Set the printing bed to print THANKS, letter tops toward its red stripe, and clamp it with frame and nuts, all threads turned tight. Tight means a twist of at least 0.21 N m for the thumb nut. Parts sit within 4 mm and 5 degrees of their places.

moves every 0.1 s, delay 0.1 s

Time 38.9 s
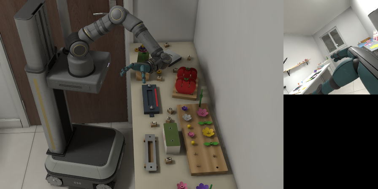C542 R489729531477506403407469520080t513490603i518589604m503590605e471705619

hold
Rm500499500
Ri498500500m500484499
Ri496500500m500463488
Ri496500500m501453468
Ri497500500m502464463
Rm501484473
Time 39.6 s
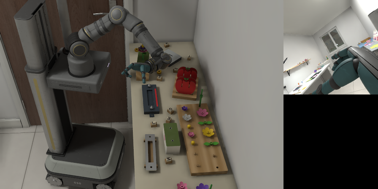C542 R489729531477506403407469520065t513490603i514589604m504545585e471705619

Rm501496488
Rm500499494
Rm500500496
Rm500500497 B502496506
B508487521
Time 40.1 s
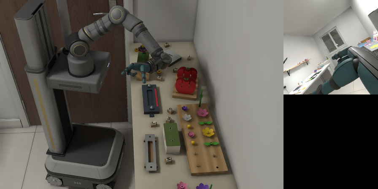C542 R489729532477506403407469520061t513489603i513589604m505537563e471705619

B515474540
B522465555
R501501497 B524461561
B523464557
B517472544
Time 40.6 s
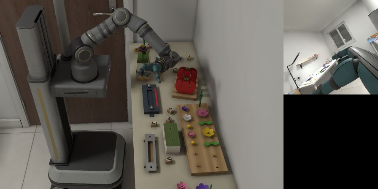C542 R510730530494506400405469504061t513489603i513589604m505537563e476705614

B509484525
hold
hold
hold
hold
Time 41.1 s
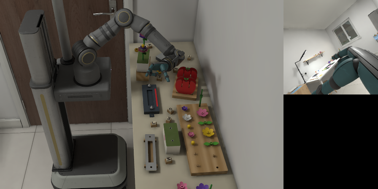C542 R514729531499506400405469500061t513489603i513589604m505537563e478705613

hold
hold
R500500499504499502500t500501500i500499500
R499501498509497504500t500506501i500494501
R499501498515495507500t500512501i500489501
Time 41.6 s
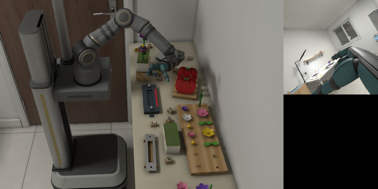C542 R514730531499507400405469499059t513490603i513588604m505537563e478705613

R499501498519493509500t500515501i500485501
R500501499521490510500t500513500i500488500
R500501500522489511500t500505500i500494500
R501501501521487511500t501516499i501483499m500500498
R501501503521486511500t500505500i500496500m500500499
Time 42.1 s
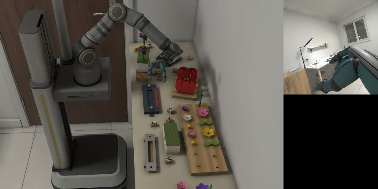C542 R515731531509537407412459476031t513509605i513568605m505537562e468693611

R503501504520485511500t499500500i499502500m500500501
R504502505519484511500t499495500m500500501
R505502507518482511500
R506503508517480511500
R507503510516479511500
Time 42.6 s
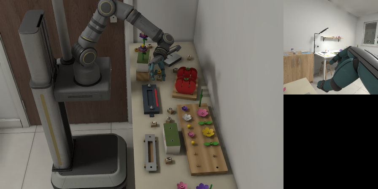C542 R516732533519559422426457449031t512509604i512570605m505537562e459685607

R508503512515478511500
R510504515514476510500
R511504517513475510500
R513505520511473509500
R515506523510472509500
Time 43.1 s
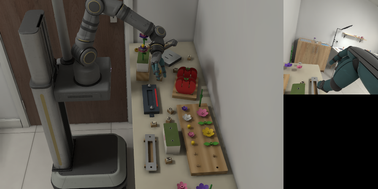C542 R521735541532578447457462418032t512509604i512570605m505537562e444677598

R517507526508470508500
R519507530506468508500
R522508534504466507500
R524509538502465507500
R526510542500464506500
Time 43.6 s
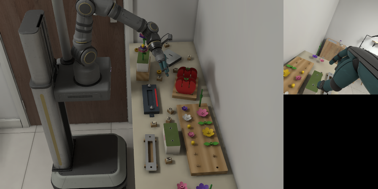C542 R528738552541585468496466406032t512509604i512570605m505537562e437676593

R528511545498463505500
R529511549496462504500
R530512552495462504500
R532513555493461503500
R533514558491460502500
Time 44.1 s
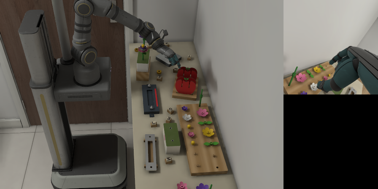C542 R541743574547588488549463421032t512509604i512570605m505537562e435675593

R533515561489459501500
R533516563488459500500
R532517565486459500500
R531518567485459500500
R530520569483459500500
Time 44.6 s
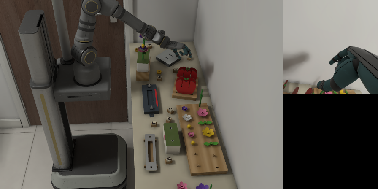C542 R553748597549587499580454462032t512509604i512570605m505537562e441677599

R528521571482459499500
R526522573481459499500
R523523574480459498500
R519525575479459498500
R515526575478459498500
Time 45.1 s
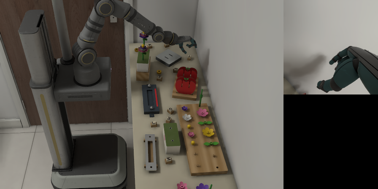C542 R563757626548588503585453523032t512509604i512570605m505537562e455682604

R510528575476460499500
R506531574475461499500
R500535573473462500500
R497539570473463500500
R496541561473466501500
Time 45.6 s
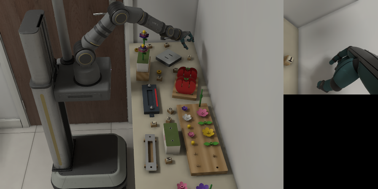C542 R566772659547588496552475582032t512509604i512570605m505537562e474696603

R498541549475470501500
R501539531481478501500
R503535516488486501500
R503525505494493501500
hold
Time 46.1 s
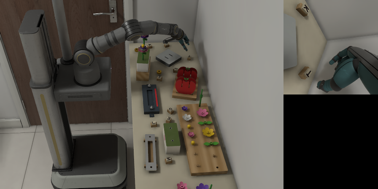C542 R566786672548587488526499597032t512509604i512570605m505537562e486713601

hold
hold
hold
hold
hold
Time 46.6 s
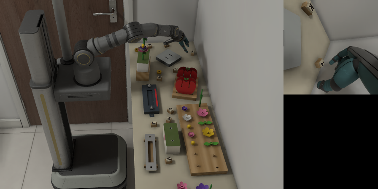C542 R566788672548587488525500597032t512509604i512570605m505537562e487717601

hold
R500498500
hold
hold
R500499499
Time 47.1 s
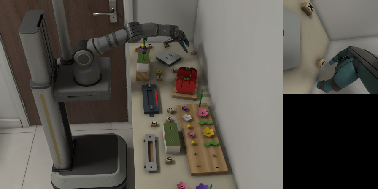C542 R566788672548587488525500597032t512509604i512570605m505537562e487717601

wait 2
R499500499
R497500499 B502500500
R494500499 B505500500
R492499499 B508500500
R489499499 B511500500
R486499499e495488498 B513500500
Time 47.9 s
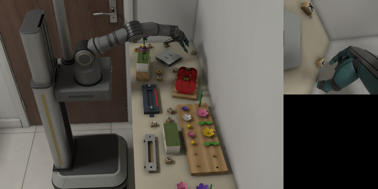C542 R566788672548587488525500597032t512509604i512570605m505537562e488715601

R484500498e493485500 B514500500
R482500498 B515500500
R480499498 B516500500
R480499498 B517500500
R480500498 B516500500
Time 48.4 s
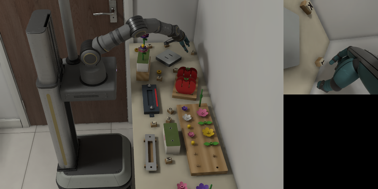C542 R567788672548587488525500597032t512509604i512570605m505537562e493707603

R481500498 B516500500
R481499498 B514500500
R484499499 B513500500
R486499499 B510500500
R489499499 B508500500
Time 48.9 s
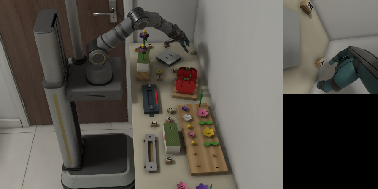C542 R567788672548587488525500597032t512509604i512570605m505537562e493700609

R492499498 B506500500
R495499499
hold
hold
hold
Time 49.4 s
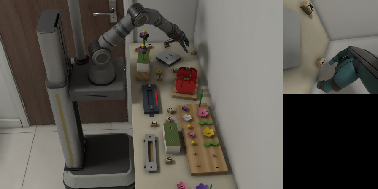C542 R567788672548587488525500597032t512509604i512570605m505537562e493698611

R500499499
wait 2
R506497510501502502500
R512496521502503504500
R520497529503503509500
R523499529504501512500
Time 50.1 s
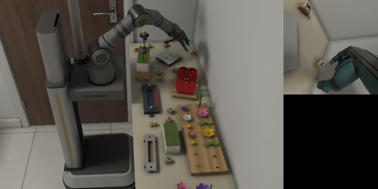C542 R568788676546588488526500596032t512509604i512570605m505537562e498704608

R524504524504499514500
R521509518504497513500
R515518510503496510500
R510523504502497507500
R505519501
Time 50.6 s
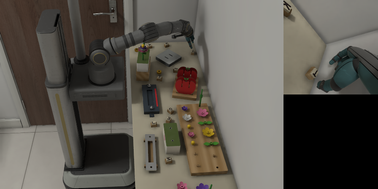C542 R575790685531595492525500597032t512509604i512570605m505537562e507722606

R503511500
hold
hold
hold
R500507499
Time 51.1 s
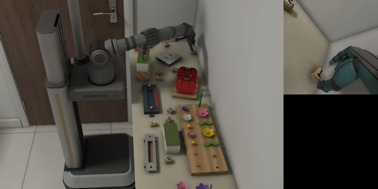C542 R577795685528596493524500597032t512509604i512570605m505537562e508728607

R501516499500499499500
R502522499
R503522499
R503515498
hold
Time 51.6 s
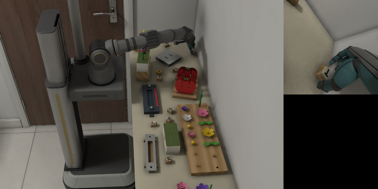C542 R578802685529595493523500597032t512509604i512570605m505537562e509732608

R500502499
hold
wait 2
Rt500506500i500495500
hold
Rt500506500i500495500
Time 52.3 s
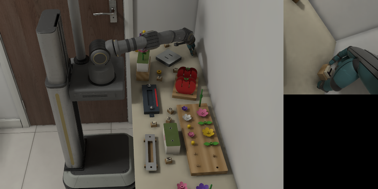C542 R578803685529595493523500597030t512510604i512569605m505537562e509733608

Rt500504500i500495500
Rt500504500i500495500
Rt500504500i500495500
Rt500504500i500495500
Rt500504500i500495500
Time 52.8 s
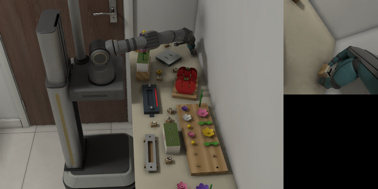C542 R578803685529595493523500597018t513518604i513561605m505537562e509733608

Rt500504500i500495500
Rt500502499i500497499
Rt501507498i501492498m500500498
Rt501513497i502487496m500500497
R499494499
R498484500t501514497i502487497m500500497
R495476497500498500500
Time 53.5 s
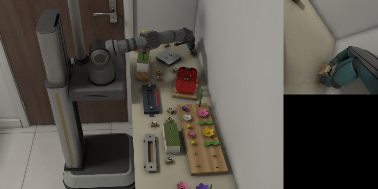C542 R578803685529595493523500597014t513520604i513557605m505537560e509733608

R491475493501495499500m500500497
R484479481501489497500t501513497
R473484466502483495500
R464489451502479493500m500500498
R456492441501476493500
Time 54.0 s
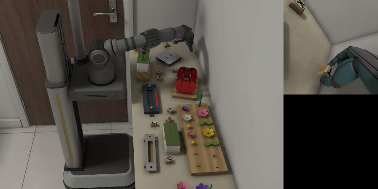C542 R573795681532595497513499599014t513520604i513558605m505537556e509725599

R453494436500475492500
R452495434498474493500m500500498e479502418
R452496433497473493500
R453496433495472494500
R455496433493471495500
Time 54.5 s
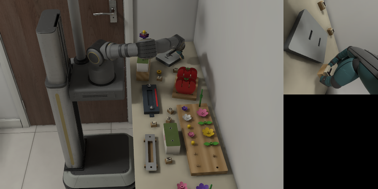C542 R555792657541591509480500598014t513520604i513557605m505537554e502720568

R456496432491470496500
R458496431490469498500
R459496430489468500500
R461496430489467501500
R463496429489467503500e465504473
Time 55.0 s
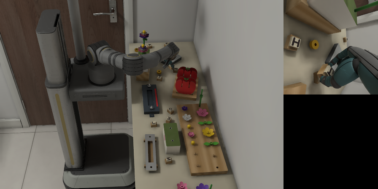C542 R536791627541590516439514578014t513520604i513557605m505537553e484724542

R465496428490468505500e466502477
R468496427492468507500e469503481
R469496426494469508500e472502485
R471497425496469509500
R472497424497470510500
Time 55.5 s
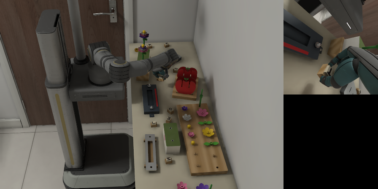C542 R522789599527594521411516543014t513520604i513557605m505537553e471725534

R473499424499470510500
R476502429501471510500
R480506439502474510500
R485510455503479509500e497509497
R492515472502486506500e502512498
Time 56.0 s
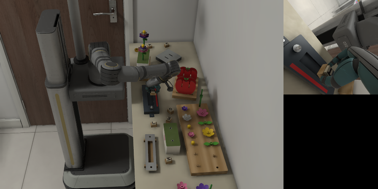C542 R511790571506596528400504505014t513520604i513557605m505537553e464726532

R496514486501492504500
R499510495
hold
hold
hold
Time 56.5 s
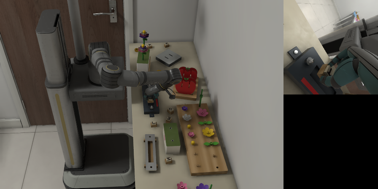C542 R509794566498596530400500496014t513520604i513557605m505537553e465728531

hold
hold
R501500501
R501501501
hold
Rt502513497m500501499
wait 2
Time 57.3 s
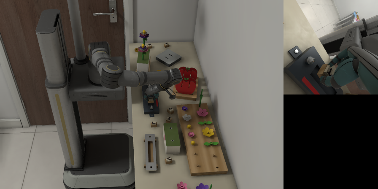C542 R509795566498596529400500496015t513520604i513557605m505537553e465729532

R502504500501499500500
R502509500
R503512499
R502512499501499500500
R501510498
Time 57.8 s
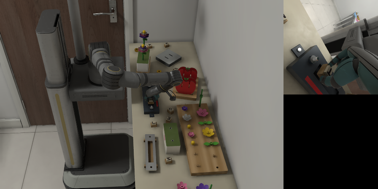C542 R510798566498595530400500495015t513520604i513557605m505538552e466730532

R501508497
hold
hold
R500501499
hold
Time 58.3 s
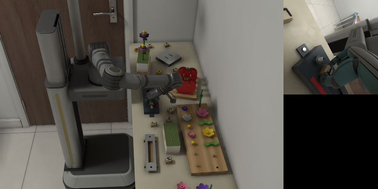C542 R510800565498595531400500494015t513520604i513558605m505538552e466731532

hold
Rt501510498i501490498
Rt500503499i500497499
R501500500t500499500i500501500
Rt500499500i500501500
Rt501498500i501502500
Rt501498500i501502500
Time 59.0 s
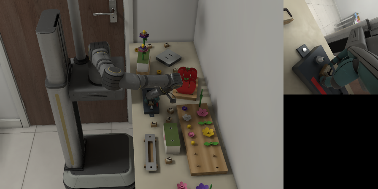C542 R510800565498595531400500494017t513518604i513559605m505538552e466731532

Rt500494500i500506500m500500502
R500500500t500489500i500512500m500499505
Rt500491500i500513499
Rt500495500i500511499m500500505
Rt500499500i500503500m500500505
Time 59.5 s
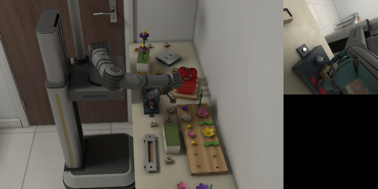C542 R510800565498595531400500494033t513509604i513572605m505537557e466731532

Ri500498500m500500505
Ri500496500
hold
R500497500
R500489500
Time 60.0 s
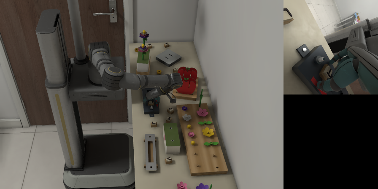C542 R510800565498595531400500494033t513508604i513571605m505537562e466731532

R501479501
R502475506497501499500
R505477514494502498500
R512485532490505495500e514488508
R519492549486507494500e528490514
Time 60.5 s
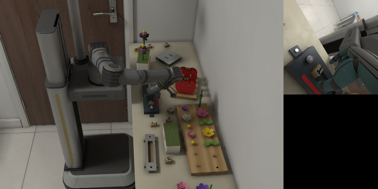C542 R511792567500596527400501495033t513508604i513571605m505537562e466727532

R526499565483509493500e545492524
R529504574481511495500e558493536
R530506578480512498500e565497547
R527505579479514501500e566500558
R521500579479514504500e561502566
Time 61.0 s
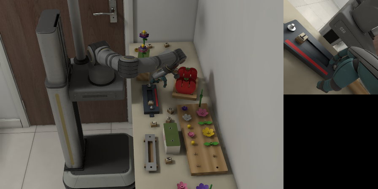C542 R523793596507600499401507509033t513508604i513571605m505537562e489724547

R513496577479514507500e553504571
R503494568481511508500e540506565
R496495554484508508500
R493504534490505506500
R495512517494503504500
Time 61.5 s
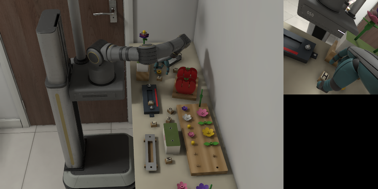C542 R524792621495596473403501522033t513508604i513571605m505537562e506726571

R497513506
hold
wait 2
R500500499
hold
hold
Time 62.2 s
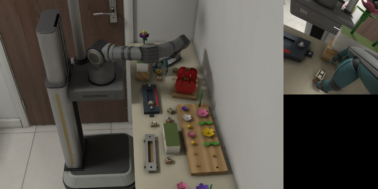C542 R524795622493596471403500524033t513508604i513571605m505537562e507728574

hold
R500499499
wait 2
R500509497
R499517496
R499524495
R499523496
R500516497
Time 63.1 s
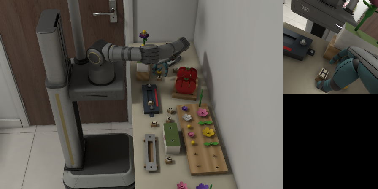C542 R523800621493596471403500524033t513508604i513571605m505537562e507731573

R500509499
hold
hold
hold
Rt500502500i500496501
Rt500505500i500494501
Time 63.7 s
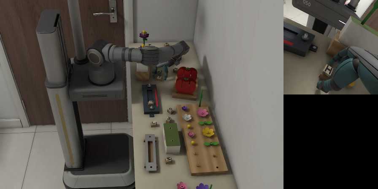C542 R523803621493596471403500524033t513508604i513571605m505537562e507732574

hold
Rt500504500i500495500
Rt500504500i500494500
Rt500504500
Rt500504500i500494500
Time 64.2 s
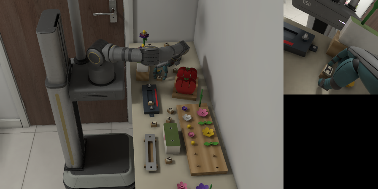C542 R523803621493596471403500524022t513514604i513562606m505537562e507732574

Rt500504500i500494500
Rt500504500i500494500
Rt499500500i500498500
Rt500505499i500494498m500500499
Rt500510498i501489497m500500497
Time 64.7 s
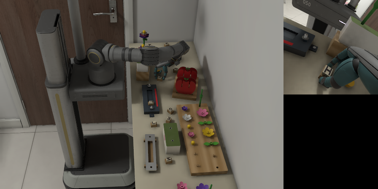C542 R523803621493596471403500524017t513517605i513557606m505537562e507732574

R500498499t501514497i501486496
R500489501t501514497i502487496m500500497
R501479502500499500500t501515497i502486496m500500497
R502472501502498498500
R503470498504497495500m500500497e492484487
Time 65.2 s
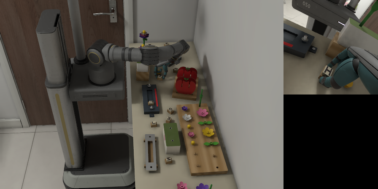C542 R523800621493596471403500523015t513518604i513555605m505537558e507729573

R505471490508496491500
R507473484510494488500
R510474479512493485500m500500498
R511474477512492484500
R511477479510493486500
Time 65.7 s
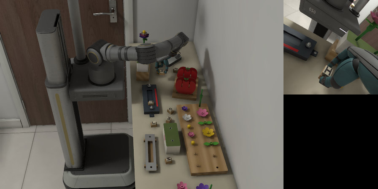C542 R526789617509598483402512517015t513518604i513555605m505537555e500721563

R509481483508494489500m500501498
R507488490
hold
hold
hold
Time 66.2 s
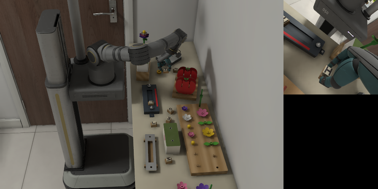C542 R530783612522597493403523512016t513518604i513555605m505538553e495717557

hold
R500500500500500499500 B499500500
B493496500
B480489500
B466480500
B455474500
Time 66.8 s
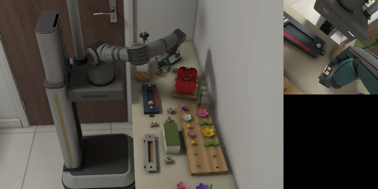C542 R526783610523597492404523512016t513518604i513555605m505538552e488717553

B449471500
B449472500
B454474500
B464480500
B477487500
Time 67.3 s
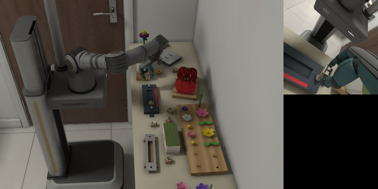C542 R504782596523597493404524513016t513518604i513555605m505538552e469717541

hold
hold
hold
hold
hold
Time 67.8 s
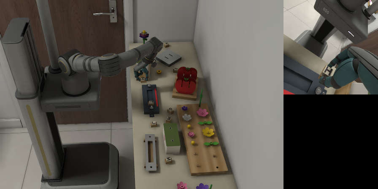C542 R499783592523597492404524512016t513518604i513555605m505538552e464717537

hold
hold
R503508497496498501500
R507516493492495502500
R512521486489493504500
R517519477488491507500
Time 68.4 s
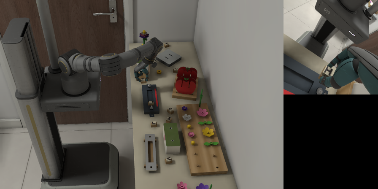C542 R499785592522597490403523510016t513518604i513555605m505538552e465718539

R522512466488492511500
R525505457488492515500e513506521
R523503458489494515500e512501524
R518504466490496513500e511501524
R512509479493497509500e509502521
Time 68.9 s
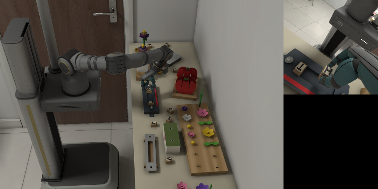C542 R507790578509597476400508496016t513518604i513555605m505538552e471721546

R506514489e507501517
R503512495
hold
R500502499500500500500
hold
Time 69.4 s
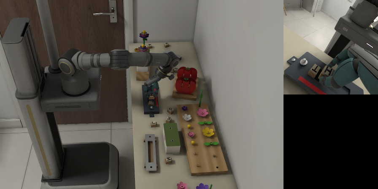C542 R510794572502596470400500494016t513518604i513555605m505538552e473721552

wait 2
R499505499500501499500
R498510498
R497513497
R498513497
R499511497
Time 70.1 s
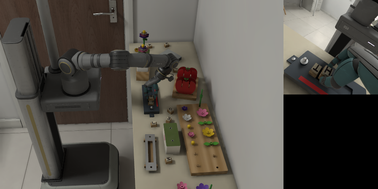C542 R509796572502596470400500494016t513518604i513555605m505538552e473722552

R499509496
R500506497t500515497
hold
hold
hold
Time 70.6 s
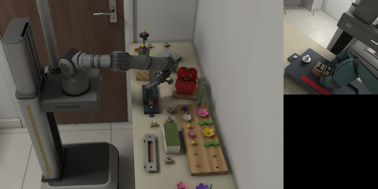C542 R509800571502595470400501494016t512518604i512556605m505538552e474723552

Rt500507498i501493498
R500500500t500499500i500499500
Ri500501500
Rt500499500i500502500
Rt500499500i500503500
Rt500498500i500503500
Rt500492500i500511500m500499504
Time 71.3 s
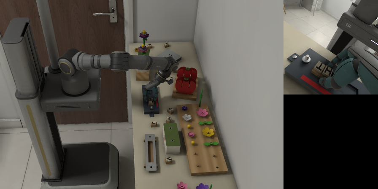C542 R509800571502596470400501494019t512516604i512558605m505538552e474723552

Rt500487500i500516500m500498506
Rt501487499i501516499m500498506
Rt501496500i501511499m500500505
Rt500503500i500502499m500501504
Ri500496500
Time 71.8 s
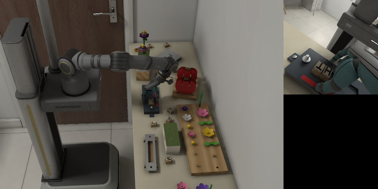C542 R509800571502596470400501494039t513504604i513576605m505536560e474724552

Ri500495501m500500502
Rt500502500i500496501
hold
hold
R500493500t500503500i500496500
R500483500t500508499i500491499m500500498
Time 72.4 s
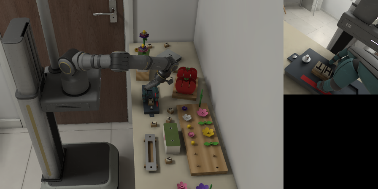C542 R509800571502596470400501494032t513508604i513571606m505536562e474723552

R500467501501502498500t500499500i500501500m499500500
R501452504503506494500t500497500
R502440512506511490500i500505500m500500501
R504433523510516485500e476461489
R506432535514521482500e475463491
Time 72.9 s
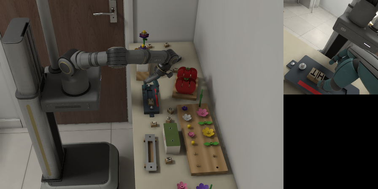C542 R510784573507596474400508502032t513509604i513570605m505536562e468712549

R508435545517524481500e476468493
R509441553519527481500e478472496
R510447559521528482500
R510453563522529483500
R510458566524529484500
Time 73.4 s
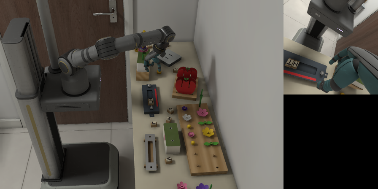C542 R513762591525596489410527535032t513508604i513570605m505536562e461702548

R510462569526530485500
R509466571528530487500
R508470573529531490500
R507474575530531492500
R506478577531532495500
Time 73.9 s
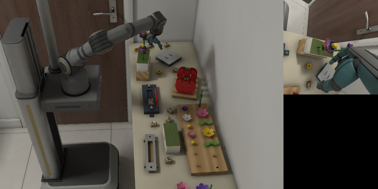C542 R517746619543590507439523576032t513508604i513570605m505536562e455695548

R504481578533533498500
R501487579533533502500
R498492579533534506500
R496499578532534511500
R494505575531535515500
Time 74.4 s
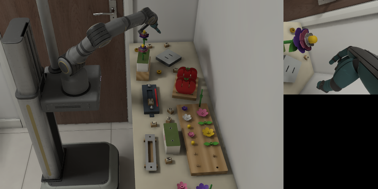C542 R519739654552583523486482597032t513508604i513570605m505536562e453689560

R493510569528534518500
R492514562525533521500
R493516554521532523500
R494519546517530525500
R495521538513528525500
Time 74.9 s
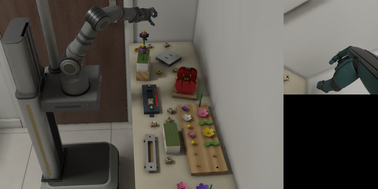C542 R516744681540586531538453580032t513508604i513570605m505536562e447685587

R496522528509523522500
R497522521506519520500
R498522516504516519500
R498529516503517521500
R497538517502519524500
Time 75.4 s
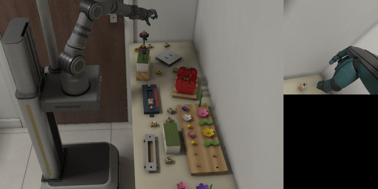C542 R514753691523592532570462560032t513508604i513570605m505536562e438688606

R497552517500519525500
R498564515498518525500
R499573512497514521500e504557538
R499576510497511517500
R498567508498507511500
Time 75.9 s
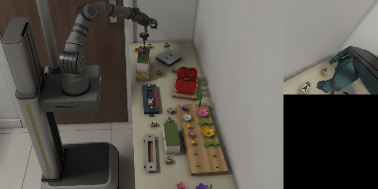C542 R512774698498596529591489540032t513508604i513570605m505536562e430707627

R498555506499504507500
R499534503
R500518501
hold
R500500499500500500500
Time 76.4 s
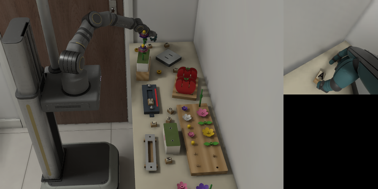C542 R511795700490596528594500534032t513508604i513570605m505536562e434720632

R500499499
hold
hold
R499508500
R499516500
R499522501
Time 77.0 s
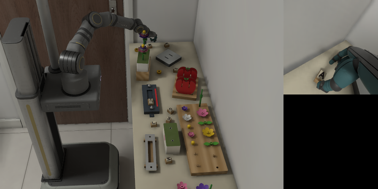C542 R511797700490596528594500534032t513508604i513570605m505536562e435721633

R500521501
R500515500
hold
R500502499
hold
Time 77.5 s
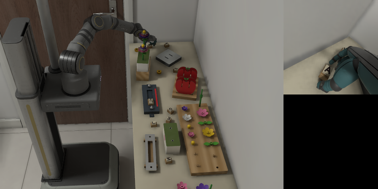C542 R511803701490596528594500534032t513508604i513570605m505536562e436724633

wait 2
Rt500504500i500497500
Rt500506500i500495500
Rt500506500i500495500
Rt500505500i500495500
Rt500504500i500495500
Rt500504500i500495500
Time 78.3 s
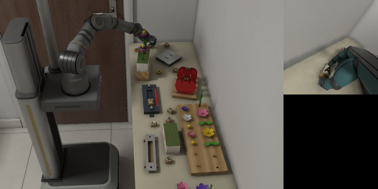C542 R511803701490596528594500534023t513515604i513564605m505536562e436724633

Rt500504500i500495500
Rt500504500i500496500
Rt500504500i500496500
Rt500500499i500499500
Rt500505499i500495499m500500499
Rt501510498i501490498m500500497
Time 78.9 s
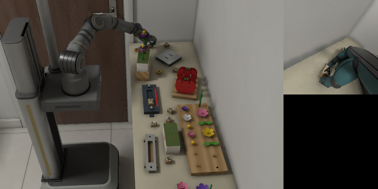C542 R511803701490596528594500534016t513519604i513559605m505536562e436724633

R500498499t501513497i501487496
R501488498m500500497
R502475496t501513497i502487496m500500497
R503457492500501499500i502487497
R505444488500502497500m500500497
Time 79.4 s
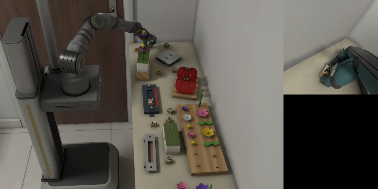C542 R511800701490596528594500534014t513520604i513557605m505537558e435723633

R508434482499503494500t501514497e480466492
R511430477499504492500e478466490
R515430470499504490500m500500498e478467489
R518432465499505489500e480468486
R521437459499506487500
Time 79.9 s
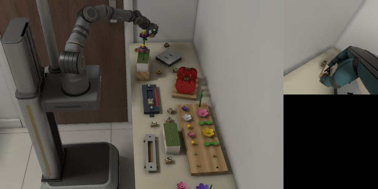C542 R514776694499596527595493531014t513520604i513557605m505537555e428709629

R524442453499507485500m500501499
R525449447499507484500
R526455441500506483500
R525464436500506483500
R523473431501505484500
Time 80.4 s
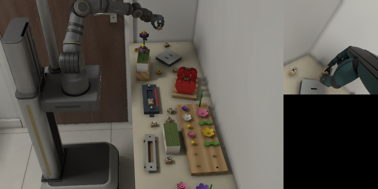C542 R525751673523594526593471522015t513520604i513557605m505538553e422693618

R518487425502505486500
R512497422503504487500
R503505422503502490500
R496510425503500492500
R489519429504499496500
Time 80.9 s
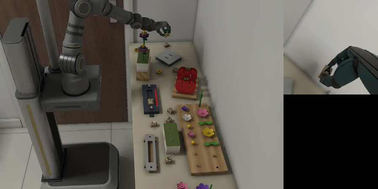C542 R531748645540588526588455516015t513520604i513557605m505538553e429680596

R486528431504499501500
R483534433503499505500
R481537434503500509500
R479539435502500512500
R479541436502501514500
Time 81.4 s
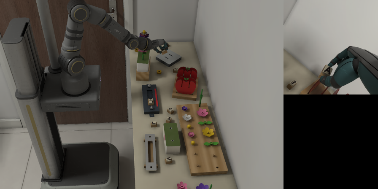C542 R526758618540587530588454514015t513520604i513557605m505538553e429677581

R478542437501502516500
R478543438501503518500
R477545440500504520500
R478546442499504521500e525508498
R480547448499504521500
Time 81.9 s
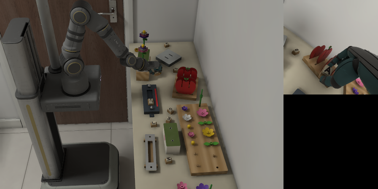C542 R516775593522592532596474511015t513520604i513557605m505538553e433678577

R483546457498504520500
R489541471498503515500
R494534483499502510500
R498522493499501505500
Rt500513497m500500499
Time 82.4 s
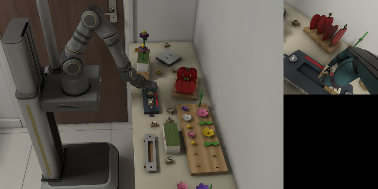C542 R509793576499595530600499506015t513520604i513557605m505538553e448684577

hold
hold
hold
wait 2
R501499501
hold
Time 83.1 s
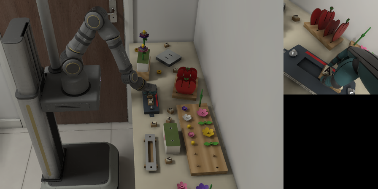C542 R509795576498596529600500505015t512520604i513557605m505538552e448684578

hold
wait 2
R501504498501501500500
R502508498501502500500
R502511497
R501510498
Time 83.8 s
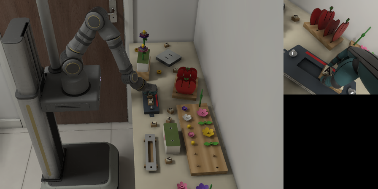C542 R509796576499595530600500504015t512520604i513557605m505538552e450686578

R500509497
R500508497
hold
hold
hold
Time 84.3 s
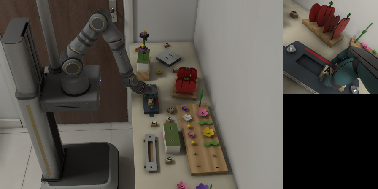C542 R509800575499595530600500504015t512520604i513557605m505538552e453687578

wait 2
Rt501510498i501490497
Rt500503499i500497499
Rt500499500i500501500
Rt500499500i500501500
Rt500498500i500501500
Rt500497500i500502500
Rt499494500i500506500m500500502
Rt500488500i500511500m500500505
Rt500487500i500509500m500498506
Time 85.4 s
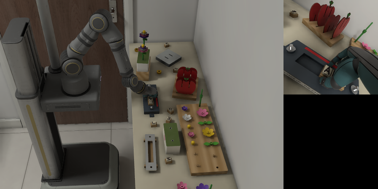C542 R509800575499595530600500504020t512517604i512562605m505537553e453687578

Rt500489500i500505500m500499506
Rt500493500m500500505
Rt500499500
Rt500504500m500500502
hold
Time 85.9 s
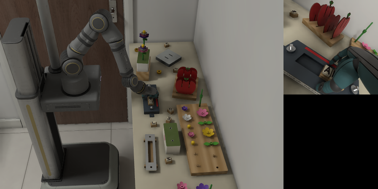C542 R509800575499595530600500504037t512504604i512570605m505537561e453688578

R501498499t500503500i500498500m500500501
R501490499t501507500i501493500m500500499
R501481499t500502500i500501500m500500501
R500476497499500498500i500502500
R501477491497500496500m500500501
R503480477492501492500
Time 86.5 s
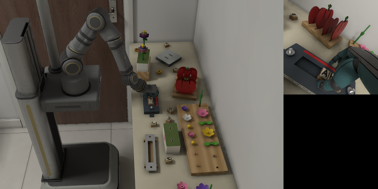C542 R510795575499595530600499504030t513510604i513569605m505536562e449685577

R507483461488501489500
R509485445485501487500
R511487435484501487500
R512489429484501487500e511506492
R512491427483501488500e517510492
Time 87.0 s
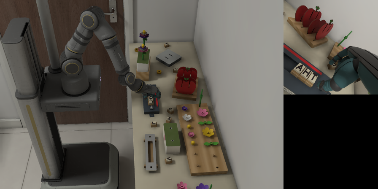C542 R512789559513598515599486504031t513509604i513570605m505536563e445682574

R512492426483500490500e521513490
R512492426483500491500e522515487
R512492426484499493500e522517484
R512492426484499495500e522519482
R512493426485499498500e522520480
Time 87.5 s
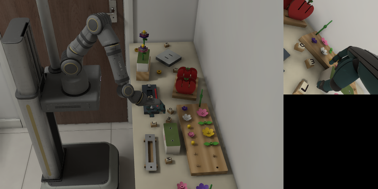C542 R518785526528596491596473509031t513509604i513570605m505536563e454689568

R512493426485499501500e522522478
R513495427486498504500e521525476
R514496428486497507500e521528474
R515500433489497510500e520532473
R515506441492496513500e520536473
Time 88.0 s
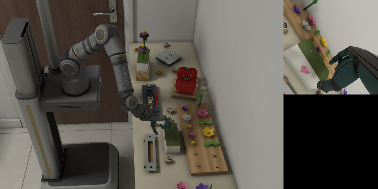C542 R522783499526593475596478516031t513509604i513570605m505536563e461696561

R513516455497497515500
R511525467500497515500
R508532480501498512500
R505533488501499507500
R503524495
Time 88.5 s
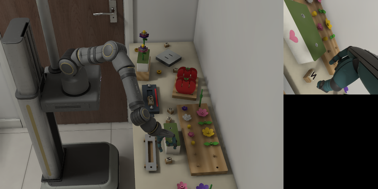C542 R526789480509595471598497522031t513509604i513570605m505536563e468712550

R501513498500500501500
hold
hold
hold
R501508499
R502516498
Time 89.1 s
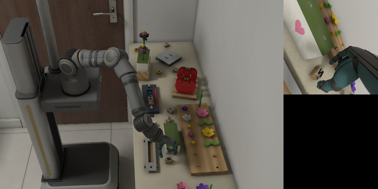C542 R527795479506596471597500522031t513509604i513570605m505536563e470716548

R502522497
R501522497
R501515498
R500508499
hold
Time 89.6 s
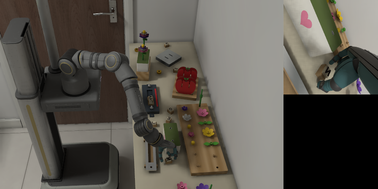C542 R527802478506596471597500522031t513509604i513570605m505536563e470721546

hold
hold
Rt500506500i500495500
hold
Ri500495500
Rt500504500i500495500
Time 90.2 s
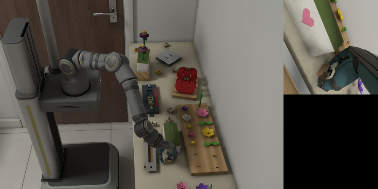C542 R528803478506596471597500522025t513513604i513565605m505536563e470721545

Rt500504500i500495500
Ri500495500
Rt500504500i500495500
Rt500504500i500495500
Rt500504500i500494500
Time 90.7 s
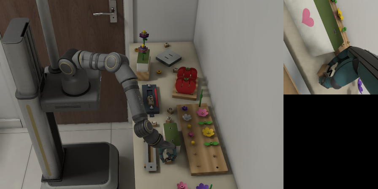C542 R528803478506596471597500522017t513518604i513559606m505536563e470721545

Rt500502499i500496499
Rt500507499i501492498m500500498
Rt501513497i502487496m500500497
R500494501t501514497
R500482503t501515496i502487496m500500497
R498466504500499497500m500500497
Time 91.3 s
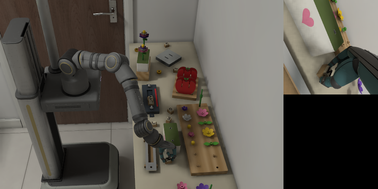C542 R528802478506596471597500522015t513519604i513556605m505536560e470720546

R496452504500497491500t501514497
R494447508501496486500i502486496m500500497
R492452515503497484500
R491462529505498484500
R489473546506500486500m500500498
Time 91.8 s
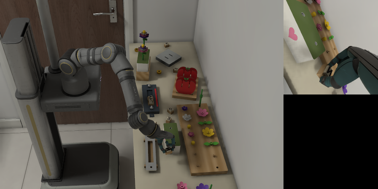C542 R526786480519594472596488525014t513519604i513557605m506536556e466709548

R488483562507502489500
R487492573507503492500e478461537
R486498578507504496500m500501498e476464538
R487503581507504499500e474468537
R487505581506504501500e470471535
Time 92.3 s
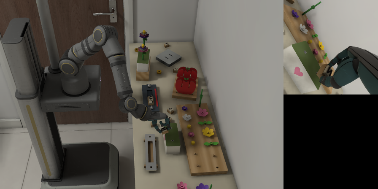C542 R522779504533592479593471521015t513519604i513557605m506537554e458693560

R487508581504504503500
R487509581502504505500
R487510581501505507500
R487511581500505508500
R486512581498505510500
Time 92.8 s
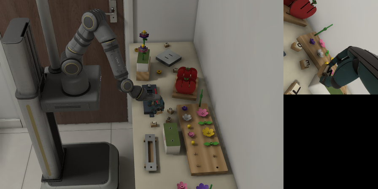C542 R517782540528594481596475513015t513519604i513557605m506537553e443681576

R485514581497504511500
R485515581496504513500e482500547
R486517576495504513500e486508558
R489518567494504513500
R492519552495503511500
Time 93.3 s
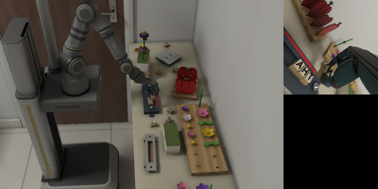C542 R511788571511596475599491508015t513519604i513557605m506537553e436682594

R496520533496502508500
R498518517
hold
hold
hold
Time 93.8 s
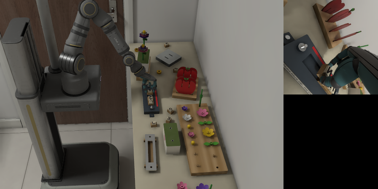C542 R509795582502596470600500505015t513519604i513557605m506537553e436687605

hold
R501504498500501500500
R502508497
R502510497
R502510497500501500500
R501509497
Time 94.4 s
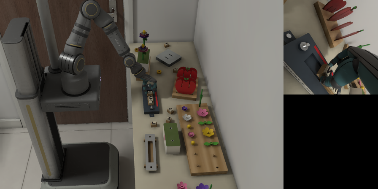C542 R509797582501596470600500505015t513519604i513557605m506537553e439689606

R500508496
hold
hold
R500501499
hold
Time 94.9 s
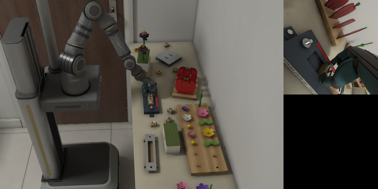C542 R509800581501595470600500504015t513519604i513557605m506537553e441690606

hold
Rt502511498i501490498
Rt500504499i500497499
R501500499500500500500t500499500i500501500
Rt500499500i500501500
Rt500498500i500502500
Rt500498500i500502500
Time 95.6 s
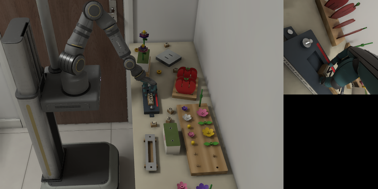C542 R509800581501595470600500504018t513517604i513559605m506537553e441690606

Rt500494500i500507500m500500502
R500500499t500489500i500513500m500499505
Rt500491500i500514500m500500505
Rt500496500i500511499m500500505
Ri500504500m500500505
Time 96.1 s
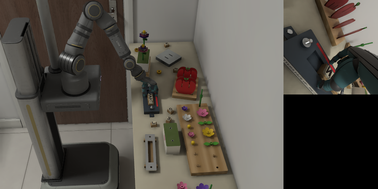C542 R509800581501595470600500504034t513508604i513572605m506537557e441690606

Ri500498500
Ri500496500m500500503
Ri500496500
R500498500
R500490500
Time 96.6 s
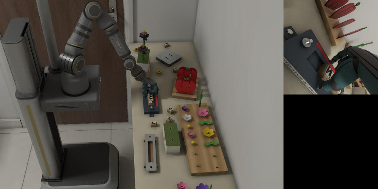C542 R509800581501595470600500504033t513508604i513570605m506537562e441690606

R501480499
R504470499502500497500
R510464497504499495500
R522459496508498490500
R534454494511497486500
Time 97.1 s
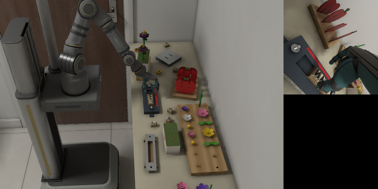C542 R512789581506596474600495505033t513508604i513570605m506537562e434684600

R543450492514497483500
R547447492515496482500
R549446492515496483500
R547447493514495485500
R540455494511496488500
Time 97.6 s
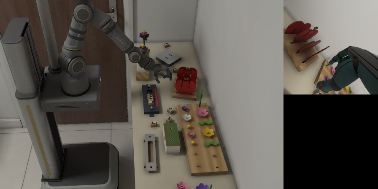C542 R529771579527596491596474507033t513508604i513570605m506537562e434679584

R531465495508497492500
R519479497
R510490498502499498500
R504497499
hold
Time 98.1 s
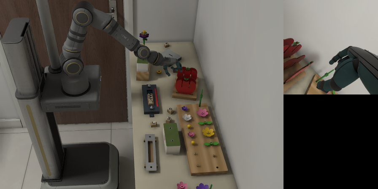C542 R539759578536593501593464507033t513508604i513570605m506537562e435678577

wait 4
R500501500
hold
hold
R500500499
hold
hold
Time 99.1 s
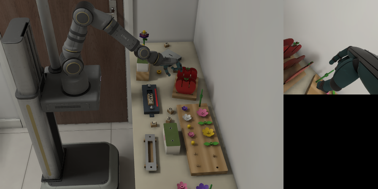C542 R539760578536593501593464507033t513508604i513570605m506537562e436678577

hold
B503502500
B512510500
B525520500
B536530500
B544535500
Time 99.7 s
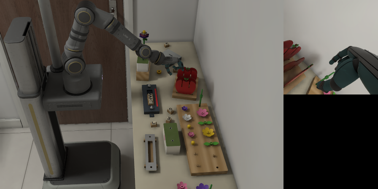C542 R545759583536593501593464507033t513508604i513570605m506537562e444678584

B547538500
B545536500
B538531500
B528522500
B515512500
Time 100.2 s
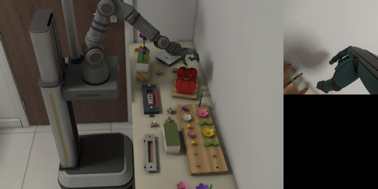C542 R566760602536593501593464507033t513508604i513570605m506537562e463678601

hold
hold
hold
hold
R498502514
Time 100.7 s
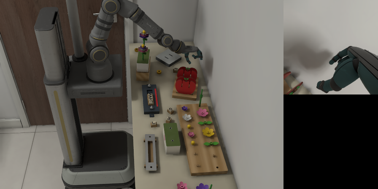C542 R567759603536593501593464507033t513508604i513570605m506537562e464678602

R495503530501499501500
R492505551503498502500
R490506566504498502500
R488508575505497503500
R486509579506496504500
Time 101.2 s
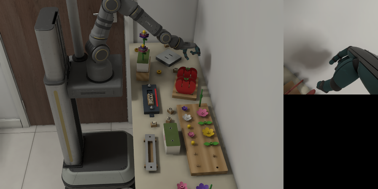C542 R566761616535594504593465508033t513508604i513570605m506537562e463678607

R486509580506496505500
R485509580507495505500
R485511581506494506500
R484512580506494507500
R483515579505493508500
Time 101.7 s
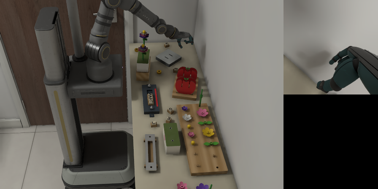C542 R560765648528595513595470510033t513508604i513570605m506537562e462681621

R481518577504492509500
R478523575502491510500
R476528572501490511500
R472534569498488511500
R471539564497487511500
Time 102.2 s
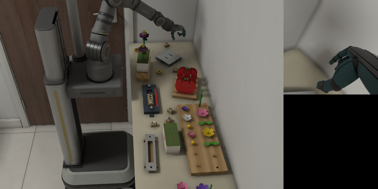C542 R552773680514597519596482520033t513508604i513570605m506537562e462689635

R471543557495487510500
R474544548495488510500
R481541533496490508500
R488534519497493505500
R495522508
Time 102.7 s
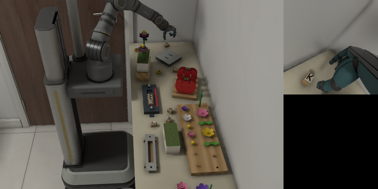C542 R540791703496599514593498538033t513508604i513570605m506537562e467702646

R498511503
hold
hold
hold
hold
hold
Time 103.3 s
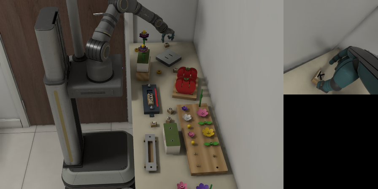C542 R539795705495599513592500540033t513508604i513570605m506537562e467704647

R500499498
hold
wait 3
R499507499500499501500
R498515499
R497522500
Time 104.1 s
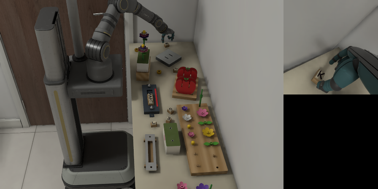C542 R539796704495599513592500540033t513508604i513570605m506537562e468704647

R498522500
R499516500500499500500
hold
hold
hold
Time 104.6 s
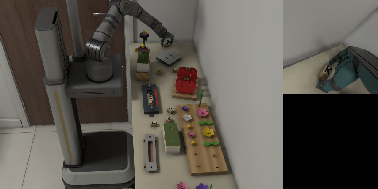C542 R538803705494599512591500541033t513508604i513570605m506537562e470707648

hold
Rt500505500i500495500
hold
Ri500495500
Rt500504500i500495500
Rt500504500i500495500
Rt500504500i500495500
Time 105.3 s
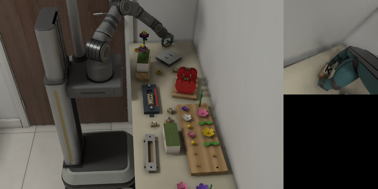C542 R538803705494599512591500541025t513513604i513564605m506537562e470707648

Rt500504500i500496500
Rt500504500i500496500
Rt500504500i500496500
Rt500501500i500498500
Rt500504499i500496499
Rt500510498i501491498m500500497
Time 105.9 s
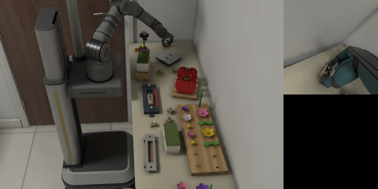C542 R538803705494599512591500541017t513518605i513558605m506537562e470707648

Rt501514497i502487497
Rt501513497
R500493499t501514497i502486496m500500497
R500482498
R502467495500497498500m500500497
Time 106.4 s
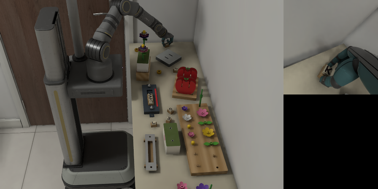C542 R538803705494599512591500541015t513520604i513557605m506537559e470707648

R505453491501491495500m500500497
R510448482501483491500
R515450472500475487500
R519458463499470484500m500500498
R519467459498468483500
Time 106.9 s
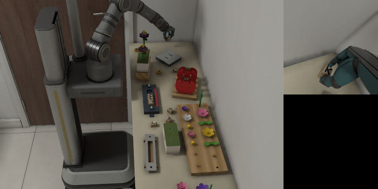C542 R541785698501599512582492557015t513519604i513557605m506537555e475693631

R518474456498466483500
R516479453496465483500
R514482448495463484500
R509485443494462484500
R504487438493461485500
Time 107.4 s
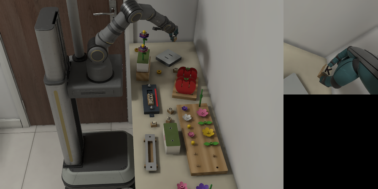C542 R548777680519598511542482589015t513519604i513557605m506537553e489694596

R498489434491460486500
R491492430489459488500
R483496428487458491500
R476499426486458494500
R471502427485458496500
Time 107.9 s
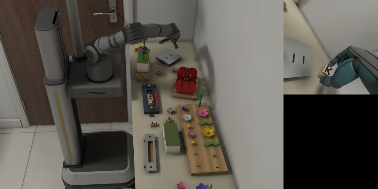C542 R547773657530595511492491599015t513519604i513557605m506537553e488702571

R468504428484459499500
R465507429483460502500
R463509430483461504500
R462511431483462507500
R461512433483462509500
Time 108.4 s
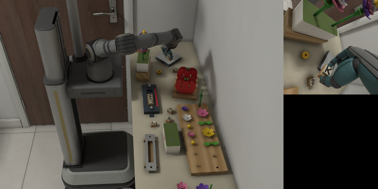C542 R534775628529596507440512579015t513519604i513557605m506537553e480705558

R461514434483462511500
R462517436483462512500
R463521439484462514500
R465524443485464515500
R470528452487467515500
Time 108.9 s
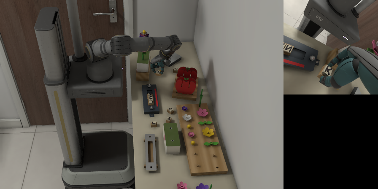C542 R518780601515599497407516534015t513519604i513557605m506537553e476705555

R476531463490471514500e513514500
R485532477493479511500t502514497m500501499e516518500
R492529488495487508500
R497519495497494504500
hold
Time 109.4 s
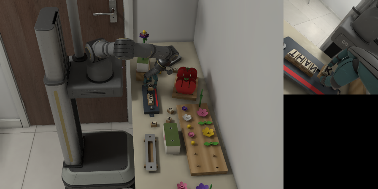C542 R509792587502599487400501497015t513519604i513557605m506538553e480709555

hold
R500501500
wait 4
R500500500
hold
hold
R500504501
R500509501501499500500
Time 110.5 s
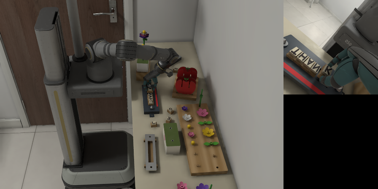C542 R508795587500599486400500495015t513519604i513557605m506538552e482711555

R500511501
R500511500
R500509499
R500508497
hold
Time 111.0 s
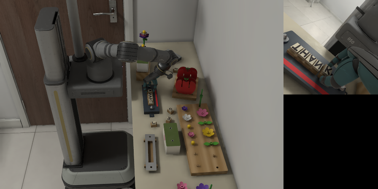C542 R508799587500599487400500494015t513519604i513557605m506538552e483713555

hold
hold
hold
Rt501507499i501493499
Rt501500500i500499500
Rt500499500i500501500
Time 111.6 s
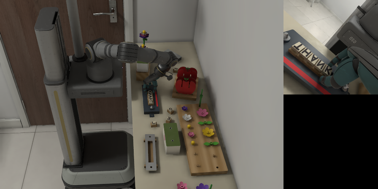C542 R508800586501599487400500494016t513519605i513557606m506538552e483713555

Rt500498500i500501500
Rt500498500i500502500
Rt500497500i500502500
Rt499491500i500510500m500499504
Rt499488500i500510500m500498506
Rt499488500m500499507
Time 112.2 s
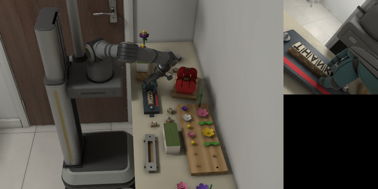C542 R508800586501599487400500494025t513513605i513564606m506537554e483713555

Rt500491499m500500505
Rt500497500m500500504
Rt500503500
Rt500505500
hold
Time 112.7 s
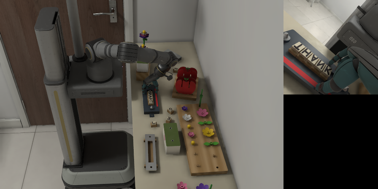C542 R508800586501599487400500494035t513505604i513570606m506536562e483713555

R500494500t500504500i500496500
R500483500t500501500i500501500
R502471501501504498500i500501500
R504462504503512494500
R508459509505522490500e472479493
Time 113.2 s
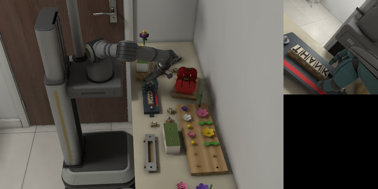C542 R508796586501599487400500494031t513509604i513569606m506536562e481711555

R512460515508530487500
R517463520510536486500
R520466524513539486500
R522470527514540487500
R523473529515540488500
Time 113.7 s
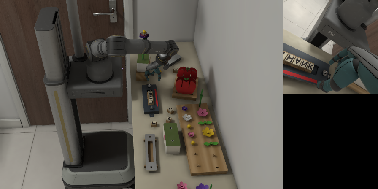C542 R514780593514599494407515534032t513508604i513570606m506536562e470703552

R524476530516540489500
R524477531517541490500
R525479531518541491500
R525481532519541492500
R525483532519542494500
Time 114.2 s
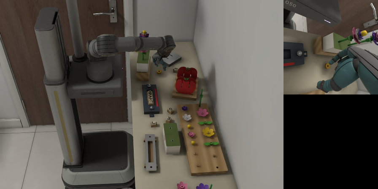C542 R524770605529596503443514581032t513508604i513570606m506536562e460700550

R524485533520542496500
R524487532520543499500
R523490530521543502500
R522493527521543505500
R521495525521542508500
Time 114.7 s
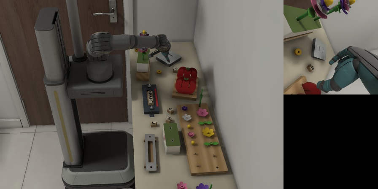C542 R534764618537593508499492600032t513508604i513570606m506536562e455698551

R520497522520541511500
R518499519520540514500
R517502517519540516500
R516504515517539517500
R515510514515538519500
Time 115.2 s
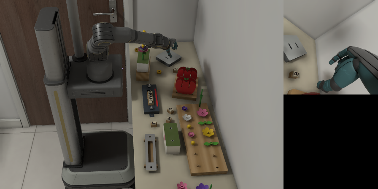C542 R541763627528595515555471578032t513508604i513570606m506536562e458691558

R514516513514537521500
R513525513513536522500
R512535513511536522500
R511546513509533520500
R509558513507529518500e546513535
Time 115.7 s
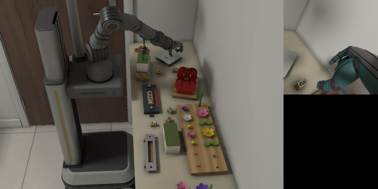C542 R546771633510596524593482533032t513508604i513570606m506536562e466683577

R506562512504522514500e550524518
R502559509502514510500e547529505
R499545506500507506500e534525499
Re520516497
R499510502
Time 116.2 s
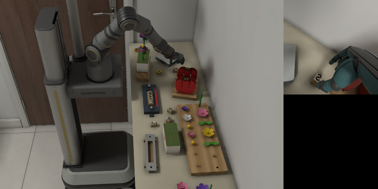C542 R548794638499595530600500503032t513508604i513570606m506536562e485692585

R500502500
hold
hold
R500508500
R500516501
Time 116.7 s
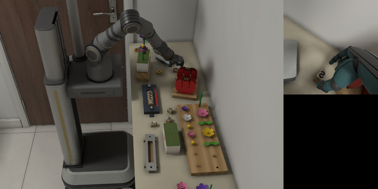C542 R548796638499596529600500503032t513508604i513570606m506536562e485692585

R500522502
R500522502500499500500
R500515502
R500508501
hold
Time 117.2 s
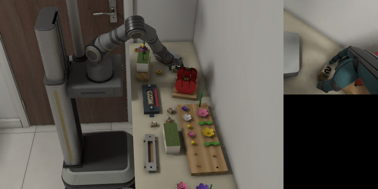C542 R548803639499596529600500504032t513508604i513570606m506536562e491699582

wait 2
Rt500505500i500496500
hold
Rt500505500i500496500
Rt500504500i500495500
Rt500504500i500495500
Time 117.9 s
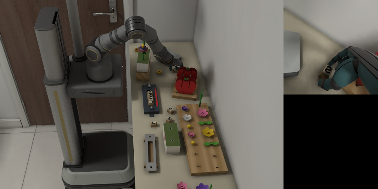C542 R548803639499596529600500504024t513514604i513565606m506536562e491699582

Rt500504500i500494500
Rt500504500i500494500
Rt500504500i500494500
Rt500504500i500494500
Rt500502500i500496499
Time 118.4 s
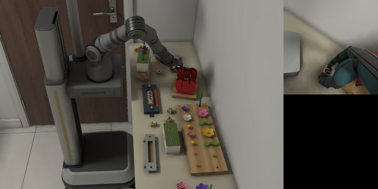C542 R548803639499596529600500504016t513518605i513558606m506536562e491699582

Rt500507499i501492498m500500499
Rt501512497i502488496m500500497
R500494499t501514497i502487496
R500484497t501515496i502486496m500500497
R501468497498500499500m500500497
R502453498495499496500
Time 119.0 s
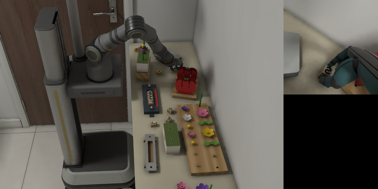C542 R548801639499596529600500504015t513519604i513556605m506536558e488695584

R504441501491499492500t501514497m500500497
R507433504487499487500e448460541
R511434502486500484500
R514440495488502484500m500500498
R517450481493504485500
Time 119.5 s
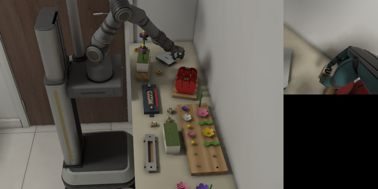C542 R550780639510598517599489505015t513519604i513556605m506536555e473682596

R521458464498506486500
R523466449502507486500m500501499
R524474438503506487500
R523481433500504488500
R522487432497501490500
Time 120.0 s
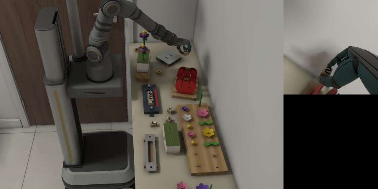C542 R559763625531594511595469499015t513519604i513556605m506537553e462678596

R519491438494500491500
R515494449494499493500
R510496464495499495500
hold
R503499491
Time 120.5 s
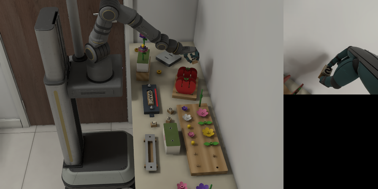C542 R566759601542591506591458500015t513519604i513556605m506537553e462679587

R501500497499500500500
hold
hold
B499500500
B491497500
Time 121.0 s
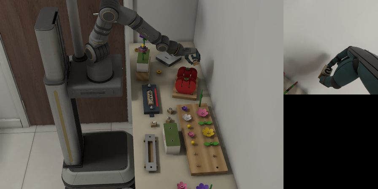C542 R567758599542590505591458501015t513519604i513556605m506537553e462679586

R500499500 B477493500
B461488500
B450485499
Rt502514497i501486496 B447484499
B451485500
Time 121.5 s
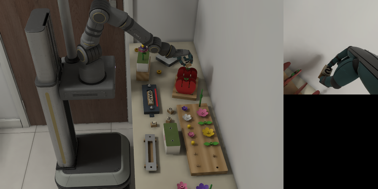C542 R554758594542591504591458501015t513519604i513556605m506537553e449679582

B462489500
B479494500
hold
hold
hold
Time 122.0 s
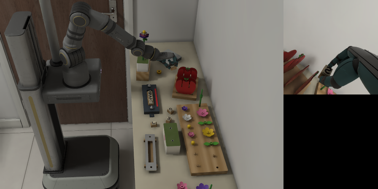C542 R538758588543590505590457501015t514519604i512556605m506537553e434679576

hold
hold
hold
R499502500500500501500
R493511502501501504500
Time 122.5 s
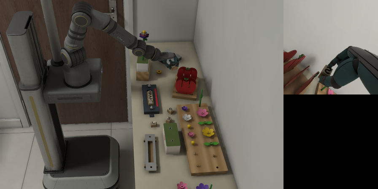C542 R538758589542591504591458501015t514519604i512556605m506537553e434679576

R484523504502502509500
R472538505505502515500
R461548505508500521500
R452553503511498523500
R446554501513495523500
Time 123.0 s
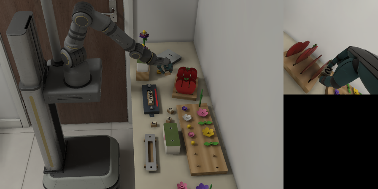C542 R527773591523597511597477498015t514519604i512556605m506537553e435679575

R447551500514493521500
R453546499514492517500t500514497
R467539499511493512500
R481533500507495507500
R492522500504498504500
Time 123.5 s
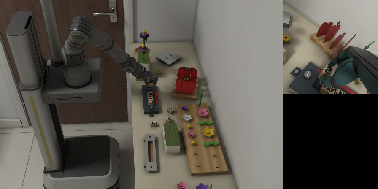C542 R509790591501596528600498504015t513519604i512556605m506537553e435686558

hold
hold
hold
hold
R503504499499499500500
R504509498499498501500
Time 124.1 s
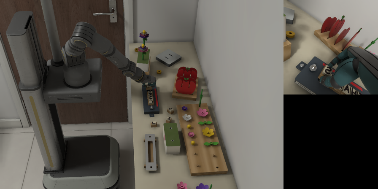C542 R508794591498595530600500505015t513519604i512556605m506537553e437690553

R504512497
R503511496
R502510497500499500500
R501509499
R500507500
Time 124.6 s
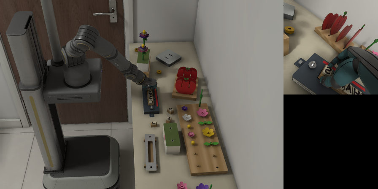C542 R509798590497596529600501507015t513519604i512556605m506537553e440692552

R500504500
hold
hold
Rt500511498i502489498
Rt500504499i501496499
Rt500499500i500501500
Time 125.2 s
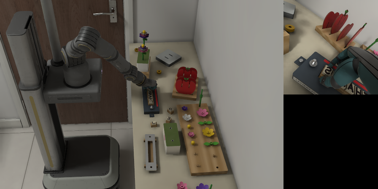C542 R509800590497596529600501508016t513518604i513556606m506537553e441694551

Rt500499500
Rt500498500i499502500
Rt500498500i500503500
Rt500495500i500508500m500500501
Rt500490500i500515500m500499505
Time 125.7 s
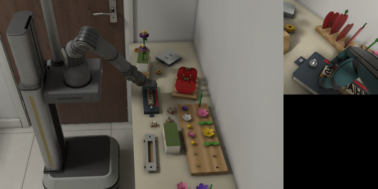C542 R509800590497596529600501508021t512515605i512560605m506537553e441694551

Rt500486500i501521499m500499506
Rt500488500i501522498m500499506
Ri501512499m499500505
Rt500497500i500501500
Ri499495501
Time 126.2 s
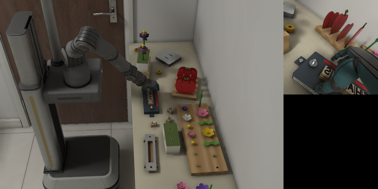C542 R509800590497596529600501508047t512500605i513583604m505536561e441694551

R500499500
R500497500
R501489500
R501480499i500499500
R500476495498501498500
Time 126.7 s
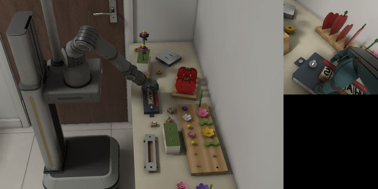C542 R509798591497596529600501508045t512500605i512579605m505536562e441693551

R498476489496502496500
R496481473493504492500
R495485457489505488500
R494490440486506485500
R494493431484506484500e471498491
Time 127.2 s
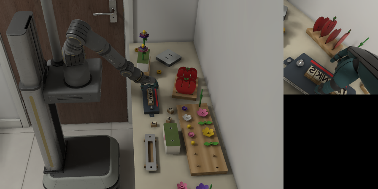C542 R508790579510598518599490503044t512500605i512578605m505536562e429687554

R494496425482506485500e474502488
R494498424480505487500
R495498423479505489500
R497498423478504492500
R499498423479504496500
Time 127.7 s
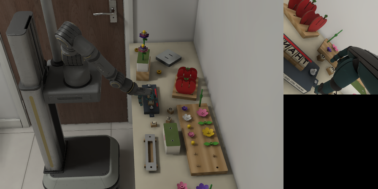C542 R506788550527596494596473501044t512500605i512578605m505536562e422688550

R501499423479503500500
R502499423480503504500
R504499423482503508500
R505500423483504512500
R506501425485504515500
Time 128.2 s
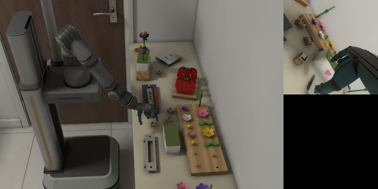C542 R507788519523592467597477505044t512500605i512578605m505536562e422690547

R507505432486504516500
R506509441488504516500
R505516458492503513500
R503519474495502509500
R502516488
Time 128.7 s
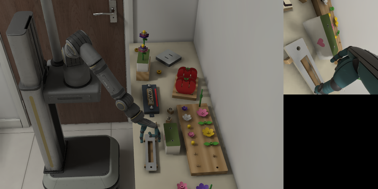C542 R508792493502587451600499502044t512500605i512578605m505536562e434696545

hold
hold
hold
hold
R500509499499500500500
R499517497
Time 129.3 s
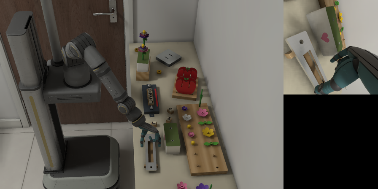C542 R508795491501587451600500502044t512500605i512578605m505536562e437697544

R499524495
R499523495
R500516496
hold
hold
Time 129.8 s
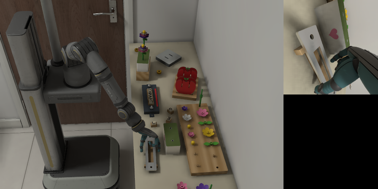C542 R507802490501587450600500502044t512500605i512578605m505536562e439702542

hold
hold
Rt500504500i500495500
hold
Ri500495500
Rt500503500i500495500
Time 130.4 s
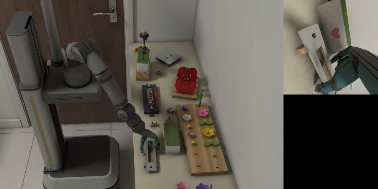C542 R508803490501587450600500502039t512503605i512573605m505536562e440702542

Rt500503500i500495500
Rt500503500i500495500
Rt500503500i500495500
Rt500503500i500495500
Rt500503500i500495500
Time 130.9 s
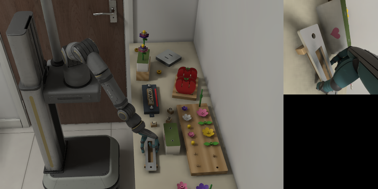C542 R508803490501587450600500502032t512507605i512567605m505536562e440702542

Rt500504500i500495500
Rt501500500i500499500
Rt501507500i501493499m500500499
Rt501515498i502486497m501500498
Rt501520497i502481496m501500497
R500494500
R500484500t501520496i502480495m500500497
R500475503501499498500t501520497
R499472509502498495500m500500497
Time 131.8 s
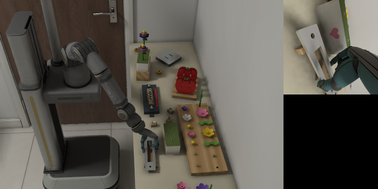C542 R508801490501587450600500502027t513510604i512563605m506536559e439701542

R497474524505497491500
R496478542507496487500
R495482560509495485500m500500498e467482506
R496487572509496485500e475482511
R497491579509498487500
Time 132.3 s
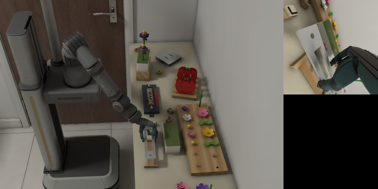C542 R507791503516589457599485506027t513510605i512563605m506536555e426693544

R500494581509500491500m500501498
R503496582508502496500
R505498582505504501500
R506499582501504505500
R505499583497504508500
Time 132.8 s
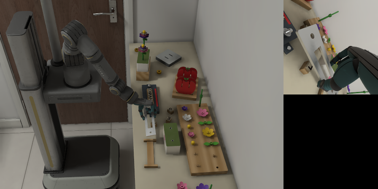C542 R508789533524591466597475503027t513510605i512563605m506537553e429686554

R504499582494502510500e521486551
R503499582492500512500e519491547
R502502577490498513500e518497538
R502505569490497513500e521502529
R500511552491497511500
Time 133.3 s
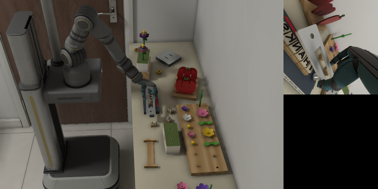C542 R509789568510589456599490503027t513510605i512563605m506537553e440681576

R499516532494498508500
R499517515497499505500
hold
hold
hold
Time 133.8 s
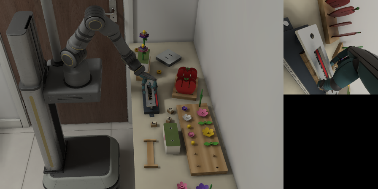C542 R509794579503587450600500506027t513510605i512563605m506537553e447684578

R500500500
hold
Rt500520497i503480495
R502501499500499501500
R503502499
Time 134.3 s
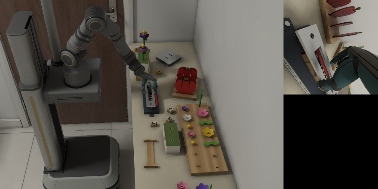C542 R509794579503587451600500506027t512510604i513563605m506537553e447685577

R503503499
R502504499
R501504499
R500504499
R500504500
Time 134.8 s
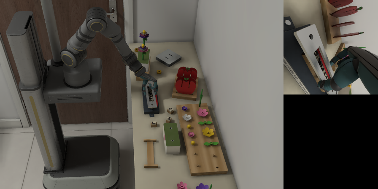C542 R510796579503587451600501506027t512510604i514563605m506537553e449686577

R500504500
hold
hold
Rt504520497
R500502499
hold
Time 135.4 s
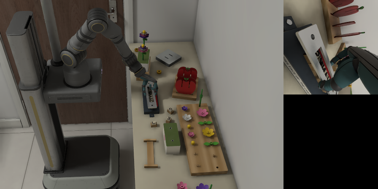C542 R510797579503587450600500506027t511510604i513563605m506537553e450686577

hold
R500500500500501499500
R500498500500503498500
R500498500500504498500
R500499500500503498500
R500501499
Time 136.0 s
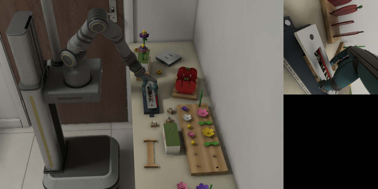C542 R510796579503587450600498503027t512510605i514563605m506537553e450686577

R500502499
R500503499
R500503500
R501502500
hold
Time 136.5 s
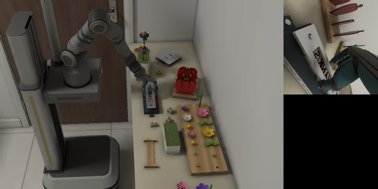C542 R510797579503587450600498503027t513510605i514563605m506537553e451687577

hold
hold
R500500499500499501500
R500499499
hold
hold
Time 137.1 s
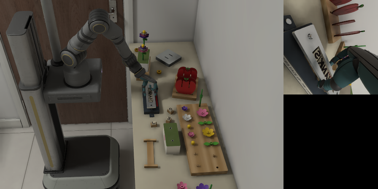C542 R510797579503587450600498504027t513510605i514563605m506537553e451687576

R500500500500499500500
hold
hold
hold
R500501499
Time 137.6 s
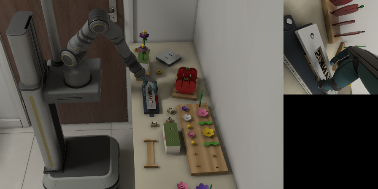C542 R510797579504587450600498505027t513510605i514563605m506537553e451687576

R500502499500499501500
R500503499
R500504500
R501504500
R501502500t503520497i501480495
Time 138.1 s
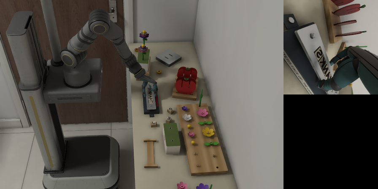C542 R510799579503587450600499505027t513510605i514563605m506537553e451688576

hold
hold
hold
Rt501510499i502490498
Rt501500500i501500500
Rt500499500i500501500
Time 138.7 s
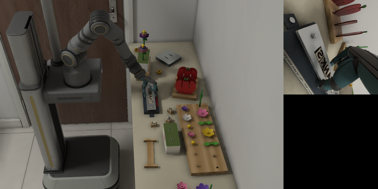C542 R510799579503587450600499506028t514510605i512563605m506537553e452688576

Rt500499500i500501500
Rt500498500i500501500
Ri500501500
hold
Rt500501500
R500494500t500502500
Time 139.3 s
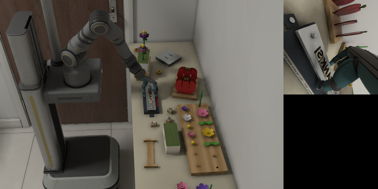C542 R510799579503587450600499505032t514507605i512566605m506537553e452688576

R500484500i500502500m500499503
R500469500501500499500t499502500m500500505
R500454501502500498500t499502500m500500505
R500441504505499495500m500500505
R500432509508498493500m500500504
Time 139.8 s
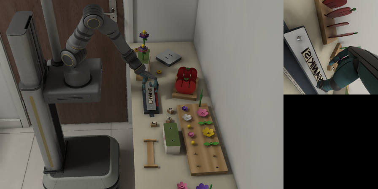C542 R510786579505587452600497506030t513509605i512567605m506537558e440680581

R501427516512497490500m500500504
R501427524516497488500
R502431533518496486500
R501437540520496484500
R501444546521495484500
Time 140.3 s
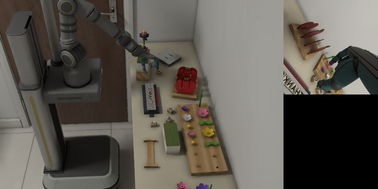C542 R510761588520593468598482507030t513510605i512567605m506537562e415675594

R499450551522495485500e456509516
R497455556522495486500e462509510
R494458561521494488500e467509506
R490462564519493490500e474506491
R485465566516493494500e482502476
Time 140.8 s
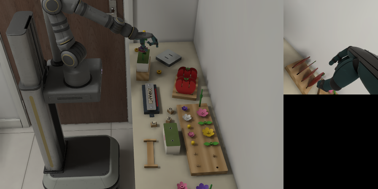C542 R510740614541591500591459505030t513510605i512567605m506537562e395678600

R480470567513492498500
R475476568510491503500
R472486568506489507500
R470497568502488510500
R471512566499486511500
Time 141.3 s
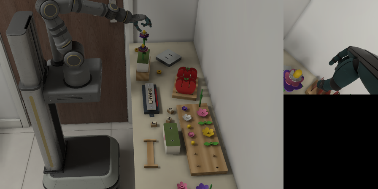C542 R500731642537591517591460511030t513510605i512568605m506537562e396677587

R474528562496485511500
R480543555495484509500
R486555549495484508500
R491563542495485506500
R494569537496486505500
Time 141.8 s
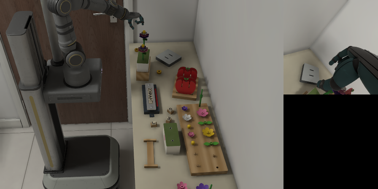C542 R492745663523596517591472531030t513510605i512568605m506537562e407675591

R497572532496488504500
R499573529497489503500e576519524
R501572527498490502500
R502571525498491501500
R503564522499492500500
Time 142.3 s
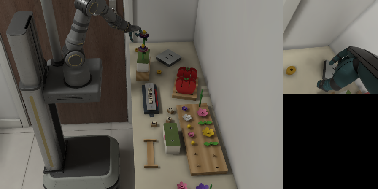C542 R491777676515598515586480547030t513510605i512568605m506537562e441682602

R502555517499494500500
R502539511
hold
R501508501
hold
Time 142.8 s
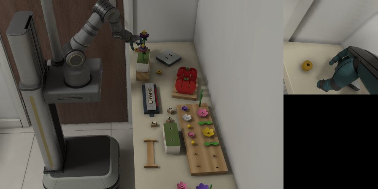C542 R491792681514598514583480552030t513510605i512568605m506537562e454692608

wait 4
R501499499
hold
hold
R501499499i501502500m500500501
Rt500496501i502507501m499500510
Rt500488500i504511501m498512529
Rt500483499i505517499m499531539
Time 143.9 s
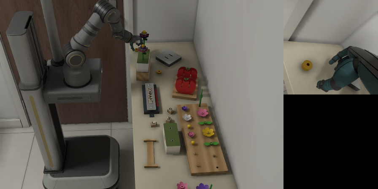C542 R491793681515598514583480552034t513507605i514572606m505536568e454692609

Rt500484498i505512499m501549531
Ri504508499m501538514
Ri502505499m501523502
Rm501511499
hold
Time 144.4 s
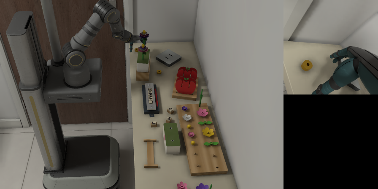C542 R491793681515598514583480552080t513490603i520589605m505585605e454692609

R501495501500498500500t500505501i500493501m500492500
R503489506499495500500t500511501i500488501m500487500
R503488508499493499500t500514501i500488500m500487500
R501493506501491496500t500513500i500489500m500488500
R498500505501492496500t500511500i500490500m500495500
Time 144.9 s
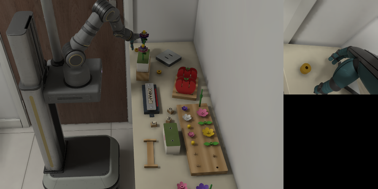C542 R492790683515598514580479557058t513503605i520575605m505574605e453691608

R495505505t500505500i500495500m500495500
R496505510497498502500t500501500i501500500m500499500
R497503515493502507500t500506500i500499500m500496500
R499501519490504511500t500502500i500498500m500498500
R499502520489505513500t500505500i500497500m500497500
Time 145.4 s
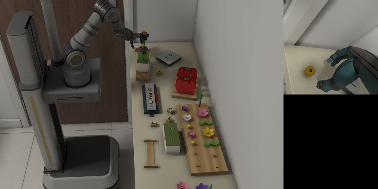C542 R491792687511599510579485560045t513511605i520569605m505568605e453692612

R499506516490504512500t500499500i500499500m500500501
R499513510493503509500m500501500
R500514504m500501500
R500510501
hold
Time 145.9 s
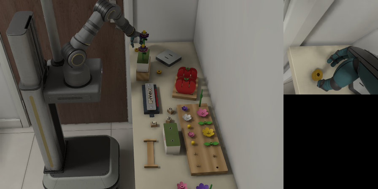C542 R490795692500600500582500557045t513511605i520568605m505568605e453696618

R500500499500500500500
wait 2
R500508499
R499517499
R499523499
R500523499
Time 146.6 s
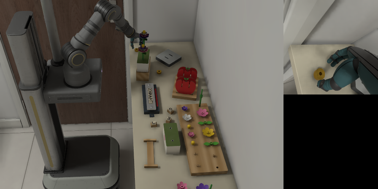C542 R490798692500600500582500557045t513510605i520568605m505568605e454698619

R500516499
hold
hold
hold
hold
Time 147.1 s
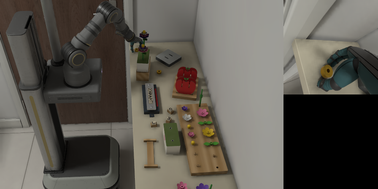C542 R490804692500600500582500557045t513510605i520568605m505568605e456701621

Rt500505500i500495500m500495500
hold
Rt500505500i500495500m500495500
Rt500504500i500495500m500495500
Rt500504500i500495500m500495500
Rt499504500i500495500m500495500
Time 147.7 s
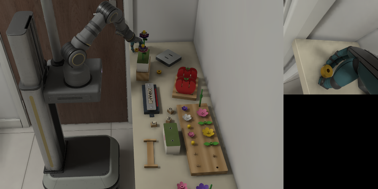C542 R490804692500600500582500557034t513516605i520562605m505562605e456701621

Rt499504500i500495500m500495500
Rt500505500i500495500m500495500
Rt500505500i500494500m500495500
Rt500501500i500499500m500495500
Rt501507498i499497499m500497499
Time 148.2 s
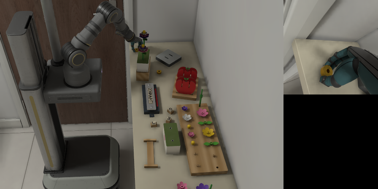C542 R490804692500600500582500557022t513520605i520555606m505555606e456701621

Rt501515496i499494498m500495497
Rt502521493i499491497m500492496
hold
R500493499i499490497m499490496
R500482499500499500500
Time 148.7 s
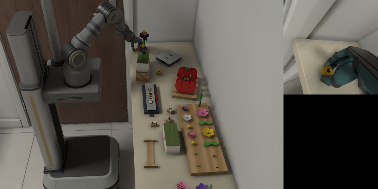C542 R490804692500600500582500557019t513523604i520554605m506555605e455701621

R501465498502493498500i498490497
R502448495505484495500
R502434491508475491500
R503426485509470488500
R503425481508467486500
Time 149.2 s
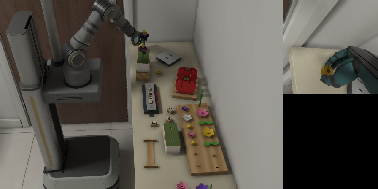C542 R491787690506600506570492571019t513523604i520554605m505555605e448689611

R503428477506467485500
R503431474504466484500
R504431470503466483500
R505430466501465481500e476488448
R506431460500465479500e468488458
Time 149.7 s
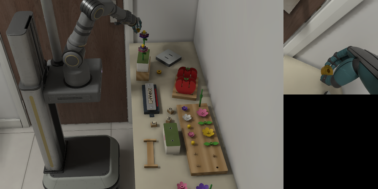C542 R492761683520596519533476591019t513523604i520554605m505555605e442681592

R506434454497465478500e464490467
R506441447495466478500
R507450440491468479500
R507461432488470480500
R508472426486473483500e486506465
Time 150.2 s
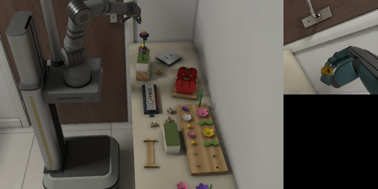C542 R494736665536589527480479596019t513523604i520554605m505555605e429677577

R509485422484476486500e490506470
R511498421483479491500t501518495e494505479
R513510423483481497500e502504488
R515521426483484502500
R517531431484485508500
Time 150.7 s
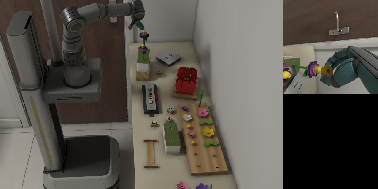C542 R497731635544587522447505585019t513522604i520554605m505555605e425679566

R519540436484487512500
R520550444486488516500
R519559452487490518500
R518567462489491519500
R515573470491493518500
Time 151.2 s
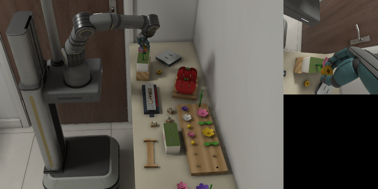C542 R503748610526596510431511572019t513522604i520554605m505554605e439685562

R512577478493495516500
R509577484494496513500
R506573490495497510500
R504564495497498507500
R502551498498499504500
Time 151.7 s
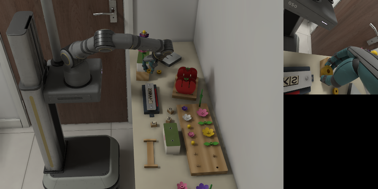C542 R507777600504600501424502565019t513522604i520554605m505554605e459703559

R501536499
R500520500
hold
R500502500500500500500
hold
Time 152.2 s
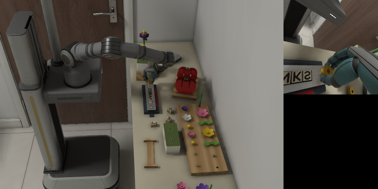C542 R508792600500600500423500564019t513522604i520554605m505554605e465711559

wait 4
R499499500
hold
hold
hold
R501503501
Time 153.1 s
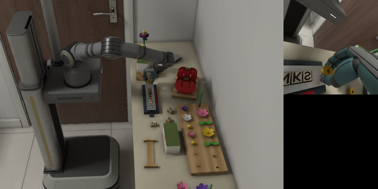C542 R508792600500600500423500564019t513522604i520554605m505554605e465711559

R501507501
R501509501
R500509500500502500500
R500505500500515500500
R500503500500532500500
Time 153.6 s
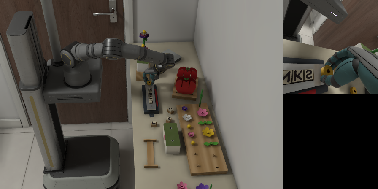C542 R508795600500600500424500565019t513522604i520554605m505554605e466712559

R500501501500549500500t500519494
R501501501500561500500
R501501501500567500500
R501501501500570500500
R501501501500571500500
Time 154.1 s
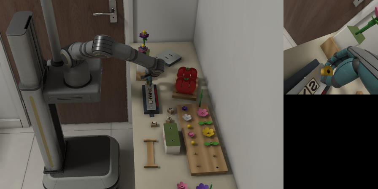C542 R508795600500600500484500599019t511521604i520553605m505554605e457705553

R501501501500571500500
R501501500500571500500
R501501500500571499500t503520494i499493498m500492497
R501501499500571499500
R501501499500570499500
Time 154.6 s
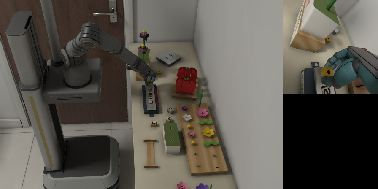C542 R508795601500600500579500561019t510521604i520552605m505554605e443690558

R501500499500564500500
R501500499500556500500t505521494e507488539
R500500499500538500500
R500501499500521500500
hold
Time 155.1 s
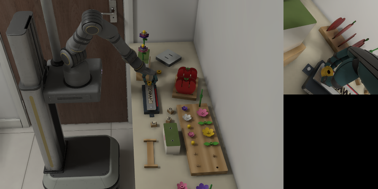C542 R508795600500600500600500497019t511521604i520552605m505554605e445685571

hold
hold
R499499499t504516496i499494498m500493497
R499498499500497500500t501505499i500498499m500498499
R499498499500484500500t500499500i500501500m500501500
R499498499500468500500t500498500
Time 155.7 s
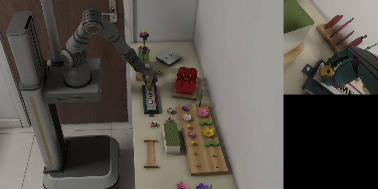C542 R508795600500600500600500495020t511521604i521553605m506555605e445685571

R500499500500450500500t500498500i499501500m500501500
R500499499500438500500t499498500i500502500m500502500
R500500499500431500500t500495500i500507500m500506500
R499500498500428500500t500496500i500507500m500506500e509530458
R500500498500428500500t501499500m500504500
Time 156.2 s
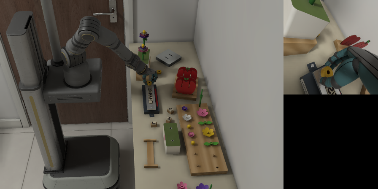C542 R508795601500600500583500556028t511517605i520557605m506558605e443689559

R500500498500428500500
R500500498500428500500t501501500
R499500499500428501500
R499500499500428501500
R499500500500428501500
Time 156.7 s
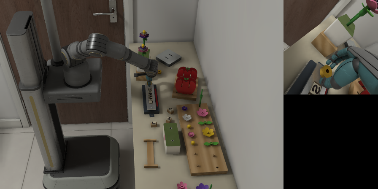C542 R508795600501600500487500599033t512516605i520562605m506562605e456705551

R500500500500428501500
R500500500500428501500
R500500500499428501500
R499499500499429500500
R499499501499434500500
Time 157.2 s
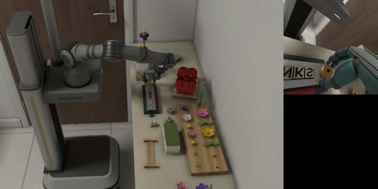C542 R508795600500600501414500551033t512516605i520562605m506562605e468715560

R499498501500443500500
R500499501500461501500
hold
hold
hold
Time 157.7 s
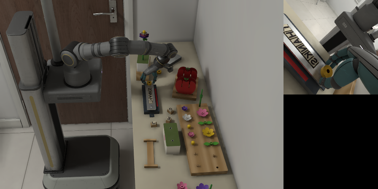C542 R508795600500600500402500481033t512516605i520562605m506562605e473717570

hold
R499500500499501499500t500503500i500497500m500497500
Rt500505500i500495500m500495500
R499500500500502499500t500505500i500495500m500495500
R500500500500504500500t500505500i500495500m500495500
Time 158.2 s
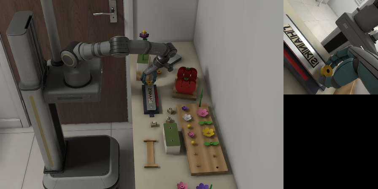C542 R508795600500600499402500481026t512520605i520558605m506558605e473716570

R500500500500516500500t501503499i500499499m500499499
R500500500500531500500t501512497i499495499m500495498
R499500500500549500500t502520493i499492497m499492496
R499500499501561500500t503524492i498489497m499490496
R499500500501569500500t503523492m499490496
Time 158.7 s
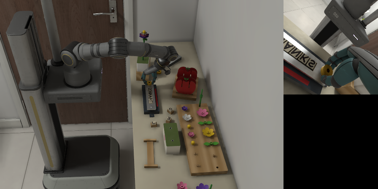C542 R508795600501600499401501517020t512523604i520555605m505555604e471716567

R499499500501572500500t503524491i498489497m500489496
R500499501501573500500t503523492i499490497m500490497
R500499501501572500500t503522493i499491498m500491497
R500500501501572500500t503519494i499493498m500492497
R500500500501572500500t503517495i499494498m500494498
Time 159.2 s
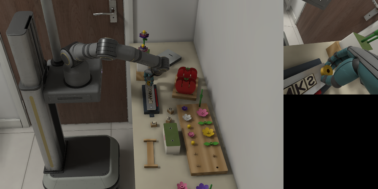C542 R508795600501600500469501595020t512522604i520554605m505555605e457706553

R500500500501572500500t502514497i499496499m500495499
R499500500500573500500t502512497i499497499m499496499
R499500500500572500500t502511498m499497499
R499500501500572500500t502510498i499498500
R500500501500572499500t503509498m500497499
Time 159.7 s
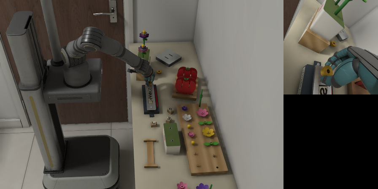C542 R508795600500600500556500583021t511521604i520555605m505555605e446695553

R500500500500571499500
R500500500500566499500m500497499
R500500499500557499500t503508498i500498499
R499500500500539500500t502508498
Rt502509498
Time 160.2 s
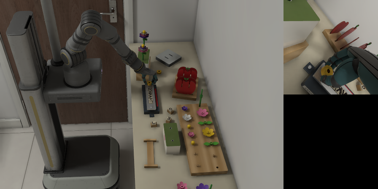C542 R508795600500600500600500501021t513522604i520556605m505556605e444684572

R500500500499507500500t501509498i499496499m500495498
Rt501509498i499495499
Rt501511497i499494498m500493497
Rt501509498i499495499m500495498
R500499500t500505499i500498499m500497499
R500498499500499500500t500501500i500501500m500500501
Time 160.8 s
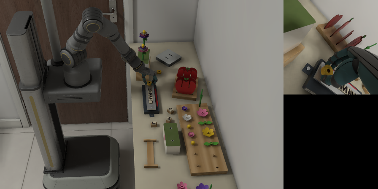C542 R508795600501600499600499494020t513523604i520556605m505556605e445684573

R500498499500490500500t500499500i500501500m500501500
R500498499500476500500t500498500i500502500m500502500e494503482
R500499500500459500500t500498500i500502500
R500500500500444501500t500497500i500503500m500503500
R500500499500434501500t500497500i500503500m500503500
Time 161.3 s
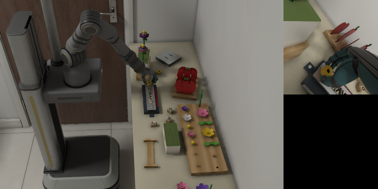C542 R508795600501600499595500530027t513520604i520559605m505559605e443685566

R500500498500429500500
R500500497500428500500t500498500m500502500e511536458
R500500497500428500500i500501500
R500500498500428500500
R500500499500428501500
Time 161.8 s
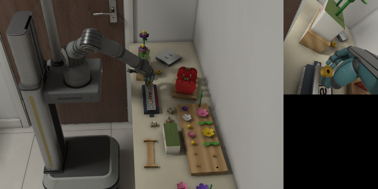C542 R508795600501600499537500593032t512517604i520561605m505562605e445696551

R500500499500428501500
R500500499499428501500
R500500500499428501500
R499500500499428501500
R499500500499428501500
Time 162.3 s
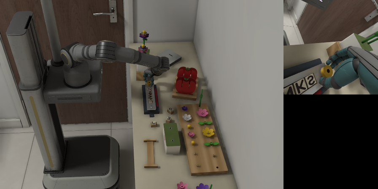C542 R508795600501600500441501581032t512517604i520562605m505562605e460710552

R499499500499428501500
R500499501499431501500
R500499501499437501500
R500499501499452501500
R499499501500471500500
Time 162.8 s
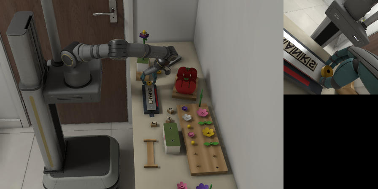C542 R508795600501600500400501499032t512517604i520562605m505562605e471717566

R499499500500487500500
hold
hold
hold
R501500500t500503500i500498500m500497500
R501501501500501501500t500505500i500496500m500495500
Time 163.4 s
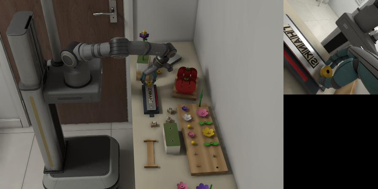C542 R508795600501600500402500481032t512517604i520562605m505562605e472717569

R501501501500502501500t500505500i500496500m500495500
R500500501500505501500t500504500i500496500m500495500
R500500500500516500500t500502499i499500500m500499499
R500500499500531500500t501511497i499496499m500495498
R500500499500549500500t501516495i499494498m500494497
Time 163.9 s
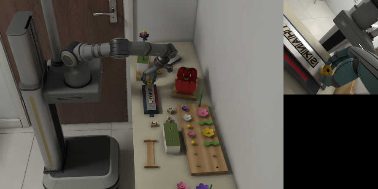C542 R508795600500600500400500490023t512521604i520558605m505556605e473718569

R500500499500561500500t502514496
R499499499500569500500t503516495i499493498m500494497
R499499499500572500500t504519494i499492498m500492497
R499499499500573500500t504522493i499491498m500491497e465477463
R499499500501573500500t505524491i499490497m499490496
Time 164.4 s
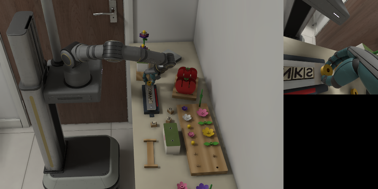C542 R508795600500600499427501568020t511523604i520556604m505555604e466714558

R499499500501573500500t505526490i498489497m499490496
R499499500501573500500t505523491i498491497m499491496
R499499501501573500500t505520493i499492498m500493497
R499499501500573500500t504518494i499493498m500494498
R499499501500573500500t504517494i499494498m500495498
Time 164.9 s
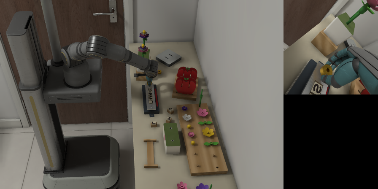C542 R508795600500600500519500598019t512523604i520556605m505554604e451702549

R499500501500573500500t503516495m500496498
R499500501500573499500t503516496i499495499m500496499
R499500501500572499500t503515496i500496499m500497499
R499499501500566499500t504516496e501474558
R499499501499558499500t505515496
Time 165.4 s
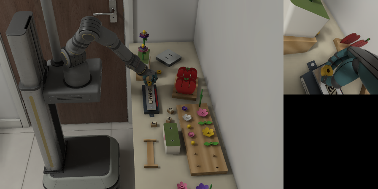C542 R508796600499600500593501537020t511522604i519555604m505554604e443688562

R499499501499539500500
R499500501499522500500
Rt505516495i499495499m500495498
Rt505517495i499494499m500494498
Rt505519494i499491498m500491497
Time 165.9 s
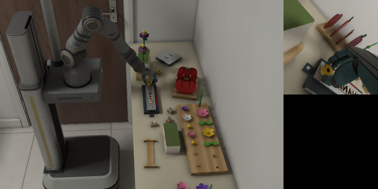C542 R508795600500600500600500493020t512523604i520556605m505555604e444683576

Rt505520494i499490497
R501499501500499500500t502510498i499495499m500496499
R501498501500498500500t499500500i500501500m500501500
R501498501500490500500t500499500
R501498501500475500500t500499500i500502500m500502500
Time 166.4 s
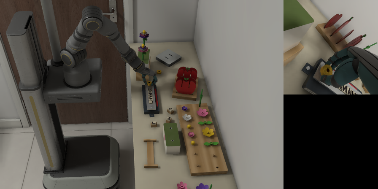C542 R508795600500600500600500496022t512521604i520557605m505556605e444683575

R500499500500458500500t500499500i500503500m500502500
R500500500500444500500t500498500i500504500m500503500
R499500499500435500500t500498499i500502500m500503500
R500499498500430500500e502536439
R501499497500428500500t501498500i500501500m500502500
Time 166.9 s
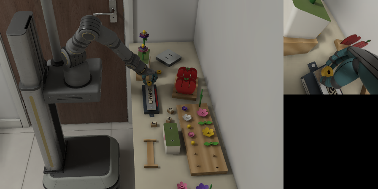C542 R508795601500600500583501555028t512519604i520561605m505559605e443687562

R501499498501428500500m500502500
R501500498501428500500
R500500498501429500500t500499500
R499500499500429501500
R499500500500429501500m501501500
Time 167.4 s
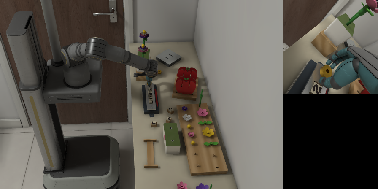C542 R508795600501600500489500599032t513517604i520561605m505561605e453707548

R499500500499428501500
R499500500500428501500
R499500500499428501500
R499500500499429501500
R500499500499432501500
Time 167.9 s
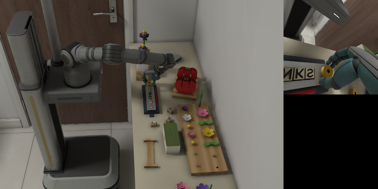C542 R508795600500600500415500553033t512517604i520562605m506562605e466717556

R500499501500438501500
R500498501500452500500
R499499501500471500500
hold
hold
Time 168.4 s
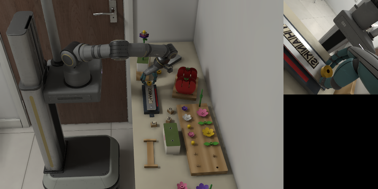C542 R508795600500600500401500485033t512517604i520562605m506562605e472719567

R500500500500499500500
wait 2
R500500500500501500500t500502500i500498500m500498500
R501501501t500504500i500496500m500496500
R501501501500502500500i500496500m500496500
R500500501500504500500t500504500i500496500m500496500
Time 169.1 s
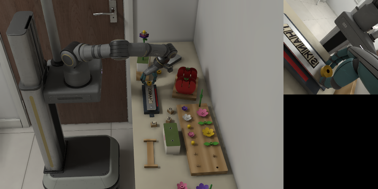C542 R508795600500600500401500484028t513519604i520559605m506560605e473719568

R500500500500516500500i500497500m500496500
R500500499500531500500t500503500i500501500
R500500499500549500500t501505499i499498499
R500500499500561500500t502517495i499491498m499493497
R500499499500568500500t504527490i498486496m499488495
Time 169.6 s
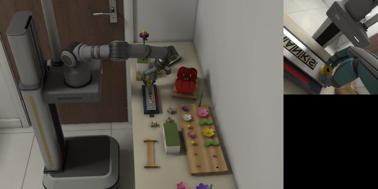C542 R508796600500600500401500511022t512522604i520557605m506556605e472719565

R500499499500571500500t504527489m499488495
R499499499500572500500t505526490i498486496
R499499499501572500500t505523491i499487496m500490496
R499499500501572500500t505520493i499489497m500492497
R499499500501572500500t504517495i499491498m500494498
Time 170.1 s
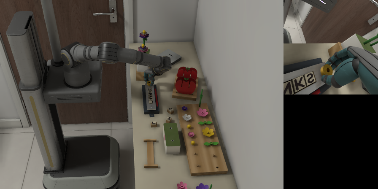C542 R508796600500600499452501588018t511524604i520555605m505554604e460711552

R499499500501573500500t504514496i498493498m500495498
R498499500501573500500t504511498i498495499m500497499
R499500501500573500500t504508498i499496499m500498499
R499500501500572500500t504507499i499497500m500499500
R499500501500572500500i500498499m499500500
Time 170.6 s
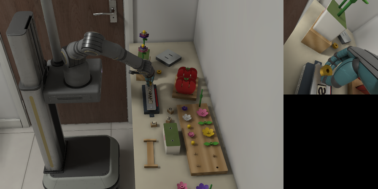C542 R508795600500600500548500588020t511521604i520555605m506554604e445697551

R498500501500571500500
R499500500500566499500t504507498i500499499
R499499500499557499500t505508498m500499500e504482556
R499499500499539499500t505512497i499497499m501498499
Rt505516496i499494499m500495499
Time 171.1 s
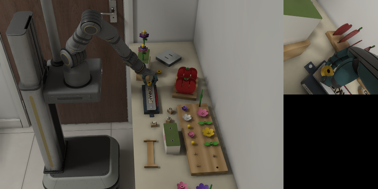C542 R508796600500600501599500513021t511521604i520555605m505555605e444684572

R500500500499508500500t505518495i499492498m500494498
R500500501t504517495
hold
Rt503515496
R500499501500499500500t502507498i499496499m500497499
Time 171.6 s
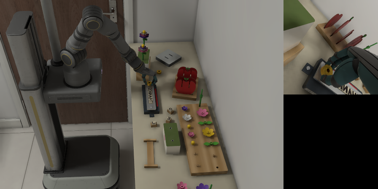C542 R508796600500600500600500494019t513523604i520555605m505554605e445683577

Rt501500500i499500500m500499500
R500498501500490500500t500499500i500501500m500501500
R500498500500476500500t500499500i500502500m500502500
R500499501500458500500t500498500i500502500m500502500
R500500500500444501500t500498500i500503500m500503500
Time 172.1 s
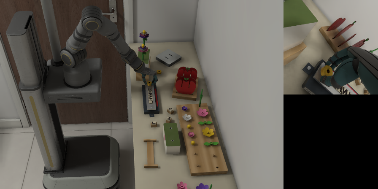C542 R508795600500600500600500508024t512520604i520557605m505557605e444683575

R500500499500435501500t500496500i500504500m500506500
R500499497500431500500m500505500e501539433
R501499497501429499500
R501499497501429499500
R501500498501429500500
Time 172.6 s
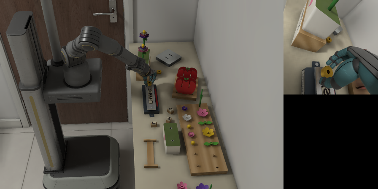C542 R508795600500600499555501583033t512517604i520562605m505563605e444694553

R500500498500429500500
R499500499500429501500
R499500500500429501500
R499500500499429501500
R499500500499429501500
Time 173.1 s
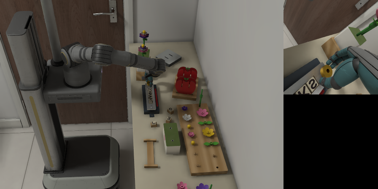C542 R508795600501600500461500592033t512516604i520562605m505563605e456711547

R499500500499429501500
R500500500499429501500
R500499501499432501500
R500499501499438501500
R499498501500452501500
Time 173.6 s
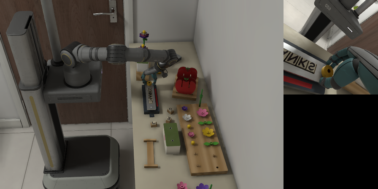C542 R508795600500600500402500519033t512516604i520562605m505563605e470720561

R499499501500471500500
hold
hold
hold
hold
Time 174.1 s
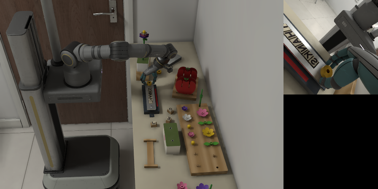C542 R508795600500600500401500486033t512516604i520562605m505563605e473720567

R500500500500501500500t500505500i500495500m501495500
hold
R500501500500502500500t500505500i500495500m500495500
R500500500500505500500t500502500i500499500
R500500500500516500500t501509498i500496499m500496498
R500500500500531500500t502520494i499490497m500490496
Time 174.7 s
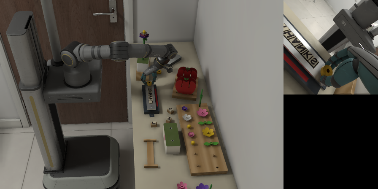C542 R508795600500600500401500489024t512521604i520557605m505557605e473720567

R500500499500548500500t503529488i498485495m499487494
R500500499500560500500t504526490i498487496m499489496e483496468
R500500499500567500500t504525491i498487496
R500499500501570500500t505522492i499488496m500491497
R500499500501572500500t505519493i499489497m500492497
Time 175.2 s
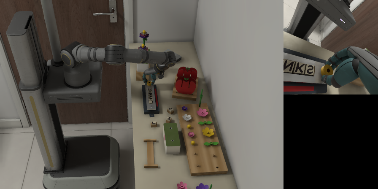C542 R508796600501600499423501564018t511524604i520555605m505554604e466717555

R500500500501572500500t505516495i499492498m500494498
R499500500501572500500t504513496i498493498m500496498
R499500500501572500500t503512497i498494498m500497499
R499500500501572500500t503510498i499494499m500498500
R499500500500572500500i499495499
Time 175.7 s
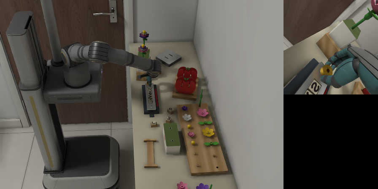C542 R508796600500600500511500599020t512522604i520555605m505554604e450705547

R499500500500571500500
R499500501500571500500
R499501501500571500500t503509498i499496499m501499500
R499501501500571500500i500497499
R499500500500566499500t504508498e502470572
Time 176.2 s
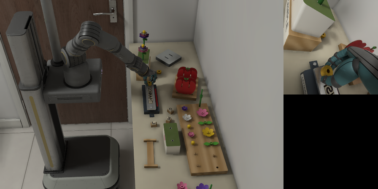C542 R508796600499600500584501554020t511522604i519555605m505554605e443691557

R499499500499557499500
R499499500499539499500t506509498m500498499
Rt506511497i499496499m500497498
Rt505512497i499495499m499496498
R500500501t505513497i499493498m499495498
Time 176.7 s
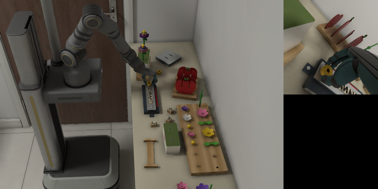C542 R508796600500600500600500494020t512523604i520556605m505555605e444683579

Rt504514496i499492498m500494498
Rt504514496
R500499501t502507498i499496499m500497499
R500499501500498500500t499500500i499500500m499500500
R500498501500489500500t500499500i500501500m499501500
R500499501500473500500t500498500i500502500m500502500
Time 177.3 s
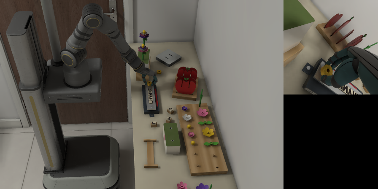C542 R508796600500600500600500496022t511522604i520557605m504556605e444682579

R500500501500454500500t501498500i500502500m500503500
R500500500500438501500t501498500i500503500m500503500
R500499499500428500500t500497500i500503500m500504500e498539416
R501498497500423499500t500497500i500503500
R501498497501422499500m501502500
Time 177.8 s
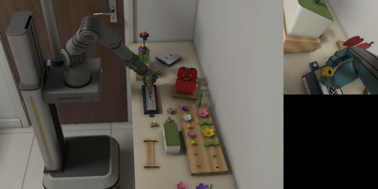C542 R508796601499600499572502569030t512518604i520561605m505561605e444692555

R501498497501421499500
R501499497501421500500
R500500498501421500500
R500501499500421501500
R499501500500422501500
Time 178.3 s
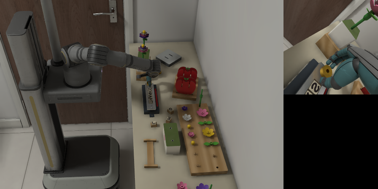C542 R508795600501600500472500596032t512517604i520562605m505562605e455713545

R500500500499422501500
R499499501499421501500m500501500
R499499501499425501500
R499499502499431501500
R500499501499447501500
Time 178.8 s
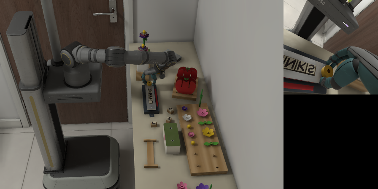C542 R508796599501600500405501531032t512517604i520562605m506562605e468721557

R500499501499467501500
hold
hold
R500499500
hold
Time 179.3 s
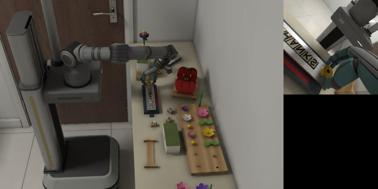C542 R508795600500600499400500494032t512517604i520562605m506562605e473722565

Rt501502500i500497500m500497500
R500500500501501500500t501504500i500495500m500495500
R500500501501502499500i500495500m500495500
Rt500504500i500495500m500495500
R500500501500505500500
R500500500500518500500t500499500i500499500m500499500
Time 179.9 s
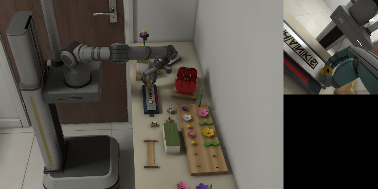C542 R508795600500600500400500495023t513521604i520557606m506557605e472722565

R500501500500534500500t501511497i499494498m500495498
R500500499500553500500t502522493i498489496m499490495
R500500499500566500500t503526491i498487496m499488495e476493462
R500499499501575500500t504523492m499490496
R500499500501578500500t504523492
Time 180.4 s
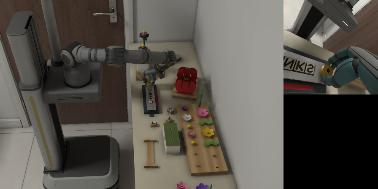C542 R508796600501600499420501560018t511523604i520555605m505554604e466719554

R500499500501579500500t504520493i499489497m500492497
R500499500501579501500t503517495i499491498m500494498
R499499500501580500500t503514496i499492498m501495499
R499500500501580500500t503512497i499493498m500497499
R499500501501579500500t503509498i499495499m500498500
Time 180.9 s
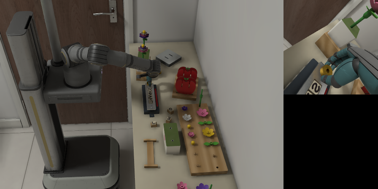C542 R508796600500600499518501598019t512522604i521555605m505554605e448705545

R499500501501579500500t503507499i499496499m500499500
R498501501501578500500t503506499i499498499
R499501501500577500500t504505499m500501500
R499500500500572500500t504505499i499499500e502463586
R500498500499563499500t505507499m500498500
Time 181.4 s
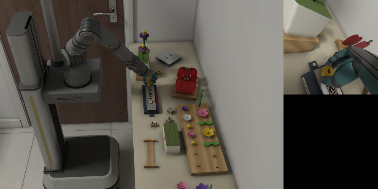C542 R508796600499600501591501541022t511521604i520555605m505556605e444688561

R501497498499543499500t502510497i499497499m500495498
R500498498499523499500t501512497i500495498m500493497
Rt500508498i500496499m500494498
Rt499506498i500497499m500495498
Rt499508498i499496499m500494498
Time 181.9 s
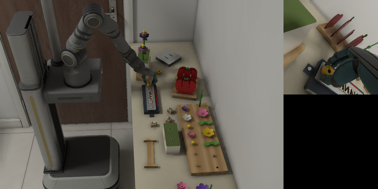C542 R508796600500600501600500493019t515523604i520554605m505556606e444683580

Rt499509498
R500498499t499505499i499498500m500497499
R500497498t500499500i501500500m499500500
R500497498500489500500i500501500m500501500
R500498499500473500500t500498500i500502500m500502500
R499500500500454501500t500498500i500502500m500502500
R499500501500440501500t500497500i500502500m500503500
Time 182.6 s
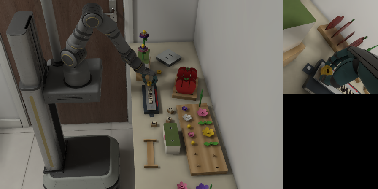C542 R508795600500600500600500508024t515521604i520557605m505558606e444683575

R500500500500430500500t499495500i500505500m500504500
R501498498500425499500t498497500m500503499e499554411
R502497496501422498500
R502497496501421498500
R501498497501421499500e530559474
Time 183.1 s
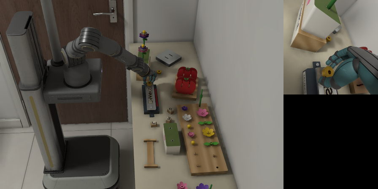C542 R508796600499600499549501587032t513517604i520562605m505562605e445702545

R501500498501421500500
R500500499500421500500
R500500500500421500500
R500500500500421500500
R500500500499422501500
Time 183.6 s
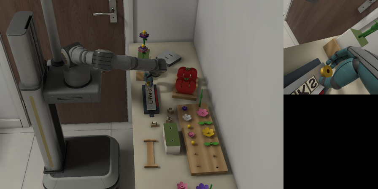C542 R508795600501600501445500584032t513517604i520562605m505562605e462720548

R500499501499425501500
R500499501499431500500
R500498501499445500500
R500499500499465500500
hold
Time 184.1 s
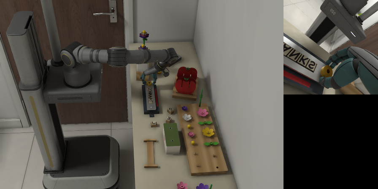C542 R508795600500600501400500504032t513517604i520562605m505562605e472723563

hold
hold
hold
R500500501500501500500t500505500i500494500m500496500
R500501501500502500500
Ri500494500m500496500
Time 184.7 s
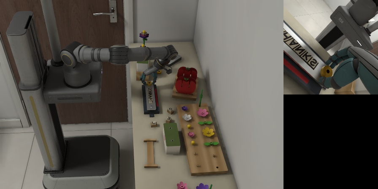C542 R508795600500600500400500495031t513518604i520561606m505562605e472723563

R500501501500505500500t499499500m500496500
R500500500500518500500t500505499i499497499m500498499
R500500500500534500500t501514497i499494498m500495498e492503481
R500500500500553500500t501515496i499494498
R500500500500566500500i499493498
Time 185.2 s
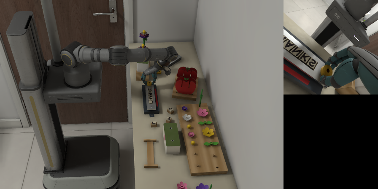C542 R508796600500600500402500518021t513522604i520555605m505556604e470724559

R500500500500574500500t502515496i498492498m500495499
R500500500501577500500t502517495m499494498
R500499500501578500500t502516495
R500499501501579500500t502517495i499491497m500494498
R500500501501579500500t502516496i499491498
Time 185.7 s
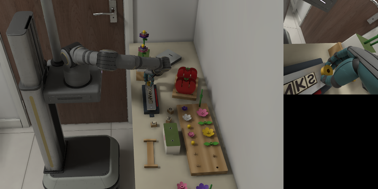C542 R508796600500600499454501589020t513522604i520555605m505555604e459717546

R500500501501579500500
R500500501501578500500t503517495
R500500501500578500500i499493498
R500501501500574500500t504515496i499495498m499496499
R500501500500570500500t505513497i499496499m499497499
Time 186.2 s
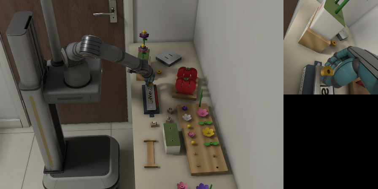C542 R508796600499600500558501582019t511522604i520553605m506555604e444698548

R500500500500565499500t505511497
R501499499499561498500t505510498e501474582
R501498499499548498500t504509498
R501498499499530499500t503510497i499494498
R500499500499513500500
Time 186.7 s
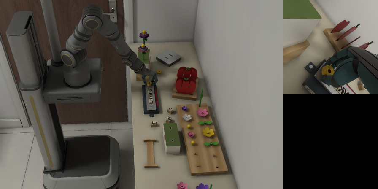C542 R508796600500600501600500505020t513523604i520554606m505556604e444683579

Rt501508498i499494498
Rt500506499i499495499m501496499
Rt500508499i499494499
R500499500t500506499i499495499
R500498500500499500500t500502499i500499499m499499499
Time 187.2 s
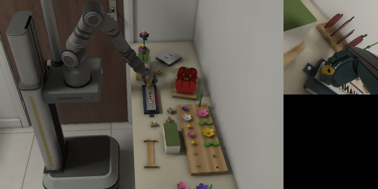C542 R508796600500600500600500494020t514523604i521555606m505557605e444682583

R500498499500495500500t500500499i500501500m499501500
R500498500500480500500t500499500i500502500
R500499500500463500500t500498500i500502500m500502500
R499500500500448501500t500497500i500503500m500503500
R500500499500440501500t500496500i500504500m500504500
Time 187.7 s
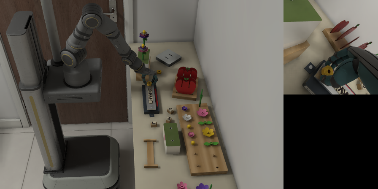C542 R508796601500600500598500517024t514521604i521557606m505559605e444682579

R500499498501434500500t500497500e497548404
R502497497501428499500i500503500
R503496497502424498500
R503497497501422499500t499499500m501500500
R502499498501422499500i499501499
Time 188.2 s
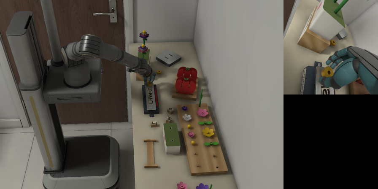C542 R508795600500600499533501595032t514518604i521562606m505562605e445705542

R500500498500422500500
R499501499500422501500i499500500
R499500500500421501500
R499500501500421501500
R500499501499421501500
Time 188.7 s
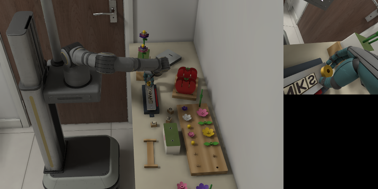C542 R508796600501600500440501580032t513517604i520562605m506562605e459721545

R500499501499426501500e532512544
R500499501499433501500
R499499501499452501500
R499499501499472500500
hold
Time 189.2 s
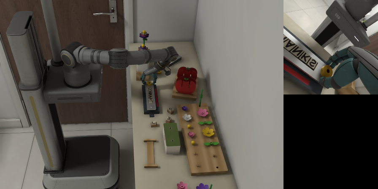C542 R508796600500600500400500498032t513517604i520562605m506562605e472726562

R500499500
hold
hold
R501500500t500503500i500496500m500497500
R501501500500501501500t500504500i500495500m500496500
R501501500500502501500t500504500i500495500m500496500
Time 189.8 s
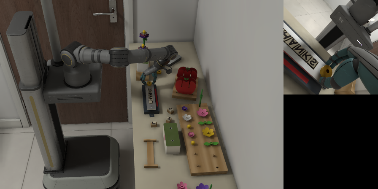C542 R508796600500600500400500495029t513518604i520560605m506561605e472725562

R500501500500505501500t500503500i500496500m500496500
R500500499500518500500t500499500i500499500m500501500
R500500499500534500500t500508498i500495498m500497499
R500500499500553499500t501514496i499493498m500495498e483498469
R500500500500566500500
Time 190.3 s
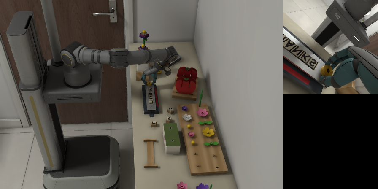C542 R508796600500600500401500511023t513521604i520556605m506558605e472726561

R500499500500574500500t502514496i499492498m499494498
R500499500500577500500t502517495i499490497m499492497
R500499500500578500500t502520494i498489497m499491497e453475460
R500499500501579500500t502519494i498490497m500492497
R501499501501579500500t502520493i498489497m500491497
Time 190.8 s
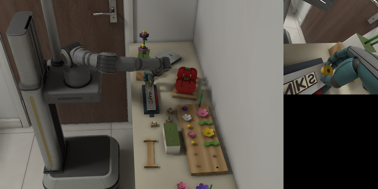C542 R508796600500600499454501589019t513523604i520555605m505556604e459720545

R501499501501579500500t502521493
R501499501500578500500
R500500501500577500500t502520493i498490497m500492497
R500501501500572499500t502517495i499493498m500494498
R500501500500566499500t503514496i499494498m500495498
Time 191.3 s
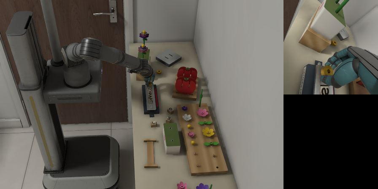C542 R508796600498600499557502582019t512522604i520554605m505555604e444699547

R501500499500561498500t504512497i499495499m500496499
R501499499500557498500t505511498i499496499e500473586
R501498499499551498500i499495499m500494499
R501498499499535499500t504511497i499493498m500494498
Rt503511497i499493498
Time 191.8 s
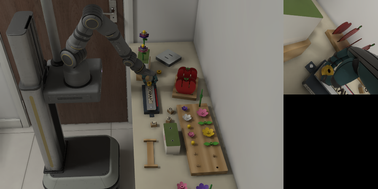C542 R508796600500600501600500504020t513523604i520555605m505556605e444682584

Rt502510497i499494498m500495498
Rt501506499i499495499m500497499
hold
Rt501507498
hold
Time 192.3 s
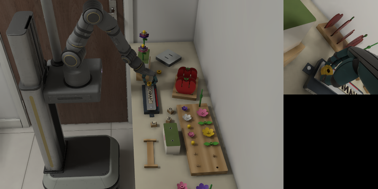C542 R508796600500600500600500494021t514522604i520555606m506556605e444682586

Rt501505499i499497499m500498499
R500499500500499500500t500501500i500499500m500499500
R500498500500494500500t500499500i500501500m500501500
R500498500500480500500t500499500i500502500m500502500
R500500500500465501500t500498500i500502500m500502500
R499501500500453501500t500497500i500503500m500503500
R499501499501447501500t500496500i500506500m500504500
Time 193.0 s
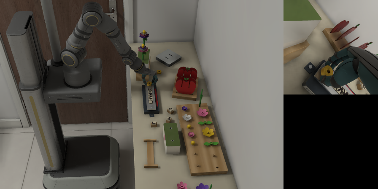C542 R508796600499600499597501524026t513520604i520558606m506559605e444683577

R500499499501442500500i500505500m500503500
R502497498501436499500e496563398
R504496497501430498500t499499500
R504496497502427499500
R502498498502425500500i500500499
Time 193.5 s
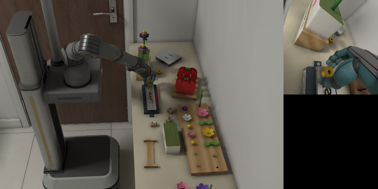C542 R508796600500600499542501591033t513517604i520563606m506562605e444706541

R500500498501425500500
R499500499501425500500
R499500500501425501500
R499500500500425501500
R499500501500425501500
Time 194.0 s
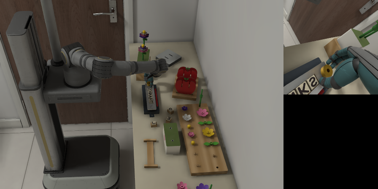C542 R508796599501600500452500588033t513516604i520562605m506562605e456723541

R499500501499428501500
R499499501499434501500
R500499501499449501500
R500498501499469500500
hold
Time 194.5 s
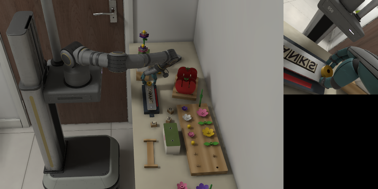C542 R508796600499600500401499514033t513516604i520563605m506562605e471728559

hold
hold
hold
R500501500t500506500i500495500m500495500
R500502501500501500500t500510500i500490500m500490500
R500502501500502500500t500504499i499499500m500498499
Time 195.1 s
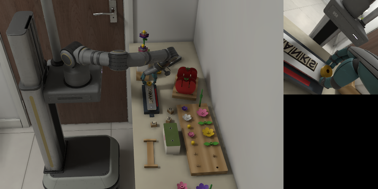C542 R508796600500600500401500510031t513517604i520562605m506561605e472728559

Rt501514496i499495499m499494498
R500500500500503500500t503525491i498490497m499490495
R499500500500505500500t503530487i498485495m499486494
R499500500500516500500e494502489
R499500500500530500500t503530487i498485495m500485494
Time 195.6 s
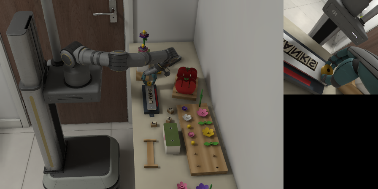C542 R508796600500600500401500514019t513524604i520556605m505556604e471728559

R499500500500548500500
R499500500500560500500m500486495
R499500500501565500500e466490459
R499500500501563500500
R499500500501554500500
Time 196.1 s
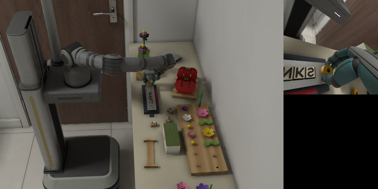C542 R508796600500600499426501568018t512524604i521555604m505555604e464726549

R500500501501545501500
R500500501501535501500
R500500501500528500500
R500500501500523500500
R500500501500521500500
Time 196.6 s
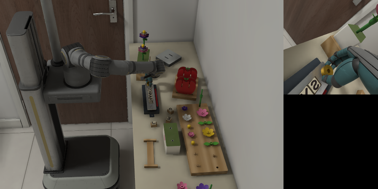C542 R508796600500600500480500598018t510524604i521555604m505555605e453720540

R500500501500520500500t508530486i497487496
R500500501500520500500e488491495
R500500501500520500500
R500500501500520500500t510529487m499487494
R500500501500520500500
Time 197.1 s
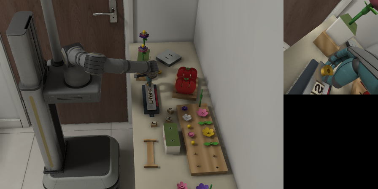C542 R508796600500600500511500599018t508524603i520555605m505555605e447715538

R500500501500520500500
R500500501500520500500
R500500501500520500500
R500500501500520500500t512529488m500488495
R500499501500520500500
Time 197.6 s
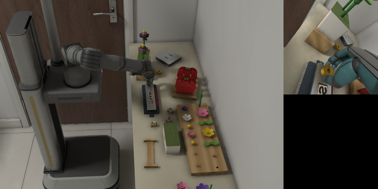C542 R508796600500600500538500593017t507525603i520555605m505554604e444708540

R500499501500520500500
R500500501500519500500t514528488i498488496
R500500501500518500500
R500500501500516500500t515527488
R500499501500511500500i498489496m499489495
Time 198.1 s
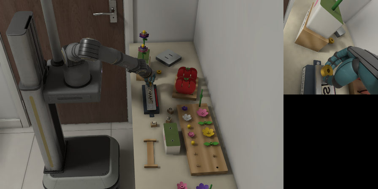C542 R508796600500600500560500580017t507525603i520554605m505554604e443700546

hold
Rt516526489
hold
hold
R499500501499505500500t517527489i497488496
R499500501499509500500
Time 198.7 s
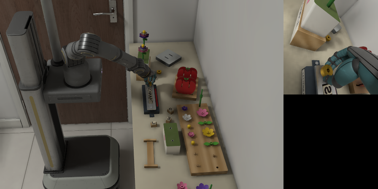C542 R508796600500600500566500575017t507525603i520555605m505554604e443698547

R499500502499514500500
R499500502500516500500t518527488
R499499501500516500500
R499499501500515500500
R499499501500511500500
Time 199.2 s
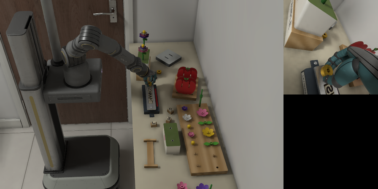C542 R508796600500600500577500564017t507525604i520555605m505554604e443692554

hold
hold
hold
hold
hold
hold
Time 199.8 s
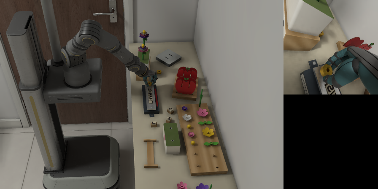C542 R508796599500600500583500556017t508525604i520556605m504554604e443690558

Ri497486495m500491496
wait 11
Ri497485494m500491497
hold
hold
hold
Rt516527487m500495498
hold
hold
Rt515526488m500497499
hold
hold
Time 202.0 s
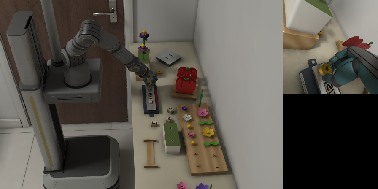C542 R509796599500600500583500556015t511526603i518557605m504550604e443690558

hold
hold
hold
Rt515525489i500485495
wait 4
Rt515524489i499484495m500498499
hold
hold
hold
Rt510520493i500487496m500499500
R498499505500496501500t505508498i500495499
R497499506500486501500t500499500i500501500m500501500
R497499505500474501500t501499500m500501500
R498499504500464500500t502499500i500502500m500502500
R498499502500461500500t502499500i500502500m500502500
R498499502500470500500t502495500i500505500m501507500
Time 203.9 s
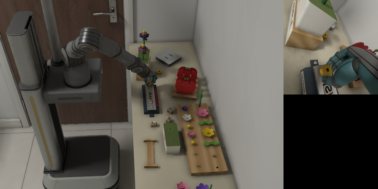C542 R508796599500600500570500572020t509523604i518559605m503552604e443696549

Rt503494500i501505500m501508500
Rt504494500i501503500m501509500
Rt502497500i501500500m501505501
Rt501500500i501498500m501501501
hold
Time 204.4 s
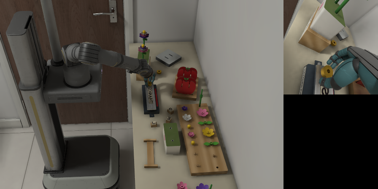C542 R508796600500600500549500587034t513516604i519563605m505563605e443705541

R501499500t500505500i501496500m501496500
R501499500500501499500i500496500m500495500
Ri500496500m500495500
R501499499500502499500t500503500i500496500m500495500
R501499499500508500500t500503500i500496500
R501500500500518500500
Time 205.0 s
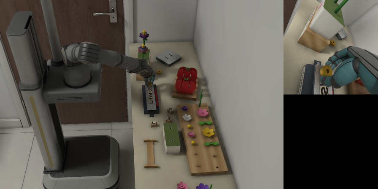C542 R508796600501600500550500587023t513521604i520557605m505556605e443705541

R500501501500531501500t500505499m500497499
R499501501500543501500t501517495i499493498m500492497
R499500500500548500500t504527490i498488496m499488495
R500499500500548499500t506524491i498490496
R501498499500538499500t510523492i498490497m499487495
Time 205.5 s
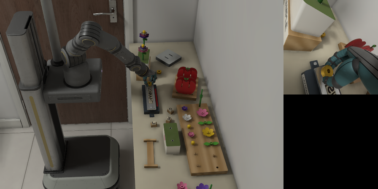C542 R508796600499600500584501554018t506524603i520554605m505555605e444691557

R502498498500524499500t513520494i499492498m500487495
Rt511518495i499494499m500489496
Rt510516495i499496499m499490496
Rt510513497i499498499m498491497
Rt509510498i499499500m498492498
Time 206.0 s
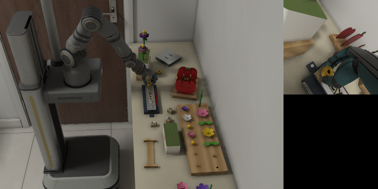C542 R508796600500600500595500530019t509523604i521553605m506557605e444683575

R502499498500501500500t508508499m499493498
Rt506508498m500496498
Rt504507498m500498499
Rt503506499i499497499m500499500
hold
Rt502505499i499498499
R498500502500499500500t501502500i500499500m500499500
R497500504500495500500t500499500i500501501m500500499
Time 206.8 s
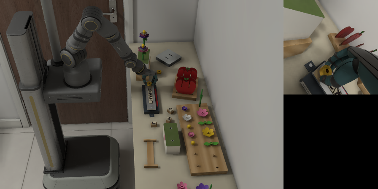C542 R508796600500600500596500529021t513521605i520555605m505554605e444683575

R497501504500482501500i500502500m500501499
R497502504500467501500t500498500i500502500m500502500
R498502503500451501500t501497500i500503500m500502500
R500499500500440500500t500496500i500505500m500504500e495568399
R502497497501434499500t500497500m501506500
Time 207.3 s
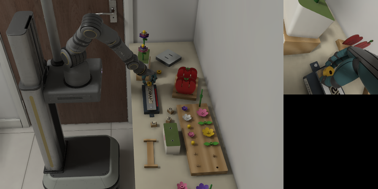C542 R507797602498600500579501561027t513518605i520559606m504557605e444694553

R503496496501431498500m501507501
R503497497502431499500m501503500
R501499498501431499500
R500500499501431500500m500499500
R499500500500432500500
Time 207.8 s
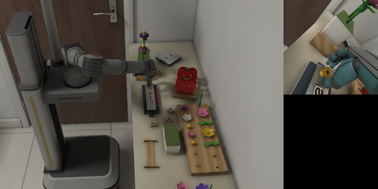C542 R508796601500600500506500600034t513516605i520562606m506563605e448719536

R500500500500437501500
R500499500499446501500
R500499500499464501500
hold
hold
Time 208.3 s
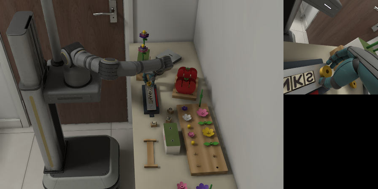C542 R508796601500600500431500572034t513516605i520562606m505562605e463729546

hold
hold
R501500499500501499500t500504500i500496500m500496500
R501501498t500509500i500494500m500491500
R501501497500502499500t500508500i500494500m500495500
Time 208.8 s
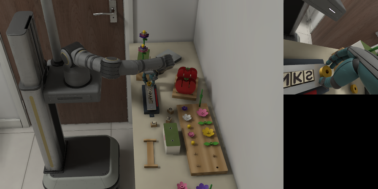C542 R508796600500600500427500569030t513518605i520560606m505560605e464729547

R501500498500502500500t500499500i500494500m500495500
Rt500503499i500498499m500498499
R500500500500504500500t502516495i499493498m500492497
R500500500500512500500t503528490i498488496m499488495
R500500500500522500500t503529489i498487496m499487494
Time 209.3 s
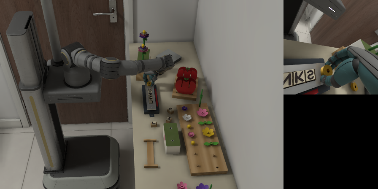C542 R508796600501600500430501571021t513522604i520555605m506555605e463729546

R500499500500530500500t503525491i498488496m499488495
R500499500501533500500t503526490i498488496m500487494
R501499501501531500500t506529488i498487495m499485493e480494483
R501500501501527500500t508531486i498486495m499483492
R502499501500523500500i498487495
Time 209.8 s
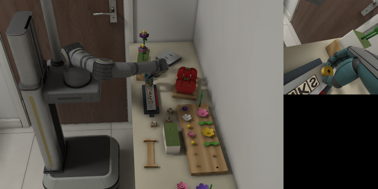C542 R507796600500600500462500592018t508523604i520553605m505556605e456726541

R502499501500522500500t511530487i497488496
R502499501500521500500t512528488i497489496m499483493
R502499501500521500500t513527489m499484493
R502499501500521499500t513525490i496490496m499485493
R502499501500521499500t514524491i496491497m498485494
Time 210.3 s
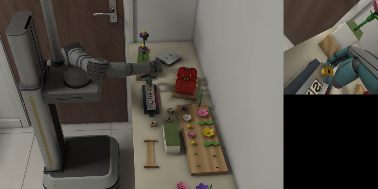C542 R508796600500600500490500599017t506524603i522553605m506556605e451723537

R500500500500521500500t514523492m498488495
R499500500501520500500
R499500500501520500500t515523492m500490496
R499500500500520500500
R499500500500521500500t516522492
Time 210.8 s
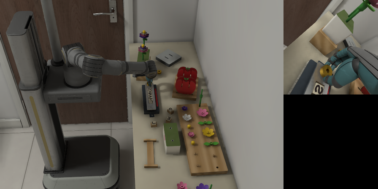C542 R509796600501600500517500598017t507524604i520554605m505553604e446717536

R498500500500521500500t517521492
R497499500500521500500t517520493i497488496m499493497
R495499501500520501500t515518494m500496499
R495499501500518501500m500497499
R495499502500516501500t515516494
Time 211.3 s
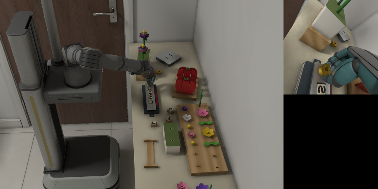C542 R509796599501600500544500590013t507527603i519555605m505550604e443709538

hold
R495499502500506500500t515514495
Ri498489496
Rt515513496
Rm500497499
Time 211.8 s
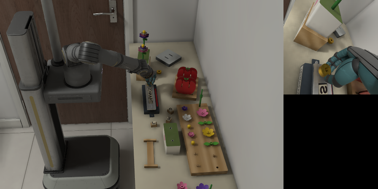C542 R509796599501600500554499584012t506527603i519555605m505550604e443704541

hold
R495499502500500501500t508506498i499494498m500498499
Rt501500500i501500500m500499500
Rt501499500i500501500m500501500
Rt502498500i500502500m500502500
Rt503498500i499502500m500502500
Rt503498500i500503500m500502499
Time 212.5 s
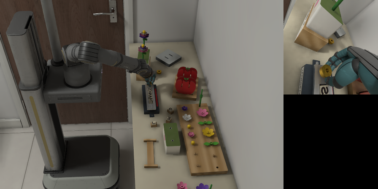C542 R509796600501600500555499584018t503525602i519557605m505553604e442704541

Rt506491501i500508500m500509500
Rt508485501i501512500m500516500
Rt508486501i501508500m500515500
Rt504493501m500507501
Rt501499501m500501501
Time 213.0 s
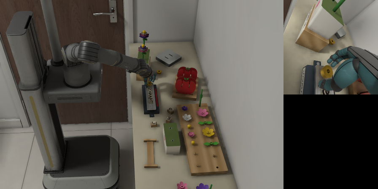C542 R508796600501600500554500584047t513509604i520568605m505570605e442704542

hold
Rm500499500
Rt500501500
R500495500
R500486500
R502479502500498500500
R505476505499495499500
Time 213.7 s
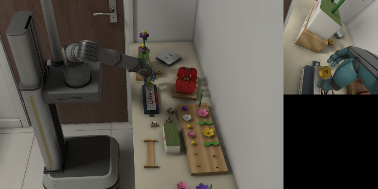C542 R508794600501600500554500584045t512510605i520568605m505568605e442703542

R512480513498489497500
R520485525497482495500
R527492539497474495500
R531496551497467495500
R529501559497464498500e558540525
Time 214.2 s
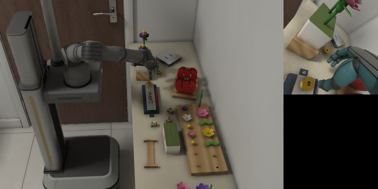C542 R515787608506600498535500594045t512510605i520568605m505568605e446705543

R523505565499463501500
R515510562500465505500
R509515553501470506500
R505519538501477506500
R502522522501486504500
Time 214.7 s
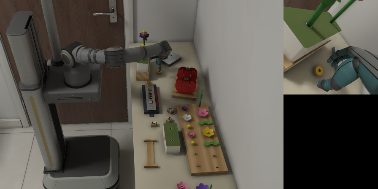C542 R523790632503600499488501599045t512510605i520568605m505568605e468721556

R501519510501493502500
R500512503
R500505500500499500500
hold
hold
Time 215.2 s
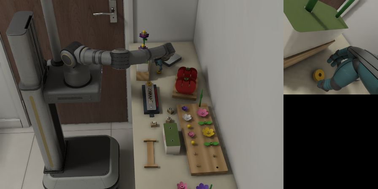C542 R523796636500600500478500598045t512510605i520568605m505568605e473728563

hold
R501508499
R502516498
R502522498
R501521499
R500515500
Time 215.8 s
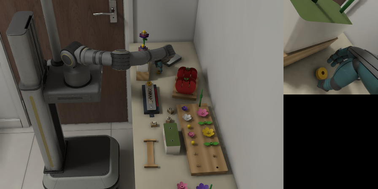C542 R523801636500600500478500598045t512510605i520568605m505568605e474731564

hold
hold
hold
hold
Rt500505500i500495500m500495500
hold
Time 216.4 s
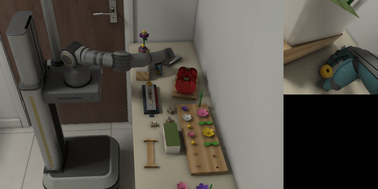C542 R523804636500600500478500598043t512511605i520567605m505568605e474732564

Ri500495500m500495500
Rt500505500i500495500m500495500
Ri500495500m500495500
Rt500505500i500495500m500495500
Rt500505500i500495500m500495500
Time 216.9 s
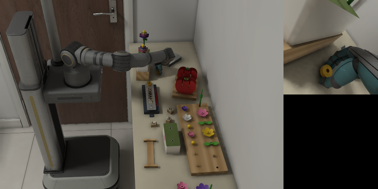C542 R523804636500600500478500598028t513518605i520559605m505559605e474732564

Rt500505500i500495500m500495500
Rt500505500i500495500m500495500
Rt500500499i500501500m500495500
Rt501508498i499497499m500498499
Rt501516496i499494498m500495498
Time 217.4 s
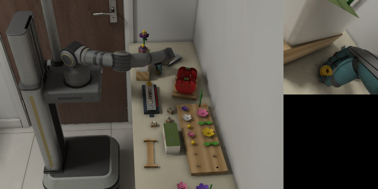C542 R523804636500600500478500598023t513520605i520556606m505554606e474732564

Ri499493498m500496497
Rt501513496m500495497
R500493499501500500500t501513496i499492498m500494497
R500482499m500494498
R500465495503500497500
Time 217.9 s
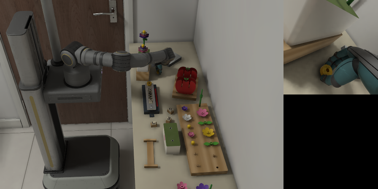C542 R523803636500600500478500598020t513523604i520556605m505555605e474732564

R499449488507500494500
R499437477512500490500t501514496e474480460
R499433465516499488500t501516495i499491497m500493497
R498433455519497486500t502518495i498490497m500492497
R496435449520495485500t502518494i498489497m500491497
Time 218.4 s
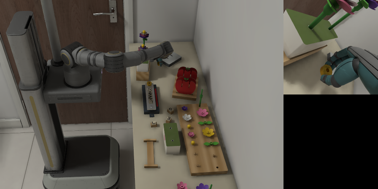C542 R523779627513598516477487596019t513523604i520555605m505554605e464725549

R493439445519492485500i498490497
R489442442517489485500
R484448439513485486500
R479454435509480488500e472511478
R477466432502477491500e482505487
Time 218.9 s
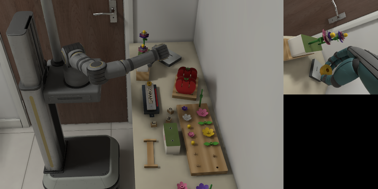C542 R520758607527588538461474588019t513523604i520556605m506554605e450727536

R478479428494476496500e491498495
R481496427486479501500
R486510427480483506500
R491526432477487510500
R496539438475491512500
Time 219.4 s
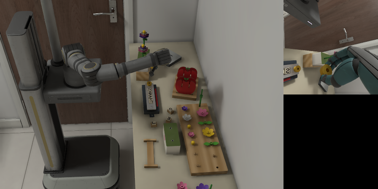C542 R511753579519592534437485576019t513523604i520556605m506554605e445726532

R499553448476493512500
R501564457478496511500e516502510
R501570469482497509500e515509508
R501571479485498507500e513516506
R501562489490499504500
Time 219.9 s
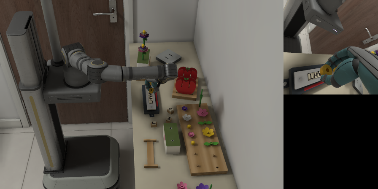C542 R510776559503600507432497573019t513523604i520556605m506554605e451726536

R501549495494499502500
R500533498497500501500
R500518500
Rt501515496i499491498m499493498
Rt501513497i499492498m499495498
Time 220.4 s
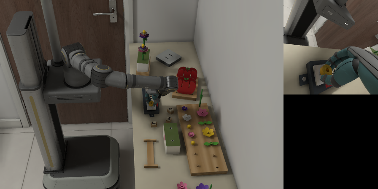C542 R510792557500600500432500573019t513523604i520556605m506554605e454732537

hold
hold
R500502501
R501504501
R501506501
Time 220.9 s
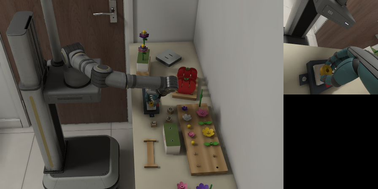C542 R510793557500600500432500573019t513523605i520556605m505554605e454732537

R501506501499503500500
R501504500500517500500
R500502500500534500500
R500501499500553499500e461496475
R501500499500566499500t501515496m500494498
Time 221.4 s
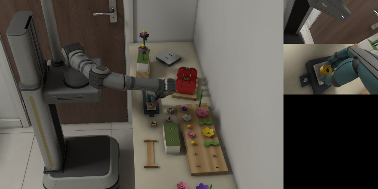C542 R511795557500600500448500586019t513523605i520555605m505554605e452733535

R501500499500573499500t501517495i499491497m500493497
R500500499501576500500t502519494i498490497m500492497
R500500499501577500500i498490497e442466490
R500500499501576499500
R500500499501574499500
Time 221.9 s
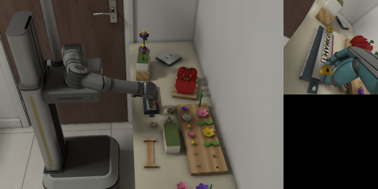C542 R511795557500600499545501590019t512523604i520555605m505554605e430725527

R499501500501571499500
R499501500501563499500
R499501501501554499500
R499501500501547499500
R500500500500543499500
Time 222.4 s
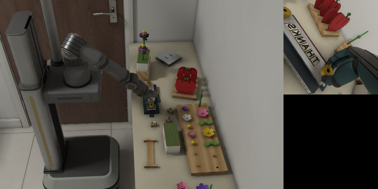C542 R510795557499600500599501515019t510523604i520555605m505555605e431691548

R500500499500541500500
R501499499499539500500
R500499499499538500500t505517494
R500500500499536500500
R500500500499534500500e517502558
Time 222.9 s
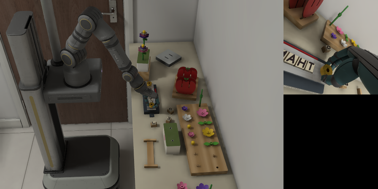C542 R510795557500600501592500461019t513524604i520556605m505554605e444683578

R500500500499531500500
R500501500499530501500
R499503500500529501500t501513497i499491498m500494498
R499502500500530501500e518546606
R501500501500531499500t500515496i498489497e513568614
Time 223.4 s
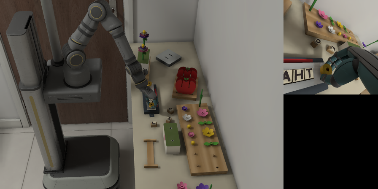C542 R509796556499600501568501426018t514524604i521557606m505553605e451689606

R503497502499533499500t500516495i497487496m500493497e507580603
R504496502498535499500
R503497501499542500500t502517495
R502497501499555500500t504517495
R502498501499567500500
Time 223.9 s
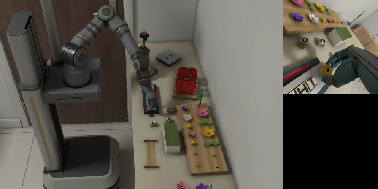C542 R510795557500600501529501404018t510524604i520556605m505554605e453713634

R501498501499574501500t507517495m500492497
R501498500499577501500
R501498500499577501500e543525456
R501498499499578501500
R501498499500577502500m499490496
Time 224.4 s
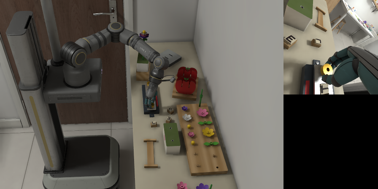C542 R510795558502600500427502431018t511525604i520557606m505555605e467737628

R501498498500574502500
R501498498501567502500e527484437
R501497498501552501500
R500497498501532501500
Ri498486496m501493497
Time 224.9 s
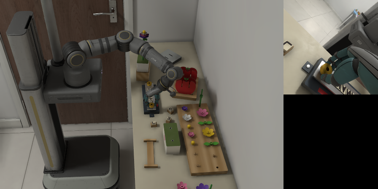C542 R511795558501600500400501508018t514525604i520557606m504553605e477734607

R499497498500506501500
hold
hold
hold
R499497497500499500500t501512496i499489497m500494497
R498497496500496500500t500504499i500496499m500498499
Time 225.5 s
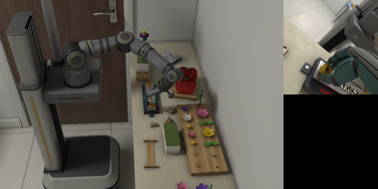C542 R511795558501600500401501513018t514525604i520557606m505553605e477733606

R498497496500483500500t500499500i500501500m500501500
R499497496500467501500t500499500i499501500m500501500
R499499497499450501500t500498500i499502500m500502500
R499500498499437501500t501498500i500502500m500502500
R499500499499430501500t500494500i500505500m500505500e469491556
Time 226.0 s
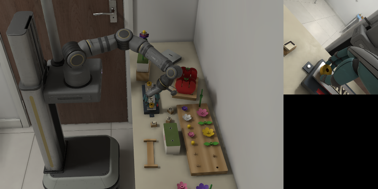C542 R511795557501600500401501484023t513522605i520559606m505556606e475732611

R499499499499427501500m501506500
R500499499499426501500i500501500
R499499500499426501500m500502500
R499500500499426501500e462459524
R499501500499427500500
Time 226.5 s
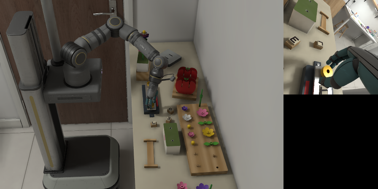C542 R511794557501600501469501405033t513517605i520563606m505563606e459722633

R499501499499429500500t499500500
R498502498499433500500
R499501498499441500500
R500499499499450500500
R503496500499458499500
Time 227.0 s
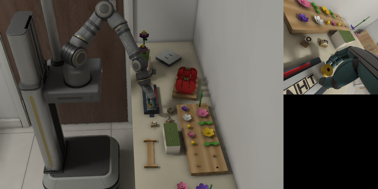C542 R509796557499600501551501414033t512516605i520562606m505563606e453697620

R503495500500462498500
R503495500500463498500
R503496500500463498500
R502497500500463499500
R501499500501464500500
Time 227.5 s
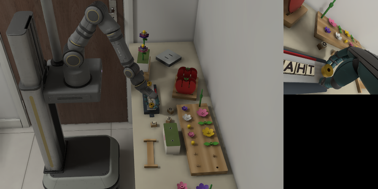C542 R510795557500600499589500455033t512516605i520562606m505563606e447683586

R501499500501465501500
R500501500502466501500
R500502500501466501500
R501501499501465500500e450549401
R503497496501462499500e444571401
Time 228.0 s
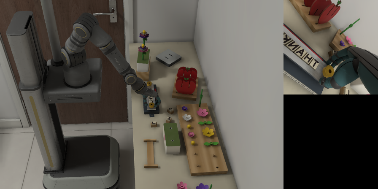C542 R509796558498600499600502508033t512516605i520562606m505563606e434689552

R504494495501458498500e450583415
R503494496501452498500e465586437
R501496499501443499500e487584457
R501499500501434499500
R500500501501428500500
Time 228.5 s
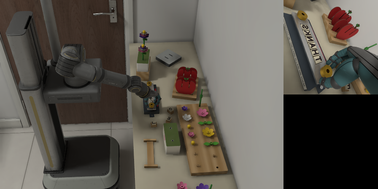C542 R510795557500600499575501566033t512516605i520562606m505563606e422722526

R500501501501426500500
R499500501501425501500
R499500501500427501500e562519520
R500500501500432501500
R500500501499443501500
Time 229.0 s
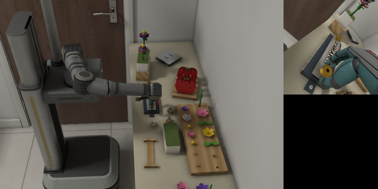C542 R510795557501600500484500599033t512516605i520562606m505563606e442735530

R500500501499462501500
hold
R500499500499493500500
hold
hold
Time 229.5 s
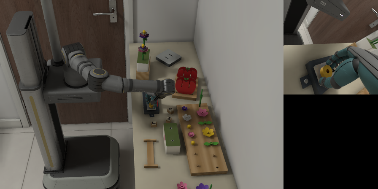C542 R510795557500600500445500584033t512516605i520562606m505563606e450735534

Rt500501500i500497500m500499500
R501500501t500505500i500493500m500494500
R501501501500501500500
R501501501500502500500t500505500i500495499m500494500
R501501500500505500500t500505499i500495499m500497499
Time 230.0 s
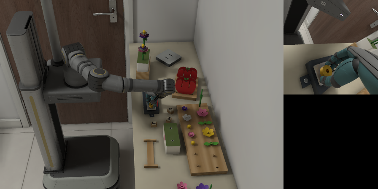C542 R510795557500600500445500584024t513520605i520556606m505557606e450735534

R500500500500517500500t501513497i499491498m500495498e488502492
R500500500500533500500t501514496m500495497
R500500500500552500500t501515496i498490497m500493497
R501500500500566500500t502514496m500494498e445491476
R501500500501574500500t502512497m500495499
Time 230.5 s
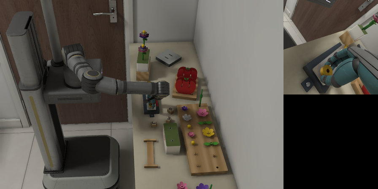C542 R510795557500600499490501600020t512522604i520555606m505555605e439734528

R501500500501577499500i499492498
R501500500501577499500
R500500500501576499500t501512497
R500500501501568499500t501510498i499493498m500497499
R500501501501559499500t501508498i499494498
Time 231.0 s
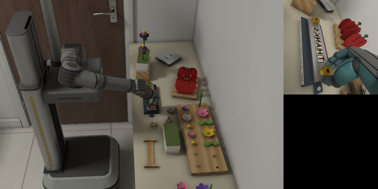C542 R510795557499600498576502566020t512522604i521554606m505555605e422721526

R500502502501551500500t502507499i499495499m500498500
R499502501501545500500t503506499i499496499m500498499
R500500500500540499500t504506499
R502496498499536498500t503504499
R503495497499535498500
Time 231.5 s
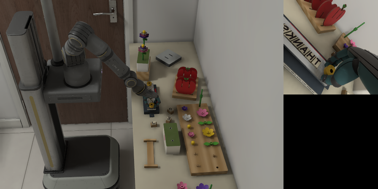C542 R510797558498600501600502504020t512524604i520553605m506559605e435689553

R503495497499535499500t501505499i499495499m499492498
R502496498499536500500t500507499
R501496498499536500500t500507498
R500497498499537500500t499506498m500495498
R500498498499538500500t498504499i499496499m500496499
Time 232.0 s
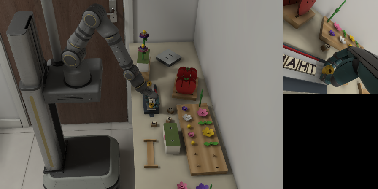C542 R510796557500600501588501452020t515523604i521554606m505557606e447683585

R500498498499540501500t498502499m500497499
R501498499499540500500e515544605
R502496501498541500500e510557602
R503495501498549499500t497504499i498494498m500496499e507575594
R503495501498561500500t498508499i498492498e509589577
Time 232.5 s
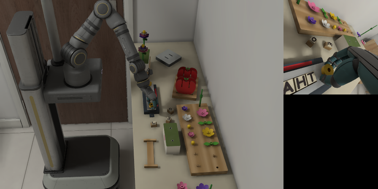C542 R510796557499600502548502412021t514522604i521555606m505556605e453699622

R502496501498571500500t499509498m500495498
R501497501498576500500i499494498m500496498
R500498501498578500500t502507499i499496499m500497499
R500499501499578500500t503505499m500497499
R500499501499578501500t503504499m500497499
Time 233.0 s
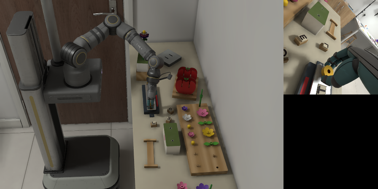C542 R511795557501600500459501409021t511522604i521554606m505557606e460725633

R500499501500578501500t502502500i499496499m500497499
R500499501501578500500m500497499e535513439
R500499500501577500500
R500499501501572500500e520497442
R500499501501564500500t501501500i499496499
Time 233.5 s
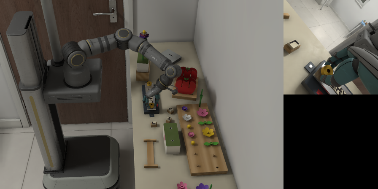C542 R510795557500600499400500492022t513522605i521555606m505558606e475733612

R500499501501546500500
R501499501501526500500m500498499
hold
Rt499501499
Rm500498499
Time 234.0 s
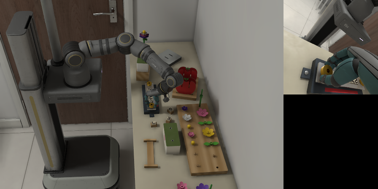C542 R510795557499600499409500542022t514522605i521555606m505557605e478731599

Rt499502499m500497499
Rt500502500i499497500m500498500
Rt500501500i500499500m500499500
R500499501500492499500t500499500i500501500m500501500
R500499500500477499500t500498500i500502499m500502499
R500499500500459500500t500497500i500502499m500503499
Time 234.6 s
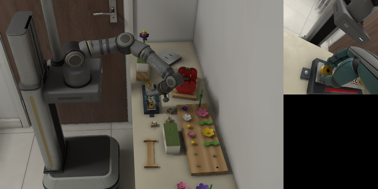C542 R510795557500600500409500541023t514521605i521556607m506558606e478731599

R500500500500442500500t500497500i500503500m500503500
R500500500500431500500t500496500i499507500m500504500e482496552
R500499500500424500500i499505500
R500499500499422501500t499499500i499502499m500501500
R500499500499421501500
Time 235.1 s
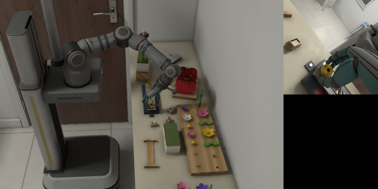C542 R511795557501600501409501458033t513516604i520563606m506562605e471728619

R500499500499422501500
R499499500499422500500e458465535
R499499499499422500500
R498500499499422500500
R498500499499425500500
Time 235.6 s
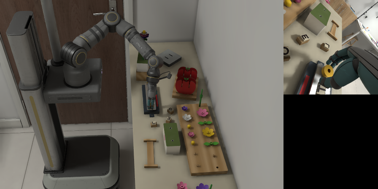C542 R511795557500600501495501400033t513517604i520562605m506562605e456713631

R498501499499432500500
R499501500499439500500
R501499500499445499500
R503496500500449498500e483461403
R504495500500451498500e481476414
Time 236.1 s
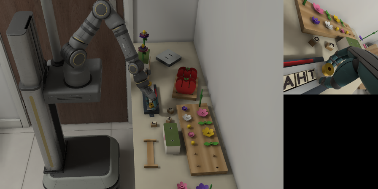C542 R509797557498600500570502428033t513517604i520562605m506562605e452689606

R504495500501453498500e482487427
R502497500501454499500e483495436
R501498500501455500500
R501499499501455500500
R500500499501454500500
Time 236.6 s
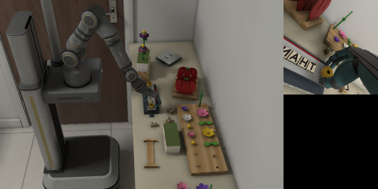C542 R511795557500600499599499486033t513517604i520562605m506562605e445683577

R500501499501449501500
R499502499500440501500
R498503499500431502500
R497503498499426502500
R497503498499423502500
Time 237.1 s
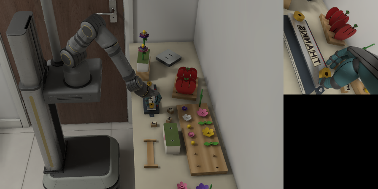C542 R511794558502600500581499558034t513515605i520562605m506562605e447688565

R498502498499423501500
R499501498500425501500e538538500
R499501498500432501500e538535513
R500500499500444501500e533529521
R500500500500465501500
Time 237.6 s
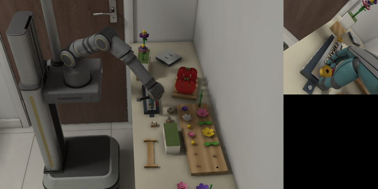C542 R510795557501600500482500598033t513516605i520562605m506562605e464704565

R500499501500483501500
hold
hold
hold
hold
R500500500t500502500i500499500m500499500
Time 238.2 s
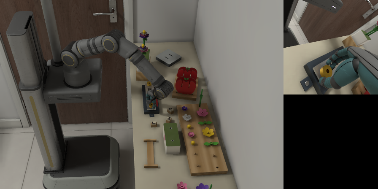C542 R510795557500600500461500592033t513516605i520562605m506562605e466707567

R500500499500501500500t500506500i500496500m500495500e502500504
R500500499500502500500e502500506
R501500499500505500500t500505500i500496500m500495500e501499507
R500500500500518500500t500499500i500496500m500497500
R500500500500533499500t500505499i500499500m500498499
R500500500500552499500t501517495i499494498m499493497
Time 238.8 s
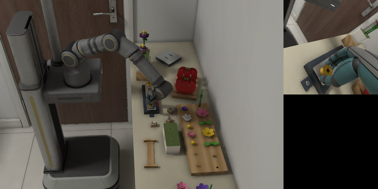C542 R510795557500600500466500594024t513521605i520558605m506557605e467707569

R500500499500565500500t503528489i498489496m499488495
R500500500500573500500t504527490i498489497
R500499501501577500500i499489497
R500499501501578500500t505523491m500492497
R500499501501577500500t505521493i499491498m500494498
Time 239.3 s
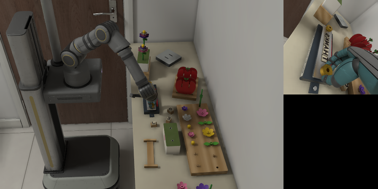C542 R511796557501600499548500588018t511524604i520555604m505553604e458695570

R500499501500573500500t505518495i498494499m500496499
R501499502500568500500t505515496i498496499m500498500
R500500502500563500500t504511497i499498499m500499500
R500500502501559500500t504509498i500499500m500501501e495491537
R499501502501557501500t504506499i500501500m500502501
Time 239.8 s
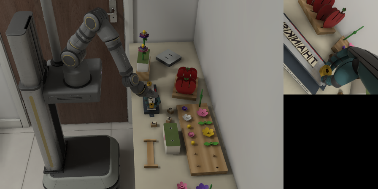C542 R511795556501600499600499499019t511522605i520555605m505553604e447684580

R500501502500557501500m500502500
R500501502500557501500t504507499
R501500502499559500500t504508498i500497499m500498499
R503498501499564499500t504511497i499494499m500496499e512545592
R504497501498570499500t503513496i499492498m500494498
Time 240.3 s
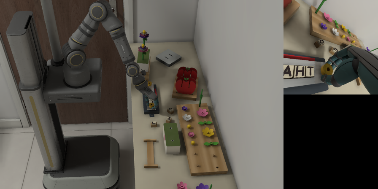C542 R509796557499600501569502427020t513524604i520558605m505555605e452691610

R504497501498575499500t503514496
R504498501498577499500e524561539
R504498501499578499500t503514496i499495499m500497499
R504498500499578499500t504513496m500498499
R503498500499578500500i499496499
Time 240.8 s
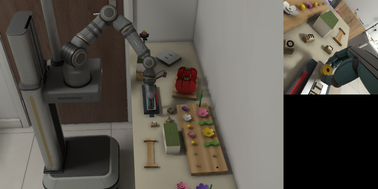C542 R510796557500600501483501401019t511523604i520556605m505554605e459710626

R503499499499577500500t505512497
R502499499500577501500t505511498
R501499498500577500500t505511497i499494498m500496498
R501499498501578500500
R500499497501576500500t504510497
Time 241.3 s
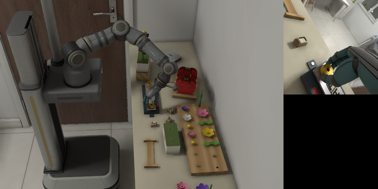C542 R510796558501600499402501478019t512524604i519557605m505555605e475724607

R500498497501570501500t504511497m500496499
R500498498501558501500t504513496i499492498m500495498e506503467
R500498498501538501500t504515495
hold
hold
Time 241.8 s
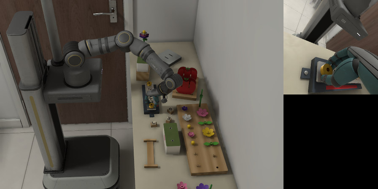C542 R511796557500600500416501554019t512524604i519557605m505554604e478726595

Rt504514496
hold
Rt503513496
Rt502506498i500497499m500498499
R498498499499498500500t500499500i500501500m500501500
R498498499499487500500
R499499499499472500500t500499500i500502500m500502500
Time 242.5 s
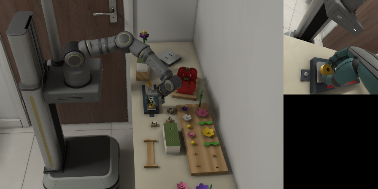C542 R511796557500600500419500559021t512523604i520558605m505555604e478726594

R500500499500453500500t501499500i500503500m500502500
R500500499500439500500t500497500i500504500m500504500
R500500500500430501500t500497500i500502500m500504500e488495546
R500499500499427501500i500499500
R500499500499425501500t500498500i500499500m500502500
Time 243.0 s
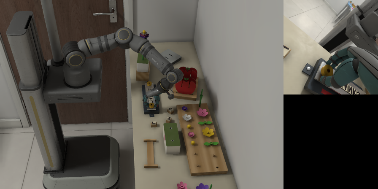C542 R510796557501600500400501492029t512519604i519562605m505560605e475724608

R500499500499425500500t500498500i500501500
R500499500499425501500
R500499500499425501500
R500499500499425501500t501499500
R500500500499425500500
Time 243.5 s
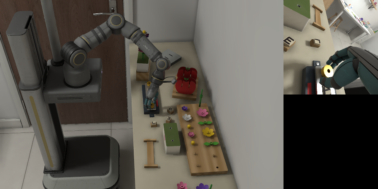C542 R511796557500600500447500415032t512517604i519562605m505561605e465716623

R499500500500425500500
R499501500500425500500
R499501500500427500500
R500501500500429500500
R501499500500432499500e486458409
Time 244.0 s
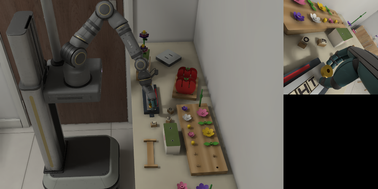C542 R510796557499600500546501411032t513517604i519562605m505561605e453696617

R503497500500435498500
R504496501501438498500e485484420
R503495501501439498500e489494435
R502497500501440499500
R500499499501437500500
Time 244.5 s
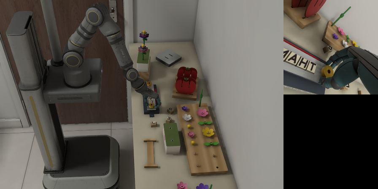C542 R511796557500600499598499481032t513517604i519562605m505561605e448684584

R499501498500433501500
R498502497500429502500
R498502497500427502500t499501500
R498502497500426502500
R498501497500426502500
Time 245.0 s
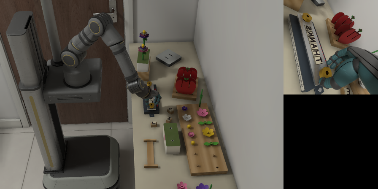C542 R511795558502600499573499568033t513516604i519562605m505561605e454691573

R499501498500430501500
R499501499500436501500
R500500500500453501500
R500500500500472501500
hold
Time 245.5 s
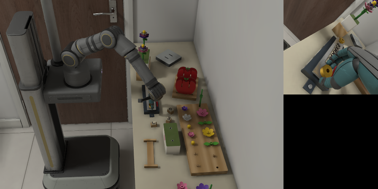C542 R511796557500600500484500599033t513516604i519562605m505561605e466705570

hold
hold
Ri501501500
Rt500505500i501496500m500496500
R499500499499502500500
hold
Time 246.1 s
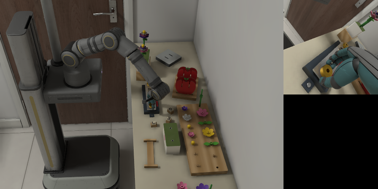C542 R511796557500600500478500598029t513519604i520561605m505560605e467705570

R499499500500505500500t500504500i500496500m500496500
R500499500500517500500i500496500
R500499500500532499500t501508498i499498499m500498499
R500500500500550499500t502518494i499494498m500494497
R500500500500563499500t503525491i498491497m500491496
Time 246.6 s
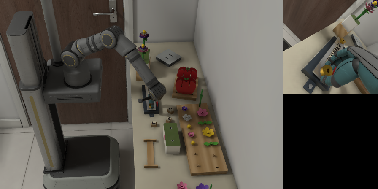C542 R510796557501600499507501600020t512523604i520556604m505555604e464701570

R500499501501571500500t504525490i498490497m500490496
R500499501501574500500i498489497
R501499501501575499500t504525491i499488497m500490497
R501499501500574499500t504523491i499489497m500491497
R501499501500572499500t503522493i499491498m500493498
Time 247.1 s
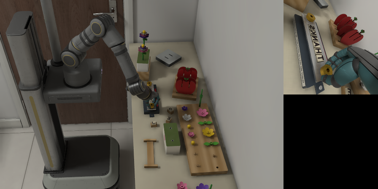C542 R511796557501600499582500557018t512523604i520555604m505554604e455691574

R500499501501569500500t503517495i499495499m499496499
R499500501501565501500t503514496i499497499m499498499e493490541
R499501501501562501500t503511498i499499500m500500499
R500501501500562501500t503508499i499500500m500501500
R500500500500565500500t502508498i499498500m500499500
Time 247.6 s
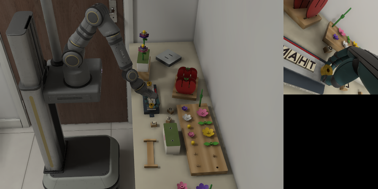C542 R510796557500600500595500468020t512523604i520556605m505555604e449684586

R501500500499568500500t502511497i499495499m500497499
R503498501499571499500t502510497e512547589
R504497501498573498500t501510497i499493498m500496499
R504497501498574498500t501512497
R503498500498574499500t502513496m500496499
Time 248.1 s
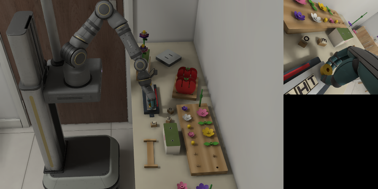C542 R510796557500600501518501402020t511523604i520556605m505554605e455701622

R503498500499574499500t504514496
R502499500499575500500
R502499500500575500500m500497499
R502499499500575500500t505513497i499495499
R502499498500575500500t505512497
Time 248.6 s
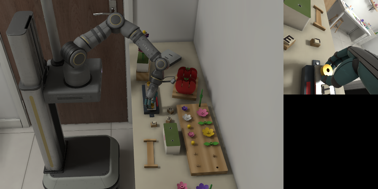C542 R510796557501600500432500427020t511523604i520556605m505555605e466716622

R501499498500575500500
R501499498500575500500t504511497
R500499498501573500500
R500499498501567500500t504510498
R500499498501557500500i500495499m500497499
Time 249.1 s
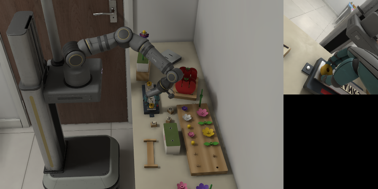C542 R510796557501600499404501529020t512523604i520556605m505555605e477725598

R500499498501539500500
Rm500498499
R499499498t504510498i499496499
Rt504509498
Rt504508498m500498499
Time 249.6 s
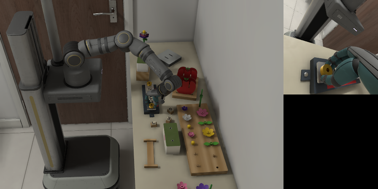C542 R511796557501600500420501559020t512523604i520556605m505555605e478724593

Ri500497499
Rt502504499i500498499m500499499
R499499498500499500500t499500500i500500501m500500501
R499499498499488501500t500499500i500501500m500501500
R499499499499472500500t500499500i500502500m500502500e500505515
R500500500499454500500t501498500i500503500m500502500
R500500500500439500500t501497500i500504500m500503500
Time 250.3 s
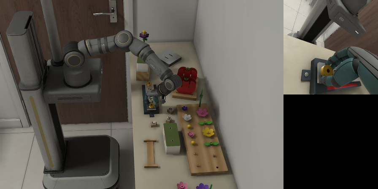C542 R510796557501600499411501546024t511521605i520558605m505557605e478725597

R500500500500430501500t501496500m500505500
R500499500500425501500i500502500
R500499500499424501500
R500498500499423501500
R501499500499423500500e463472548
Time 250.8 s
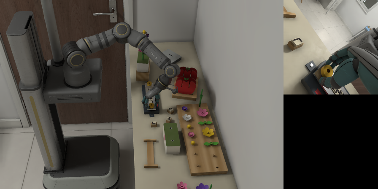C542 R510796557501600500407501463032t512517605i520562606m505562605e473722611

R501499500499423500500
R500500500499423500500
R500499499499424500500
R499500500499424500500
R499500500499424500500
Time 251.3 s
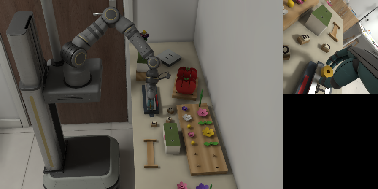C542 R510796557500600500498500400032t512517605i520562606m505562605e456704624

R499501501500427500500
R500501501500432500500
R501499500500437500500
R502498501500441499500e486473414
R503497501500442499500
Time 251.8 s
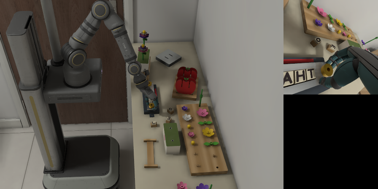C542 R510797557499600500576501435033t512517605i520562606m505562605e452688603

R504497500501443498500e488494433
R503497499501442499500e495502447
R501499499501440500500
R499501499501436501500
R498502498500431502500
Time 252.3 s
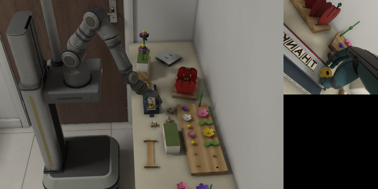C542 R511795558502600499598499520033t513516605i520562606m505562605e449686575

R498502497500427502500
R498502497499426502500
R498501497500430502500
R498501498500437502500
R498500499500455501500
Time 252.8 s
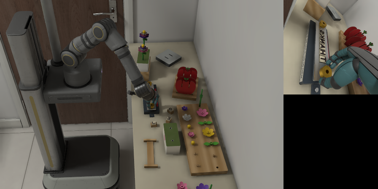C542 R511796557501600499537500593033t513516605i520562606m505562605e460698569

R499500500500475501500
hold
hold
hold
R501500499500501500500t500503500i500497500m500499500
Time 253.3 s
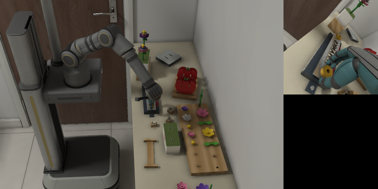C542 R510796557500600500507500600033t513516605i520562606m505562605e463701569

R501500499501502500500t500507500i500494500m500493500
Ri500494500m500490500
R500500499501502500500t500506500i500494500m500495500
R500500500500502500500t500501500i500498500m501500500
R500500499500505500500t501513497i499493498m500495498
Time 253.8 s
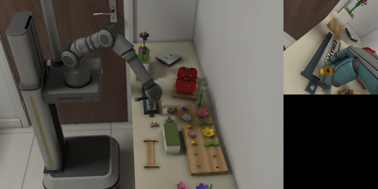C542 R510796557500600500510500600023t513521605i520556606m505557606e463701568

R500500500500517500500t502525491i498488496m500489495
R500500500500533500500t503525490i498487495m499488494
R501500500500552500500t503524491i498487496m499488495
R501500500500566500500
R501499500500574500500
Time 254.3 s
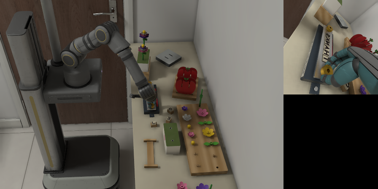C542 R510796557500600500554500584019t513523604i521555605m505555604e457694570

R502499500500577500500t502527489i498486495m500488495
R501499500500574500500t502530487i497486495m500487495
R501500500500570500500t503532486i497485495
R500500499500565501500t503531487i497487495e491488536
R500500499501561501500t502530488i498488496
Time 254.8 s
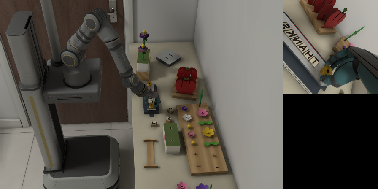C542 R511796557501600500600499499019t513522605i520553605m506554605e448685579

R499501499501559501500t502527490i498489497m499490496
R499501499500561501500t502526490
R500501499499564501500t502524491i498489496m499490496
R501500499499568500500t501523492i498489496m500490496e514542596
R502499500498571499500t500522492m500491496
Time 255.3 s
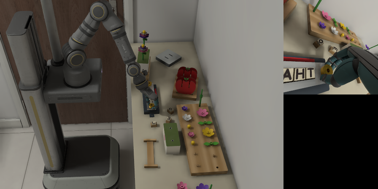C542 R510796557498600501571502429019t514523604i521555606m505554605e451687600

R502499500498570499500t500524491i498488496m500490496e515554562
R502499500498564500500t501526490i498488496
R501499500498553500500t502527490i498488496m499489496
R501500500499542500500m499488495
R501500499499533500500
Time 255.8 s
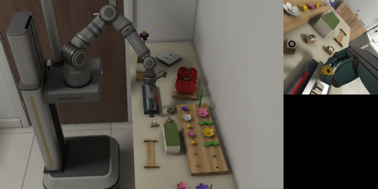C542 R510796557500600501490501401019t512523604i521554605m505555605e458706624

R501500499500526500500
R500500499500523500500
R500500499500521500500
R500499499500521500500t505525490
R500499499500521500500
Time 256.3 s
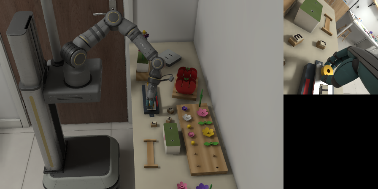C542 R510796557500600500455500411018t511523604i521554605m505555605e463713623

R500499499500521500500
R500500499500521500500
R500500499500521500500
R500499499500522500500t506524491m500488495
R500499499501522500500
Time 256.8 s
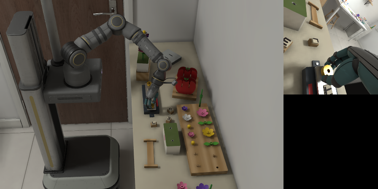C542 R510796557500600500431500428018t510524604i521554605m505555605e467717620

R500499499501522500500
R500500499501521500500
R500500499500521500500t507524491i497488496
R500499499500520500500
R500499499500519500500
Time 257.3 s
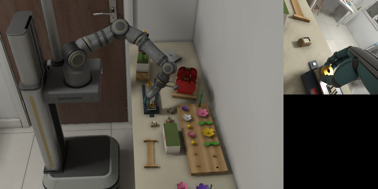C542 R510796557500600500413500452018t510524604i521554605m505555605e471721614

R500499500500515500500
hold
Rt509524491
hold
hold
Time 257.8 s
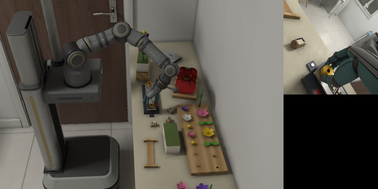C542 R510796557500600500406500466018t511524604i521554605m505555605e474722610

R500499499500504500500
R500499499500509500500
R500500499500513500500
R500500499500516500500
R500499499500517500500
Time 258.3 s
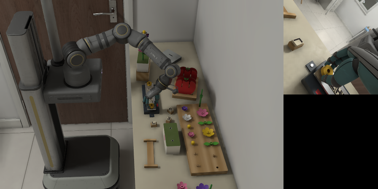C542 R510796557500600500403500474018t511524604i521554605m505555605e474723609

R500499499501518500500
R500499500501516500500t510524491
R500500500501514500500
R500499500500510500500
hold
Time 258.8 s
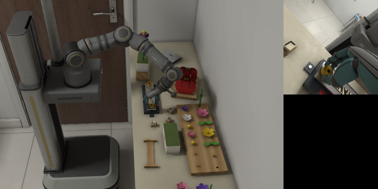C542 R510796557500600500400500495018t511524604i521554605m505555605e476724604

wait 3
Rt506513497i498494498m500494498
Rt499500500i500499500m500499500
Rt500499500i500501500m500501500
Rt501499500i500502500m500501500
Rt501498500i500502500m500502500
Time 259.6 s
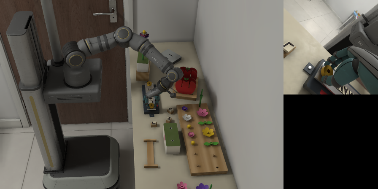C542 R510796557500600500400500499021t510522604i522555605m505557606e476724603

Rt501498500i500502500m500502500
Rt501492500i500508500m500508500
Rt502489500i498512500m500510500
Rt501491500i498509500
Rt501495500
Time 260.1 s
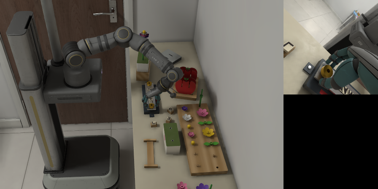C542 R510796557500600500400500499040t512513604i521566606m505566606e476724603

hold
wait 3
R500494500
R500483500
R496474501499500497500
R488470502497501493500e485474522
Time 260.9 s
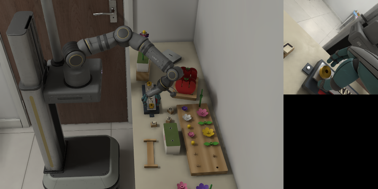C542 R510793557500600500400500499045t512510604i520568606m505569606e476724603

R475469506495502488500
R460469511493502485500
R447468514493501484500
R438466517495500485500
R439468516497499488500
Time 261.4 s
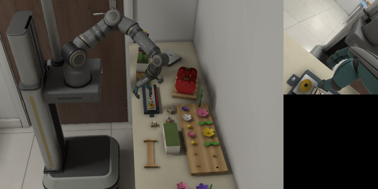C542 R496779561520598491402520500045t512510604i520568606m505569606e459704620

R447472514498498492500
R462480510
hold
R492495502
hold
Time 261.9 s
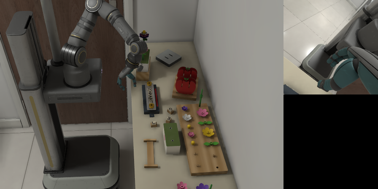C542 R481771565528596490404528498045t512510604i520568606m505569606e443694625

hold
hold
hold
hold
hold
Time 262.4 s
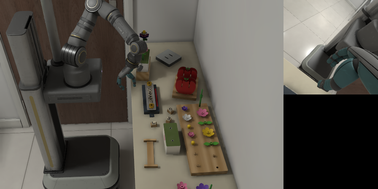C542 R481771565527596490404527498045t512510604i520568606m505569606e442694626

hold
hold
hold
hold
hold
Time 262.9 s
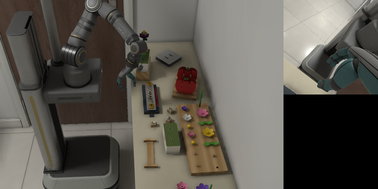C542 R481771565527596490404527498045t512510604i520568606m505569606e442694626

done
